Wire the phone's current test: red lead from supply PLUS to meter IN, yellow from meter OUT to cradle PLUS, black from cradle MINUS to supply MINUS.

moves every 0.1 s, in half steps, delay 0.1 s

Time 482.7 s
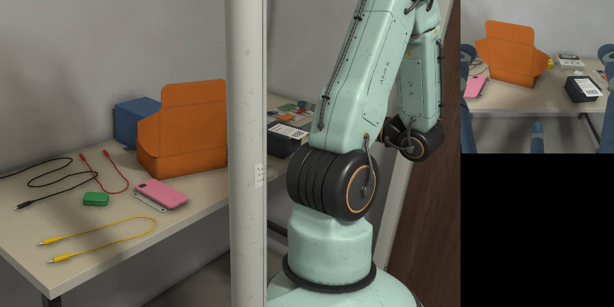C525 R559597528431507572568541562142t500418647i571541647m429541647e571513474

hold
B501498501
B504494505
B507489510
B511483515
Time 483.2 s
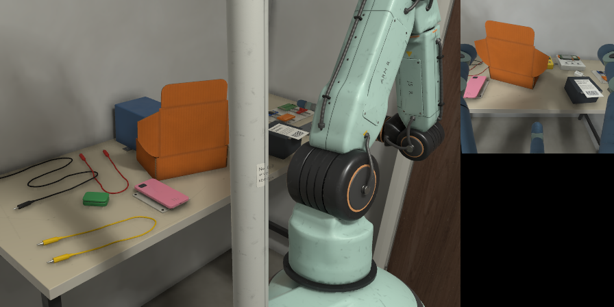C525 R559597530430507571567540562142t500418647i571541647m429541647e572513475

B514478519
B517473522
B519470525
B520468528
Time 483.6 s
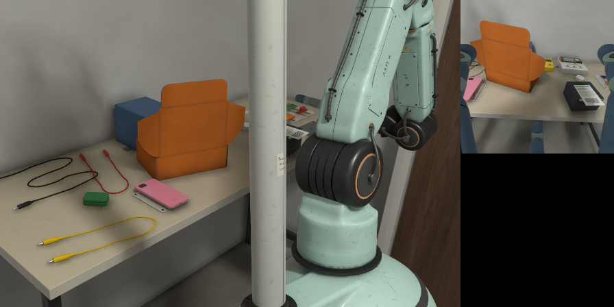C525 R558597542426507567563540566142t500418647i571541647m429541647e574513487

B522466530
B522466529
B522466529
B521467528
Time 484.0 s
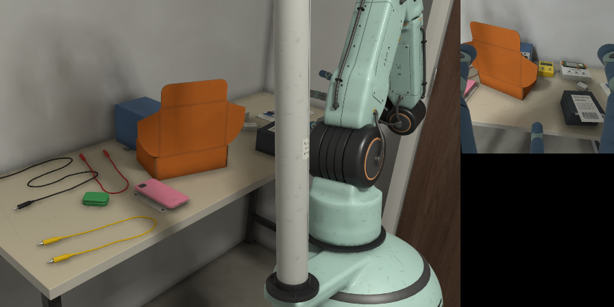C525 R556598560420507560557541572142t500418647i571541647m429541647e577513506

B520469527
B518473524
B515476521
B512480517
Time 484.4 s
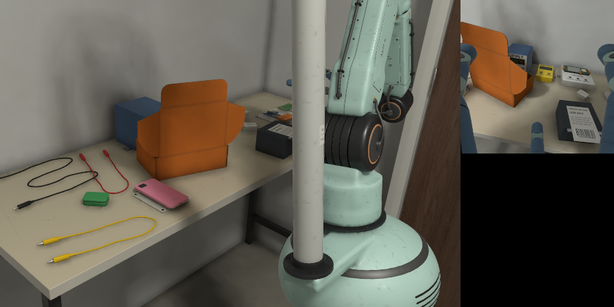C525 R553598576415507552550541576142t500418647i571541647m429541647e578513527

B509486512
B506491508
hold
hold
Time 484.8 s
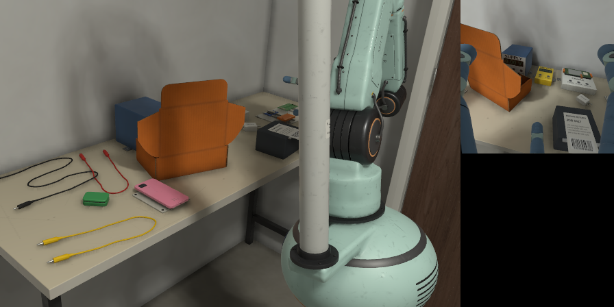C525 R551598582414507550548541578142t500418647i571541647m429541647e578513532

hold
hold
hold
hold
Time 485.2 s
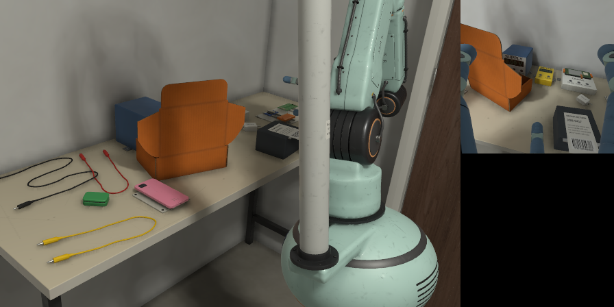C525 R552597581414507550548541578142t500418647i571541647m429541647e578513532

hold
hold
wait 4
R488496511505494497500t500511500i491495500m509495500
R476490527511486493500t500503501i497498501m503498501
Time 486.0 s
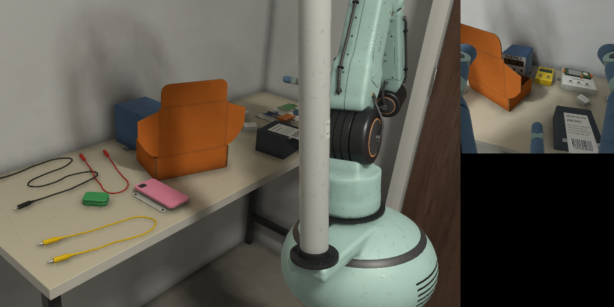C525 R551597582413507549547539579142t500421647i569540647m431540647e578513532

R461482546517476491500t500502500i498499500m502499500
R447476560523470490500t500501499i497499499m503499499
R434472573529466490500t500503499i497499499m503499499
R424468580532464489500t500503499i497498499m503498499
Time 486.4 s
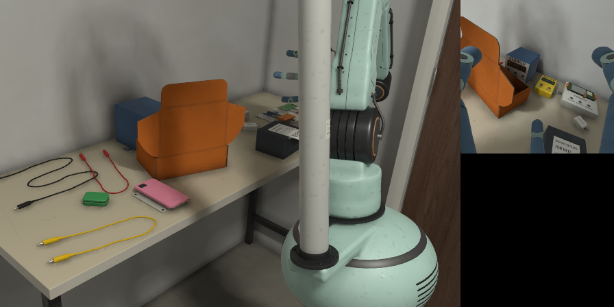C525 R539592594405507530530521593131t500425647i563537647m437537647e571515537

R413470577532466492500t500503500i501500500m499500500
R405474570529468495500t500502501i497498501m503498501
R394480562527466496500t500502500i498499500m502499500
R390484551523466493500t500501501i496498501m504498501
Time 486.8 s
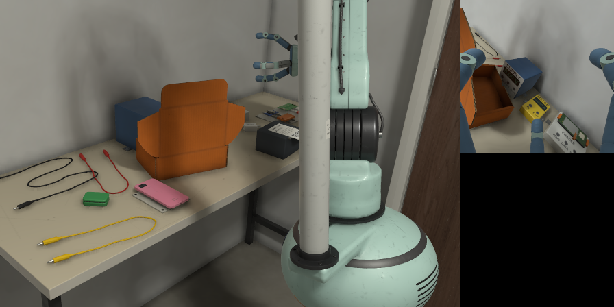C525 R522587608401509508508501600128t500428647i562536647m438536647e566519544

R397490536519466479500t500501500
R407492523517466465500t500501500i498499500m502499500
R408494516517470457500
R405496513519474454500t500501500
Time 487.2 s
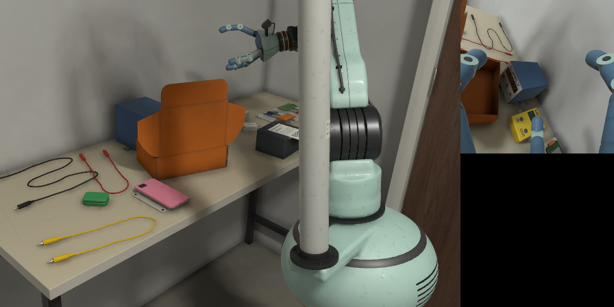C525 R500585614405528484480489597122t500429647i559534647m441534647e556524550

R399498511523478452500t500500499i503501499m497501499
R397506507524482450500
R401530493520488449500t500499500
R412556476516494448500i501501500m499501500
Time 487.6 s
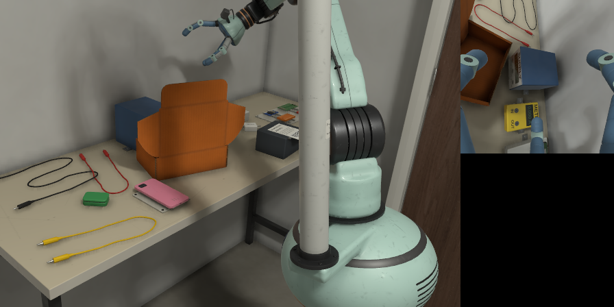C525 R478587616427564477459486590124t500430646i561535647m439535647e545526549

R444580461511500448500
R474596446509502443500
R497600439511502445500
R503604438514502447500
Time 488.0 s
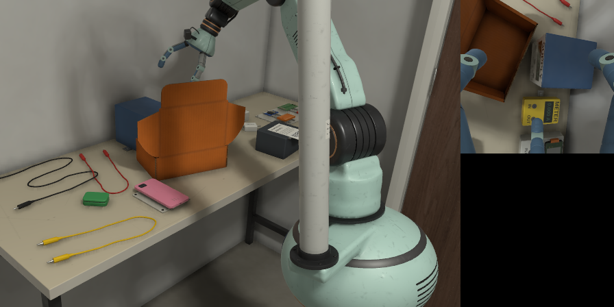C525 R469607607459589482455497589126t500429647i562536647m438536647e533527545

R505604443516498451500
R507604447518494455500
R505592458516492464500
R503576474512492476500
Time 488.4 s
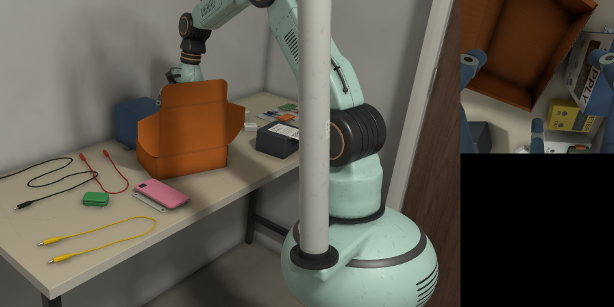C525 R470630595492599493453502588126t500429647i562536647m438536647e523528539

R500558487504496485500
R501540496
R501520498500500497500
R501506498498500499500
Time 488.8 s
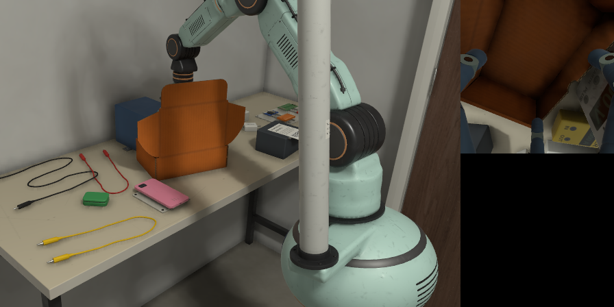C525 R471641593502600496451504587126t500429647i562536647m438536647e518532540

hold
R502500501
hold
hold
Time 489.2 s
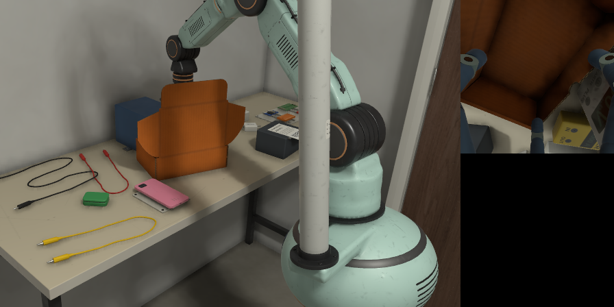C525 R471642593502600496451505587126t500429647i562536647m438536647e517533540

R503510502
R506522505t500494500i505503500m495503500
R508534506t500491500i508504500m492504500
R508540506
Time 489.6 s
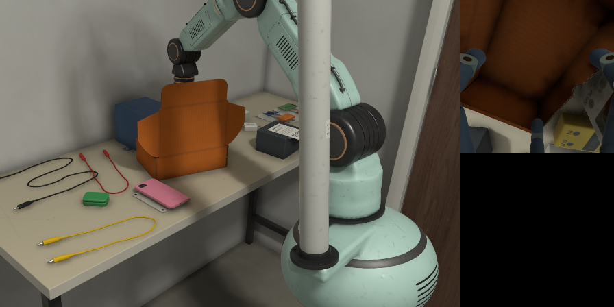C525 R472645593502600495451505587133t500425647i564537647m436537647e517534541

R506546505
R505548504
R502544501
R500534500
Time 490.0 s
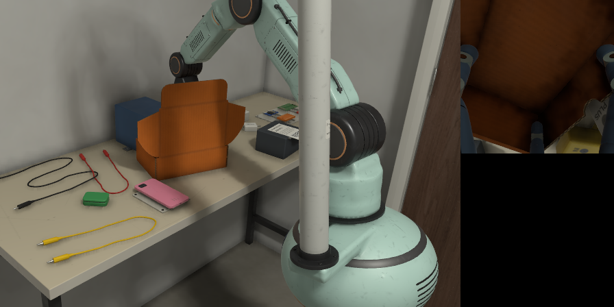C525 R473655594503600495451505587142t500420647i570540647m430540647e515539544

R506524499500498500500
R512514497500496500500
R521508493500494500500
R530502491500494500500
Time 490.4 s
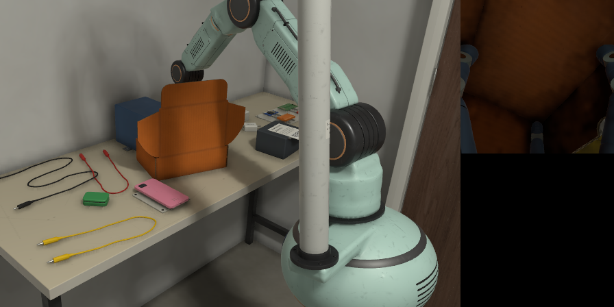C525 R475660594503600495449505586142t500420647i570540647m430540647e514541546

R543500488500490500500
R554500484500486500500
R558498482500486500500
R559498481500486500500
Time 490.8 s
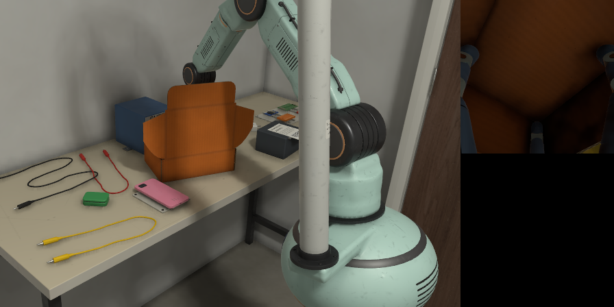C525 R485660591503600496442505582142t500420647i570540647m431539647e518536545

R559500481500486500500m500501500
R558500482498486499500
R558500482498486499500
R558498482501486498500t500499499
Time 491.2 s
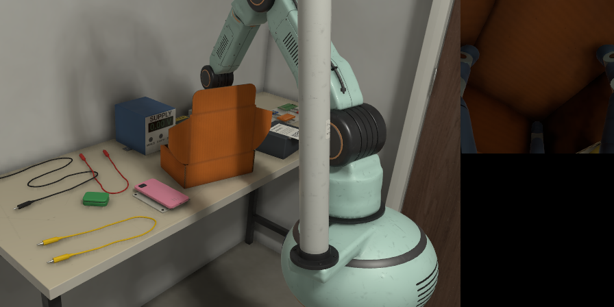C525 R498660587503600496434505575142t500420647i570540647m431540647e524531543

R559500481501486498500
R555500482498486499500
R548500485498488499500
R537500489500490500500
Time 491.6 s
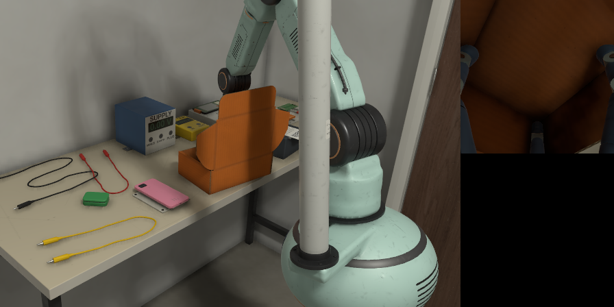C525 R511660582504600497426505567142t500420646i570540647m431540647e530526541

R526500490
R517500495500496500500m500500499
R508500499
hold
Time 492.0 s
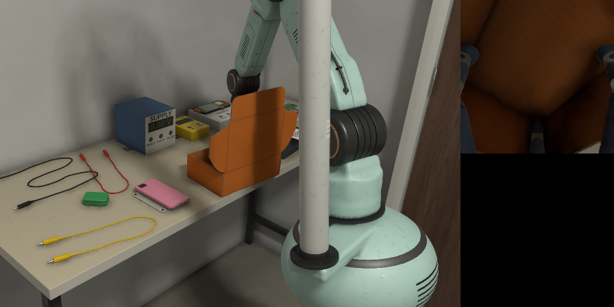C525 R515660581503600497423505564142t500420646i570540647m432539647e532524540

Rm499501499
hold
Rt500498500m498502500
R500500500500494500500
R500500503500488500500
R502500504500482500500
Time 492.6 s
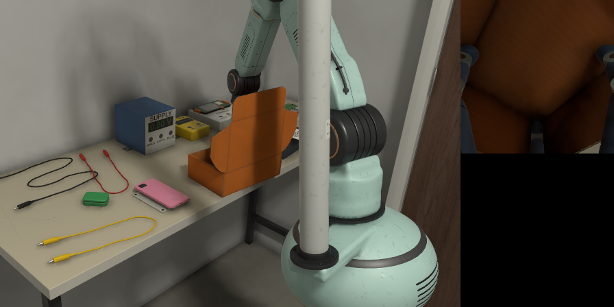C525 R516660581504600497422505563142t500420647i570540647m431540647e532524540

R502500504500480500500
R502500504500484500500m499502499
R502500504498488499500t500498499
hold
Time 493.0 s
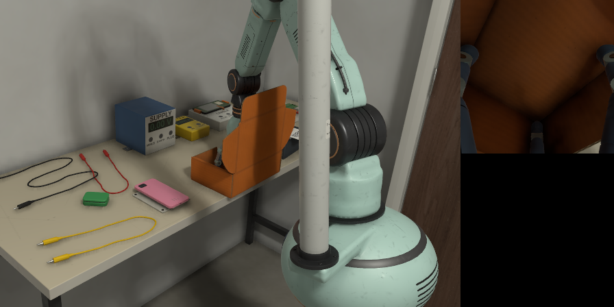C525 R516660582504600498415505552142t500420647i570540647m431540647e532524541

R500500500500498500500
hold
hold
R499496502500504500500t500511500i489494500m510495500
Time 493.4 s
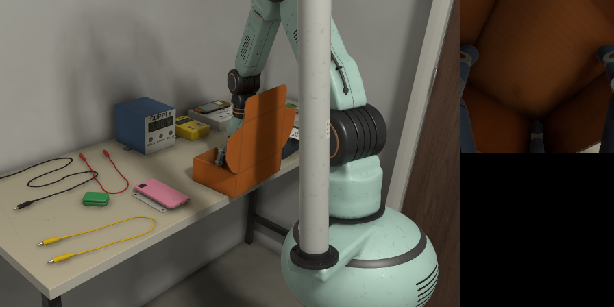C525 R516660582504600497413505549142t500420647i570540647m431540647e532525541

R499492502500508500500
R499484502500510500500t500511500i490495500m510494500
R497474500500508500500t500507500i491495500m509494500
R497460500500506500500t500505500i490495500m509494500
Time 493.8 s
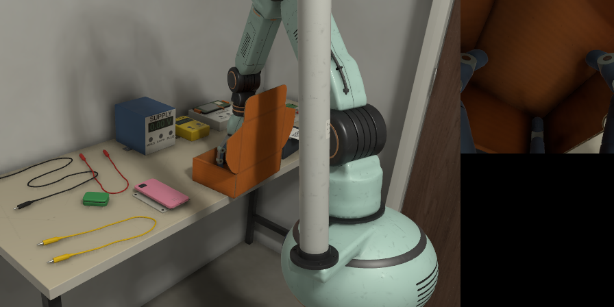C525 R516658582504600497416505553121t500431647i559534647m441535647e532524540

R498450503500506500500t500505500i490494500m510494500
R496442505t500506500i491494500m510495500
R493438505t500507500i490494500m510495500
R489446507504496501500t500508500i490494500m510494500
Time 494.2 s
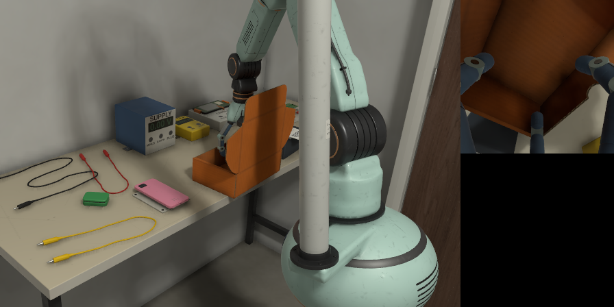C525 R515647583504600497418505557099t500438647i548528647m452528647e536518534

R481458511507492503500t500508499i490494495m510494496
R470462512510480503500t500509500i490494491m510494492
R461458510514466501500t500509500i489494487m511494488
R452456505517456501500t500511497i490494490m510494489
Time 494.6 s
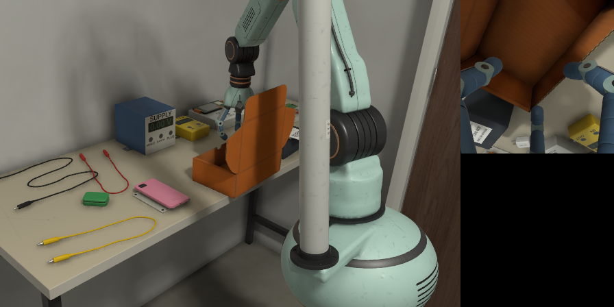C525 R511637585502600503413500550073t500448647i535520643m465521643e538514527

R443458503517448501500t500512492i490495494m510494493
R435466502517444498500t500512489i492495498m509495497
R430476501515444497500t500512489i495497499m505497499
R424484498514444496500t500510493i497498500m503498500
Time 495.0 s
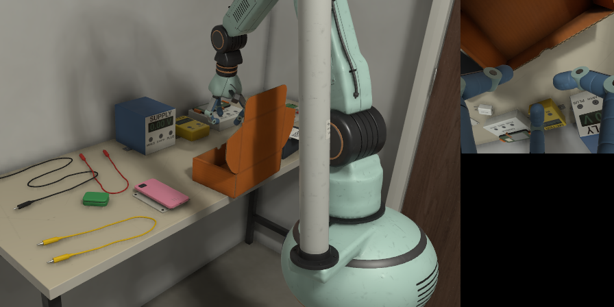C525 R499628586499599516401497515045t500463640i523513633m477514633e537512521

R424490498514446496500t500508497
R420494500515444494500t500506499
R422498499513444493500t500505500
R419500499513444493500t500494502i497499499m503499499
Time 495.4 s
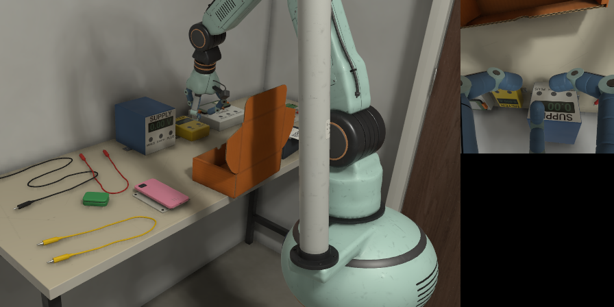C525 R482625587495597525404502472033t500474633i520512633m479512633e533513520

R420500500515446494500t500501500i499500500m501500500
R419502499518446494500t500502499
R416502499519446492500i501500500m499500500
R414500498519446492500
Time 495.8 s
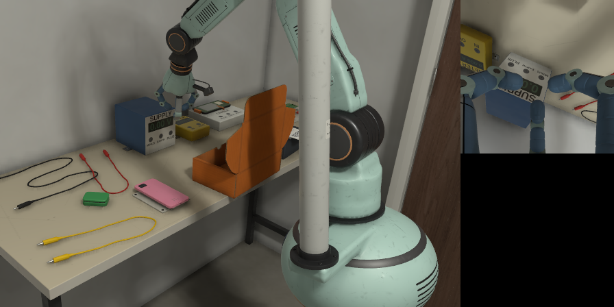C525 R461625587488593534428515432030t500476633i519511633m481511633e523518522

R414502498517446491500
R416506499520448491500
R415512501520448491500
R413524500520446488500
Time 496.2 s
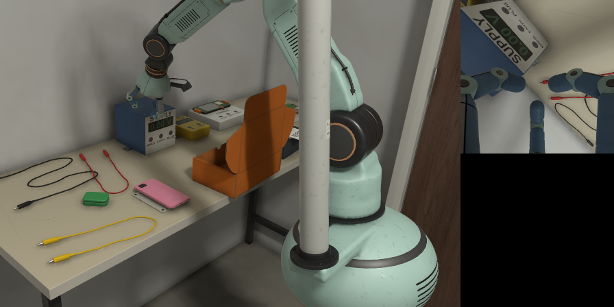C525 R442626587480589541463531413030t500477633i520511633m480511633e514524523

R418536501521448486500
R425552501521448483500
R437564498519450482500
R448578502519450479500
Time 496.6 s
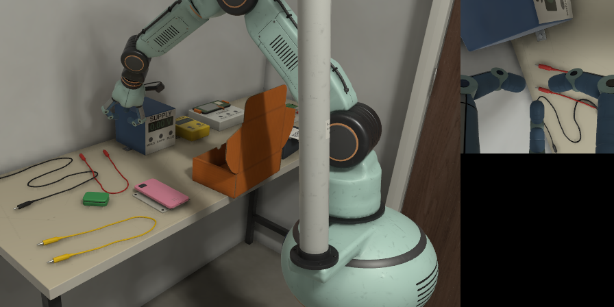C525 R424635588474586544504547412030t500477633i520511633m480511633e503536525

R456584503519452479500
R469578503514462483500
R479566504510472488500
R489554504506484492500
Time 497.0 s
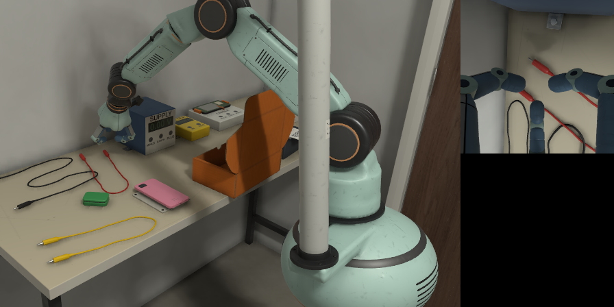C525 R415652588472585546538553425030t500477633i520511633m480511633e494549528

R496538505501496496500
R498522503
hold
hold
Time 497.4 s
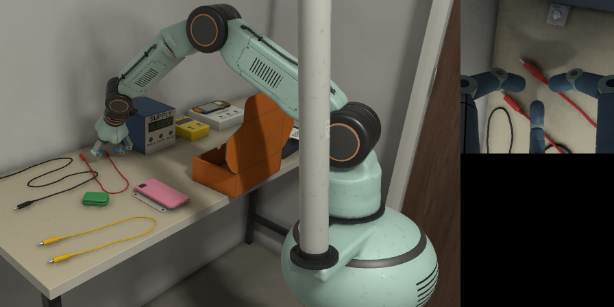C525 R414659589473585546543553427030t500477633i520511633m480511633e492553529

hold
Ri499500500m501500500
R499502504t500501500
R498504509
R500506510500502500500
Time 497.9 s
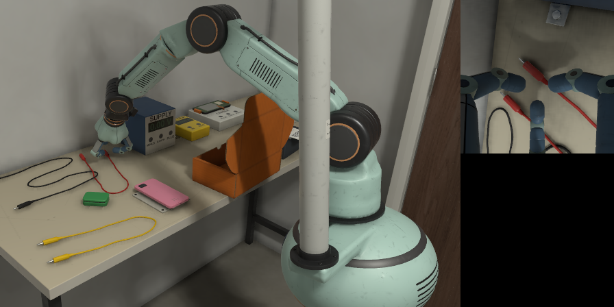C525 R414659589473585546543553427029t500477633i519511633m481511632e492553529

R500506510
R498506509500502500500
R497506510t500501500i499499500m501499500
R497506507t500501499i498499499m502499499
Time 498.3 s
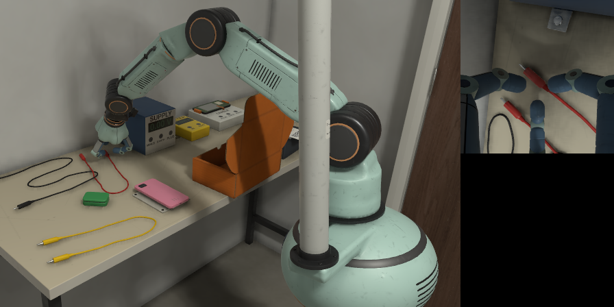C525 R414660592474585546542553426028t500478633i519511632m481511632e491555531

R498508503t500503498i495497497m505497497
R498510499t500501499i498499499m501499499
R498512499t500503499i496498498m503498498
R497510500t500500501i500500501m500500501
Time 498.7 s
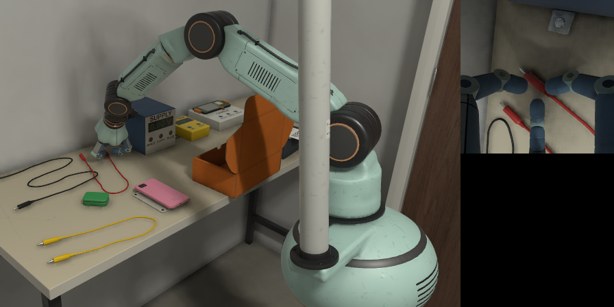C525 R413662592474585546542553426022t500480631i516509631m484509631e491557531

R497510500t500502499i497498499m503498499
R497510500t500499501i503501502m498501502
R497510500
R500510500i503502502
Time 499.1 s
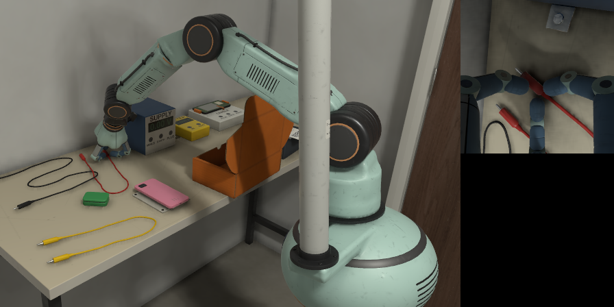C525 R413664593474585546542553426019t500481631i514508631m485508631e490559531

R500500500
Rm498502502
Ri502502501
Ri501501501
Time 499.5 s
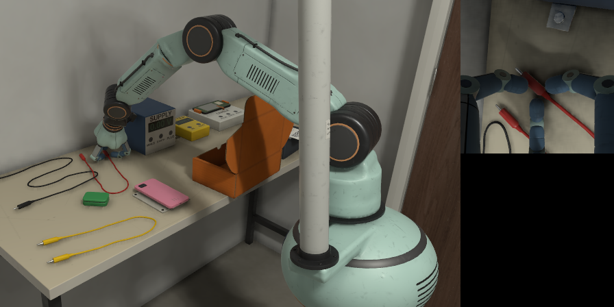C525 R413664593474585546542553426023t500480632i517510632m483509632e490559531

hold
Ri501501501m499502501
Rt500505501i497499501m503499501
R500504500i496498500m504498500
Rt500505500i496498500m504498500
R502506501t500505500i495498500m505498500
Rt500499500i496498500m504498500
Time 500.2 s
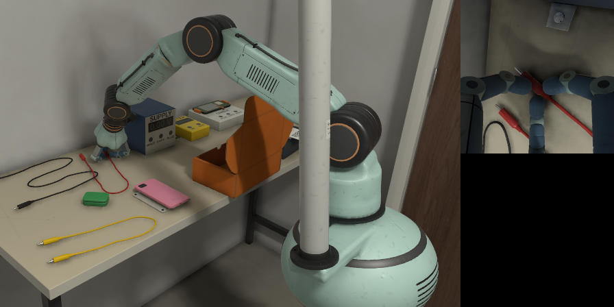C525 R413665593474585546542553426015t500484633i514508632m487507632e490559531

R500506500t500499500i496498500m504498500
R498508499i500500499m502499500
Rt500503499i497499498m503499498
Rt500505498i495499497m504499497
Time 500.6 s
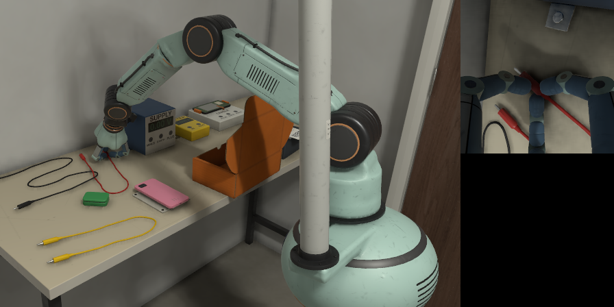C525 R413665592474585546542553426012t500484632i512506632m490505633e490559531

R499504502
R499502502t500503499
R500496500t500501500i495498497
R500490500
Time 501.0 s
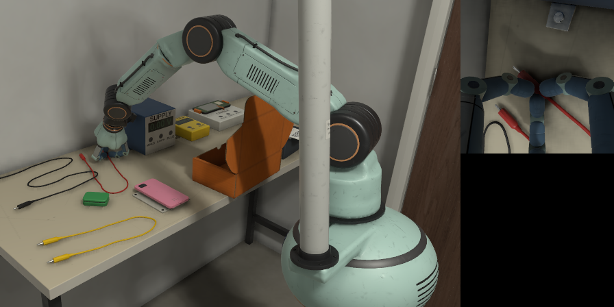C525 R413665593474585546542553426007t500488631i510506632m490505632e490559531

R499482502m503498498
R499478502t500502499i495498497m505498497
R500474500t500503499i495497497m506497497
R500474500i494497496m506497496
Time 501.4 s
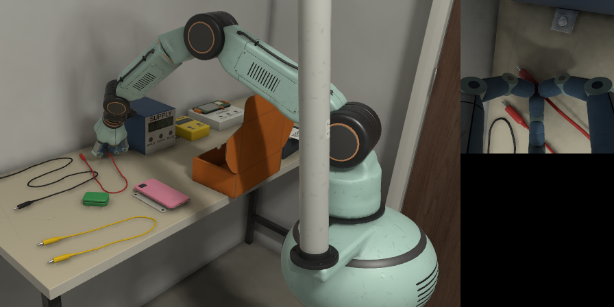C525 R413661593474585546542553426006t500488630i509505631m491505631e491557531

R500482500t500503499i493497495m507497495
Rt500503499i492497495m508497495
hold
Rt500502500m508497495
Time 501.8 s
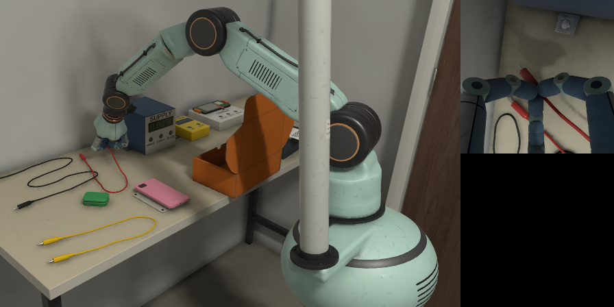C525 R413658593474585546542553426003t500491629i509503631m491503632e492555531

Ri492497495
Rm508497495
Rt500502500
hold
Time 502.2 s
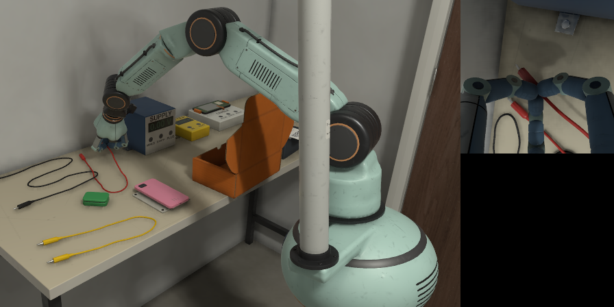C525 R413658593474585546542553426002t500492629i509503632m491503632e492555531

Ri491497495
hold
hold
R503482500502500501500t500502499m509496494
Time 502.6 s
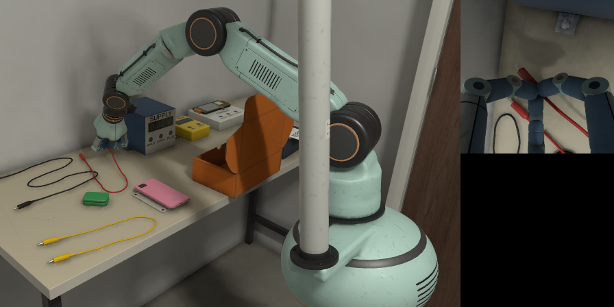C525 R413658593474585546542553426002t500492630i509503632m491503632e492555531

R504460501502498504500
R512438502503492510500
R519420502503486512500
R527402504506482515500
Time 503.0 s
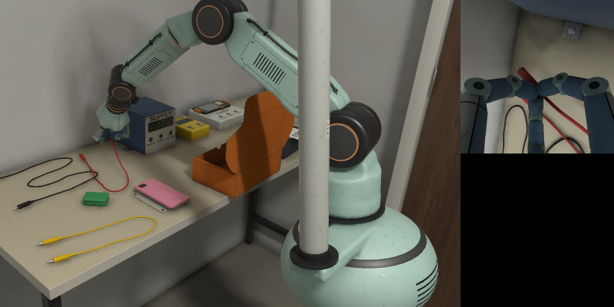C525 R414647593468582546542556429001t500492630i509503633m491503633e495548530

R535394507509482517500
R551398507509482517500
R562410509509486515500
R551446507504492508500
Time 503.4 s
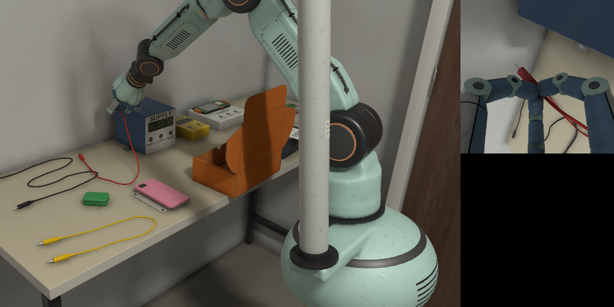C525 R423625594451574546543566439001t500492630i509503633m491503633e510530527

R532478505502496504500
R520496503
R522494502
R523492503502498501500
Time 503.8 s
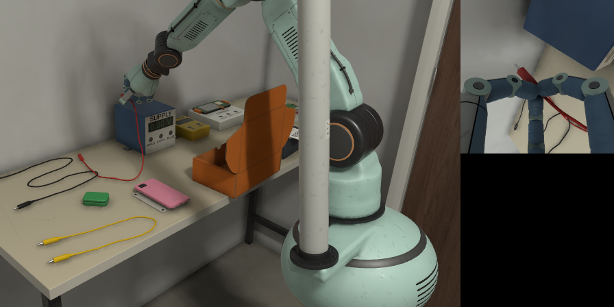C525 R430619595448572546543569442001t500492630i509503633m491503633e518523525

R522494505
R520494503
R522494502
R523494500499498502500
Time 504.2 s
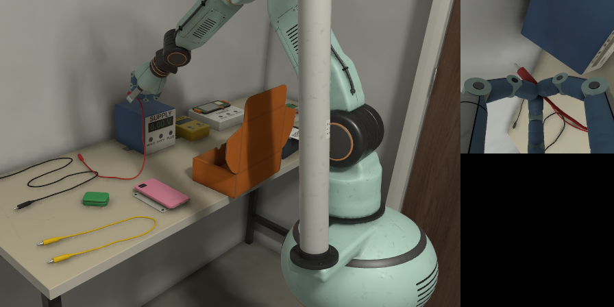C525 R435618596447571546543569443001t500492630i509503633m491503633e521520524

R527492504500498503500
R558496511503498502500
R597502516505498504500
R614518517
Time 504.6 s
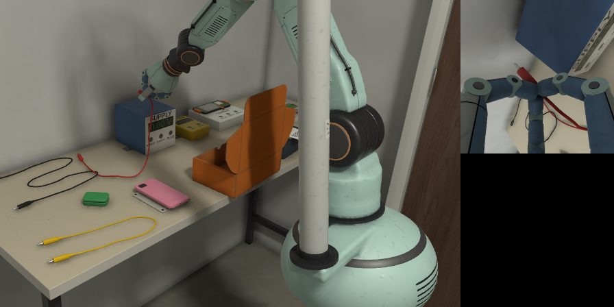C525 R445617597445570546543571444001t500492630i509503633m491503633e526517523

R612536517500500503500
R588562514497498500500
R572586512493496499500
R552604511492494501500
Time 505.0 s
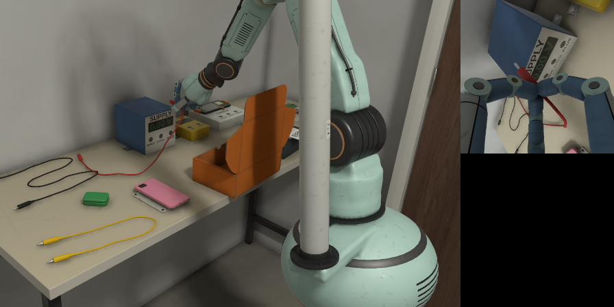C525 R469630601443569544543571444001t500492630i509503633m491503633e533517529

R535610510492492501500
R517596514495492503500
R503578518498494506500
R491548521499496504500
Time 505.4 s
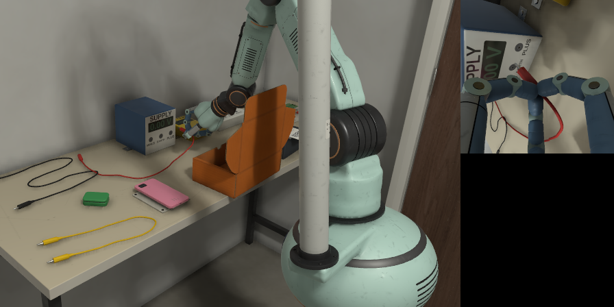C525 R474649603439570538544570443001t500492630i509503633m491503633e529527542

R484524520500496503500
R487508513502498501500
hold
hold
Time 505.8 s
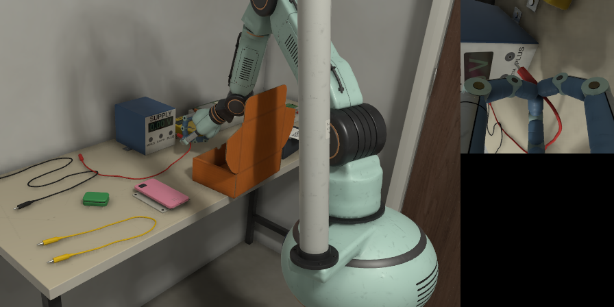C525 R471654607437568537544571444001t500492630i509503633m491503633e527534548

hold
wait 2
R500500500502500501500
hold
hold
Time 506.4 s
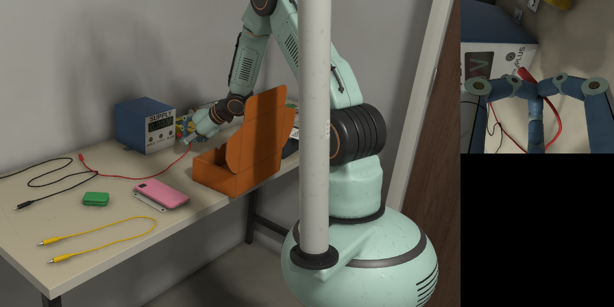C525 R471654607437568537544571445001t500492630i509503633m491503633e526534548

hold
hold
hold
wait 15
R495500503501498498500
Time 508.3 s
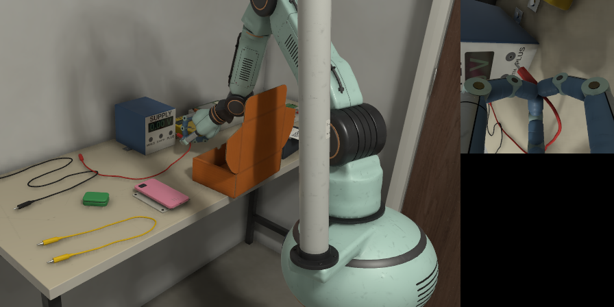C525 R472654607437568537543571445001t500492630i509503633m491503633e526534548

R491502508
R490504510504496498500
R491504508504496498500
R492502507
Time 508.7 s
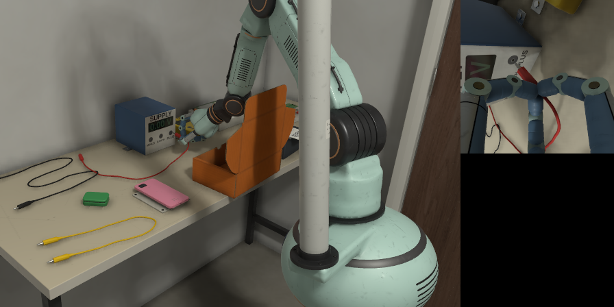C525 R470654608437568537546572448001t500492630i509503633m491503633e526535549

R493500505
R495500503
R495500503
R495500503
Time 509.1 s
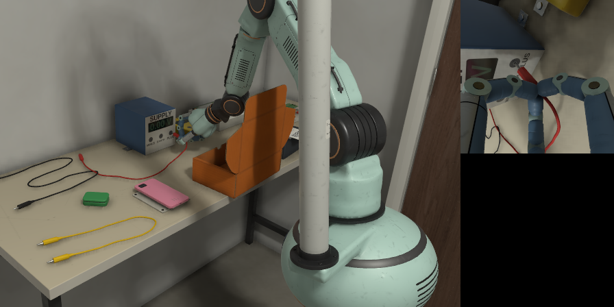C525 R468655609437568537546572448001t500492630i509503633m491503633e525536549

R496500505
hold
hold
hold
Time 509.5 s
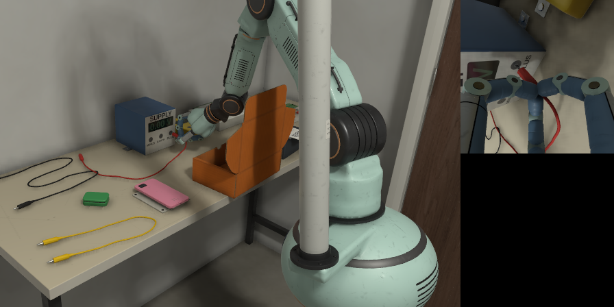C525 R468655610437568537546572448001t500492630i509503633m491503633e525536549

R497498500508504512500
R497498500517508524500
R499500502522510527500t500503499i491496494m510497494
R499498502522510527500
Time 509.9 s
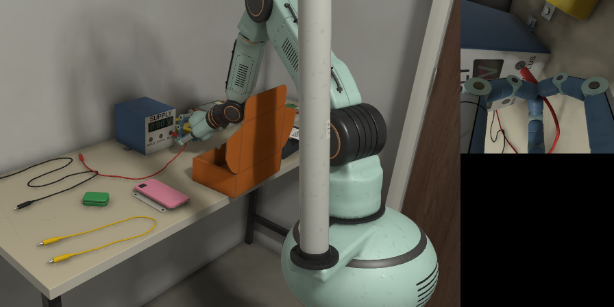C525 R467654610431557545536580452001t500492630i509503633m491503633e524538551

R499498502515506517500
R499500502505502507500i490496493m510496493
R499500502
hold
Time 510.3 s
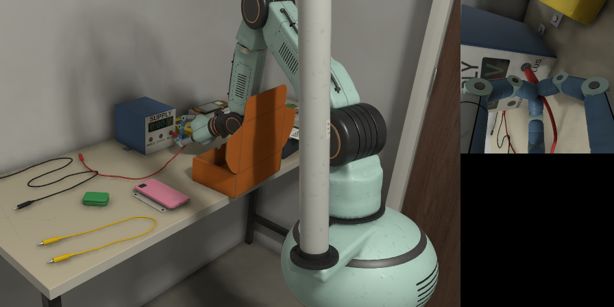C525 R467654610428546552526587458001t500493630i509503633m491503633e522542553

hold
R496500502
R495500503t500506497i486494490m514494490
R492500507t500507496i485493488m516493488
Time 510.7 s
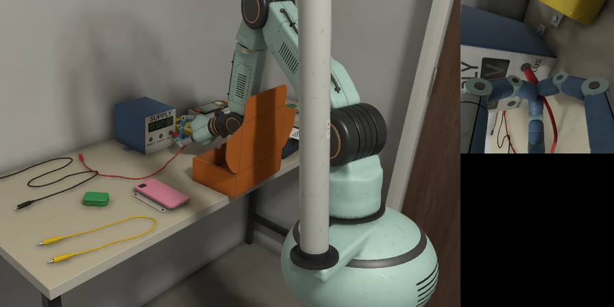C525 R467654610428546552526587458001t500493630i509503633m491503633e522543553

R490500510t500507495
R488500511t500507495i484492487m516492487
R487498510
R486498512
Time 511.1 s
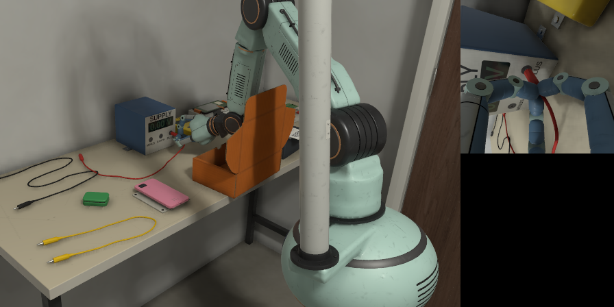C525 R466654611428546552526587458001t500494630i509504633m491504633e522543553

R483500515
hold
hold
hold
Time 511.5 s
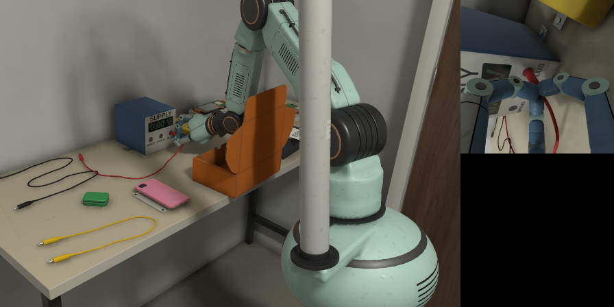C525 R465654612428546552526587458001t500494630i509504633m491504633e522543554

R495500503i484492488
R500500500t500500498i491496492m509496492
R503500500t500489501i504503497m497503497
R505500497t500482503i513509500m487509500
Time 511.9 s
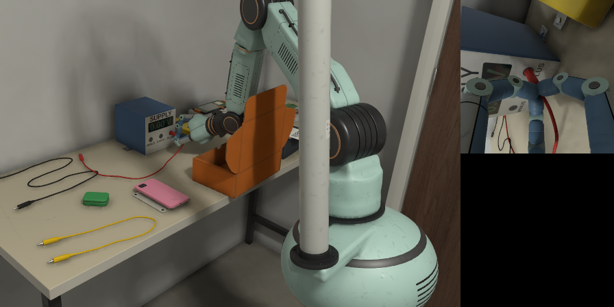C525 R465654612428546552526587458003t500491629i509503632m491504632e522543554

R510498490t500482504i515510501m486510501
R514494488i512508502
R518484487t500496500i505503500
R521472483498502499500i501501500m499501500
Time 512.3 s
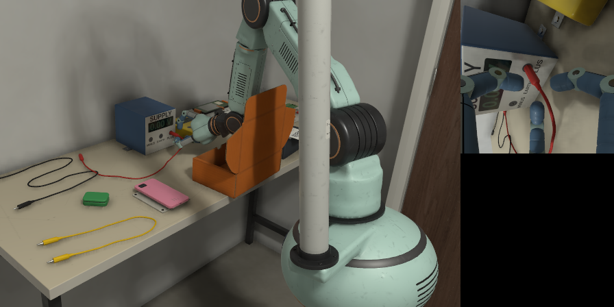C525 R469652609428546552525587458036t500474633i523513633m477513633e523541553

R512448484494504495500
R497422488489506491500
R468406498488508490500
R443400511486508489500
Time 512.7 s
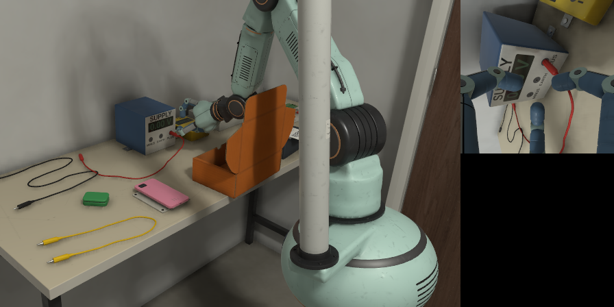C525 R469639607432552552527584453036t500474633i523513632m478513633e527531545

R425402517487510487500
R416410515489514488500
R405424506489516488500
R402438501492516488500
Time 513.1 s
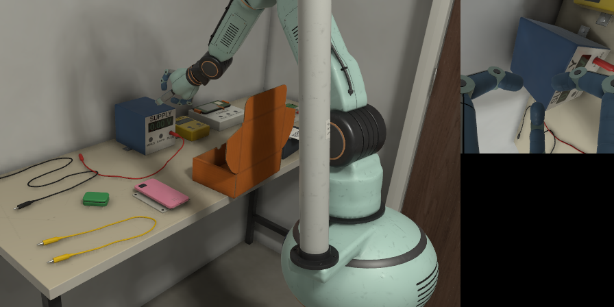C525 R452619610441562552529576442036t500474633i523513633m478513633e528520531

R436468497493510492500
R475490496
hold
R503502500
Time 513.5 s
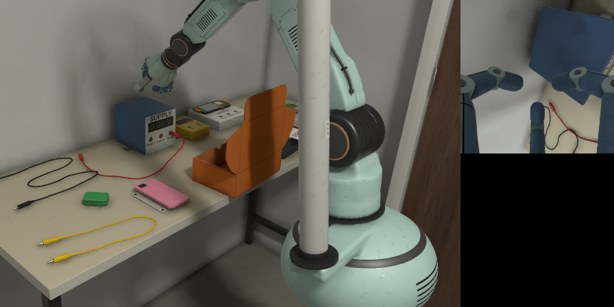C525 R441613610447567552529572437036t500474633i523513633m478513633e524520527

hold
hold
hold
R488500490498500499500
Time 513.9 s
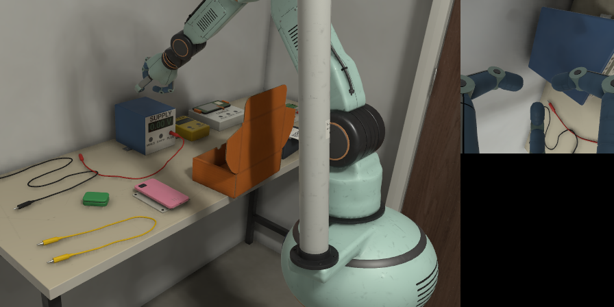C525 R441613610447567552529572437036t500474633i523513633m478513633e524520528

R471500479496498499500
R453500465494496498500
R437500454493496497500
R423500443491496495500
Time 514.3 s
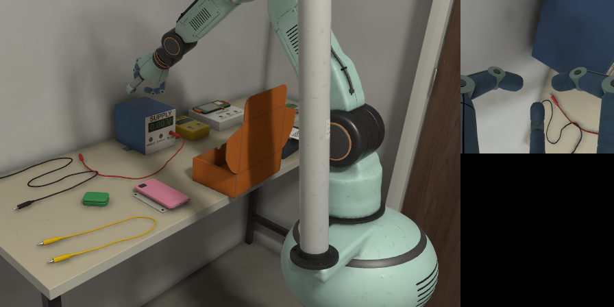C525 R434613604447569549531570435036t500474633i523513633m478513633e522521527

R413500433492496494500
R411510432493496492500
R415522437493498492500
R423546443495502491500
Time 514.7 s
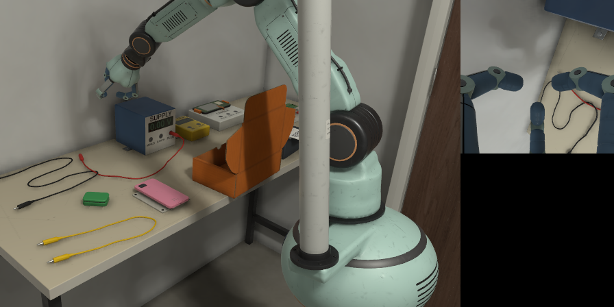C525 R415615590450575543536564432036t500474633i523513633m478513633e513526524

R435568450494506488500
R452588464495510483500
R468602477497512482500
R477606484498516483500
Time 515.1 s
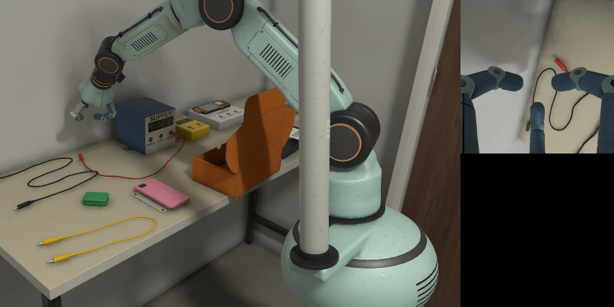C525 R401634580463582543539556427036t500474633i523513633m478513633e495543523

R482606488502516484500
R485594493503514487500
R490578500502510491500
R495554503501506496500
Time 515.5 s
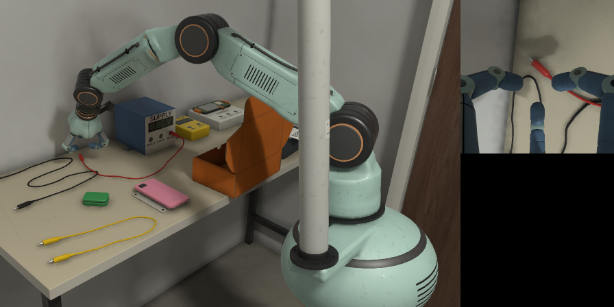C525 R398655579476585547536553423036t500474633i523513633m478513633e485561523

R498538503501502498500
R499520502
hold
hold
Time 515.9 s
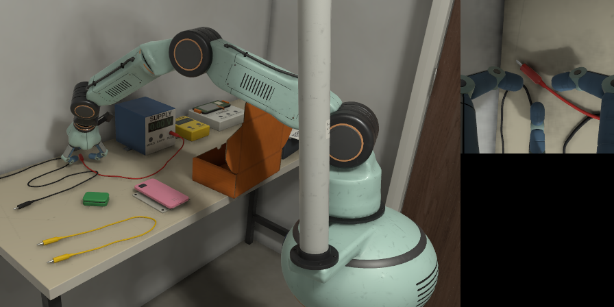C525 R398660580477585548536553423036t500474633i523513633m478513633e483565523

hold
R499500502t500502499i499499499m502499499
R498502506500502500500t500504499i496498498m505497498
R497506507t500501500i499499500m501499500
R495506509t500503499i496498499m503498498
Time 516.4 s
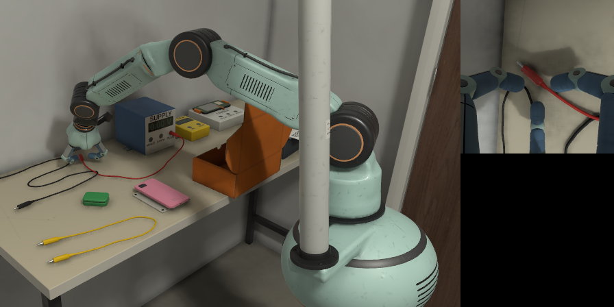C525 R398660580478585548535553423031t500476632i521512631m480512632e483566523

R495504509500502500500t500498501i501501501m499500501
R495504509t500501499i498499499m503498499
R495506506t500500501i500500501m500500501
R498510503t500502499i497498499m502499499
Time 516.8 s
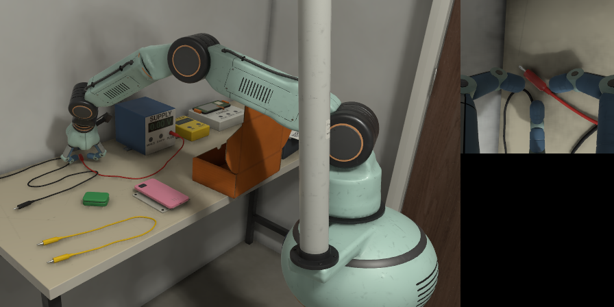C525 R397661582478585548535553422029t500477632i520512631m481511632e482569524

R499510502t500501501i500500501m499501501
R499510502t500502499i498499499m503498499
R497510500t500500501i501500501m500500501
R497512500t500502499i497498499m503498499
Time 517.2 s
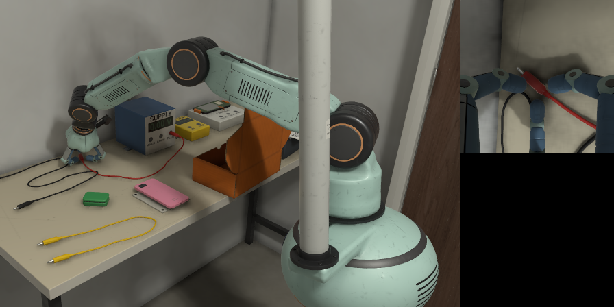C525 R396664583478585548535553422026t500478632i518511632m482510632e482571524

R498510499t500500501i501500501m499500501
R500500500t500502499i497499499m503499499
Rt500504498i494498497m506497497
Rt500506497i492496496m508496496
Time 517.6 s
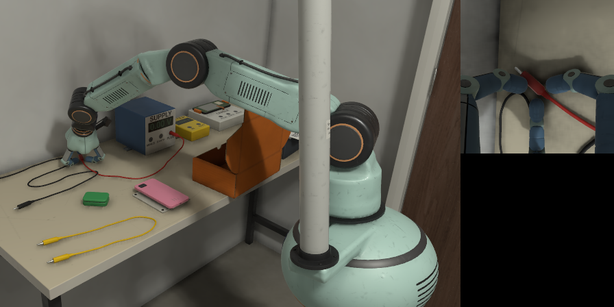C525 R396665583478585548535552422023t500479632i517509631m484509631e481572524

Rt500505498
Rt500504499
Rt500503500i497498499m503498499
Rt500498503i504503504m496503504
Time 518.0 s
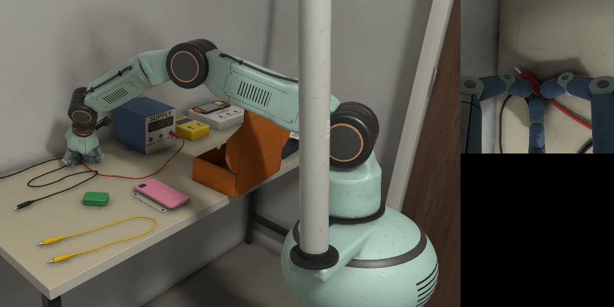C525 R396665583478585548535553422010t500486629i512506628m489505628e481572524

Rt500501503
R500502500t500502502
R501504498t500504501
Rt500500501i499500500m501500500
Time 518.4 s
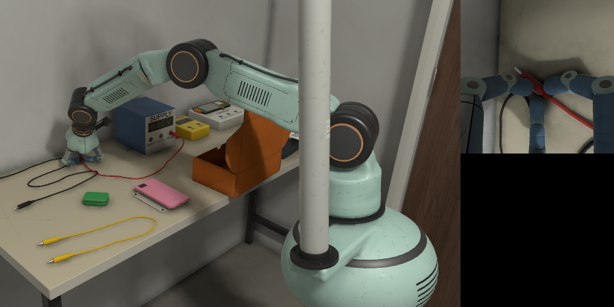C525 R396665583478585548535553422015t500486632i515509632m486508632e481572524

R500506500t500502498i496498498m504498498
R500508500t500502498i495497498m505497498
hold
Ri498499499m502499499
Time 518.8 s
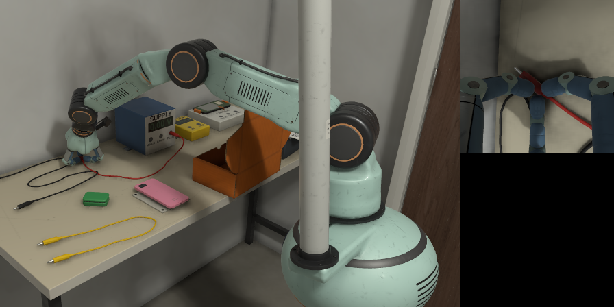C525 R396665583478585548534553422010t500487631i512507631m489506631e481572524

R500504500
R500502500
R500496500
R500490500t500501500i498499499m501499499
R500484500t500502500m502499499
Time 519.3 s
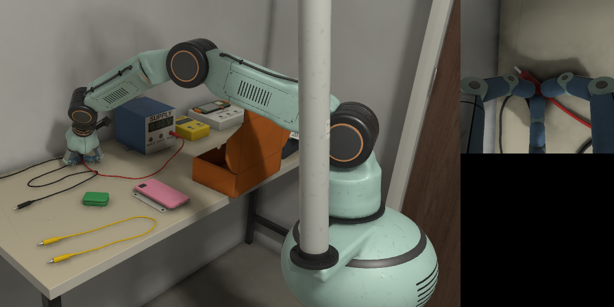C525 R396664583478585548535553422008t500489631i511507631m490506630e482571524

R500480500t500502500i497498499
R500476500t500503499i497498498m503498498
R500480500t500503499i495497498m504498498
Rt500503499i495497497m506497497
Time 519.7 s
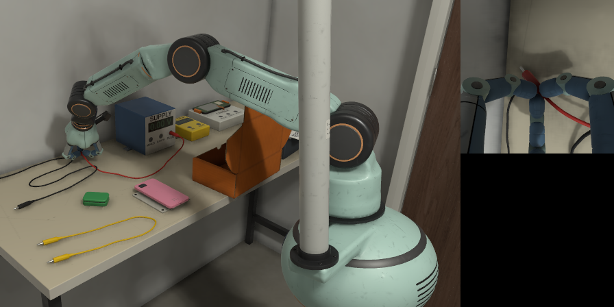C525 R396659583478585548535553422005t500491630i510505631m490505630e482569524

Rt500503499i494497497
Rt500503499
R500498500i493498496m506497496
R502484501499502502500m507497496
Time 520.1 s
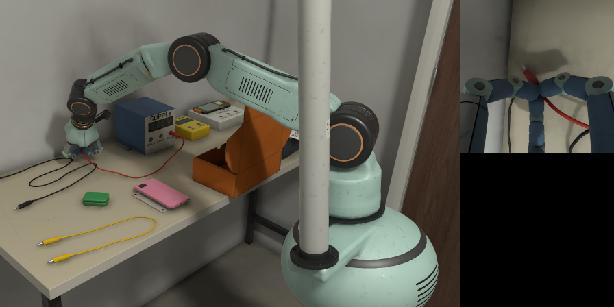C525 R396659583478585548535553422002t500493629i510504631m491504631e482568524

R505464504496506505500
R511440509490516512500t500503499
R519420515483526517500i493497496
R527402521477534522500
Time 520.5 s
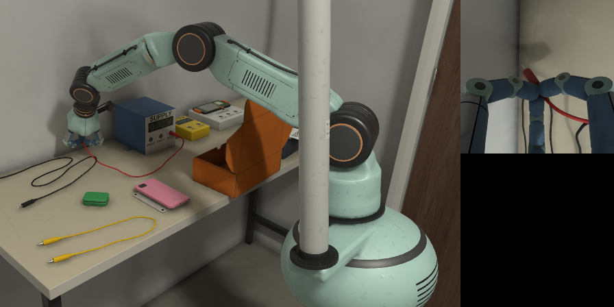C525 R398649584476586545524550417002t500494630i510504631m491504631e485562524

R532390523473538527500
R542392531473540527500
R551396538472542526500m508496495
R565418550470544525500
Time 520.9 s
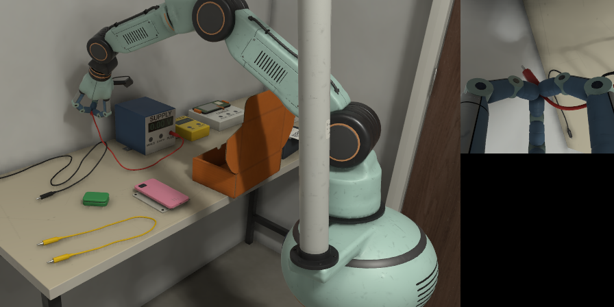C525 R406626589470588536489535407002t500494630i510504632m491504631e495546527

R579438558470546522500
R585464563471546518500
R587484564470546515500
R590496567470548515500
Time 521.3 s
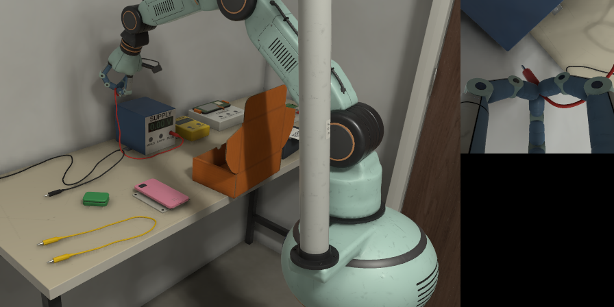C525 R423615601467590527453509412002t500494630i510504632m492504632e508535532

R590498567472548516500
R590500564472548516500
R590500564472548519500
R590506564472548519500
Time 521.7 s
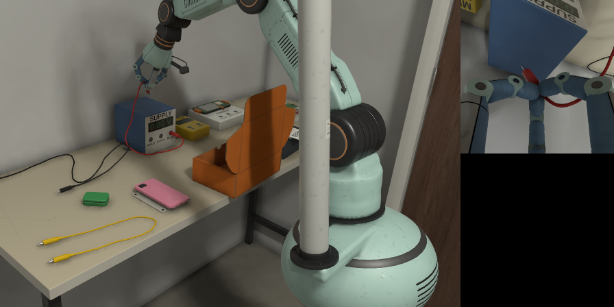C525 R443614615463591520425484436002t500494630i510504632m492504632e518531539

R587512562473548517500
R583528559473548517500
R580542557472546519500
R570560551469544519500
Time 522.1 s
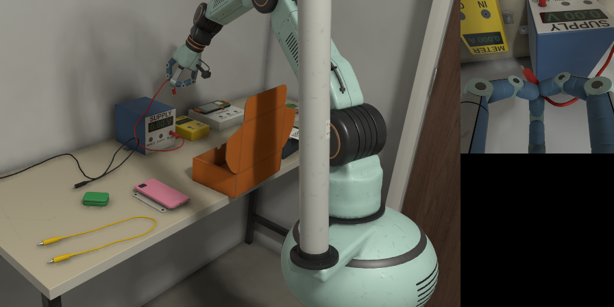C525 R462618628456589516412462472002t500494630i510504632m492504632e527532546

R557576541469542516500
R545580531472538516500
R529574521477530513500
R515556510485516506500
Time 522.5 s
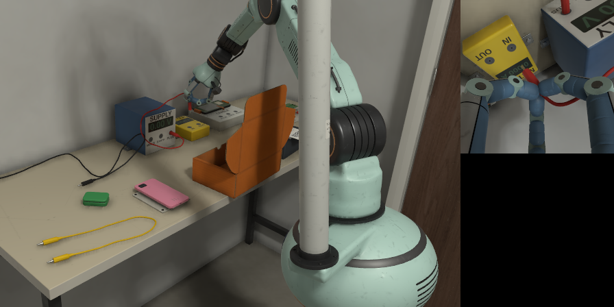C525 R473634637449585511415448508002t500494630i510504632m492504632e532540556

R507542503492506501500
R502522501497502500500
hold
hold
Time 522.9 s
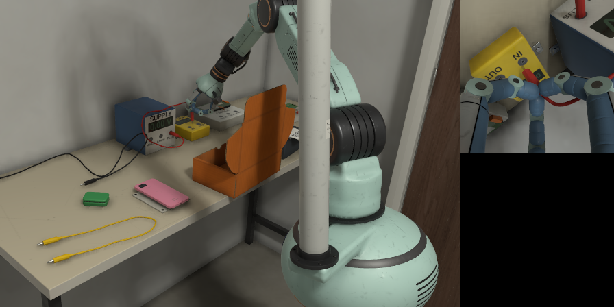C525 R475642638448585509417447516002t500494630i510504632m492504632e532546561

hold
R497504500500500503500
R496508502499502504500
R495510503498504506500
R493510502
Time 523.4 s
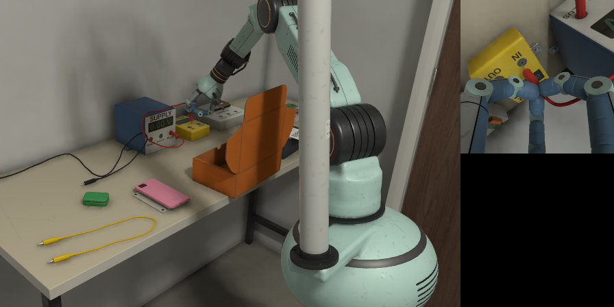C525 R474643638447584509418446516002t500494630i510504632m492504632e532546561

R497508500500500503500
R498506499500500503500
R500506500
R500506500
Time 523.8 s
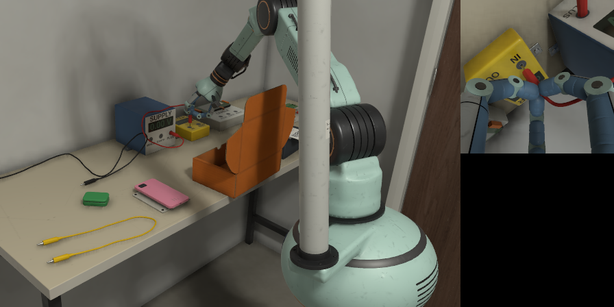C525 R473645638444582509419444518002t500494630i510504632m492504632e532548562

R500506500
R500506500
hold
hold
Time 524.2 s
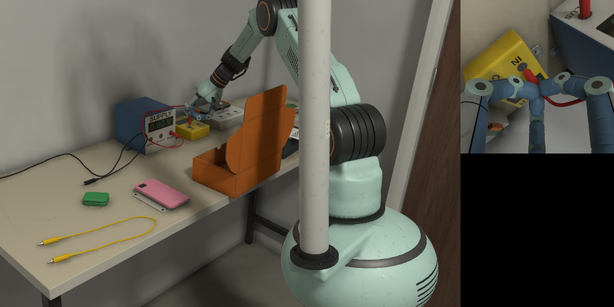C525 R473646638444582509419443517002t500494630i510504632m492504632e532548563

hold
R499502502497502488500t500506497i488495492m511494492
R499504502495504478500t500508496i486494490m513493490
R499506502495504483500t500508495i486494489m513493489
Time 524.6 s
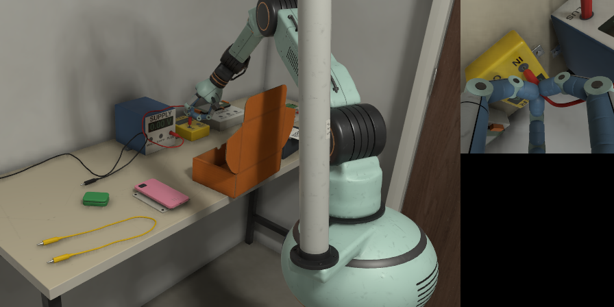C525 R473646638447585509417447518002t500494630i510504632m492504632e531549562

R500508500t500508495m514492489
R500510500i485493489
R500512500
R500512500
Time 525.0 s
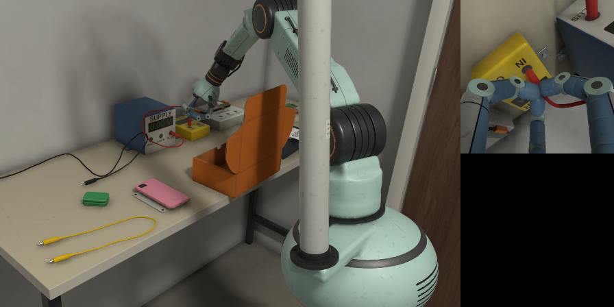C525 R473647638454588508414453521001t500495630i510505632m492505632e529550563

R500516500
R500518500
R498520499
hold
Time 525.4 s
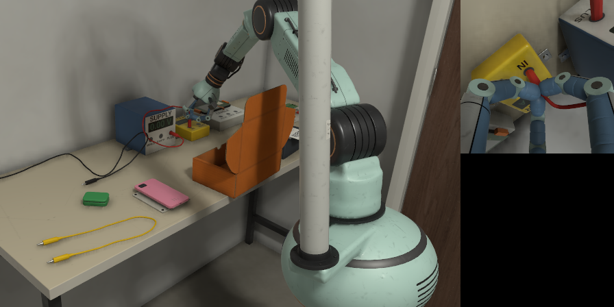C525 R474649638454588508414453521001t500495630i510505633m492505632e529551563

hold
R498508499t500505496i487493490m512492490
R498502499t500494500i497499495m502498495
R498498499t500483502i508506499m490505499
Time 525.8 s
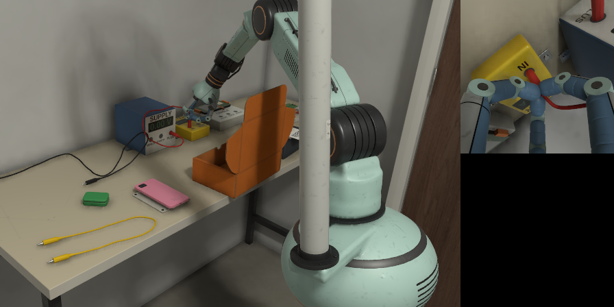C525 R473649638454588508414453521001t500495630i510505633m492505632e529551563

R500494500t500479504i512509500m486508500
R503486500i514510502m486509502
R506482499t500493501i508505502m492505502
R510474497t500498499
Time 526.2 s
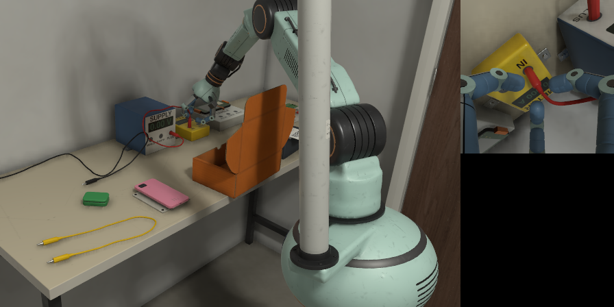C525 R474647638454588508414453521035t500474634i522513632m478513632e530549562

R512462494502504501500
R512446479498512503500i500499500
R508436461492522504500
R491444434483530505500
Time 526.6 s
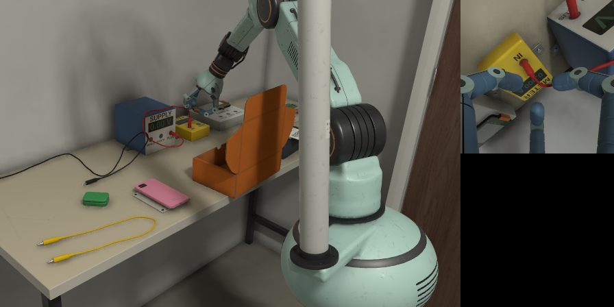C525 R476637635453588510417452527037t500474632i523513633m477513633e531543559

R472458411475536506500
R457470397469540506500
R455482393468540505500
R457490394468536505500
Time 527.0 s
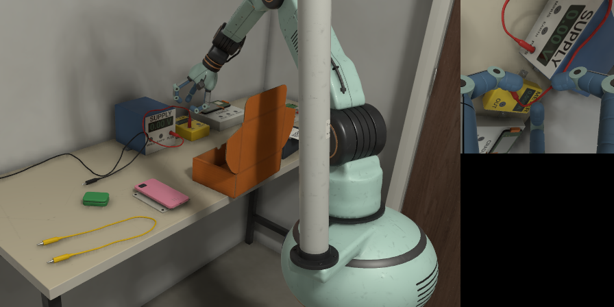C525 R469629615451587507431456558036t500474632i523513633m477513633e531529546

R456494395468534505500
R454498394468534502500
R454500394469532501500
R454500391469532501500
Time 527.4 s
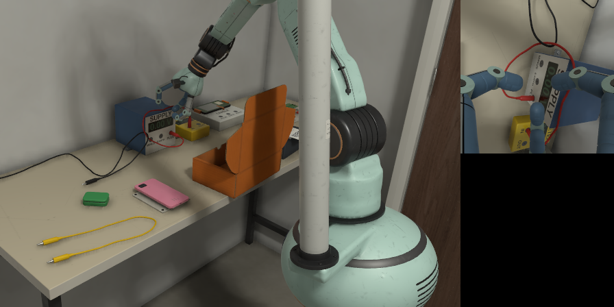C525 R458628588450586499454474585036t500474632i523513633m477513633e529521533

R456498395469532501500
R456500395470532499500
R454500394468530498500
R454500391468530498500
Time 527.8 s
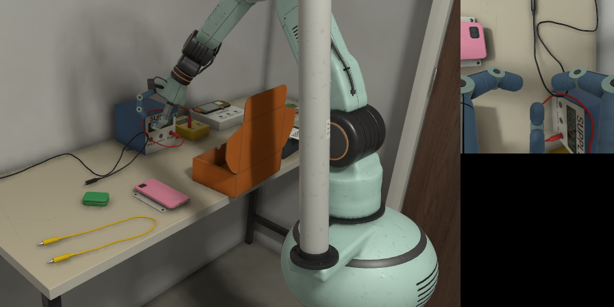C525 R447628564449586492477495597036t500474632i523513633m477513633e526518524

R456500395471528498500
R457500394471528498500
R454498397471528498500
R454498394470528496500
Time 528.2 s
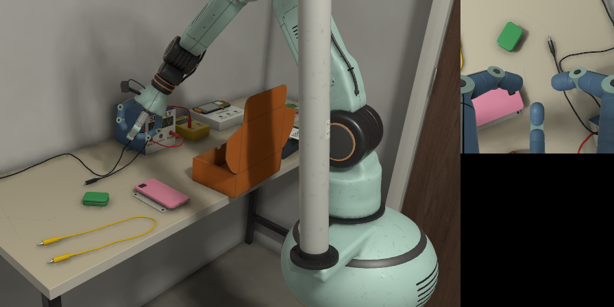C525 R438628544448584486496515599036t500474632i523513633m477513633e524516519

R456500395471526495500
R456504395472526493500
R454508394471528492500
R456518398471528492500
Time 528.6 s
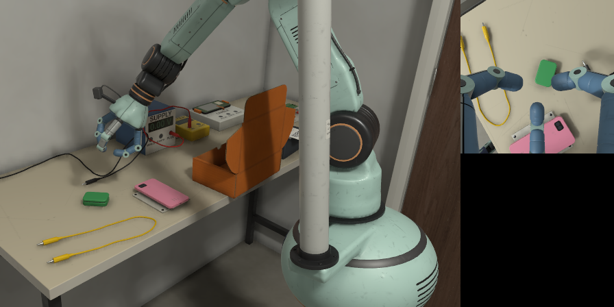C525 R428628520448583478518535592036t500474632i523513633m477513633e520517513

R457530399470528489500
R458544402471530485500
R462558410473532483500
R464570420474534482500
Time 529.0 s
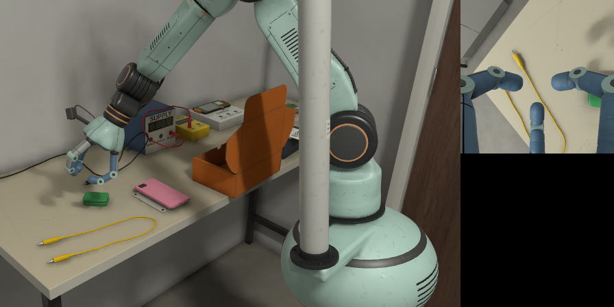C525 R418636498451582472541551576036t500474632i523513633m477513633e510522507

R466578427475534480500
R476574447481528482500
R483568463486522486500
R488552480492512491500
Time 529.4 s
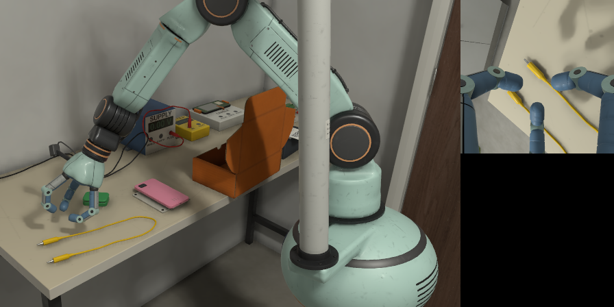C525 R412655483456584468566554553036t500474632i523513633m477513633e494535502

R493538492
R497518498501500498500
hold
R500500500
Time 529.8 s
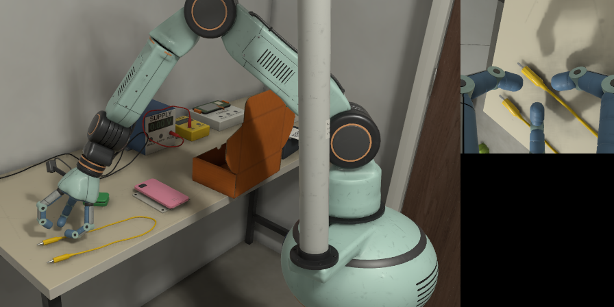C525 R411660482458585468568553551036t500474632i523513633m477513633e491539502

hold
Rt500501500i499500500m501500500
R497502498t500502499i496498498m503498498
R497504495500504500500t500504500i497499500m503498500
R495506493t500502500i497498499m503498499
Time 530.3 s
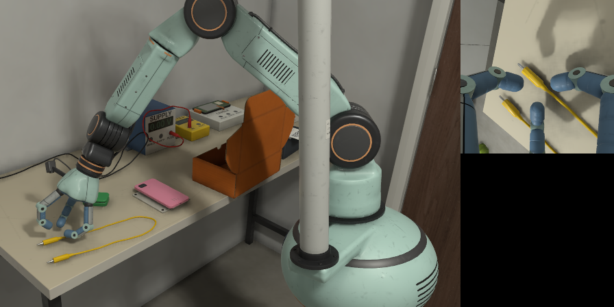C525 R410660482458585469568553551033t500475632i521512632m479512632e491539501

R493508492500504500500t500499501i500500501m499500501
R495508493500504500500t500501500i497498499m502499499
R498510496t500501500i500500501m500500501
R500510497t500502499i497498499m503498499
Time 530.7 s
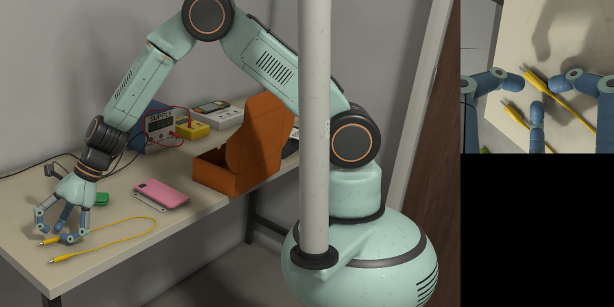C525 R409662480457585470570553549029t500476632i519511632m480511632e490540500

R500510497t500501500i500500501m500500501
R500510497t500502499i497498498m503499498
R500510497t500500501i499500500m500500501
R500510500t500502499i496498498m503498498
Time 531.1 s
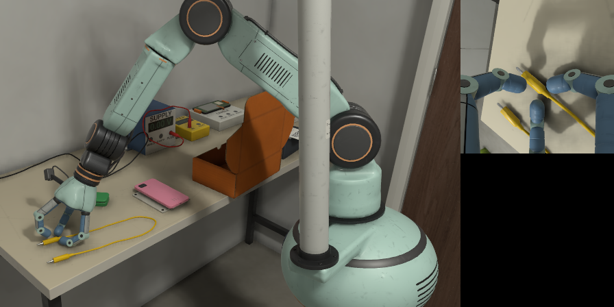C525 R409664479457585470570553549025t500478632i517510632m482510632e489542500

R500510500t500500501i500500501m499500501
R500500500t500503499i497499499m503499499
Rt500504498i495498498m506498498
Rt500506497i493496496m508497496
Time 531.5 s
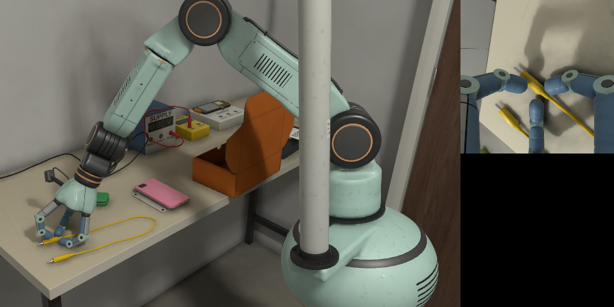C525 R409665479457585470570553549020t500481631i514508631m485509631e488543500

Rt500505498m507497497
Rt500504499i497498498m504498498
Rt500503500i496498499m503498499
Rt500500503i504503504m496502504
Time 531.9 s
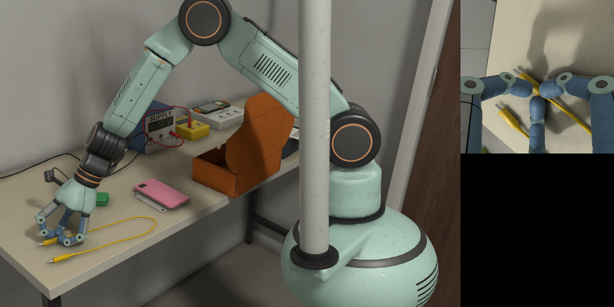C525 R409665479457585470570553549010t500486629i511505629m489506629e488543500

Rt500502503m496503504
R500502500t500502502
R500504500t500499501i501501501m499501501
Rt500501499i497499498m503498498
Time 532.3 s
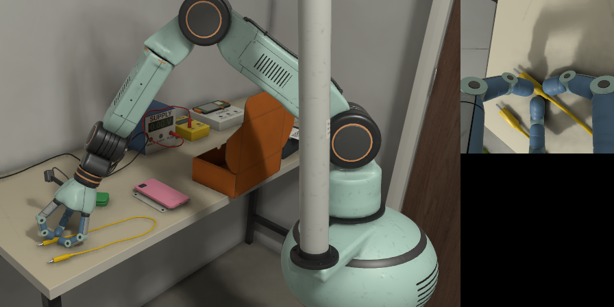C525 R409665479456585470570553549015t500487632i514508632m486508632e488543500

R500506500t500502498i495497497m505497497
R500508500
hold
Rt500501501
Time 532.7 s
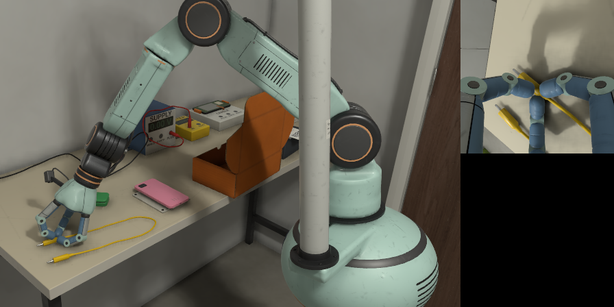C525 R409665479456585470570553549008t500488630i511506630m489506630e488543500

R500502500
R500500500
R500496500
R500490500t500501501i498500500
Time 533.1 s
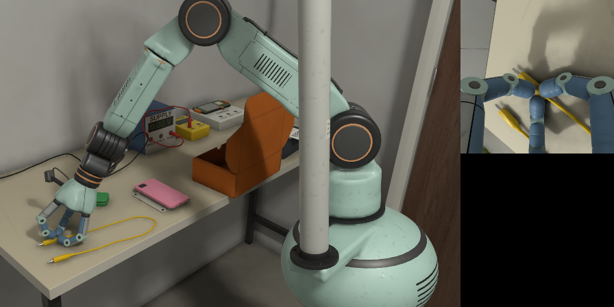C525 R409665479457585470570553549008t500489630i511505630m489506630e488543500

R500484500i497499499m502499499
R500478500t500502499i496499499m503498499
R498474499t500503499i496498498m505498498
R500482500t500503498i495498497m506498497
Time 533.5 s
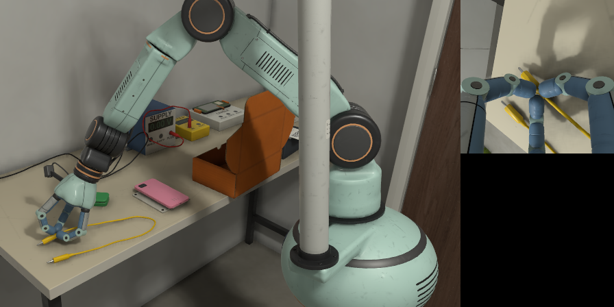C525 R409661479457585470570553549006t500490631i510505631m489505631e490540500

R500494500t500503499i494498497m507497497
Rm506498497
Rt500499501i497500499m503500499
Ri497501499m502500499
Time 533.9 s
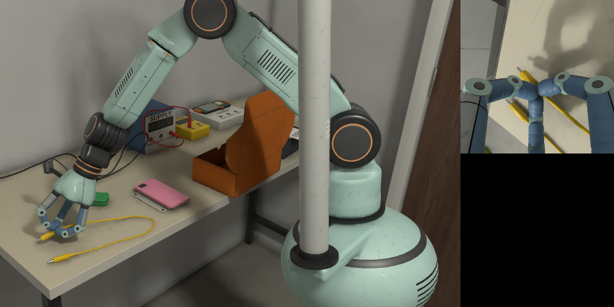C525 R409659479457585470570553549004t500493630i510504631m490504631e491539500

R503492502t500498501
R508478509502496504500m502500499
R521462522505492507500
R536450539508486506500t500501500i496500498m504499498
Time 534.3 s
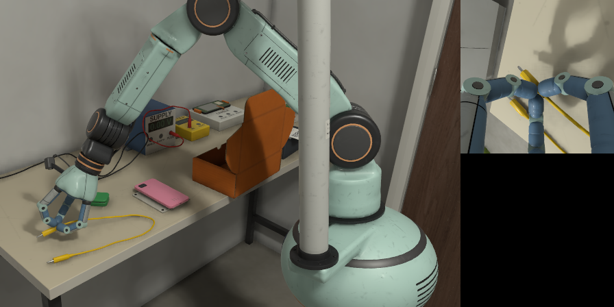C525 R410656481456584470568554551005t500491631i510504631m489505632e492537500

R537454543508484506500i496499497m505499497
R523476526505490504500t500502499i495499497m505498497
Rt500501499i496499497m505499497
Rt500499500i496500498m504499498
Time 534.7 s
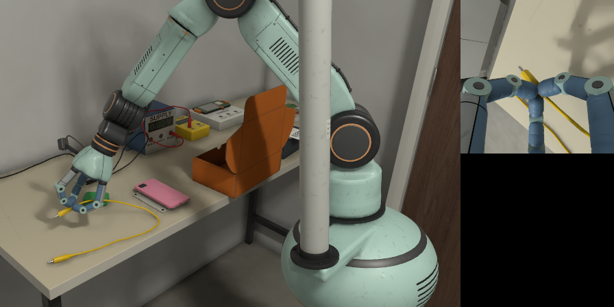C525 R417648488455584470561554558004t500492630i510504631m489504631e500529504

R500500500t500498501i498501499m502500499
R502494504502498501500
R506486515502496504500i497500499
R513474528505492507500t500501500i496499498m504500498
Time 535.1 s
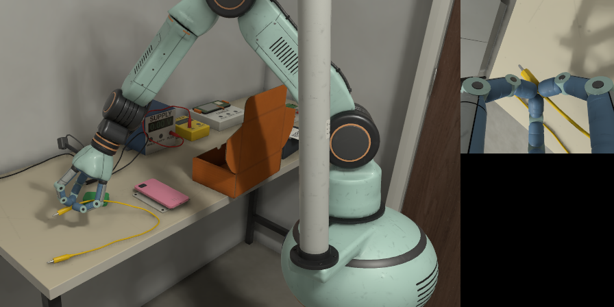C525 R417647489454584470559554560005t500491631i510504631m489505632e501528504

R520462542510488510500t500502499m505499497
R513474528i495498497
R504492508i496499497
R498500499t500499500i496500498m504499498
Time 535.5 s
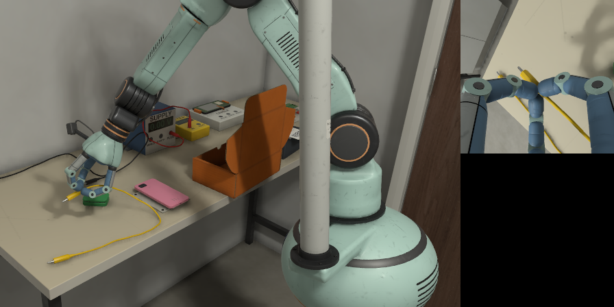C525 R420642495452583471554554565004t500492630i510504631m490505632e506525506

Rt500498501i498501499m502500499
hold
R502496507502498501500
R508486519505494504500t500501500i497500498m503499498
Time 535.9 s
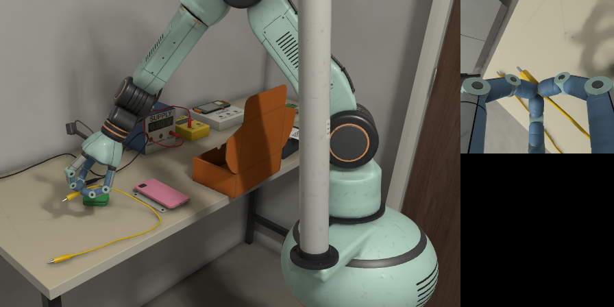C525 R420641495452583471553553566005t500490631i510504631m490505632e506524506

R517474534508492506500i496499497m504499497
R516478531506494505500t500502499i495499497m505498497
R507490513i496499498m504499497
Rt500499500i497500499m503500498
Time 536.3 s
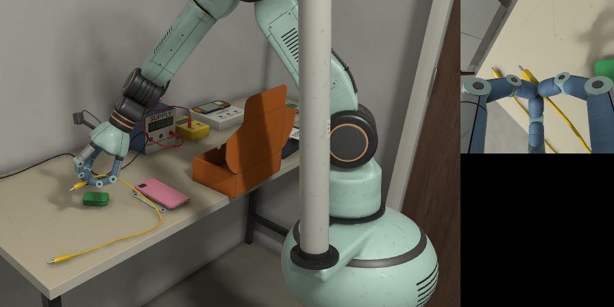C525 R423637500450582473548552570004t500492630i510504631m489505632e510522508

Rt500499500
Rt500499501i498501499
hold
Ri497500498
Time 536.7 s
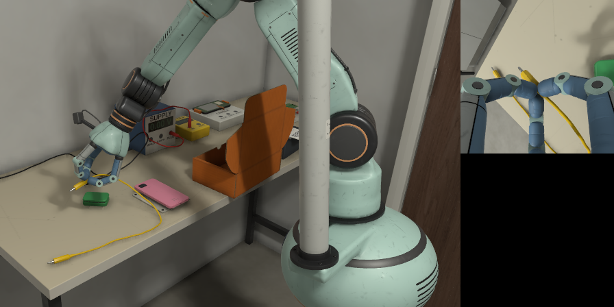C525 R422637500450582473549552570005t500491631i510504631m490505631e510521508

Rt500501499i496499498m504499498
hold
R503498502i497500498m503499498
R514492511503496502500
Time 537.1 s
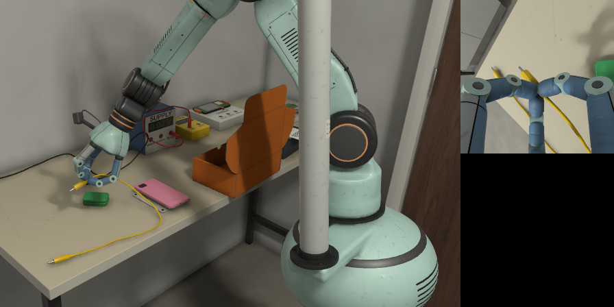C525 R422637500451582473549552570004t500492630i510504631m490505632e510521508

R528482522507492503500i496500498m504499497
R547470537511488506500
R560464550515486507500t500501500i496499498m504499498
R570460563519484508500t500503499i494497497m506498497
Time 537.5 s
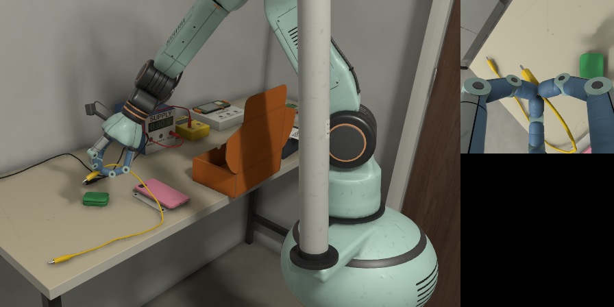C525 R430633506449582475542549576003t500492630i509504631m490505631e516517509

R577460577522484510500i493497496m507497496
R576466584524486509500t500504499i492496495m508496495
R573470591525488507500t500505497i491495493m510496493
R568476595526488506500i490495493m511495493
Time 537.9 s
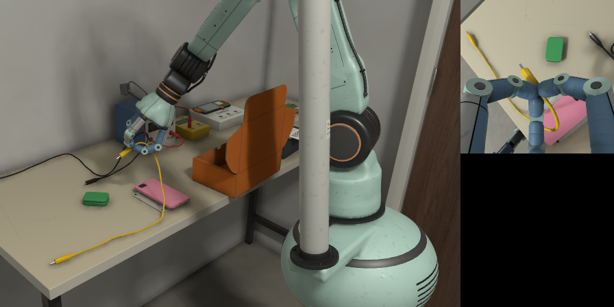C525 R447624524446582483529538588002t500493630i509504631m490504632e532510509

R564482600527490504500t500505497
R561486603527490504500
R559488606527490501500i489495492m511495492
R553490606528490500500
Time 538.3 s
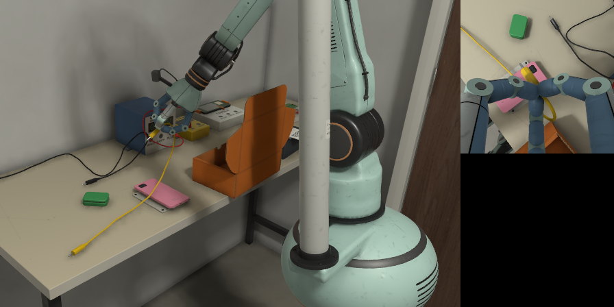C525 R461620545443582495520520596001t500494630i509504632m491504632e541507509

R552494611528490500500
R548498613528488500500
R543500613528486497500
R540502614529486495500
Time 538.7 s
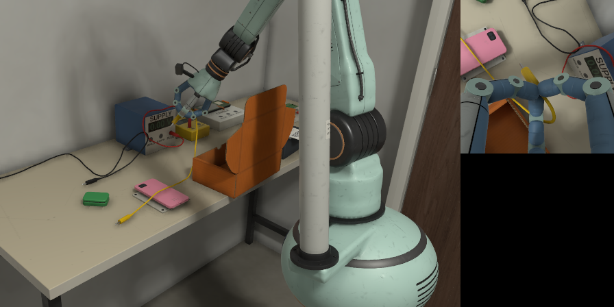C525 R472619570443582507511500599001t500494630i509504632m491504632e543507513

R537504614529484495500
R537504617529482495500
R537504617529480495500
R536504616531480494500
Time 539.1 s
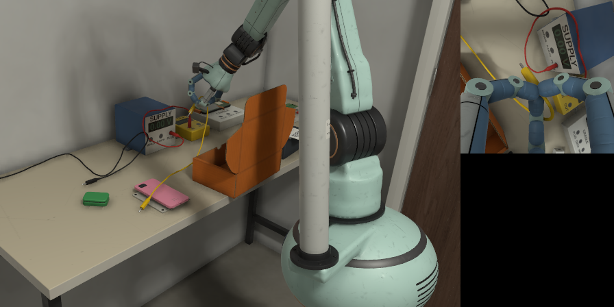C525 R481619595444581517498478598001t500494630i509504632m491504632e542511523

R535504613531480494500
R535504613532478492500
R535506613532476492500
R535506613533476493500
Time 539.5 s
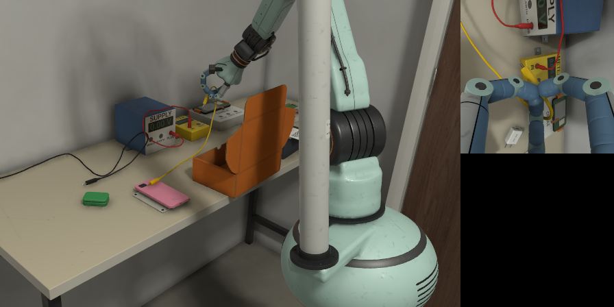C525 R489620621445580526479457588001t500494630i509504632m491504632e542518536

R535508613535476492500
R533516613534474489500
R527528614533472488500
R519546607533470488500
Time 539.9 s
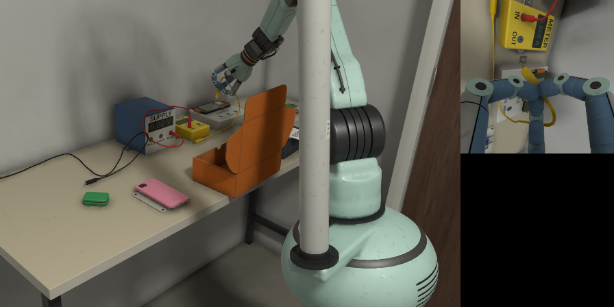C525 R497623646445576534459440569001t500494630i509504632m491504632e544528550

R512560594530472488500
R508566573523474490500
R503560548516480492500
R500550526508490496500
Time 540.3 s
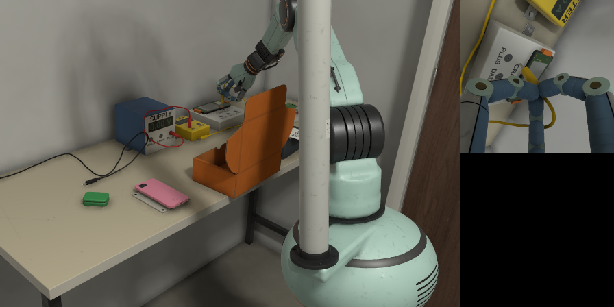C525 R501635664444575536441434546001t500494630i509504632m491504632e545545565

R498538509
R499520502500500500500
hold
hold
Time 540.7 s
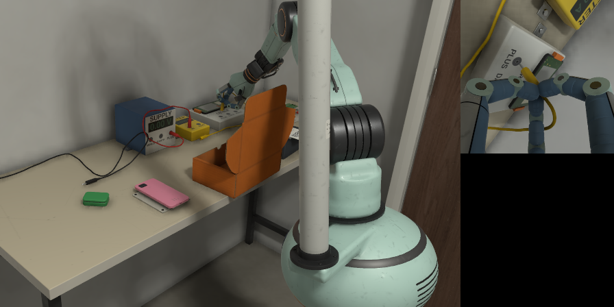C525 R500642667444575536439433543001t500494630i509504632m491504632e545552570

hold
hold
hold
hold
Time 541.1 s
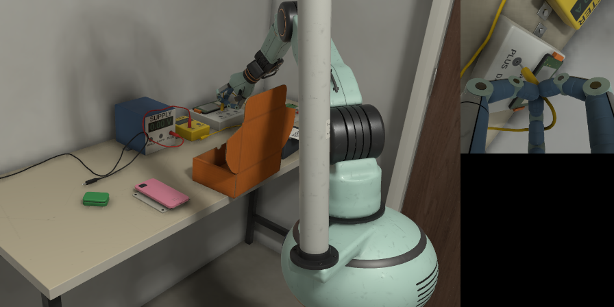C525 R500642667444575536439433543001t500494630i509504632m491504632e545552570

hold
hold
hold
hold
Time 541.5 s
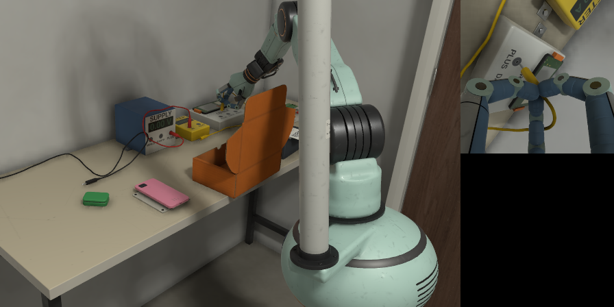C525 R500642667444575536439433543001t500494630i509504632m491504632e545552570

hold
hold
hold
hold
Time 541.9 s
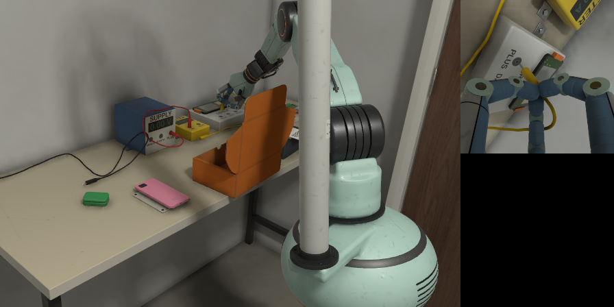C525 R500642667444575536439433543001t500494630i509504632m491504632e545552570

hold
hold
hold
hold
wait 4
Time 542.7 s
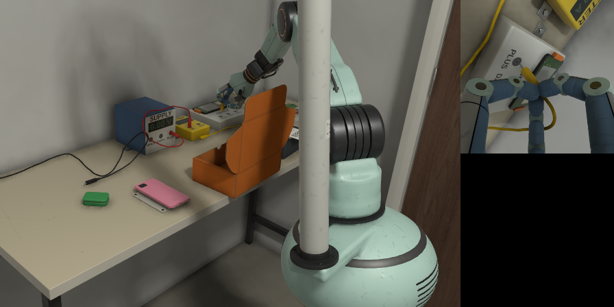C525 R500642667444575536439433543001t500494630i509504632m491504632e545552570

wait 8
R497502500507492498500
R496506502512486494500
R498506503511488496500
R498502503507492498500
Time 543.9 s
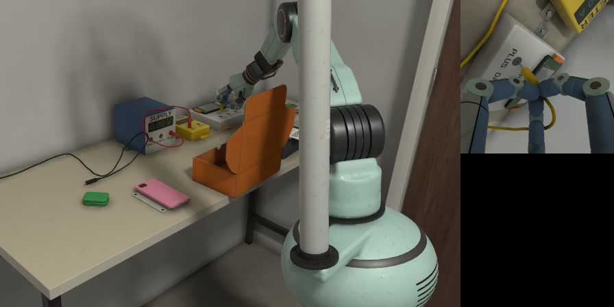C525 R500643667443574537435433535001t500494630i509504632m491504632e545553570

hold
hold
R500500500
hold
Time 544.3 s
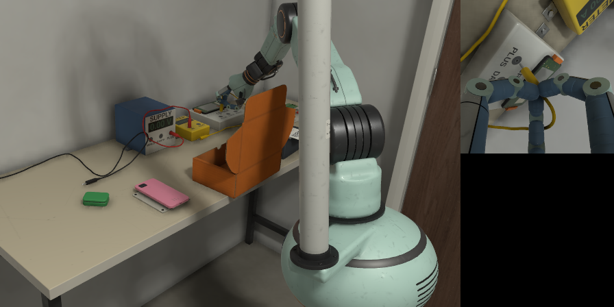C525 R500643667443574537434433532001t500494630i509504632m491504632e545553570

hold
hold
hold
R499504502503498500500
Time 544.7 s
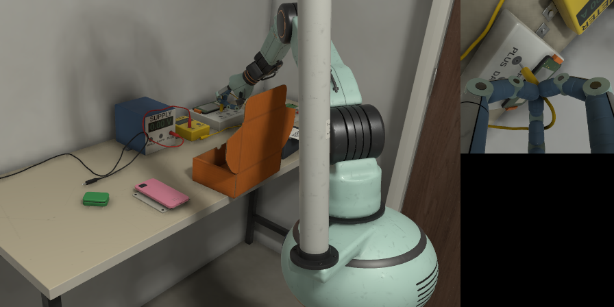C525 R500643667443574537434432533001t500494630i509504632m491504632e545553570

R499506504506496499500
R499508504
R499508502
R500506500
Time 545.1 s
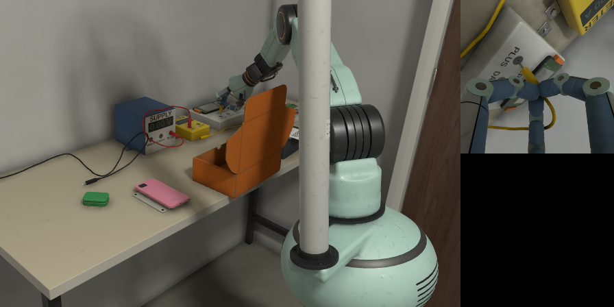C525 R499644668443573538433432530001t500494630i509504632m491504632e545554571

R501506498
R501508498
R500506500
hold
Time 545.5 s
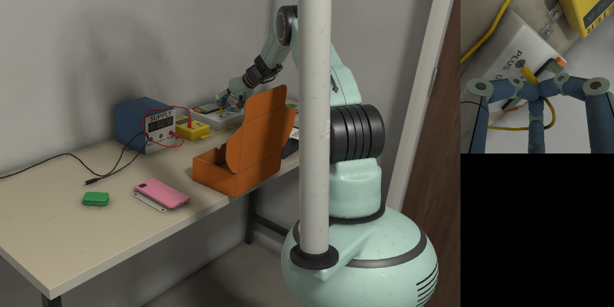C525 R500646668443573538433432530001t500494630i509504632m491504632e545555571

R500502500t500504498i491495493m510496493
Rt500503499i492496494m508497494
hold
R499502502498498499500
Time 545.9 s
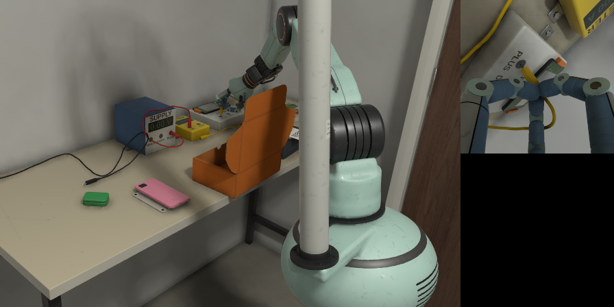C525 R500646668443573538433432530001t500494630i509504632m491504632e545555571

R497502500492498488500
R497502500486498476500
R497502500484498472500i492496495
R499502502484500472500i491495494m509496494
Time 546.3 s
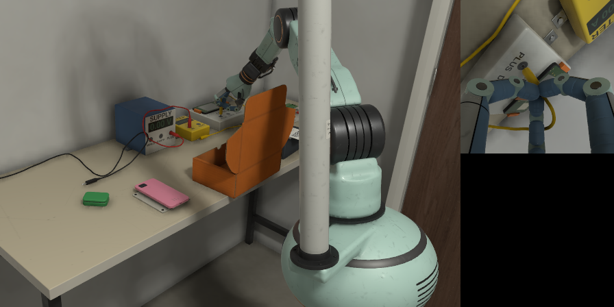C525 R499646668451582531425443533001t500494630i509505632m491504632e543557571

R500502503489500481500t500504498
R502502501i490494492m511495492
Rt500505496i488494491m512494491
hold
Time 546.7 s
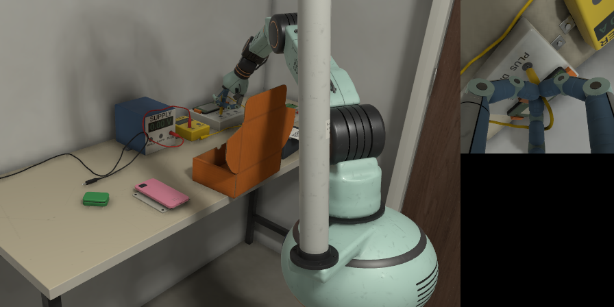C525 R500646668460588525419453537001t500494630i509505632m491504632e541561572

Rt500506496i487493490m513494490
R500504500t500507495i486492489m514493489
R500506500
R500510500m515493488
R500516500
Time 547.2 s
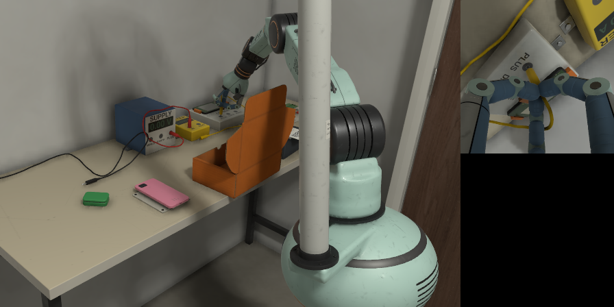C525 R500646668460588526420453536001t500495630i509505632m491504632e541561572

R500518500
R500516500
R500520500
R500522500
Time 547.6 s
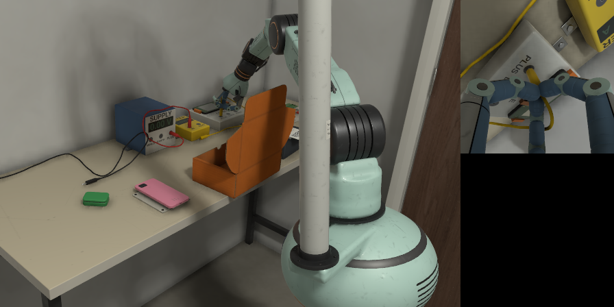C525 R500648668460588526420453536001t500495630i509505632m490505632e541562573

R498520499
hold
hold
hold
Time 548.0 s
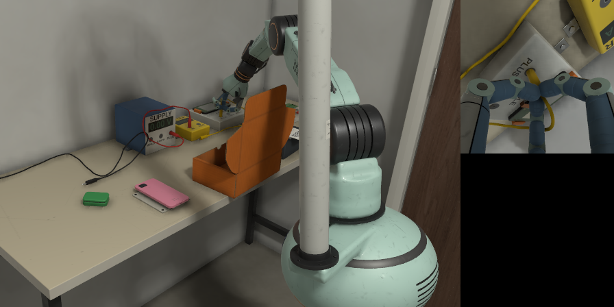C525 R500649668460588526420453536001t500495629i509505632m490505632e541562573

R500506500t500505497i488493490m513493490
R500502500t500496500i497498495m504498495
R500498500t500486503i507504499m493504499
R500494500t500482504i511507500m490507500
R501486498t500486502i512508502m488508501
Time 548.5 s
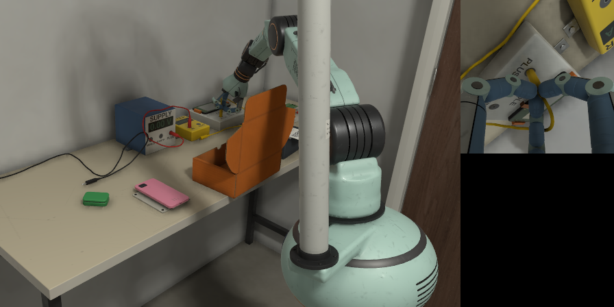C525 R500649668460588525419453537010t500487631i511506630m488506631e541562573

R502480497t500493501i507504502m493505502
R507472495t500498500
R513462493501500498500m498501501
R518446487503492493500
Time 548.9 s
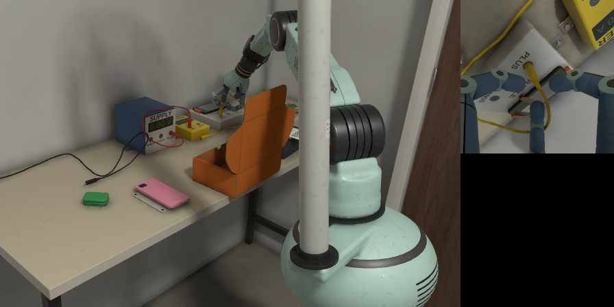C525 R501644667460588526420453536031t500477633i520512633m480512633e541559572

R517436475507480485500m500501500
R496454453503466477500m501500500
R474486436500456472500
R467518435497450469500m501499500
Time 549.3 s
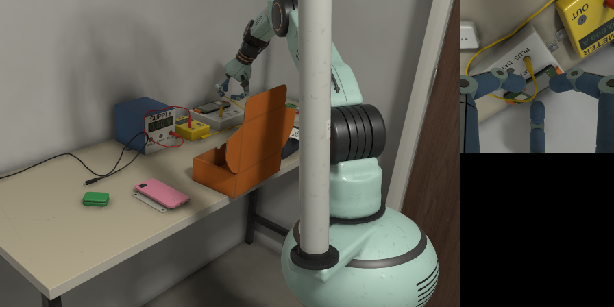C525 R502633659468592522409463519031t500477633i520512633m479512633e541549566

R470542445492450468500
R479566463493450467500
R487582482495454468500
R492580491494464475500
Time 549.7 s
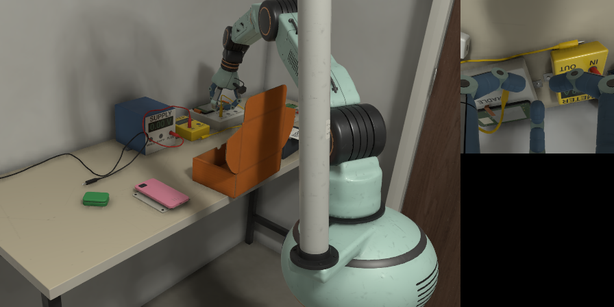C525 R497644649485599509402487484030t500477633i520512633m480512633e533552565

R497570498495474481500
R498556499
R500540500497498498500
R501520498498500499500
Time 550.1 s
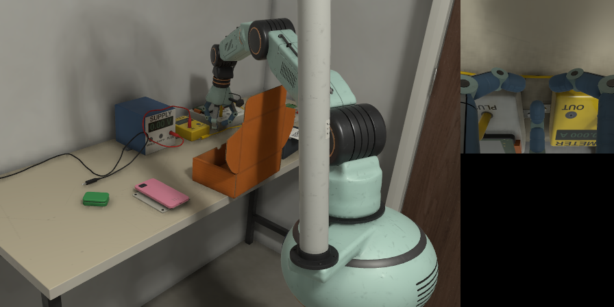C525 R496659648496600503405497469030t500477633i520512633m480512633e528567570

R500506500
hold
hold
R500502500
R500506500
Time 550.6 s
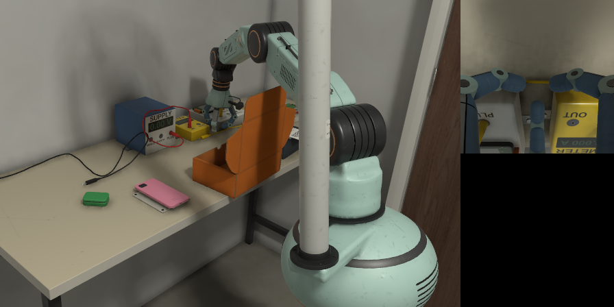C525 R496660648496600504405498469030t500477633i520512633m480512633e528567570

R500510500
R499512502
R499512502
R500510500
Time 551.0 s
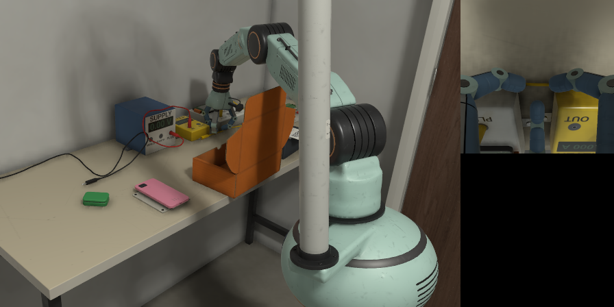C525 R496662648496600504405498469030t500477633i520512633m480512633e528569570

R500508500t500502499i498499499m502499499
R500510500t500504498i495497497m505497497
R500510500t500501499i498499499m502499499
R500510500t500502499i497498498m504498498
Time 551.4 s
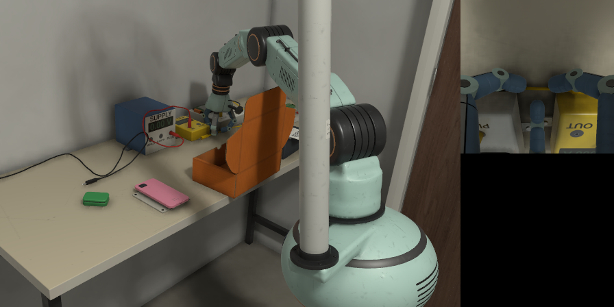C525 R496664648496600504405498469027t500479632i519511632m482511632e528570571

R500510500t500499501i500500501m500500501
R500510500t500502499i498499499m502498499
R500510500t500499501i502501502m498501502
R500510500
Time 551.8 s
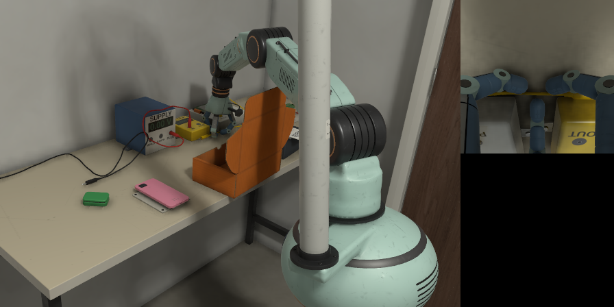C525 R496666648496600504405498469023t500480632i517510631m484509631e528571571

R500500500
Rt500498503
Ri502501502
Ri502501502
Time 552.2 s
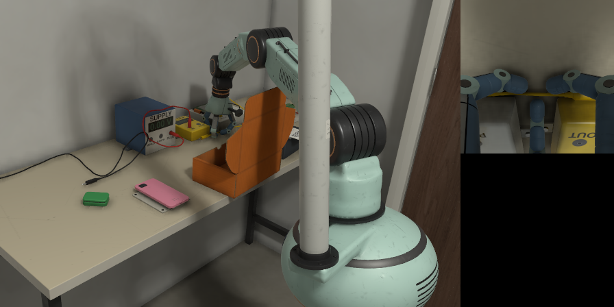C525 R496666648496600504405498469024t500480632i517510632m482510633e528571571

Ri502501502
hold
Rt500504501i497498501m504498500
Rt500505500i496498500
Rm505497500
Rt500504500i496498500m505497500
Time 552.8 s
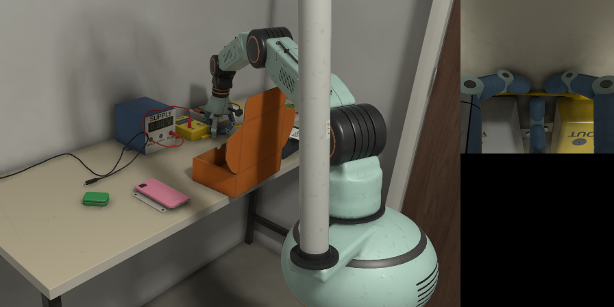C525 R496666648496600504405498469018t500483633i515509632m485509633e528571571

Rt500504500i496498500m504497500
Rm505497500
Rt500504500i496498500m505497499
Rt500504501i496498501m505498500
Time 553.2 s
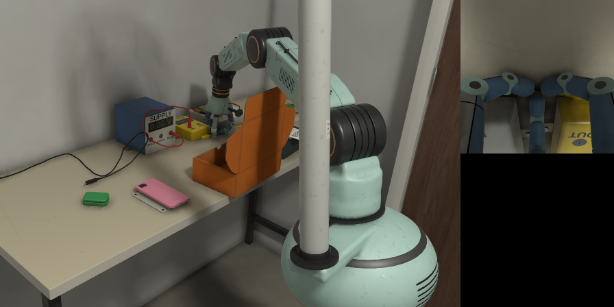C525 R496666648496600504405498469008t500488632i511507632m490505633e528571571

Rm505498500
Rt500505500i496497500m505497499
Rt500506499i495497499m506497499
Rt500501499m502499499
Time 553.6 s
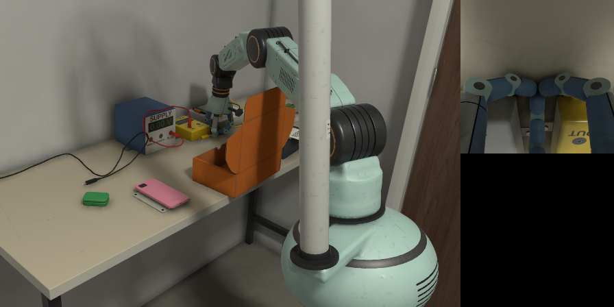C525 R496666648496600504405498469003t500490634i509506634m493504634e528571571

Rt500503497i496497497m505497496
Rt500506496i493495495m508495494
Rt500507496i492495495m509495494
hold
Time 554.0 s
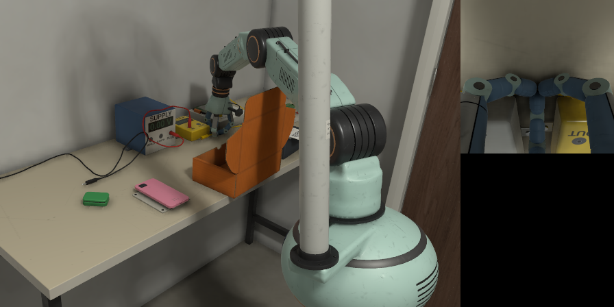C525 R496666648496600504405498469003t500490634i509505634m493504634e528571571

Ri493495495
R501504498
R504504495
R510502490
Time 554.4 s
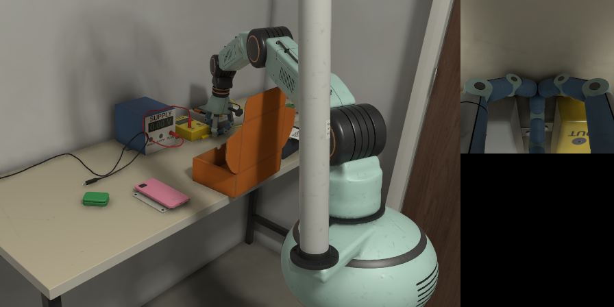C525 R497666648496600504405498469002t500491634i508505634m493504634e528570571

R518502484
R523502478
R527502473
R531502471
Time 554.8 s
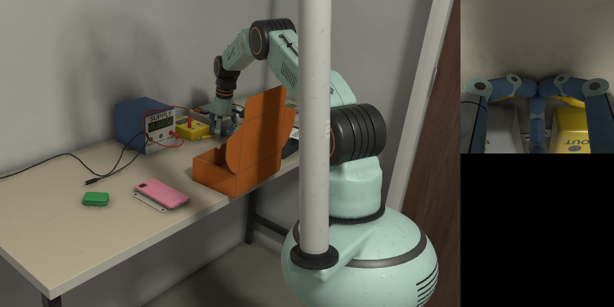C525 R500666644496600504405498469002t500491634i508505634m493504634e529565570

R531502471
R527502473
R523502478
R518502484
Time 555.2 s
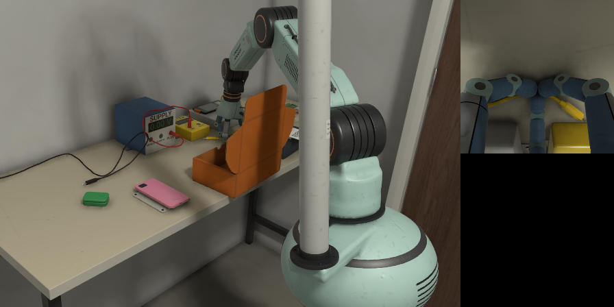C525 R506666638496600504405498469002t500491634i508505634m493504634e531557567

R512502489
R506502492
hold
hold
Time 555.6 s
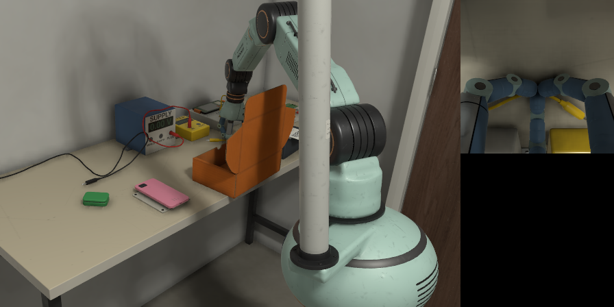C525 R509666636496600504405498469002t500491634i508505634m493504634e532554566

hold
R499500502t500504496i494496495m506496494
R499498502t500497498i502500497m498501497
R502496501t500487500i511506499m488507499
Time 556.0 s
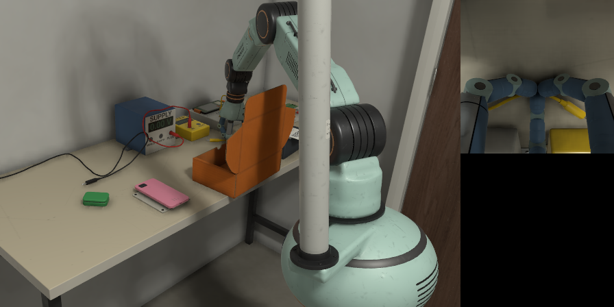C525 R509666636496600504405498469002t500491633i508505633m493504634e532554566

R502494501t500484500i514508500m485509500
R500494500t500486500i513507501m486508500
R500492500t500493500i507504501m492504500
R500488500t500498500m497502500
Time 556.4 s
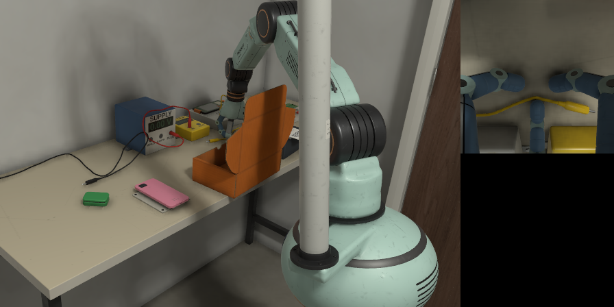C525 R509665636496600504405498469033t500475633i521512632m479512632e532553566

R500482500
R500472500502500501500
R497466500503504502500
R497474500499520504500
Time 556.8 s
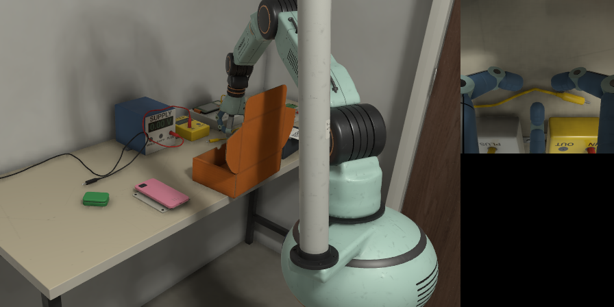C525 R509660636496600505405497469036t500474633i522513633m478513633e533550564

R500486500495536506500
R502494501494546508500
R500494500494552508500
R498494499493554509500
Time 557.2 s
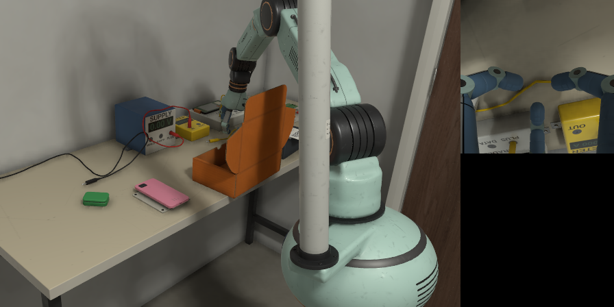C525 R508657636491600503400491503036t500474633i522513633m478513633e534548564

R498494499491554511500
R500494500490554510500
R500494500488554508500
R498494499488554508500
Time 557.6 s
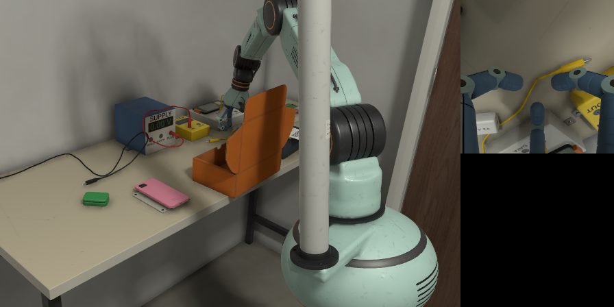C525 R508655635485599501409486539036t500474633i522513633m478513633e536547564

R497494500489554507500
R497494500488554508500
R498496499487554507500
R497496498485554509500
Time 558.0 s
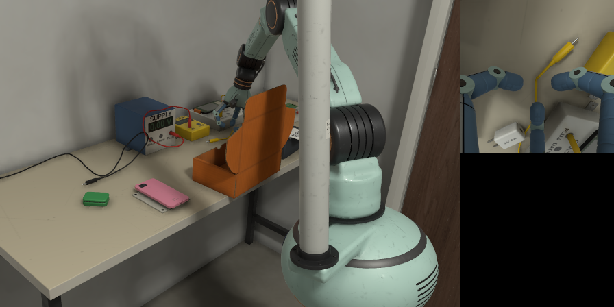C525 R507654635479598499433486573036t500474633i523513633m478513633e537547564

R496496499485554509500
R497496498484552508500
R497496498482554506500
R496498499482552506500
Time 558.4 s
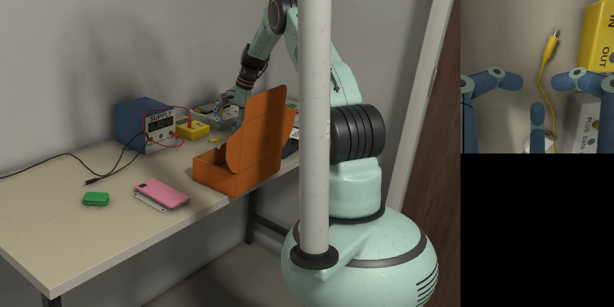C525 R506653635473596498469494595036t500474633i523513633m478513633e539547565

R494500498481552508500
R495500496481552508500
R497500498479552507500
R494500498478552505500
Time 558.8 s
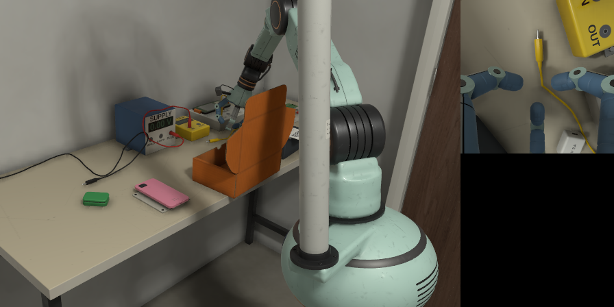C525 R505653634466594496509508599036t500474633i523513633m478513633e540547565

R494502498478550505500
R496504499478550505500
R496504499478550505500
R496504499475550506500
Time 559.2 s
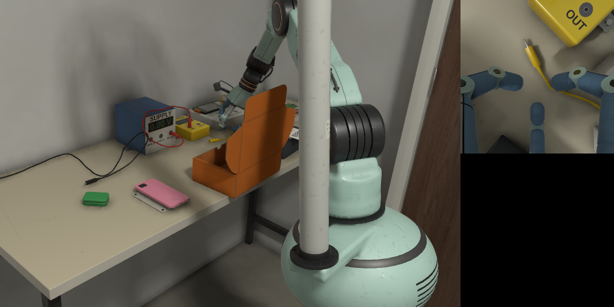C525 R504653634460592494545525586036t500474633i523513633m478513633e541548566

R497506498475550506500
R498506499475550506500
R498506499473548504500
R498506499471548505500
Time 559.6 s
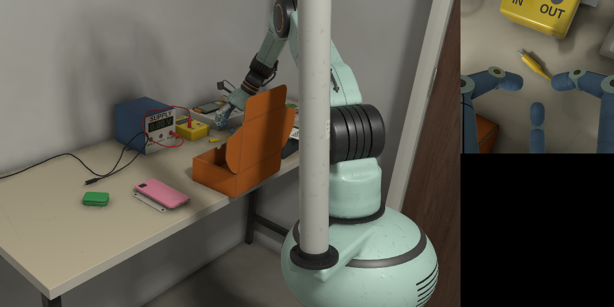C525 R503654633454588493572542556036t500474633i523513633m478513633e542550567

R497506500473546504500
R497506500476540504500
R498510499480532502500
R496518499489518501500
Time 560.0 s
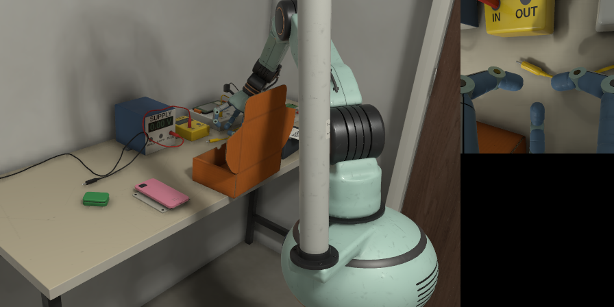C525 R502656633448585492583552518036t500474633i523513633m478513633e544552569

R494526498494506501500
R496518499
R498506499
hold
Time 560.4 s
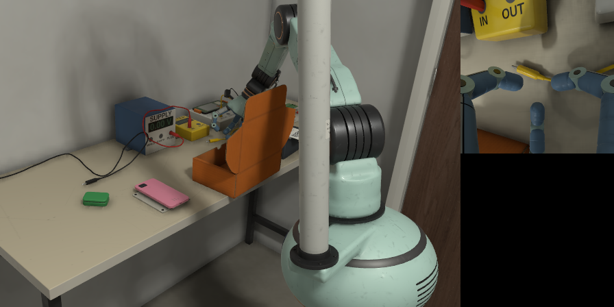C525 R501659633448585491584553514036t500474633i523513633m478513633e543555570

R500500500
R500500500500498500500
R499500502499494502500
R498500503499488502500
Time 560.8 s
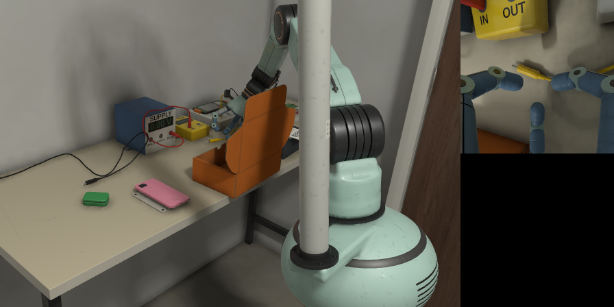C525 R501659633447584490583554516036t500474633i523513633m478513633e543555571

R496502505500478500500
R495502506500472500500
R493502505500470500500
R495500503500472500500
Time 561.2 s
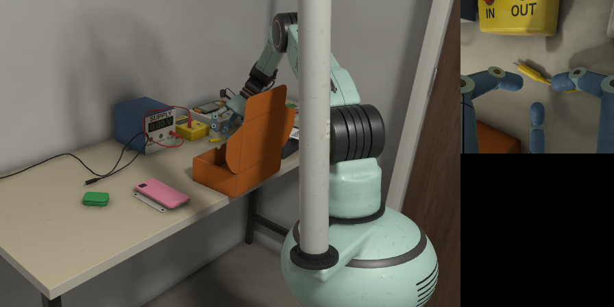C525 R500660634451585480578553532036t500474633i523513633m478513633e543562573

R496500502500480500500
R498502503500486500500
hold
R500500500500498500500
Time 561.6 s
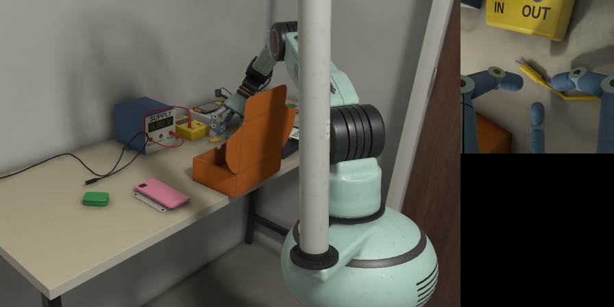C525 R500660634453585474574553540036t500474633i523513633m478513633e542566575

hold
R500500500
Rt500502500i499500500m501499500
R496502499t500504498i496498498m503498498
R490504497t500503500i497498500m503498500
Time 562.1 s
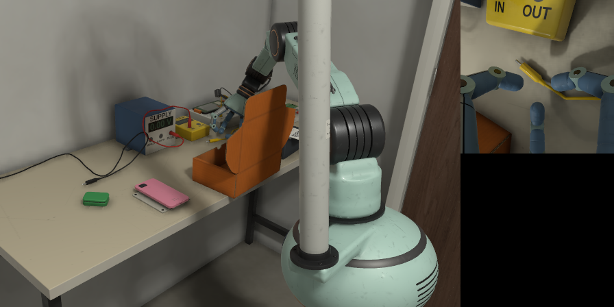C525 R500660634453585474574553540035t500475633i522513633m478513633e542567575

R488504496t500502499i497498499m502499499
R491504495t500504499i495497498m505497498
R491504495t500500499i498499499m501499499
R493504497t500499501i500500501m500500501
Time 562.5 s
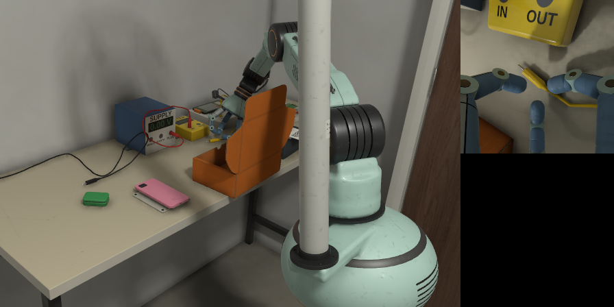C525 R497661633453585474574553540025t500479631i517510631m482510631e541567575

R494508498t500499501i500500501m500500501
R497510498t500500501i500500501m499501501
R500510497t500501500i498499500m501499500
R501510498t500501500i500500501m500500501
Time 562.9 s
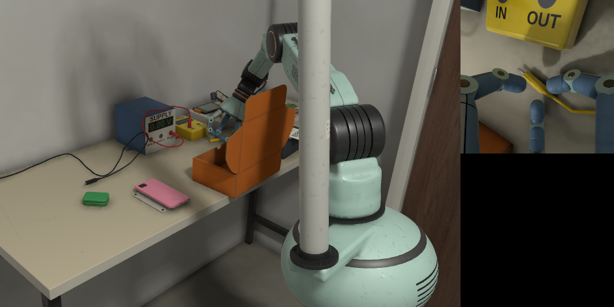C525 R496663633453585474574553540026t500478632i517510632m482511632e540568575

R500510500t500502499i498499499m502499499
R498510499t500501500i501500500m500500501
R500510497t500502500i498499499m502499499
R500510497t500501501i501501501m500500501
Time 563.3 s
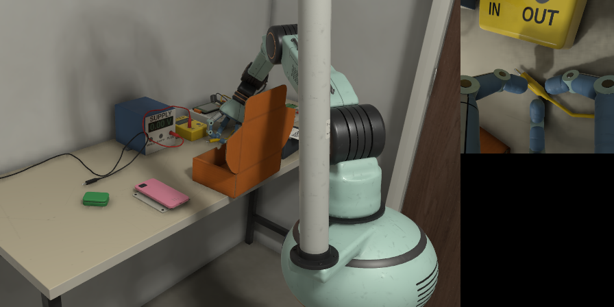C525 R496665633453585474574553541023t500479632i516509632m483510632e540569575

R500500500
hold
Ri501502501
hold
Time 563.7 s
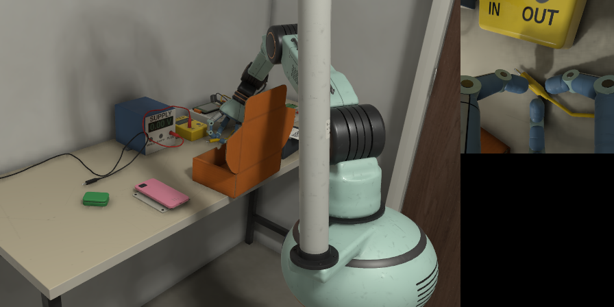C525 R496664633453585474574553541023t500480633i517509632m483510632e540568575

hold
Rm500501501
Rt500505500i496498501m504498501
Ri496498500m504498500
R498504499t500505500i495498500m505498500
R498504499t500504500i495498500m505497500
R500506500t500499500i496498500m504498500
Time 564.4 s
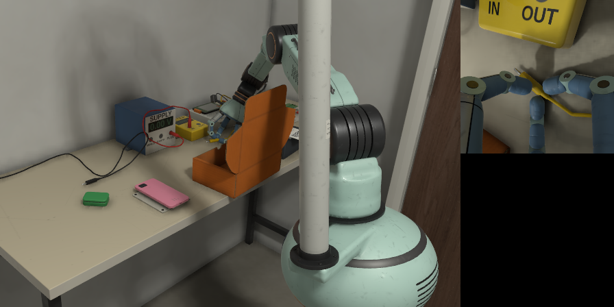C525 R496665632453585474574553540015t500485633i514507633m486508633e540569575

Rt500499500i496498500m505497500
Rt500500499i499499499m501500499
R498506499t500504498i496499497m504499497
R498504499t500505498i495499497
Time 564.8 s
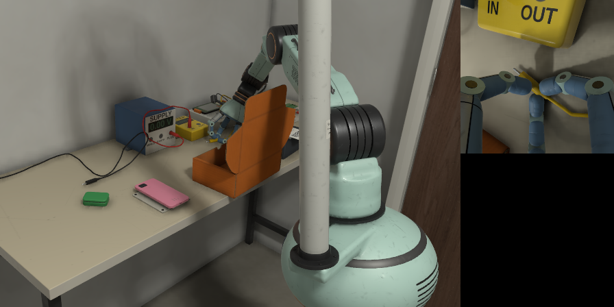C525 R497665633453585474574553541010t500485632i511505633m489505633e540569575

R498500499m505499497
R498496499t500501500m504498497
R498492499
R500486500t500500501i496498497m504498497
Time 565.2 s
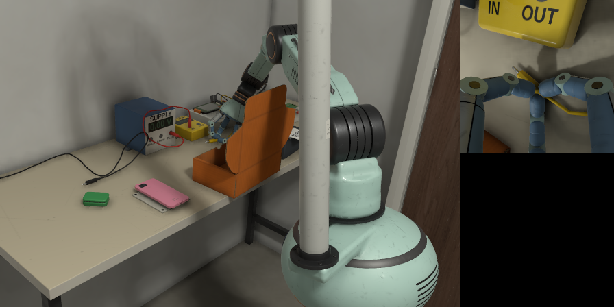C525 R496664632453585474574553540006t500488630i510505632m491505632e540568575

R500480500t500502500m505498497
R500476500t500502498i495498496m506498496
R502472501t500504498i493497496m507497496
R502478501i492497495m508496495
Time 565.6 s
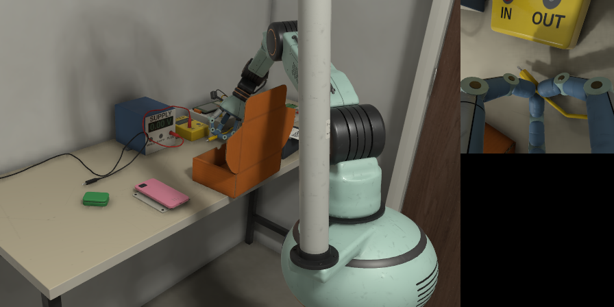C525 R496660632453585474574553540005t500489631i509504632m491505631e540566574

R500488500
Rt500502500i492497495
Rm508497495
Ri492497495
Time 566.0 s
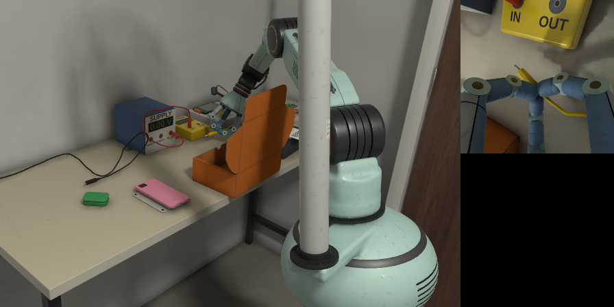C525 R496657632453585474574553540002t500492629i509503632m491503632e540564573

Rt500502500
Rm509497495
hold
R500498500
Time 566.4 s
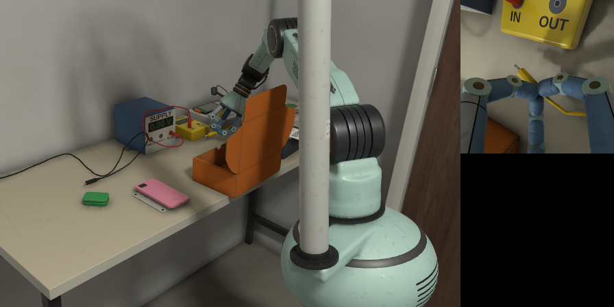C525 R496657632453585474574553540001t500492630i509503632m492503632e540564574

R500486500503496502500t500502499i491497494m509496494
R499472502509490505500
R499470502514480508500
R499470502518472512500
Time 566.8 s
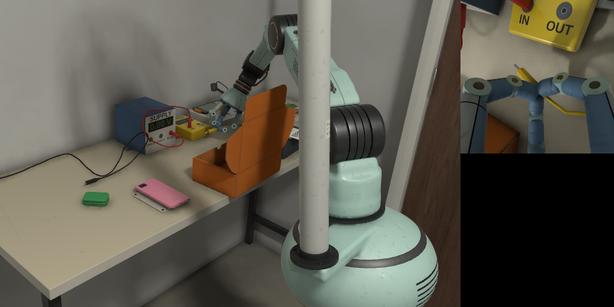C525 R496653633453585476570553547001t500492630i509503633m492503633e540562573

R499468502524464514500
R499462502527458517500i490497494
R499462502529458518500
R499464502529458518500
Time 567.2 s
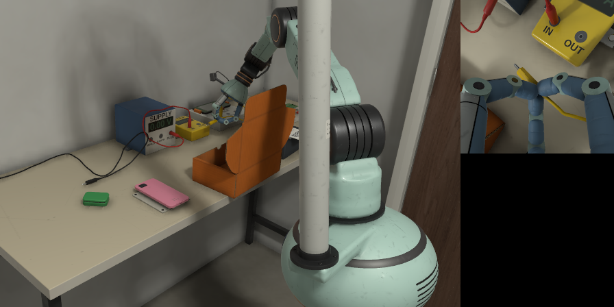C525 R496646633450584478547548574001t500492630i509503633m492503633e541556571

R498462503530458517500
R496462502530458517500
R497464500532458515500
R498464503533458516500
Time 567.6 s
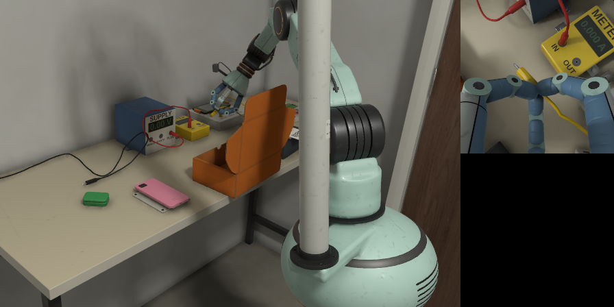C525 R495637633446582481511529595001t500492630i509503633m492503633e543550568

R495462503533458516500
R493464505534460515500
R492466507534460515500
R491468508534460515500
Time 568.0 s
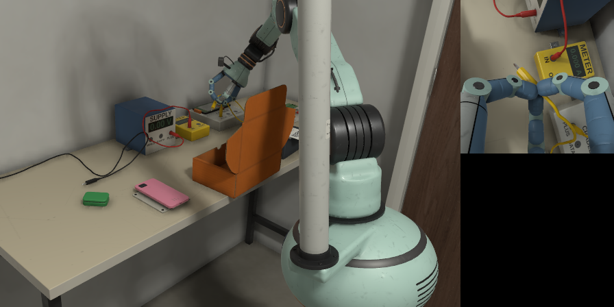C525 R494630634442580485482506598001t500492630i509503633m492503633e543546566

R487470513534460512500
R483476515534460512500
R479484517536460513500
R476490517536460513500
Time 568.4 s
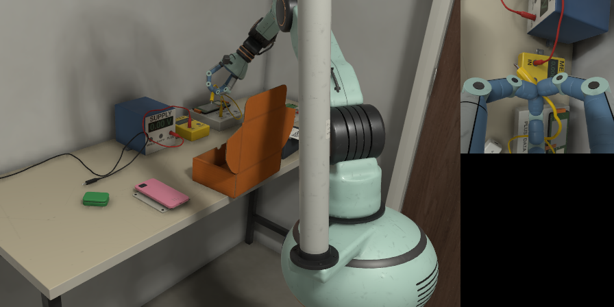C525 R491624637439578487454478586001t500492630i509503633m492503633e543545565

R474498520537460512500
R475504521537460512500
R475512521536460513500
R478518518534460512500
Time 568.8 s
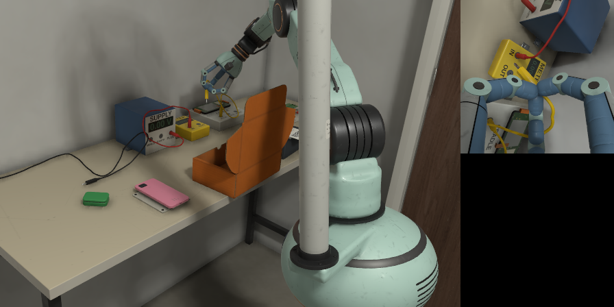C525 R485623642436576490434453558001t500492630i509503633m492503633e542549567

R483528515535460510500
R488534511535460510500
R491536508534460512500
R493538505532460511500
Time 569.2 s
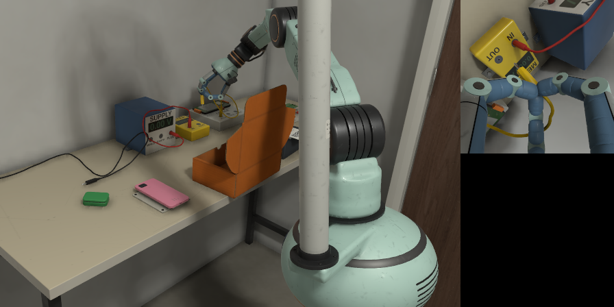C525 R482630645433574489426436521001t500492630i509503633m492503633e541556570

R495538503529464508500
R496534502524472509500
R499534502513484506500
R502532501504494501500
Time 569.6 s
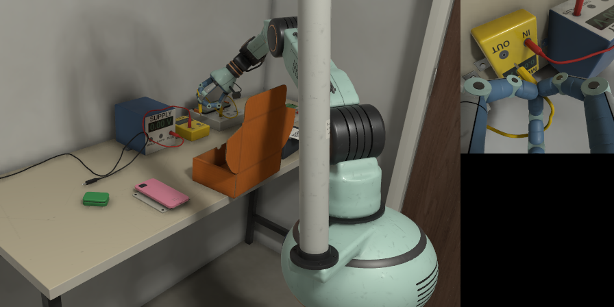C525 R480638645432572487429430490001t500492630i509503633m492503633e540563573

R500520500
hold
R500500500500500500500
hold
hold
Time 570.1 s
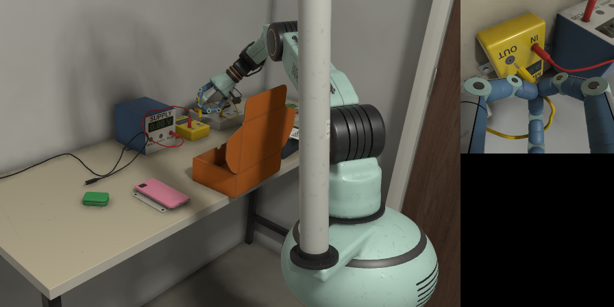C525 R481641646432572487429430488001t500492630i509503633m492503633e540566574

hold
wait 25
R497506500502496501500
R493512502504494501500
R490514503506494502500
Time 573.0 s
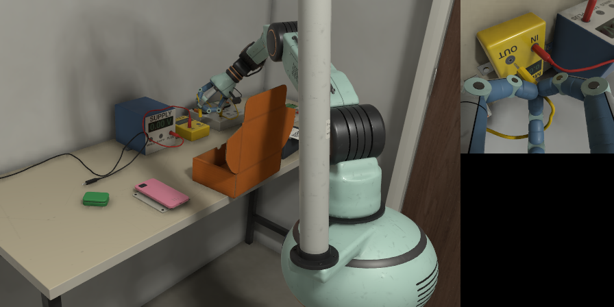C525 R480642646432572486430430487001t500492630i508503633m491503633e540568575

R492510501506494502500
R496510502
R499508502
R500506500
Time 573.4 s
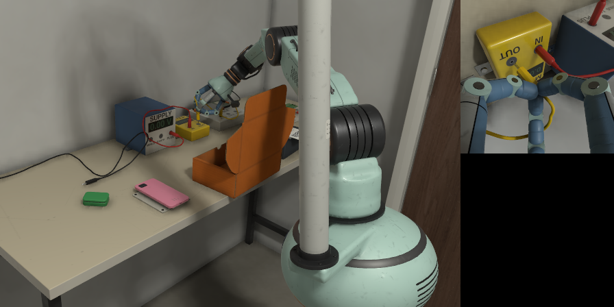C525 R479645646432572486431430482001t500492630i508503633m491503633e539570575

R500504500
R500506500
R500506500
hold
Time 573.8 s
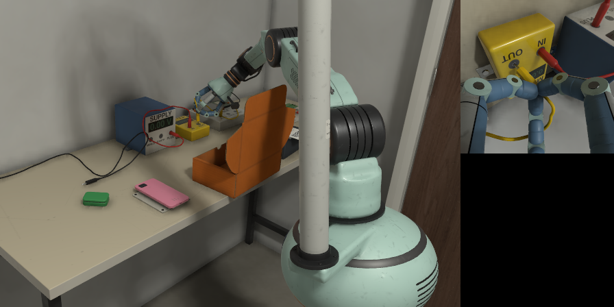C525 R479645646432572486431430482001t500492630i508503633m491503633e539571575

hold
R502504501502502484500
R503504502505502468500
R502502501506502464500
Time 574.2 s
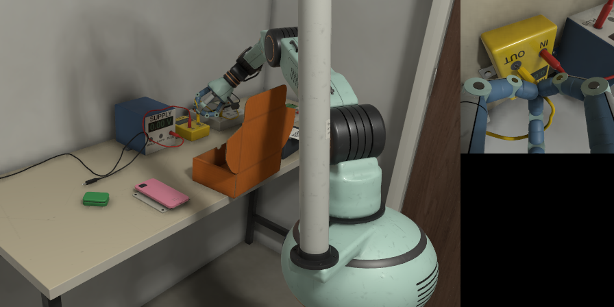C525 R479646646435575487427434482001t500492630i508503633m491503633e539570575

R502502501506504467500t500503499m510496493
R503502502505504478500
R502500501502500491500i490496493
hold
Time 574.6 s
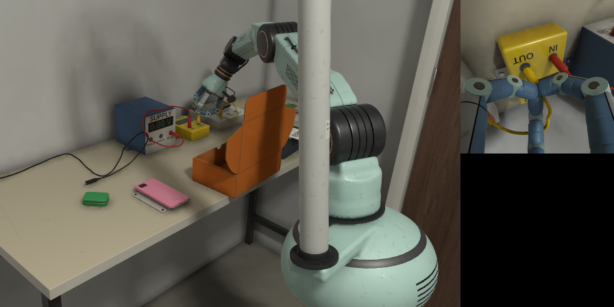C525 R480647647453588492414452482001t500493630i509503633m491503633e534567573

hold
R500504500t500504498i489495492m512495492
R500506500t500507495i485493488m516493488
R500510500m516493487
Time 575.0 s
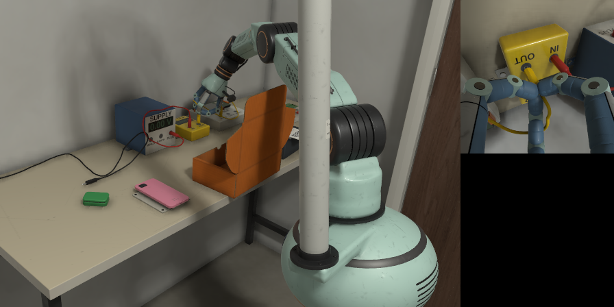C525 R480647647454588491414453481001t500493630i509503633m491503633e534568573

R500512500t500507495i484492487
R500516500
R500518500
R500520500498500499500
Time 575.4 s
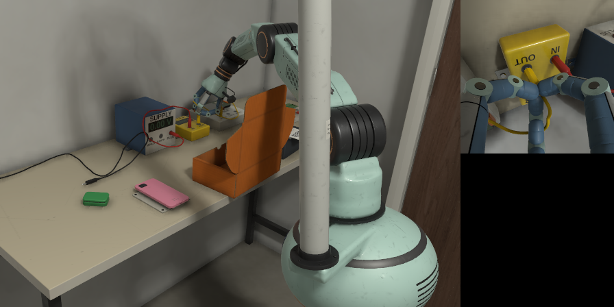C525 R480648647454588492414453481001t500493630i509504633m491503633e534568573

R500518500
R500518500
hold
hold
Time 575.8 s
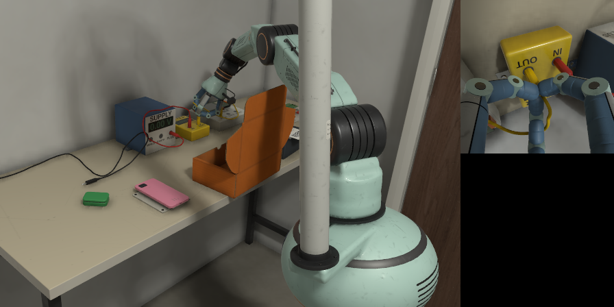C525 R480649647454588491414453481001t500494630i509504633m491504633e534569573

R498510499t500504497i487493489m514493489
R498504499t500495501i497499495m503500495
R498500499t500485503i509507499m491507499
R500494500t500481504i514509500m486510500
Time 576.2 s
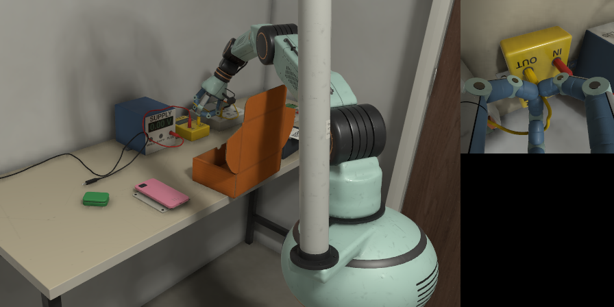C525 R480649647454588491414453482003t500491630i509503632m491503632e534569573

R502486501i515510502m485511502
R504480501t500493500i509505501m487508501
R509472502500502500500i503502500m491506500
R512462502500504500500m494504500
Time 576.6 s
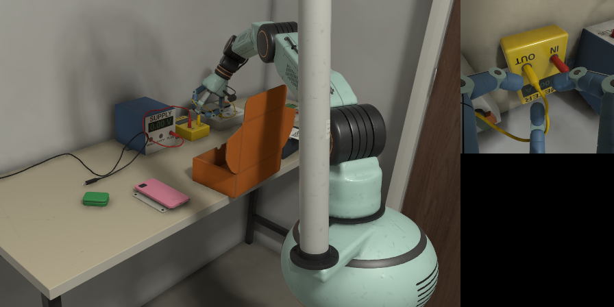C525 R481645647454588491414453482037t500474633i523513632m476514632e534567573

R512448494497514500500m497502501
R508430486493524499500
R492422471486536499500m501499501
R476422453477546500500m504497500
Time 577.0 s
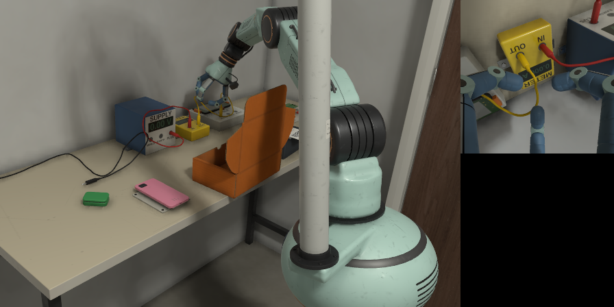C525 R483633645453588495412453496041t500474632i523513632m472516633e536557569

R457434435471550498500m505497500
R447450425468548498500
R440468418467546497500
R438480414465546495500
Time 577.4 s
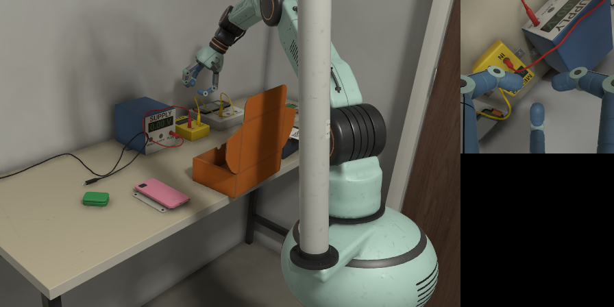C525 R473619630451587494418457538037t500474632i523513632m477514633e533541558

R436492410464544494500
R436498410464542494500
R435498412464544494500
R434498409463544491500
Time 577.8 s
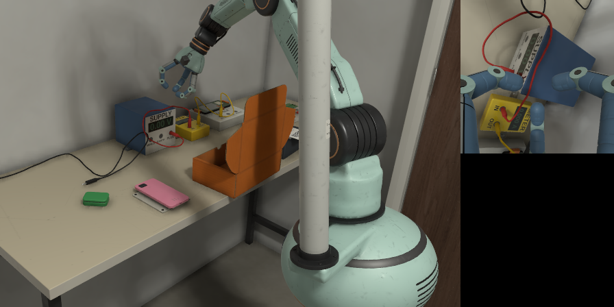C525 R458618610452586486436476573037t500474632i523513632m477513633e528534549

R433500408465544490500
R431502404465544490500
R431502404465544490500
R432506405463544488500
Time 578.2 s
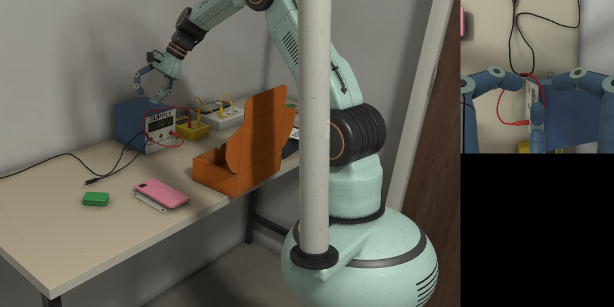C525 R441618587452585479468505595037t500474632i523513632m477513633e521529539

R434518409463542486500
R436532413465542483500
R445550425467542481500
R455564438468542479500
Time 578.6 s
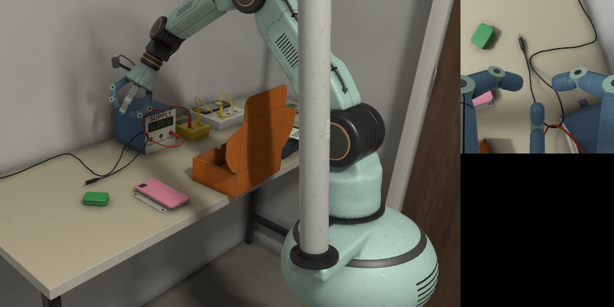C525 R427625568455584471501533595037t500474632i523513632m477513633e513532535

R463574450468544477500
R472578462469544478500
R475586464470544476500
R477584468475542477500
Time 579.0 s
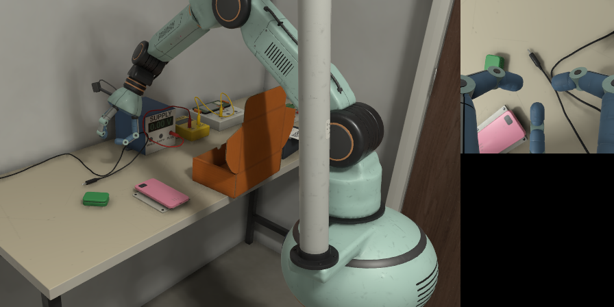C525 R421640559459584466534549580037t500474632i523513632m477513633e506540535

R482576475481536479500
R487568482485528483500
R490552490490514490500
R495538496
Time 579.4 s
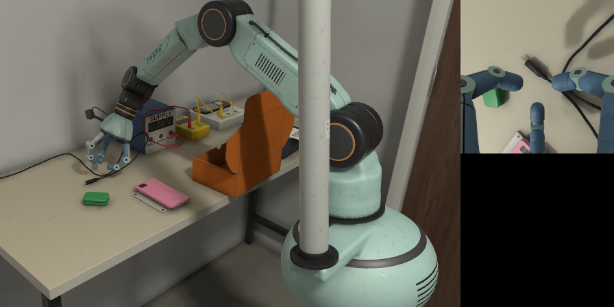C525 R417657554463585463559553561037t500474632i523513632m477513633e497553537

R500520497
hold
R500500500500500500500
hold
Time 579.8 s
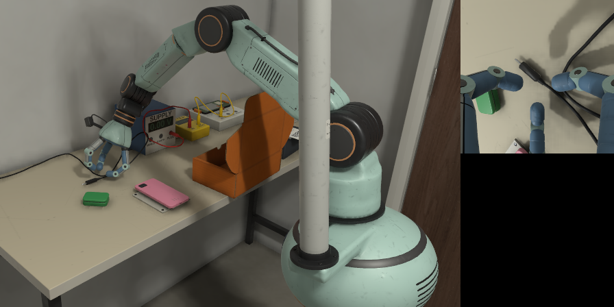C525 R417660554463585462559553561037t500474632i523513632m477513633e496554538

hold
Rt500504500i497498500m503498500
R497502498t500501499i497499499m503498498
R494504495t500503500i497498501m503498500
R491504493t500501499i498499499m503498498
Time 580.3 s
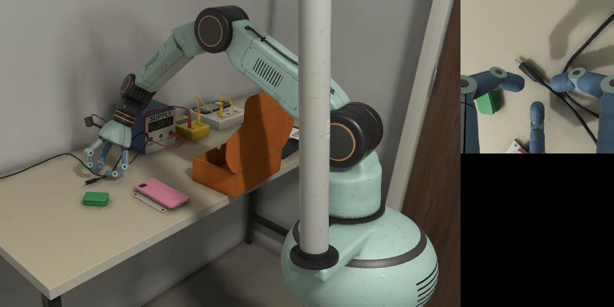C525 R416660553463585462559553561032t500476632i521512632m480512632e496555538

R492504491t500502501i499499501m501500501
R493504492t500501500i497498499m503499499
R493504492t500499501i500500501m499500501
R492506494t500502499i497498499m503498499
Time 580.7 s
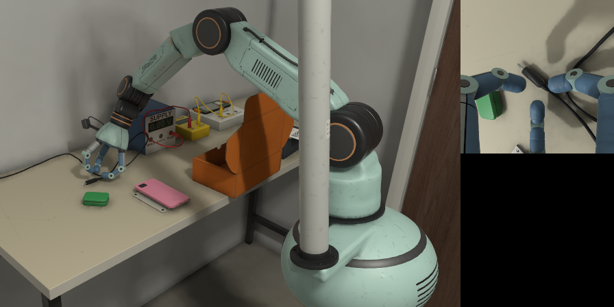C525 R415661552463585462559553561028t500478632i519511632m481511632e495556537

R495508496t500503500i499500501m501499501
R500510497t500502499i497499499m502499499
R501510498t500501501i500500501m500500501
R501510498
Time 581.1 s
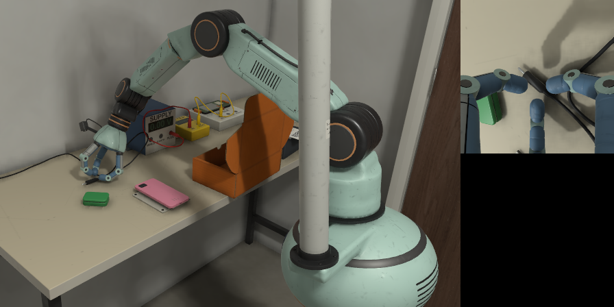C525 R414662551463585462559553561024t500480632i517510632m483510632e494557537

R501510498
R500510497
R500512497
R500498500
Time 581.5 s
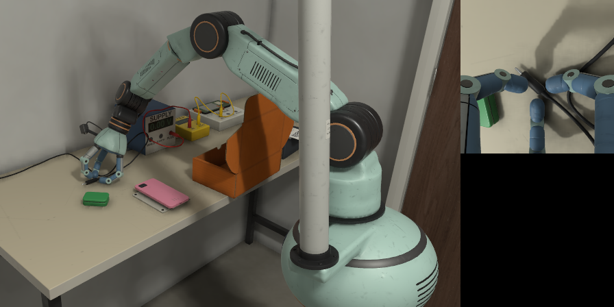C525 R414664551463585463559553561024t500480633i517510633m483510633e494558537

Ri500501500
hold
hold
hold
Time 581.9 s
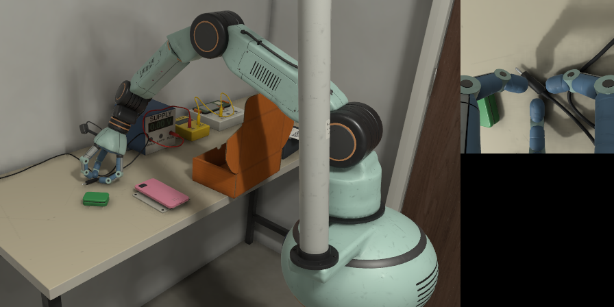C525 R414664551463585463559553561024t500480633i517510632m483510633e494557537

hold
R500502500t500505500i496498500m504498500
R500504500
Rt500505500i496498500m505497500
R500504497t500505500i495498500m505497500
R500506497m505497500
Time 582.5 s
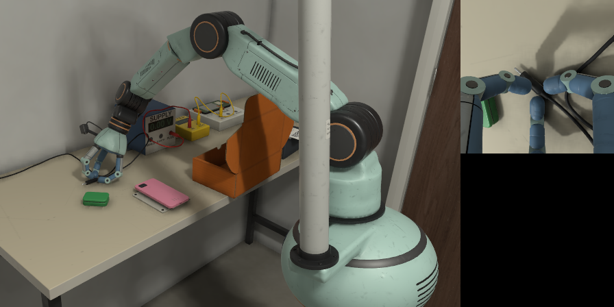C525 R414664551463585463559553561016t500484633i515508633m486508633e494558537

Rt500505500i495498500m505497500
Rt500500499i495498500m500500499
Rt500499500i495498500
R498504499t500502499i496499498m505497497
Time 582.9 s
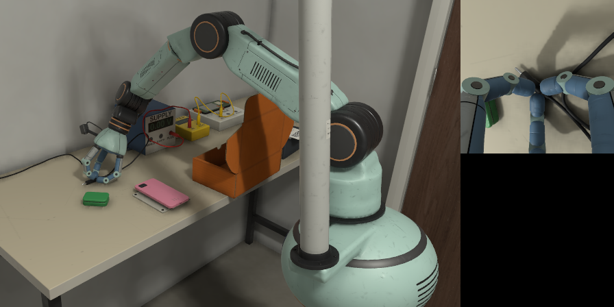C525 R414664551463585463559553561008t500488633i512506633m489506634e494558537

R500498497t500504498i495498496m507496496
R500494497
R500488500m507497496
R499482502t500502499i494498496m507497496
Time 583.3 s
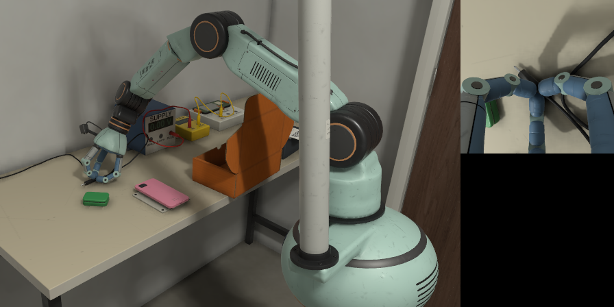C525 R414664550463585462559553561005t500491631i510504633m490505633e494557537

R500478500
R500474500t500501500i496499497m505498497
R500472500t500501500i495499496m506498496
R500484500i494499496
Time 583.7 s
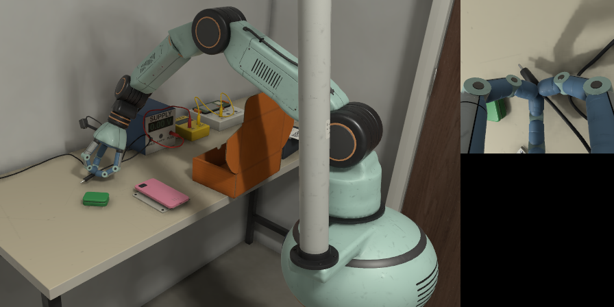C525 R414659550463585462559553561003t500492630i510504632m492504632e495554536

Rt500501500
Rt500501500
hold
R500496500500498500500t500501500i494498496m507497496
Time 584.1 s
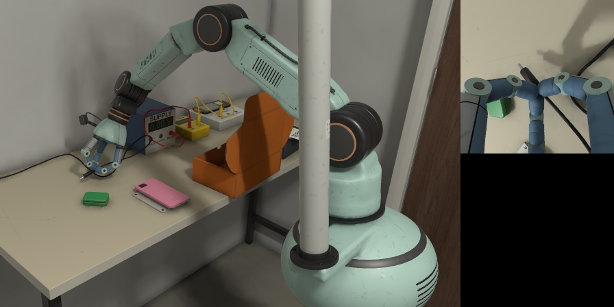C525 R414657550463585462559553561002t500492630i510504632m492504632e496553536

R505482504502498501500t500502500i493498496
R512466507505498504500m507497495
R528450510508496506500
R543438517511492509500i492497495m508497495
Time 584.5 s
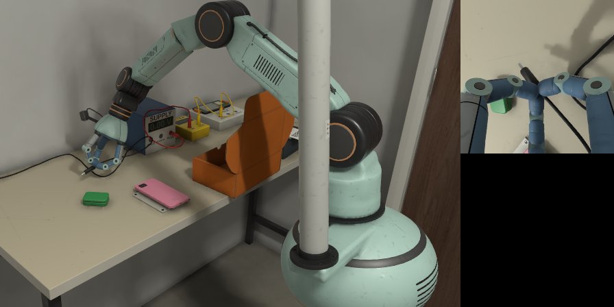C525 R416652551462585464557552563002t500493630i510504632m492504633e499547535

R558430523514488511500
R570426531517488511500t500502499m508496494
R578430540520490511500t500503499i491496494m509496494
R582442548519492508500t500504498i490496493m510495493
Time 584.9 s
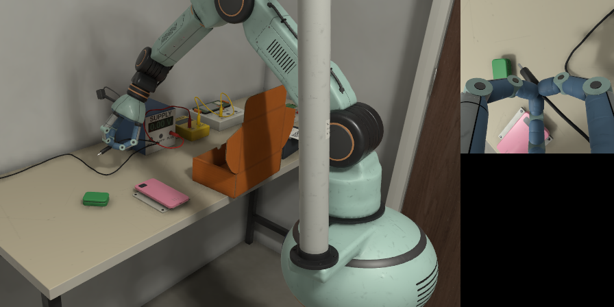C525 R427638556458585470549550572001t500493630i510504633m492504633e509534532

R582456558521494506500m511495492
R583468566522494505500
R583480572520496503500
R581488572520498503500
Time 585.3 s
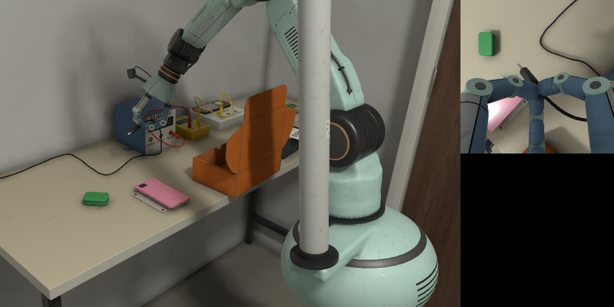C525 R446628569454587482542540582001t500493630i510504633m492504633e523522530

R581492575522498502500m510495493
R581494578524496499500m511495492
R578494575522496497500m510495493
R578494575522498497500m511495492
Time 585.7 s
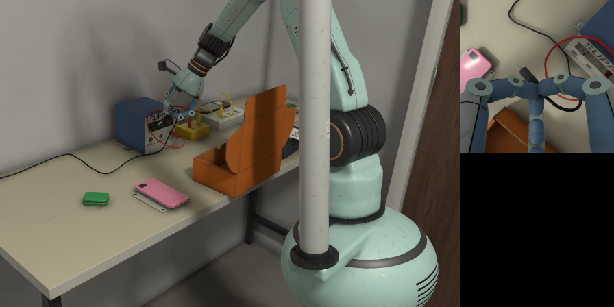C525 R464626585452588495539526588001t500493630i510504633m492504633e531519531

R580494576524498496500t500505497i489496492
R581494575524496496500t500504498i490496493m510495493
R581494575525496494500t500503499i491497494
R584494575523496493500i492497495m508496494
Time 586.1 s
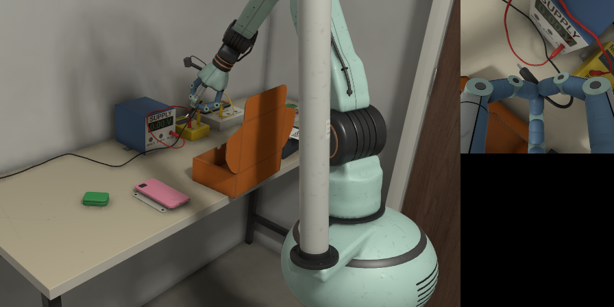C525 R482624602454588509537510592001t500493630i510504633m492504633e538517533

R583496572522496492500i491497494m509496494
R584498567523496490500
R590498567524496489500i492497494
R591500565523496487500i491496493m510495493
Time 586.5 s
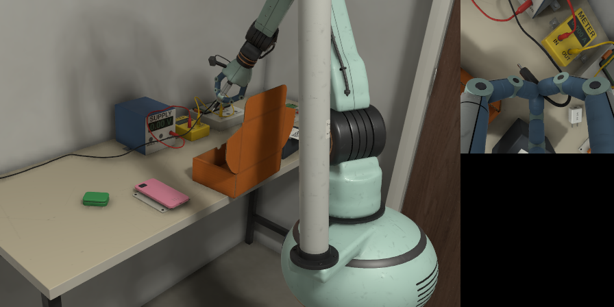C525 R501623618458588523534492594001t500493631i509504633m492504633e543517536

R591502562521494486500t500504497i490496492m511495492
R591502560518494487500t500504498i491496493m510495493
R591502560520494485500t500503499i492497495m509496494
R592502558518494484500
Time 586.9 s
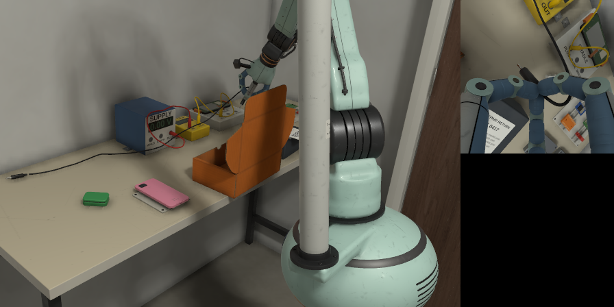C525 R522623633465587535528474592001t500493631i510504633m492504633e549519541

R593502559519494482500i491497494
R592502561519494482500t500503498
R591502560518492481500t500504498i490496493m510495493
R592502561518492481500t500503498i491497494m509496493
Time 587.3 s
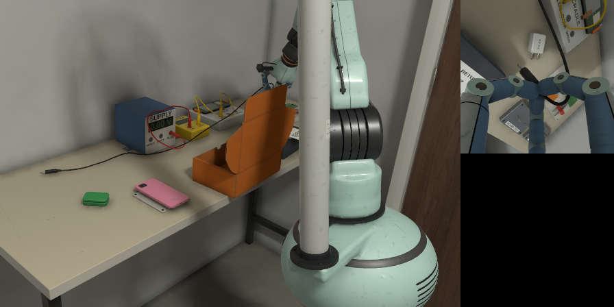C525 R542624646474585546519458589001t500493631i510504634m492504634e555522546

R591502560517492478500
R594504562517492478500
R594502562517492478500t500504498i490496493m510495493
R589502558516492477500t500505497i489495492m511494492
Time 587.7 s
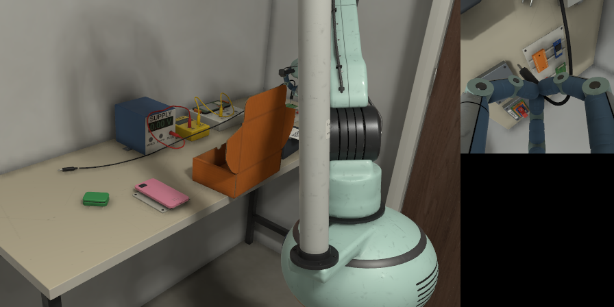C525 R563624660484582555505445584001t500493631i510504634m492504634e561527553

R577502548515492478500m512494491
R562502542512494482500
R545500531508496486500t500504497m511495492
R531502519506496492500t500503498i491497494m509495493
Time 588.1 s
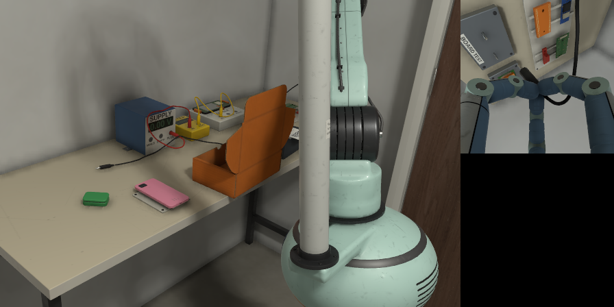C525 R581624671493578562491437577001t500494631i510504634m492504634e567533559

R515500510
R506500502501500498500
hold
hold
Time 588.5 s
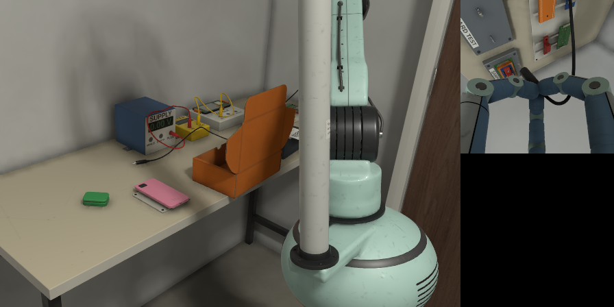C525 R586625673495577564487436576001t500493631i509504634m492504634e569535560

hold
hold
hold
hold
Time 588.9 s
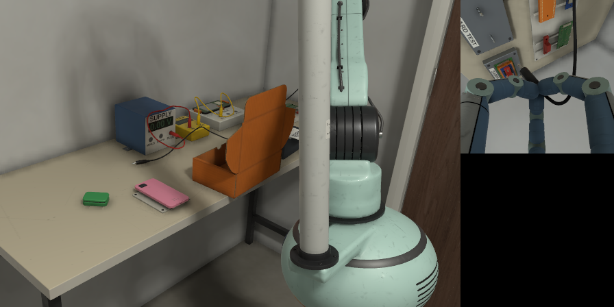C525 R586625673495577564487436576001t500493631i509504634m492504634e569535560

hold
hold
hold
hold
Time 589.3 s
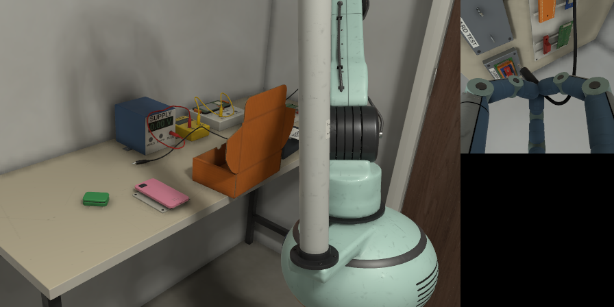C525 R586625673495577564487436576001t500493631i509504634m492504634e569535560

hold
R485498503497500500500t500504498i491496493m510495493
R465498505496502502500i490496493
R443498508496502502500
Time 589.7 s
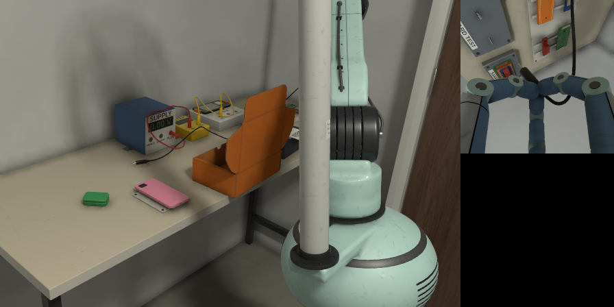C525 R583624674495577563487437576001t500493631i509504634m492504634e569535560

R423496510494504501500
R406496515494506501500
R398496516497508500500
R393496515500508500500
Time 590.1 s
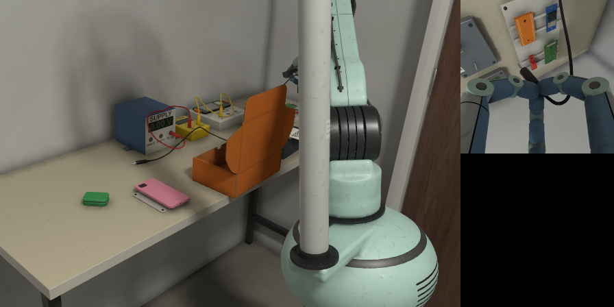C525 R565624677497580560491440579001t500493631i509504634m492504634e561536561

R392494513501510498500
R389496514504510501500
R391498515509510502500
R393502515512512502500
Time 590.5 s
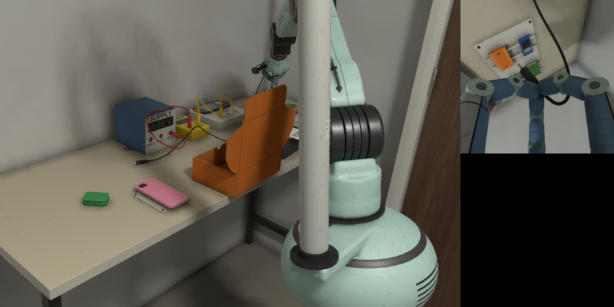C525 R542623680501578562496438578001t500493631i509504634m492504634e550539562

R393512515512512502500
R403532515512512504500
R419552515512512504500
R441562507509510502500t500505497m511495492
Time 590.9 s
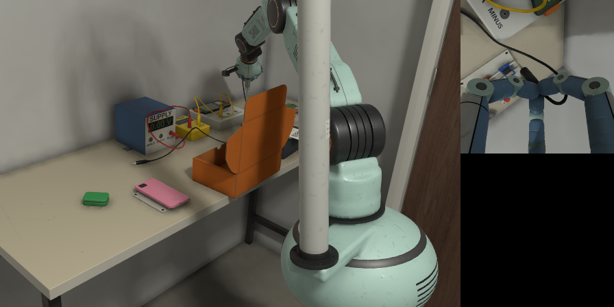C525 R520628684506573568504432573001t500493631i509504634m492504634e538546564

R463564498504508501500
R482550493t500504498
R492536494497500500500m510495492
R498518496t500504497
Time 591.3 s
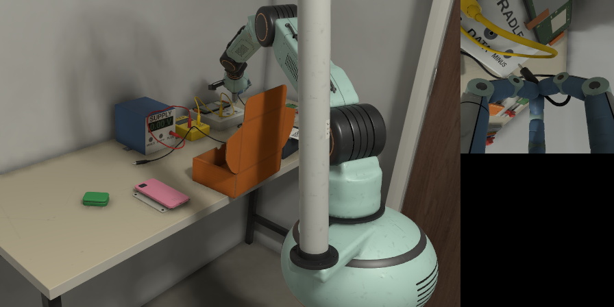C525 R513640684509571570508430571001t500494631i509504634m492504634e532556567

R500506497
hold
hold
R503504502499502502500
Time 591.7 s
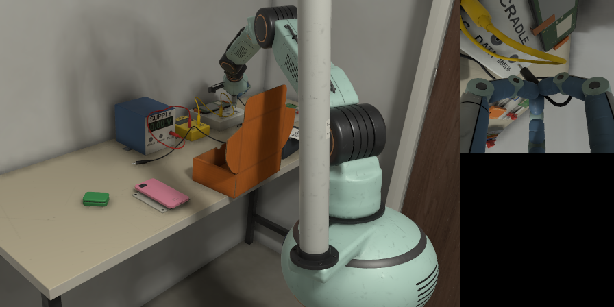C525 R512641683509572569508431572001t500494631i509504634m492504634e531557567

R503510505496502502500
R503512505496502502500
R505512504496502502500
R503510502
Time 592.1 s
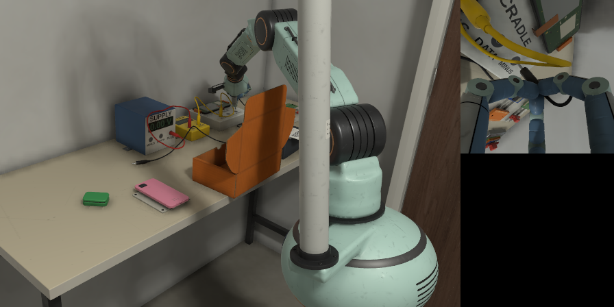C525 R513643684509574567510432573001t500494631i509504634m492504634e532558568

R502508501
R500506500
R500506500
R500506500
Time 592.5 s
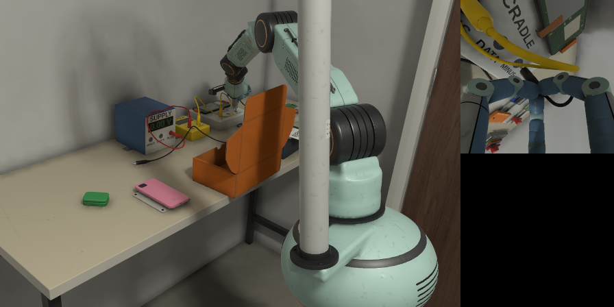C525 R513645684509574566510433574001t500494631i509504634m492504634e532560569

R500504500
R500504500
hold
hold
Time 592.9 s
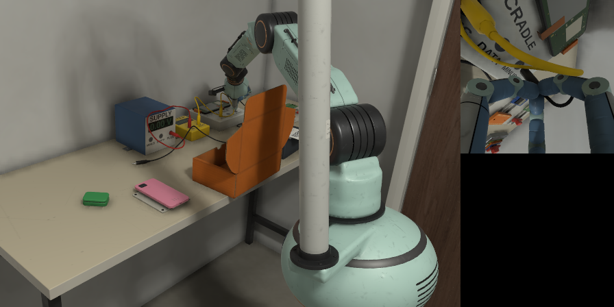C525 R513646684509574567510433573001t500494631i509504634m492504634e532560569

hold
R502500501487502500500
R503500502473500502500
R500500503466498504500
R497500500469498503500m511495492
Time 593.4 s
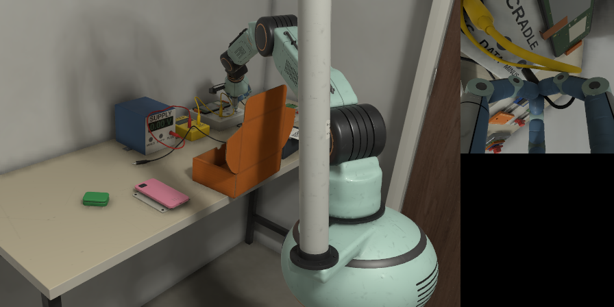C525 R514646684509580559511441580001t500494631i509504634m492504634e533564571

R497502498482498503500
R498502499494498501500
R501502498t500505496i488495491m512494491
Rt500506496i487495490m513493490
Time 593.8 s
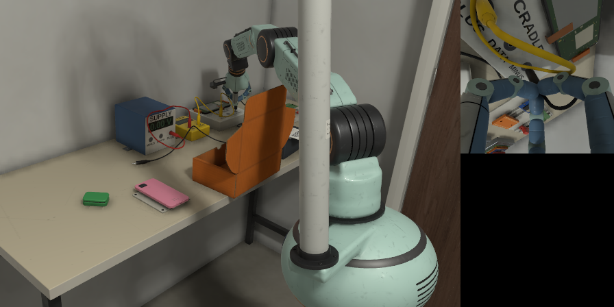C525 R513646684506588546511453588001t500494631i510504634m492504634e534571574

Ri487494490
Rt500508495i485493489m515492488
R502504501t500509494i484493487m516491486
R502506501m517491486
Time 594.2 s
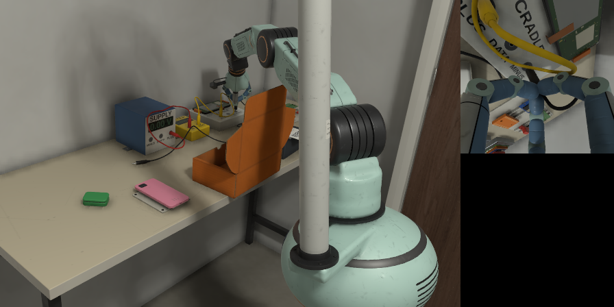C525 R513646684506588547510453588001t500494631i510504634m492504634e534571574

R500510500
R500514500
R500514500
R500516500
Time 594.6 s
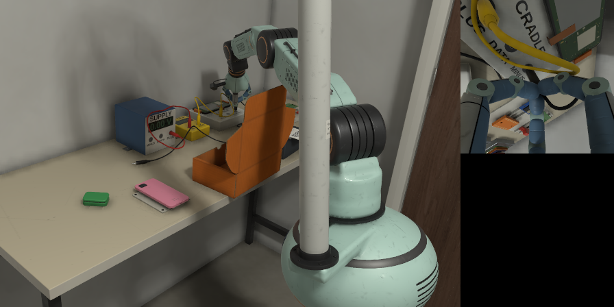C525 R513647684506588547510453588001t500494631i510504634m492504634e534571574

R500520500
R502522501
hold
hold
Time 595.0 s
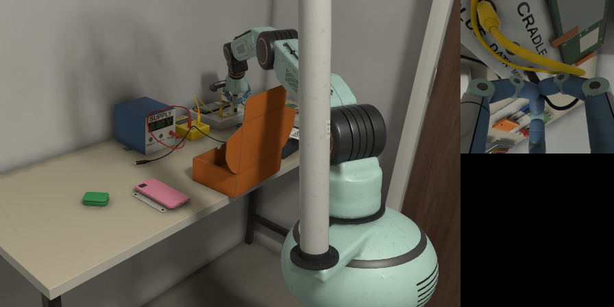C525 R513648684506588547510453588001t500494631i510504634m492504634e534572574

R500514500
hold
R500512500
R500508500t500502497i490495491m510494491
R502504501t500490500i502503496m497502496
R502500501t500482502i511508499m487508499
R500494500t500482503i513509500m486509500
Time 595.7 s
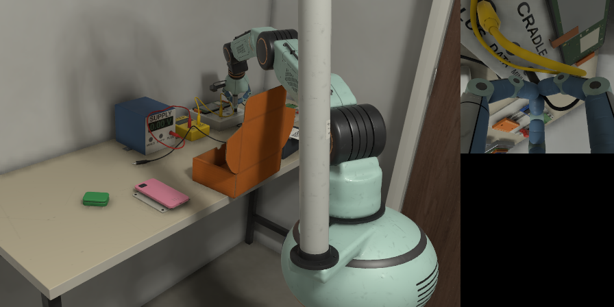C525 R513649684506588546510453588005t500490631i510505631m491504631e534573574

R500486497i511507502m488508502
R499482494t500496500i505503501m495503501
R499474492
R498462486
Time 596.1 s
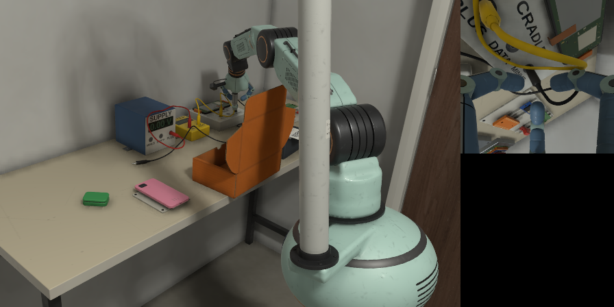C525 R513646683506588547510453588034t500475633i522512633m478513633e534570574

R502442476499504502500
R505424465498510506500
R507414452497514507500
R506414438495516509500
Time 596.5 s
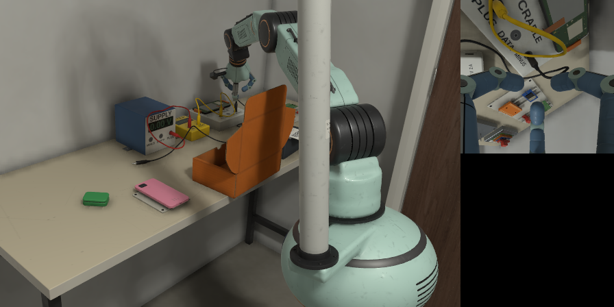C525 R513634678506589546514454587034t500475633i522513633m478513633e534558569

R484434421493516509500
R457464409490510510500
R434482406488506508500
R427494409487506507500
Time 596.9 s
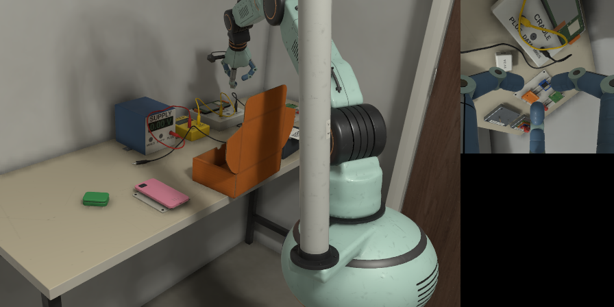C525 R508620659503591541527460587034t500475633i522513633m478513633e533536554

R424498409487504507500
R424500409488504508500
R424500409488504508500
R424500409489502507500
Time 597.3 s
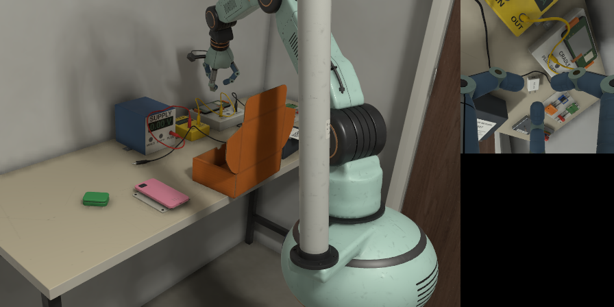C525 R493619641500594534532468589034t500475633i522513633m478513633e530531547

R426500410489502507500
R426500410489502507500
R426500410489500507500
R426500410489500507500
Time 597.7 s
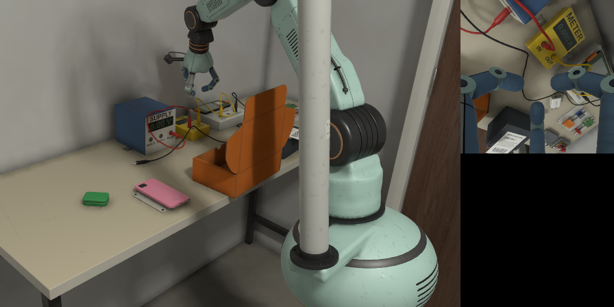C525 R476619621495596527535476591034t500475633i522513633m478513633e525527539

R424500409489500507500
R424498409489500507500
R426500410489502507500
R426504407489502507500
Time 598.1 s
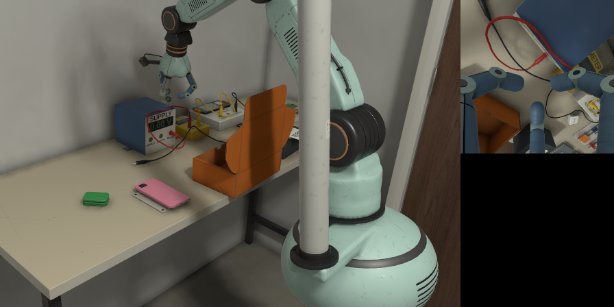C525 R459619601490597520536484592034t500475633i522513633m478513633e521524532

R429514413491500505500
R433532421489502501500
R450564447487508497500
R467594474485514493500
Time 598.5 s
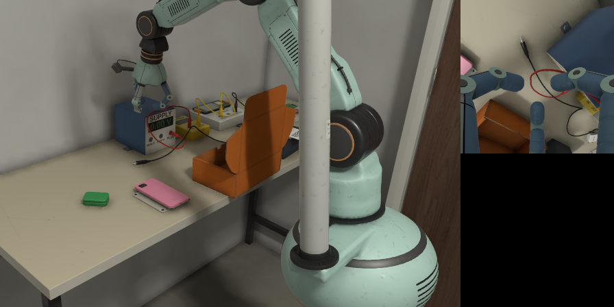C525 R443623582488598513538492592034t500475633i522513633m478513633e514526527

R488612498485520490500
R503612512488524490500
R509602515491520493500
R508580512494512495500
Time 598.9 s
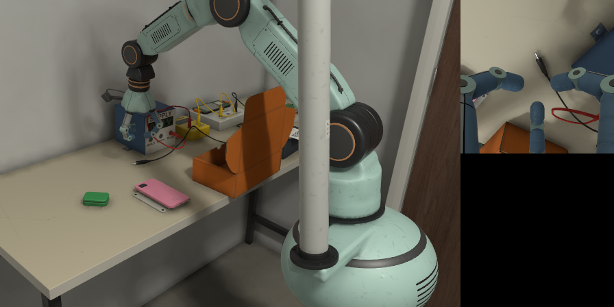C525 R439646579496600504551499586034t500475633i522513633m478513633e503541533

R507558508495506496500
R503538505498504496500
R502520504
hold
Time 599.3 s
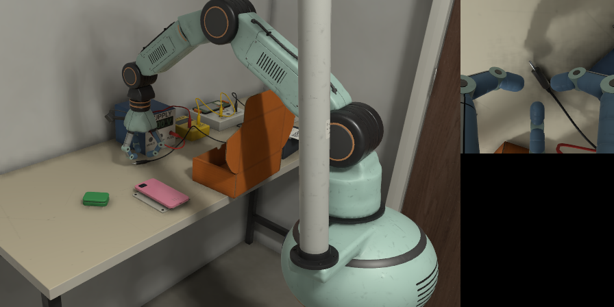C525 R441659581500600500556500583034t500475633i522513633m478513633e499550538

hold
hold
R501502498t500502499i498499499m502499499
R501506498t500504498i495497497m505497497
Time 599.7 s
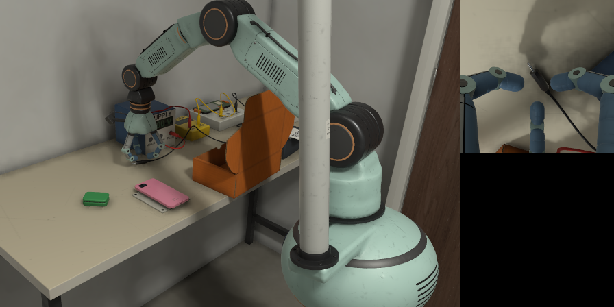C525 R441660581500600500557500582034t500475633i522513633m478513633e499551538

R501510498t500502499i498499499m502499499
R503512500t500503499i497498498m503498498
R502510501500502500500i498499499m503498499
R502510501t500499501i501501501m499501501
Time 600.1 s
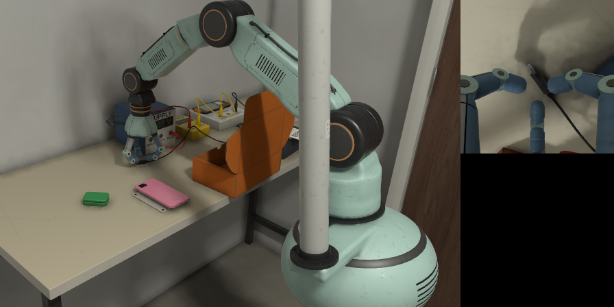C525 R442663581500600500557500582026t500479631i518511631m482511631e499551538

R501512498i502501502m498501502
R501512498
R500510500
R500510500
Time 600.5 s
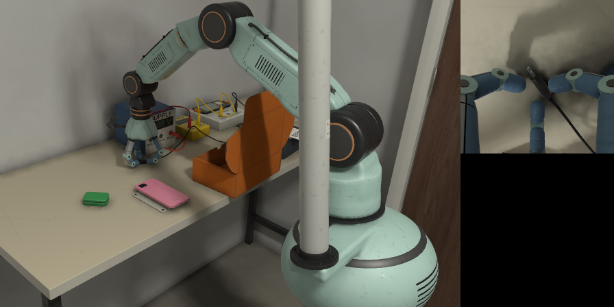C525 R442665581500600500557500582029t500477632i520511632m481511632e498552539

R500512500
R500510500
R500510500
R500500500
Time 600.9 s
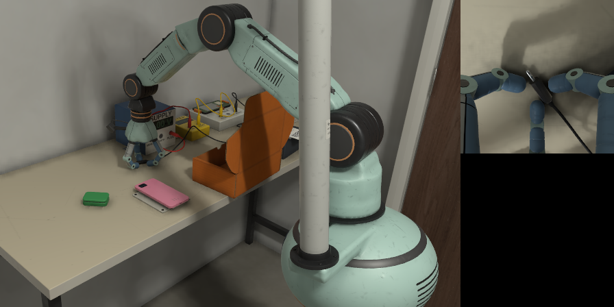C525 R442667581500600500557500582029t500477632i520511632m481511632e498554539

Rm499501501
hold
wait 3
Rt500505500i496498500m504498500
hold
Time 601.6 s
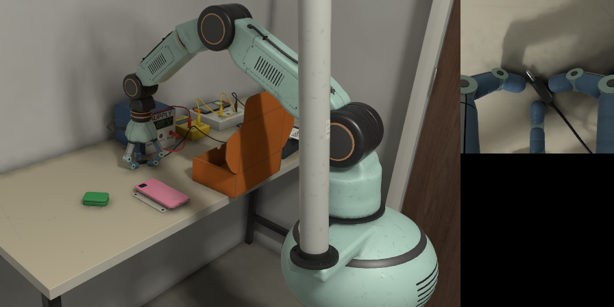C525 R442666581500600500557500582030t500477632i520511632m480511632e498553539

hold
Rt500503500i496498500m504497500
Rt500503500i496498500m504498500
Rt500503500m504498500
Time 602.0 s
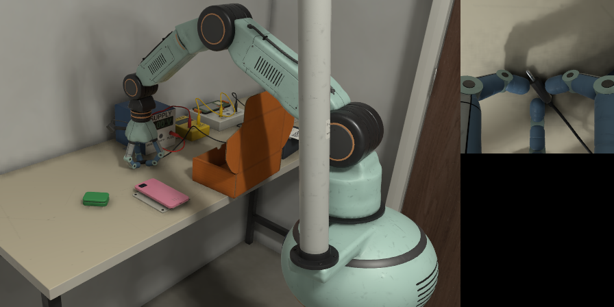C525 R442666581500600500557500582020t500482632i516509632m484509632e498553539

Rt500504500i501500500m500501500
Rt500504500m499501500
Rt500504500
Rt500500499i498499499m502499499
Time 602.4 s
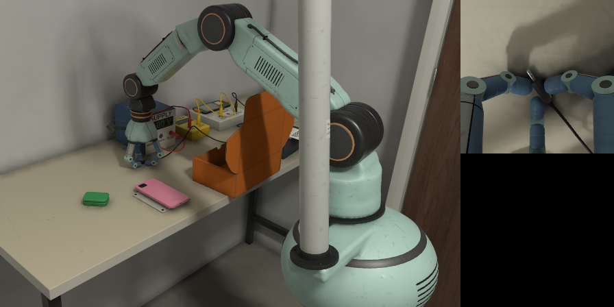C525 R442666581500600500557500582017t500486633i516509633m486508633e498553539

Rt500501498i494497497m505497497
hold
hold
Rt500502499m503500499
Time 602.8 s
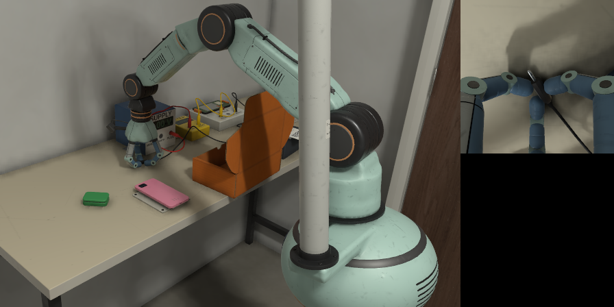C525 R442667581500600500557500582014t500487632i515509632m487506631e498553539

Ri495497497
R500498500
R500494500
R500490500i495496497
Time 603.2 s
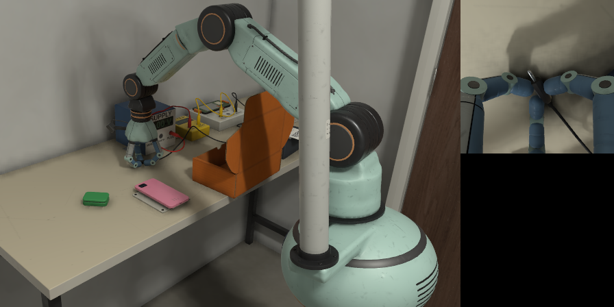C525 R442666581500600500557500582013t500487632i515509632m488506631e498553539

R500490500
R500494500
Rm502501500
hold
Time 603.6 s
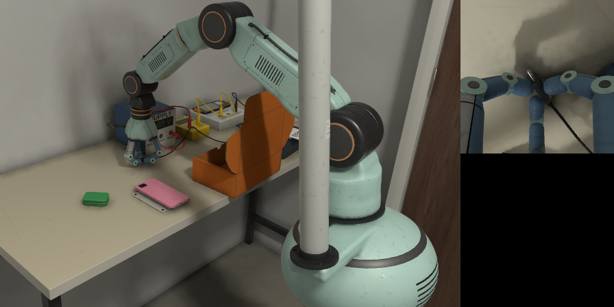C525 R442665581500600500557500582013t500487632i515508632m488506631e498552539

hold
R494498495
R486498489500502500500
R476496478
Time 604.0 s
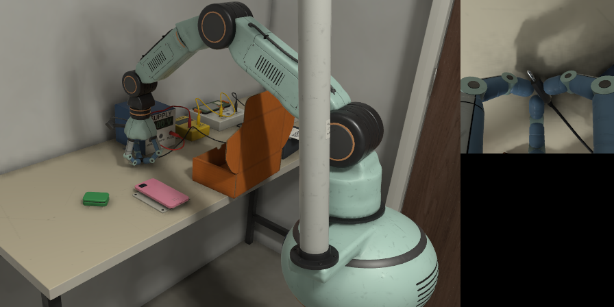C525 R440664580500600500558500582013t500487632i515508632m488506631e498553538

R468496472500502500500
R462498467500502500500
R457500461499504502500
R457500458
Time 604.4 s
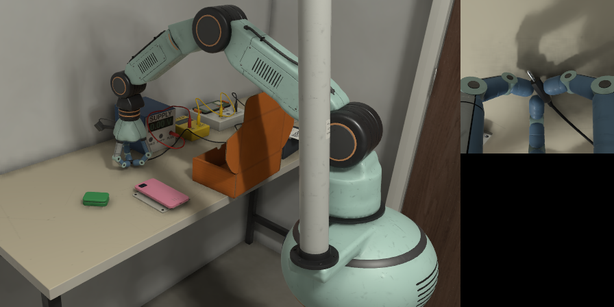C525 R432664573500600500559500580013t500487632i515508632m488506632e494555534

R457502461500502500500
R461508469500502500500
R468510477500502500500
R477510487i495496497m502502500
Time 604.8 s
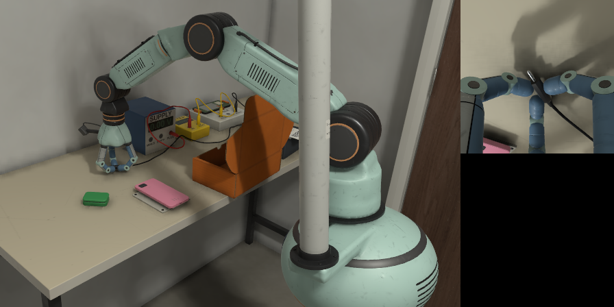C525 R424665566500600500561500580013t500487632i515508632m488506632e490558531

R483508492
R493506497499502502500i495497498m503499498
hold
hold
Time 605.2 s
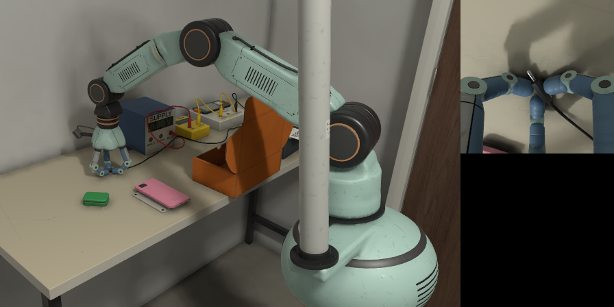C525 R421666565500600499561501579013t500487632i515508633m488506631e488561531

hold
R500498500501500498500t500500499i496498497m501500499
Rt500496500i500500498m497502500
Rt500492501i504502499m493505501
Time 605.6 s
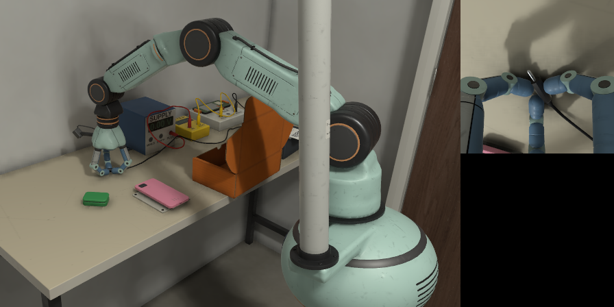C525 R421666565500600500561500579013t500486631i515508633m488505631e488561531

Rt500491502i505503500m492506502
R500498500t500493501i505503501
R500496500t500497500
R500490500
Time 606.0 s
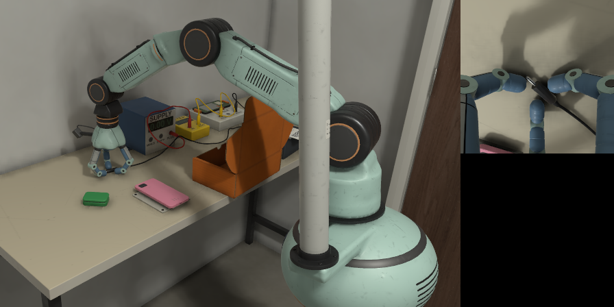C525 R421666565500600500561500579029t500477633i519511632m481511632e488561530

R500484500
R500476500
R500474500
R500484500
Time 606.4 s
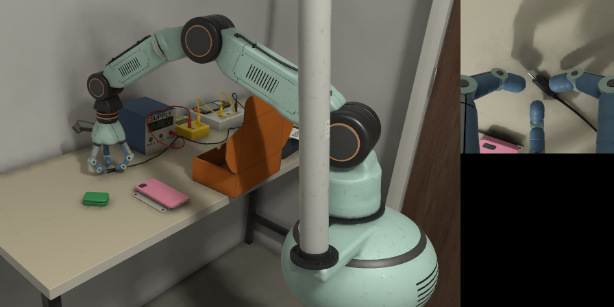C525 R421661565500600500561500579030t500477632i520512633m480511632e489558530

R500494500
hold
hold
R503500502493504505500t500497500i502501500m497502500
R506500505486508512500
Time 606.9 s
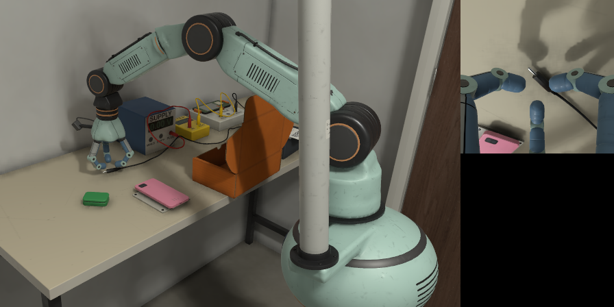C525 R421660565500600500561500579030t500477632i520512633m480511632e490558530

R511500512479512517500
R514502514473516522500
R517500517469522529500
R522500517468526533500
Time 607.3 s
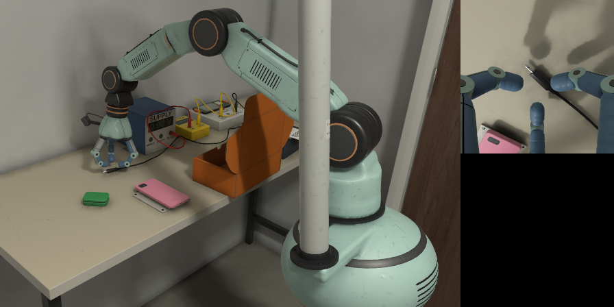C525 R423660566488598486567519572036t500474632i522513633m477513632e494555535

R520500516473526530500
R516500515480526525500
R512500510485520519500
R508500506490514512500
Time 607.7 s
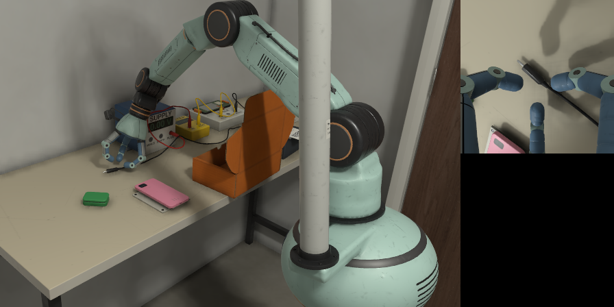C525 R427660570462588473571547552036t500474632i522513633m477513632e502551542

hold
hold
R501500498
hold
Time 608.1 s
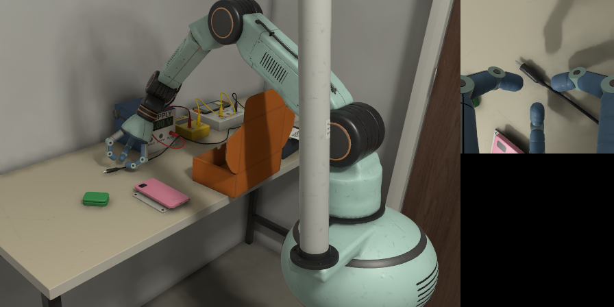C525 R427660570455585471572553545036t500474632i522513633m477513632e504551544

R500500500t500504500i497499500m503498500
R496502499t500504499i497498498m503498499
R491504495500498500500t500503500i498499500m503498500
R489504494t500501500i498498499m502499499
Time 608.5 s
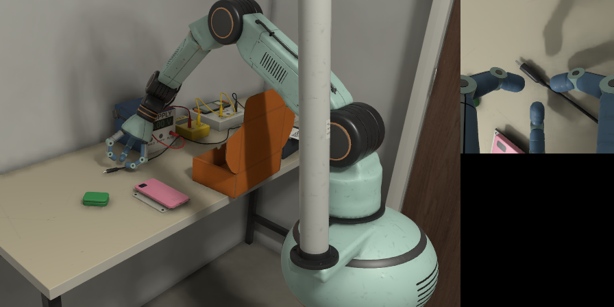C525 R427660570455585471572553545031t500477632i520512632m479512632e503551544

R491504495500498500500t500499500i500500501m501500500
R491504495t500502499i496498498m503498498
R493506497500498500500t500499500i499500500m500500501
R495508496t500502499i497498498m503498499
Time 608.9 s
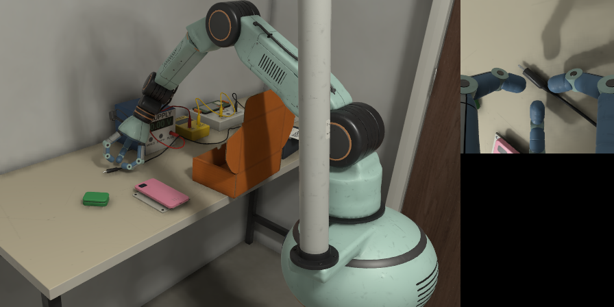C525 R425661569456585471571553546028t500477632i519511632m481511632e502552543

R500510497t500500501i500500501m500500501
R501510498t500503499i497498499m503498498
R501510498t500500501i500500501m500500501
R500510497t500502499i497498499m504498499
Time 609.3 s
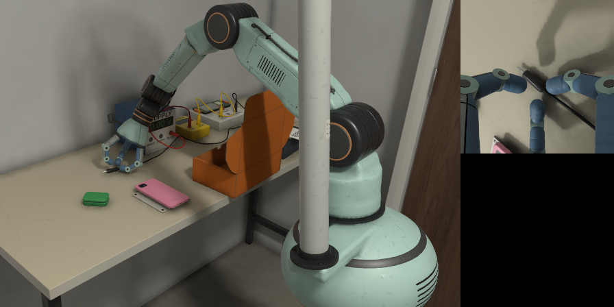C525 R425663568456585470571553547025t500479632i517510631m483510631e501554544

R498510499t500500501i500500501m500500501
R498510499i501501501
R501510498t500500501m498501501
R500500500m498501501
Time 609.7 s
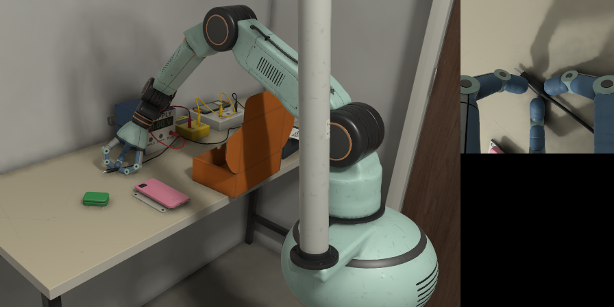C525 R424665568456585470571553547021t500480632i515509631m484509631e501555544

Ri502502502m498502502
Ri502502502
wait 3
Rt500505500i496498500m504498500
R500504500
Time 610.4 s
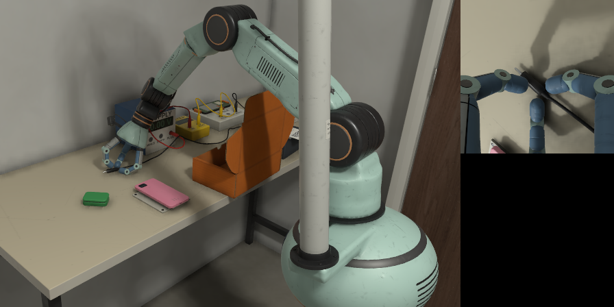C525 R424664568456585471571553547023t500480633i517509632m483510632e501555544

R500506500t500505500i496498500m504498500
R500506500t500504500i496498500m504498500
R500506500t500499500i496498500m504498500
R500508500i496498500m504498500
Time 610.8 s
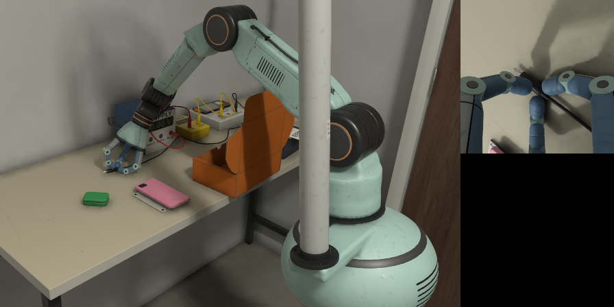C525 R424665568456585471571553547013t500485632i513507632m487507632e501555544

Ri496498500m504498500
Ri499501500m501501500
R498504499t500503499i496500497m504500497
R498500499i495499496m504499496
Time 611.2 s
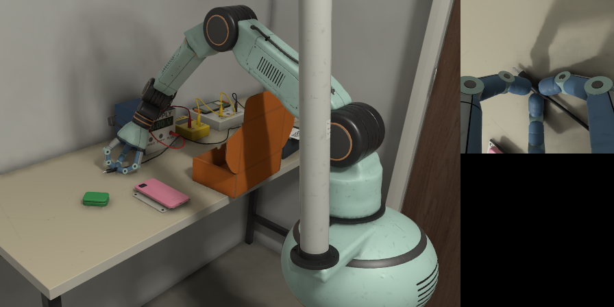C525 R425665568456585471571553547010t500484632i511505633m489505633e501555544

R498494499
R498488499t500502499i496498498m504498498
R500482500t500502499i496498498m504498498
R500478500t500502499i495498497m505498497
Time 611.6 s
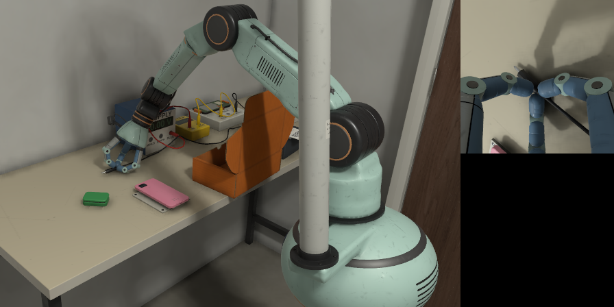C525 R424663568456585470571553547007t500487631i509504631m491504631e501553543

R500474500t500502499i494498496m506498496
R500474500m507498496
R500482500t500502499i493497495m508497495
Rt500503499i492497495
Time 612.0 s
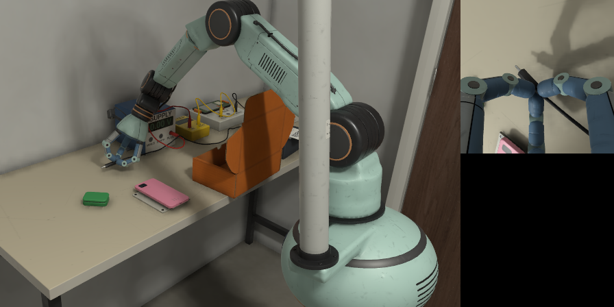C525 R424659568456585470571553547005t500488630i509504631m491504631e502551543

R500500500
Rm508497495
hold
Rt500501500
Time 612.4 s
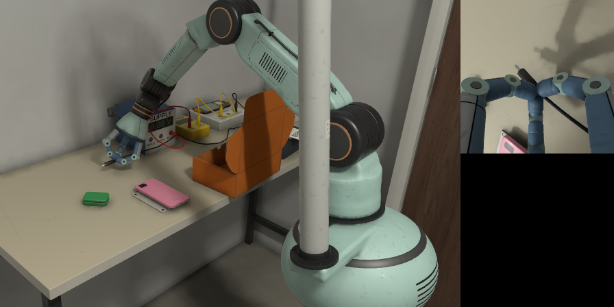C525 R425658568456585470571553547003t500491629i509503632m491503632e503550542

R500494500i491497495
R503484500502500501500m509497495
R508476496506510499500
R513476493511526496500t500501501
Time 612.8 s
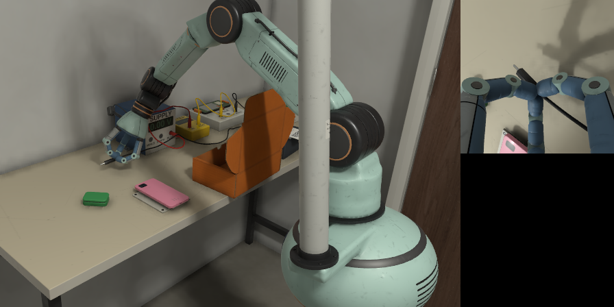C525 R425656568456585471571553547002t500491629i509502632m491503632e503549542

R522476489515538494500t500502500
R528478487519546495500m509497494
R534482489522550497500i490497494
R536488493521550499500
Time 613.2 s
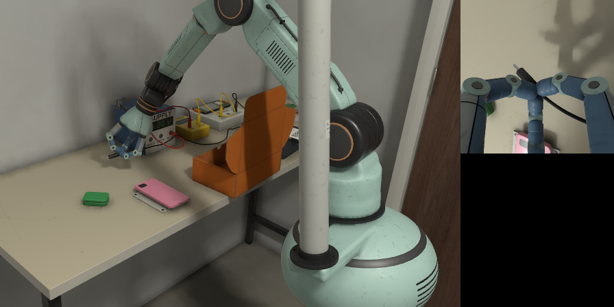C525 R429651567453588492583546532002t500491629i509502632m491503632e508536533

R530494498517538501500
R517498501512522502500t500502500m510497494
R510502503506514502500
R510502503506512502500
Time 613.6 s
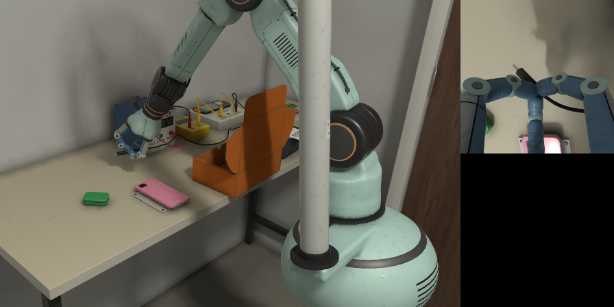C525 R435649567454587516589544513002t500491630i509502633m491502633e511529526

R509502502506512502500t500503499
R507500503506510502500
R507502503504508501500
R506502502m510496493
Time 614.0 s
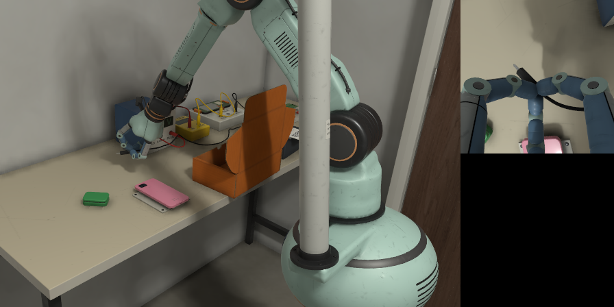C525 R437649568454586524589545507001t500492630i509502633m492503633e511528525

R503502500500502500500i489496493
hold
R500500500
Rm511496493
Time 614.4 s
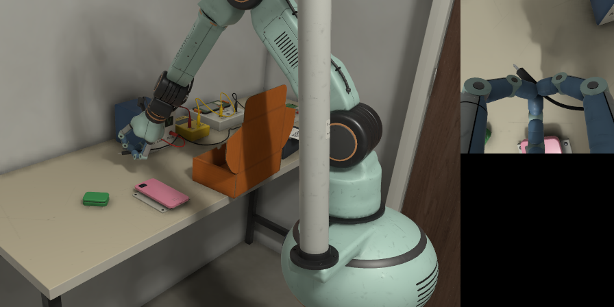C525 R438650568455586526589545505001t500492630i508502633m492503633e511528525

hold
R502500501500502500500
R505500504503506500500t500504498
R511502506506510499500
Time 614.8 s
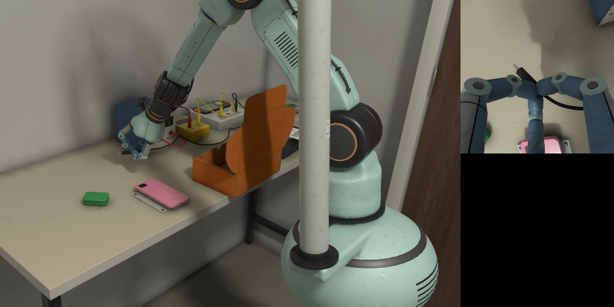C525 R438650568455586526589545504001t500492630i509502634m492503634e511528525

R517504511509516502500
R522506515512522504500
R523508519515526507500
R527508521515528510500
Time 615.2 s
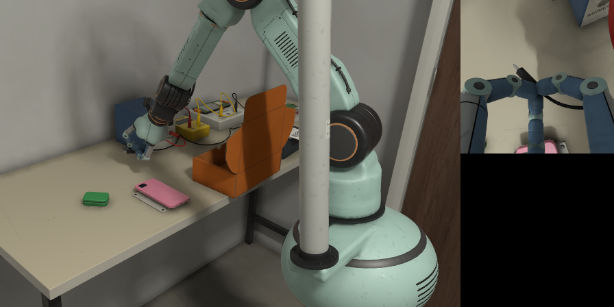C525 R441650571458583536588547497001t500492631i509502634m492503634e511527524

R527508524516528512500
R528508525517528514500
R527508527516526518500
R525504530515522520500
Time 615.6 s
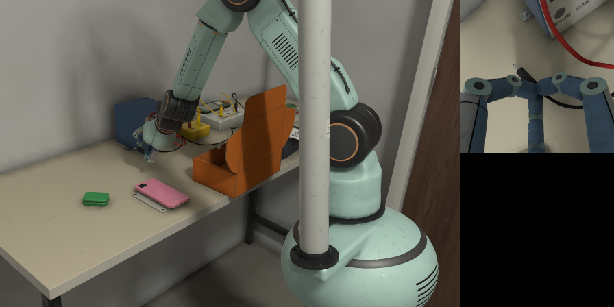C525 R447652576460574554582555485001t500492631i509502634m492503634e508529524

R528504538512520514500
R531504545508516506500
R525502543504512501500
R520502536503508500500
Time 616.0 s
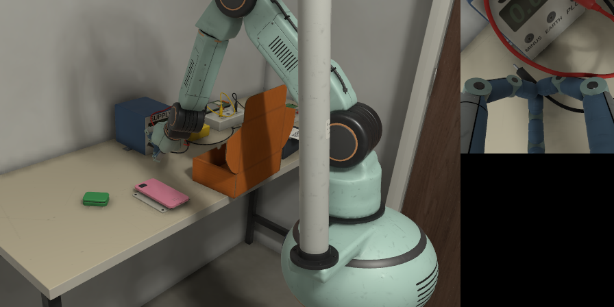C525 R453652585462565566573565478001t500492631i509502634m492503634e507532527

R513502528502506501500
R509502520502504501500
hold
hold
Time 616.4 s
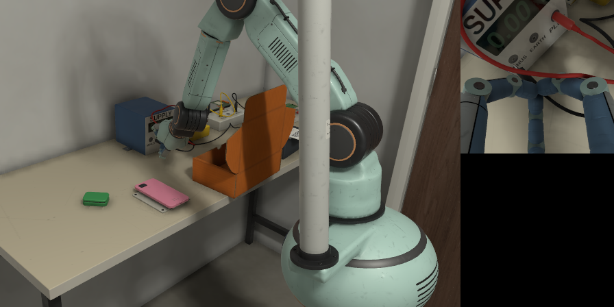C525 R457653591465563569571566476001t500492631i509502634m492503634e507534530

hold
R499498502
hold
R500500500
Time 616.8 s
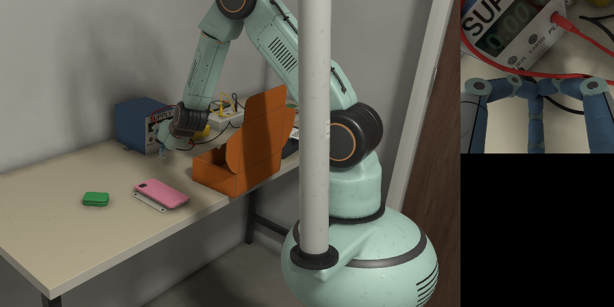C525 R457653591465563569571566476001t500492631i509502634m492503634e507534530

hold
hold
hold
R498504503501498498500
R495508506501498496500
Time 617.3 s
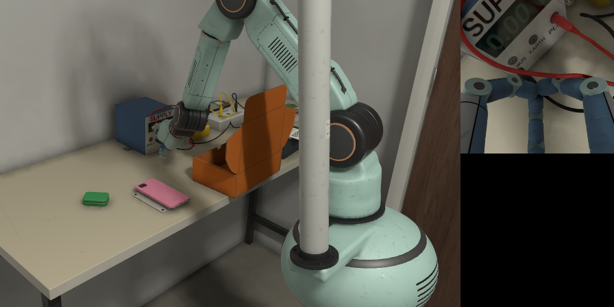C525 R457653591465563569571566476001t500492631i509502634m492503634e507534530

R492510507501498496500
R492510507502496497500
R495506506
R496502505
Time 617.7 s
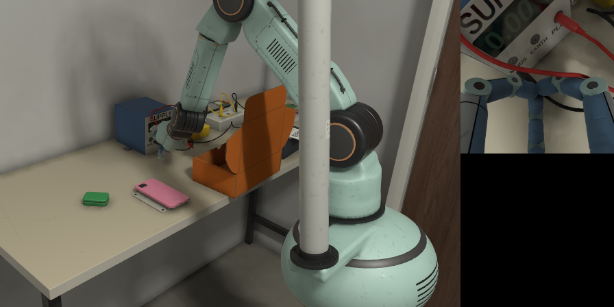C525 R455655593465563569574564478001t500492631i509502634m492503634e506536531

R495500503
R495500503
R496500505
R496500505
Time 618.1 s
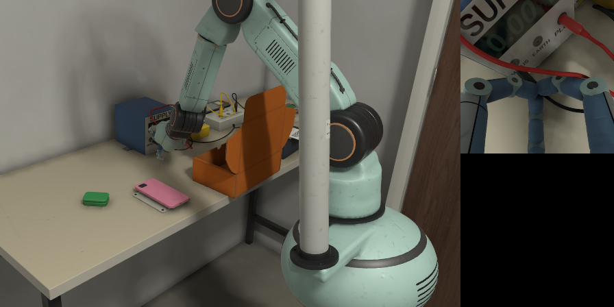C525 R454655594465563569574564479001t500492631i508502634m492503634e506536531

hold
hold
R499498502511492509500
R499496502519486518500
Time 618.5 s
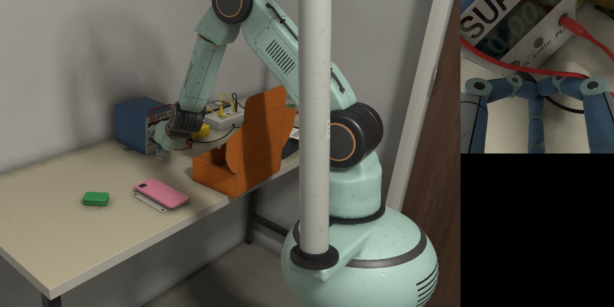C525 R454655594465563569574564479001t500492630i508503634m492503634e506537531

R498496499524482522500
R497496498524482522500
R497498498514488514500
hold
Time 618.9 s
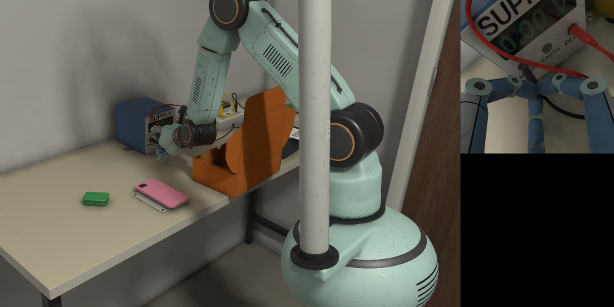C525 R454654594448544573565576500001t500492631i509503634m492503634e504542536

hold
hold
R498500503t500505497i487495490m513495490
R496500505t500507495i483493487m517493487
R492500507t500508494i483492486m517492486
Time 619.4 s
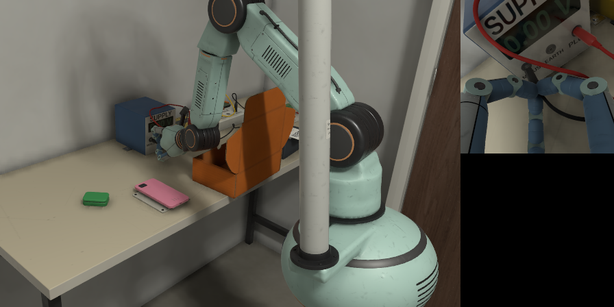C525 R453653594447543573564577501001t500493631i509503634m491503634e504543536

R490500510
R490502510
R488500511
R486498512
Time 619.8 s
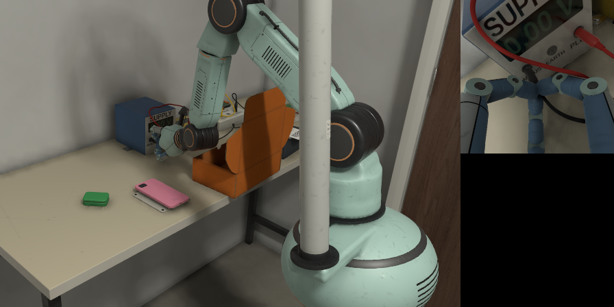C525 R453654595447543573564577501001t500493631i509503634m491503634e503543536

R484498513
R487500513
hold
hold
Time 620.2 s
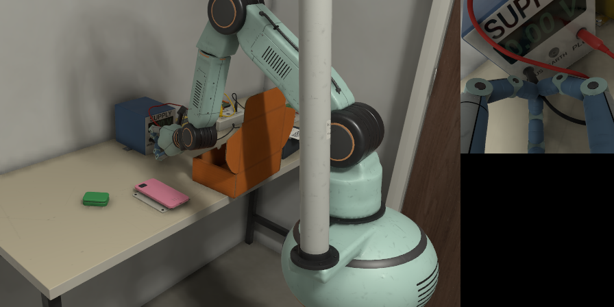C525 R452654596447543573564577501001t500493630i509503634m491503634e503543536

R495498506t500503500i487494492m513494492
R499498502t500479513i509507509m491507509
R501498498t500449518i541525515m460525515
R504500498t500442514i552532512m448532512
R508500493t500456503i545527504m456527504
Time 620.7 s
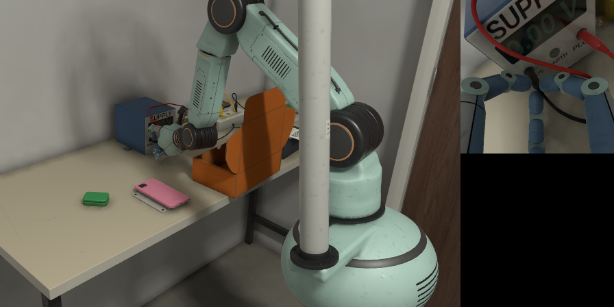C525 R452653595447543573564577502029t500473643i518510642m482509643e503543536

R510492490t500472498i523514498m477514498
R514482483493500497500t500476497m482513497
R519472477489496491500t500481496m484512496
R525460479492490481500t500496499m487510495
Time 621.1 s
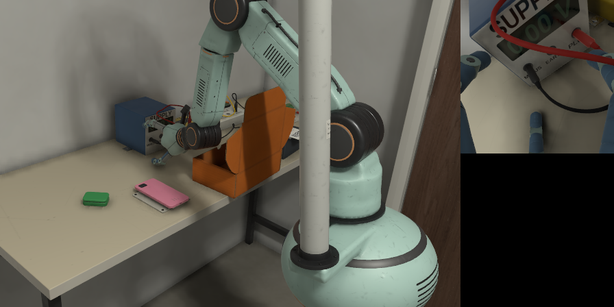C525 R455650592447545571564576500125t500426646i561535647m441533648e507537534

R525450484497482469500t500504501m495504498
R519454492504474463500t500507502m502499501
R515458497512468459500m505497502
R516462500515466458500m505497501
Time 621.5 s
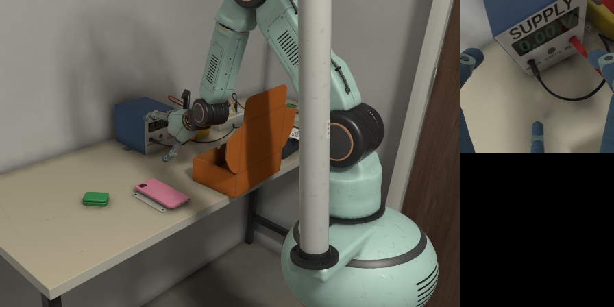C525 R459642589448556564578562508131t500427646i561536647m434539645e516526529

R521464499515464458500
R525468497514464460500m501499500
R529474495511464460500
R532478495511464460500
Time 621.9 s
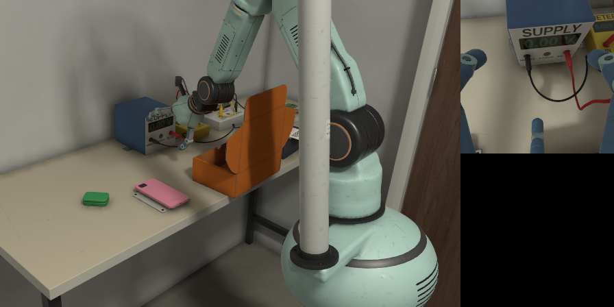C525 R464634588451565558587533537126t500429647i561536647m439536646e525518524

R535482495511462460500
R536486493510460459500
R536488493507460462500
R535490492507458462500
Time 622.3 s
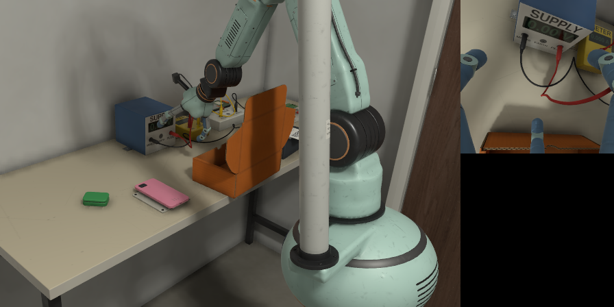C525 R472631586457575550578503563126t500429647i561536647m438536646e533512519

R536490493507458462500
R536492493505458465500
R536494490502458466500
R536498490501456467500
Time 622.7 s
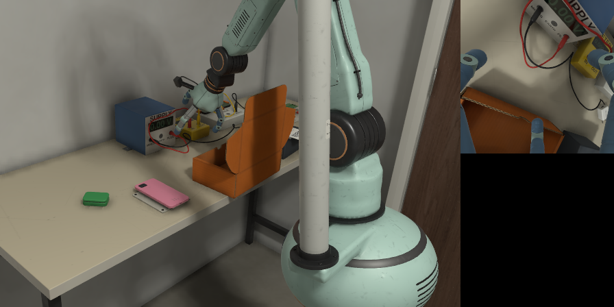C525 R480629584465584541551481584126t500429647i561536647m438536646e538510516

R534498489501454467500
R533500488498454468500
R533502488495454468500
R533504488492452471500
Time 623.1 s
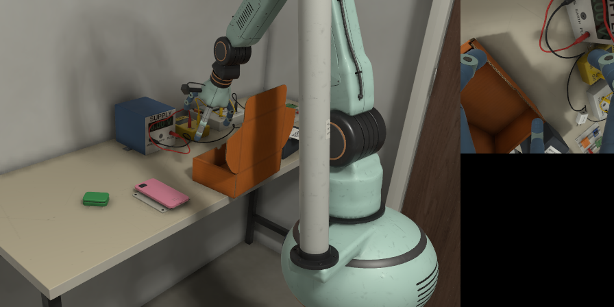C525 R488629581475592530514472595126t500429647i561536647m438536646e540508515

R531504487491452473500
R530508485490454474500
R528510484488450473500
R527512483487450477500
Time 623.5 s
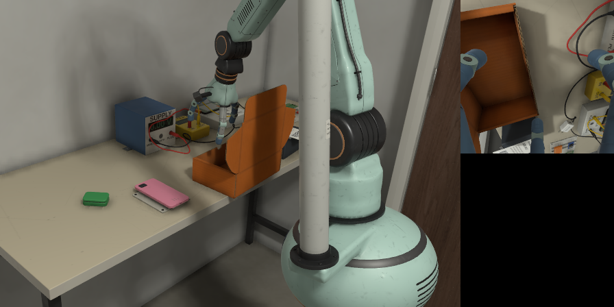C525 R495630577486598517473480594126t500429647i561536647m438536646e540509516

R525516482488450480500
R525520482490448484500
R527526483492448488500
R524536483492460491500
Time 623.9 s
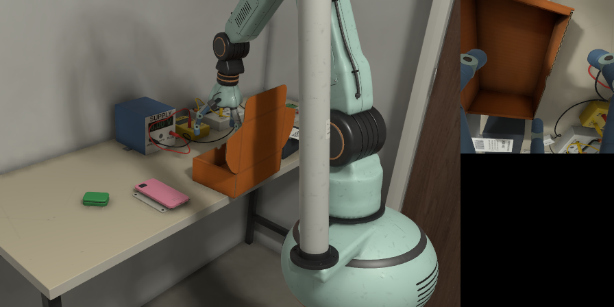C525 R501633573497600505437494578126t500429647i561536647m438536646e539510519

R517542488491476493500
R511540493491490493500
R504534498494498495500
R500520500497500498500
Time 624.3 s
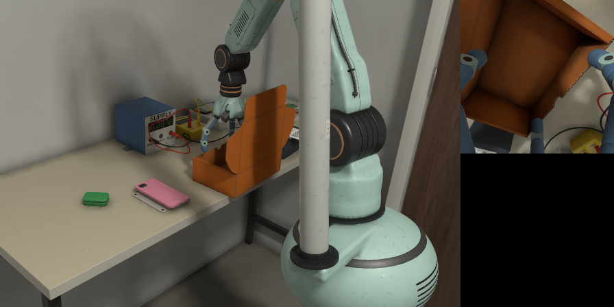C525 R505642570503600498422503563126t500429647i561536647m438536646e535514524

hold
R500500500
hold
R500502500
R500508500
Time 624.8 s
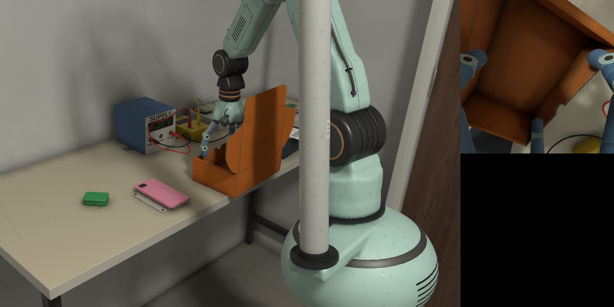C525 R506644570504600497422505562126t500429647i561536647m438536646e534515526

R500518500t500493500i506503500m495503501
R500528500t500491500i508504500m492504501
R500536500m494503500
R500538500
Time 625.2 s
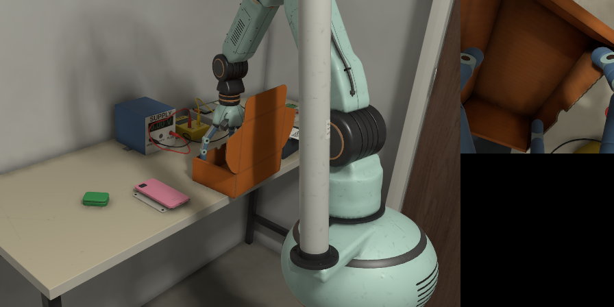C525 R506648570504600497422505563138t500423647i566538647m433539647e532517528

R500540500
R501536498
R500528500
R494520501
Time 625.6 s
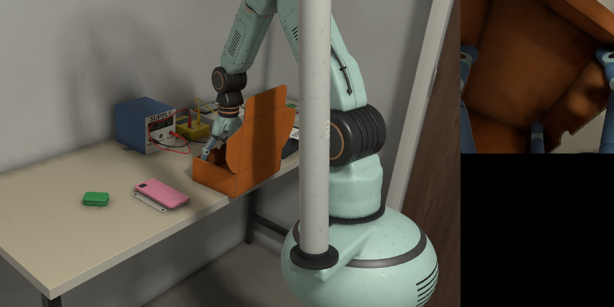C525 R506656570504600497422505563142t500420647i569540647m431540647e529521533

R489512504500502500500
R481508508500504500500
R470502512500506500500
R458500515500508500500
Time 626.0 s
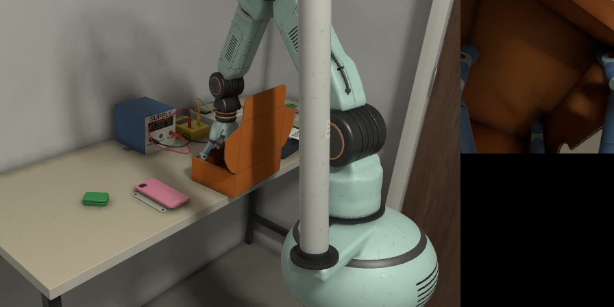C525 R503660571504600497423505564142t500420647i569539647m431540647e526524535

R447500519500510500500
R444500519500510500500
R443502521500510500500
R441500522502510501500
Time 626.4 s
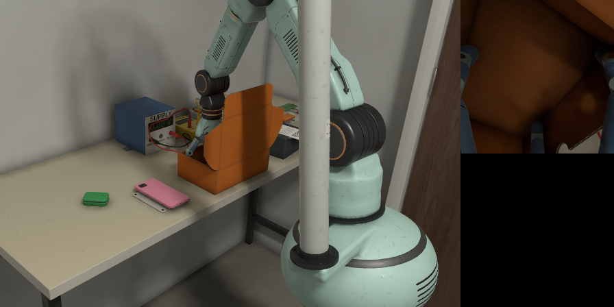C525 R493660574504600496428506569142t500420647i569539647m431540647e522527537

R443500521502510501500
R443500521500510500500
R445502520500510500500
R453502517500508503500
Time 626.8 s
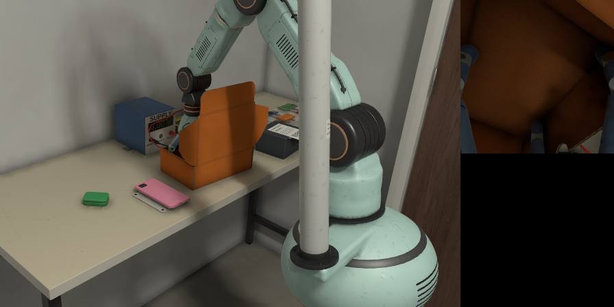C525 R480660579504600496434506574142t500420647i569539647m431540647e516533539

R463500514500506503500i500501499
R474500510500506500500
R482500506m499501500
hold
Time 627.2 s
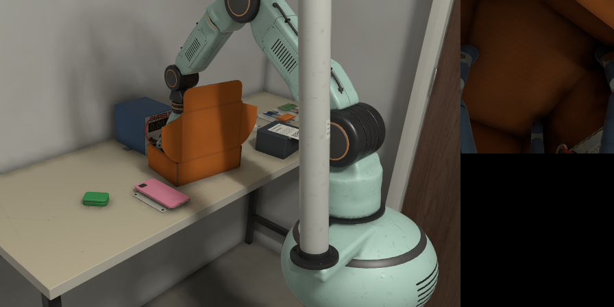C525 R471660583503600496438505578142t500420647i569539647m431539647e512537540

Ri501501500
hold
Rm501500500
Ri501500500
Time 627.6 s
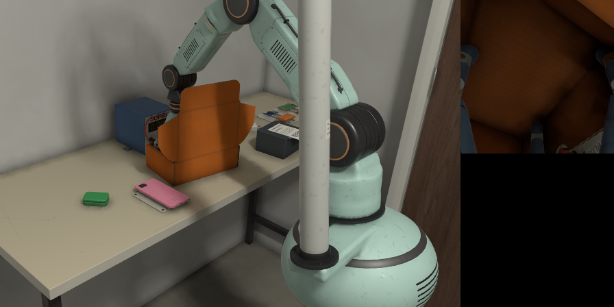C525 R470660583503600496438505578142t500420647i569540647m430540647e512538540

hold
hold
R495500503500504500500
R492500507500508500500
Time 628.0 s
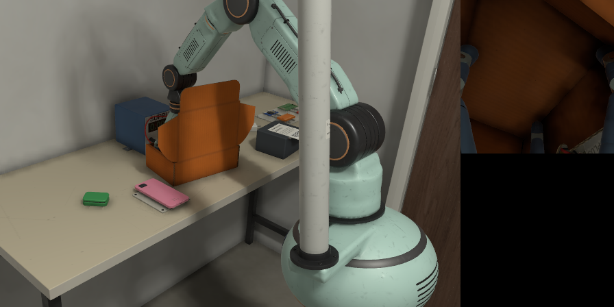C525 R470660583503600496438505578142t500420647i569540647m431540647e512538540

R491500505500510500500
R492500504500508500500
R496500502500504500500
Ri500501499
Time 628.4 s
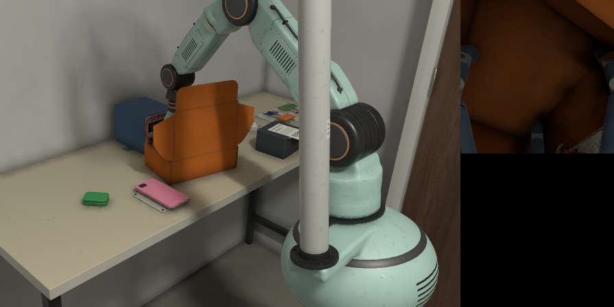C525 R469660584503600496443505582142t500420647i569539647m431540647e511539541

R499500502
Rm499501500
Rt500505500i496498500m504498500
R500492500502500501500
R500482500t500504500i496498500
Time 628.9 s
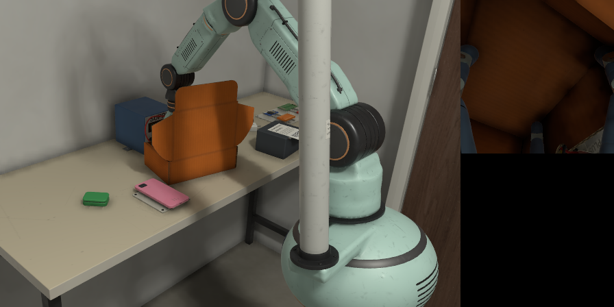C525 R469660584503600496444505582141t500421647i567539647m431539647e511539541

R500470500503500502500t500503500i496498500m504499500
R500460500503500505500t500503500m504499500
R500444500505500507500
R499430502507500508500t500499500i498499500
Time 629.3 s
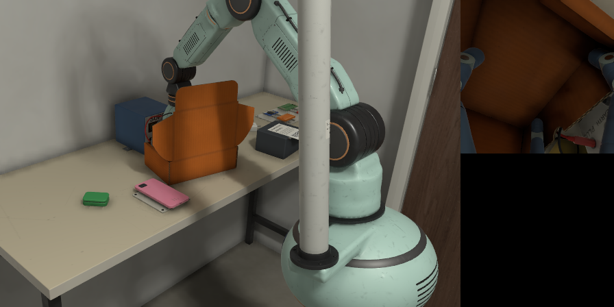C525 R468654584501600498444502583128t500427647i562535647m437536647e514535538

R498416503508500509500t500501500i497499500m502499500
R495410503511500512500i497499500
R492408507511500512500t500502500m502498500
R490406510511500512500i502501500m499500500
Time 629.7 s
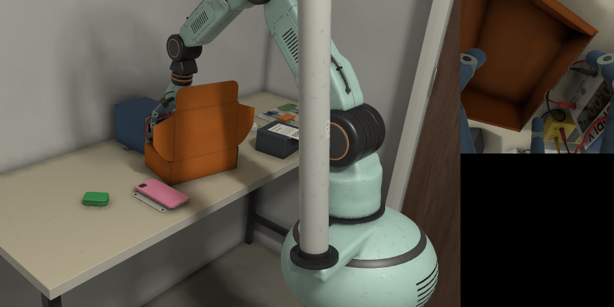C525 R468636585493600505444492582124t500428647i559534647m440535647e521524531

R490404510511500512500
R491406508510500513500
R493406505510500513500
R498404503510498513500
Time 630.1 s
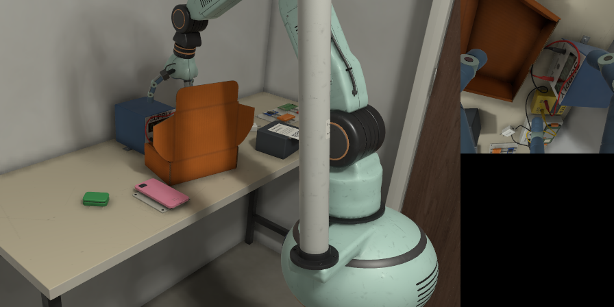C525 R465612587483597514445478581125t500429647i561535647m439535647e532514521

R501404498511498512500
R508406493510500510500
R522412482507500511500
R535422472507500508500
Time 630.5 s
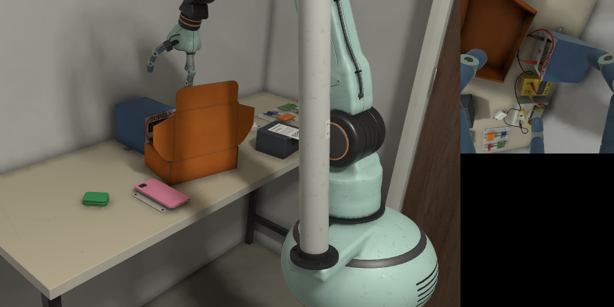C525 R466594587475595521447468579125t500429647i561535647m439535647e539509514

R543444465503502505500
R543468465
R534482473
R525490482
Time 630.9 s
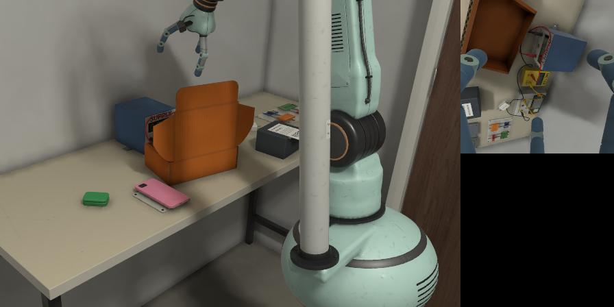C525 R474581580471592524449463578125t500429647i561535647m439535647e550504503

R513498490
hold
hold
hold
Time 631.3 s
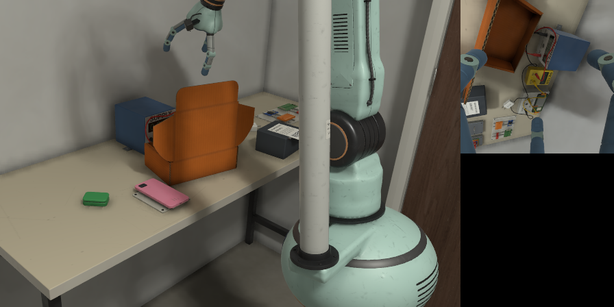C525 R478579577471593524449464578125t500429647i561535647m439535647e553503500

hold
hold
hold
hold
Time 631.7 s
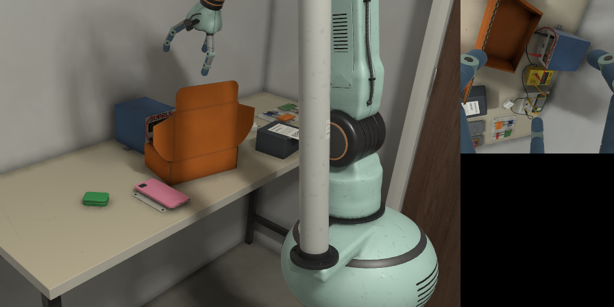C525 R477580577471593524449464578125t500429647i561535647m439535647e552503500

hold
hold
hold
hold
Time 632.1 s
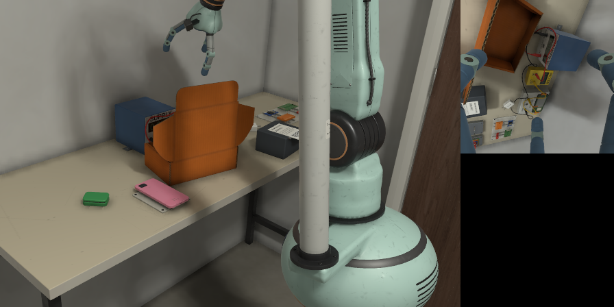C525 R477580577471593524449464578125t500429647i561535647m439535647e552503500

done
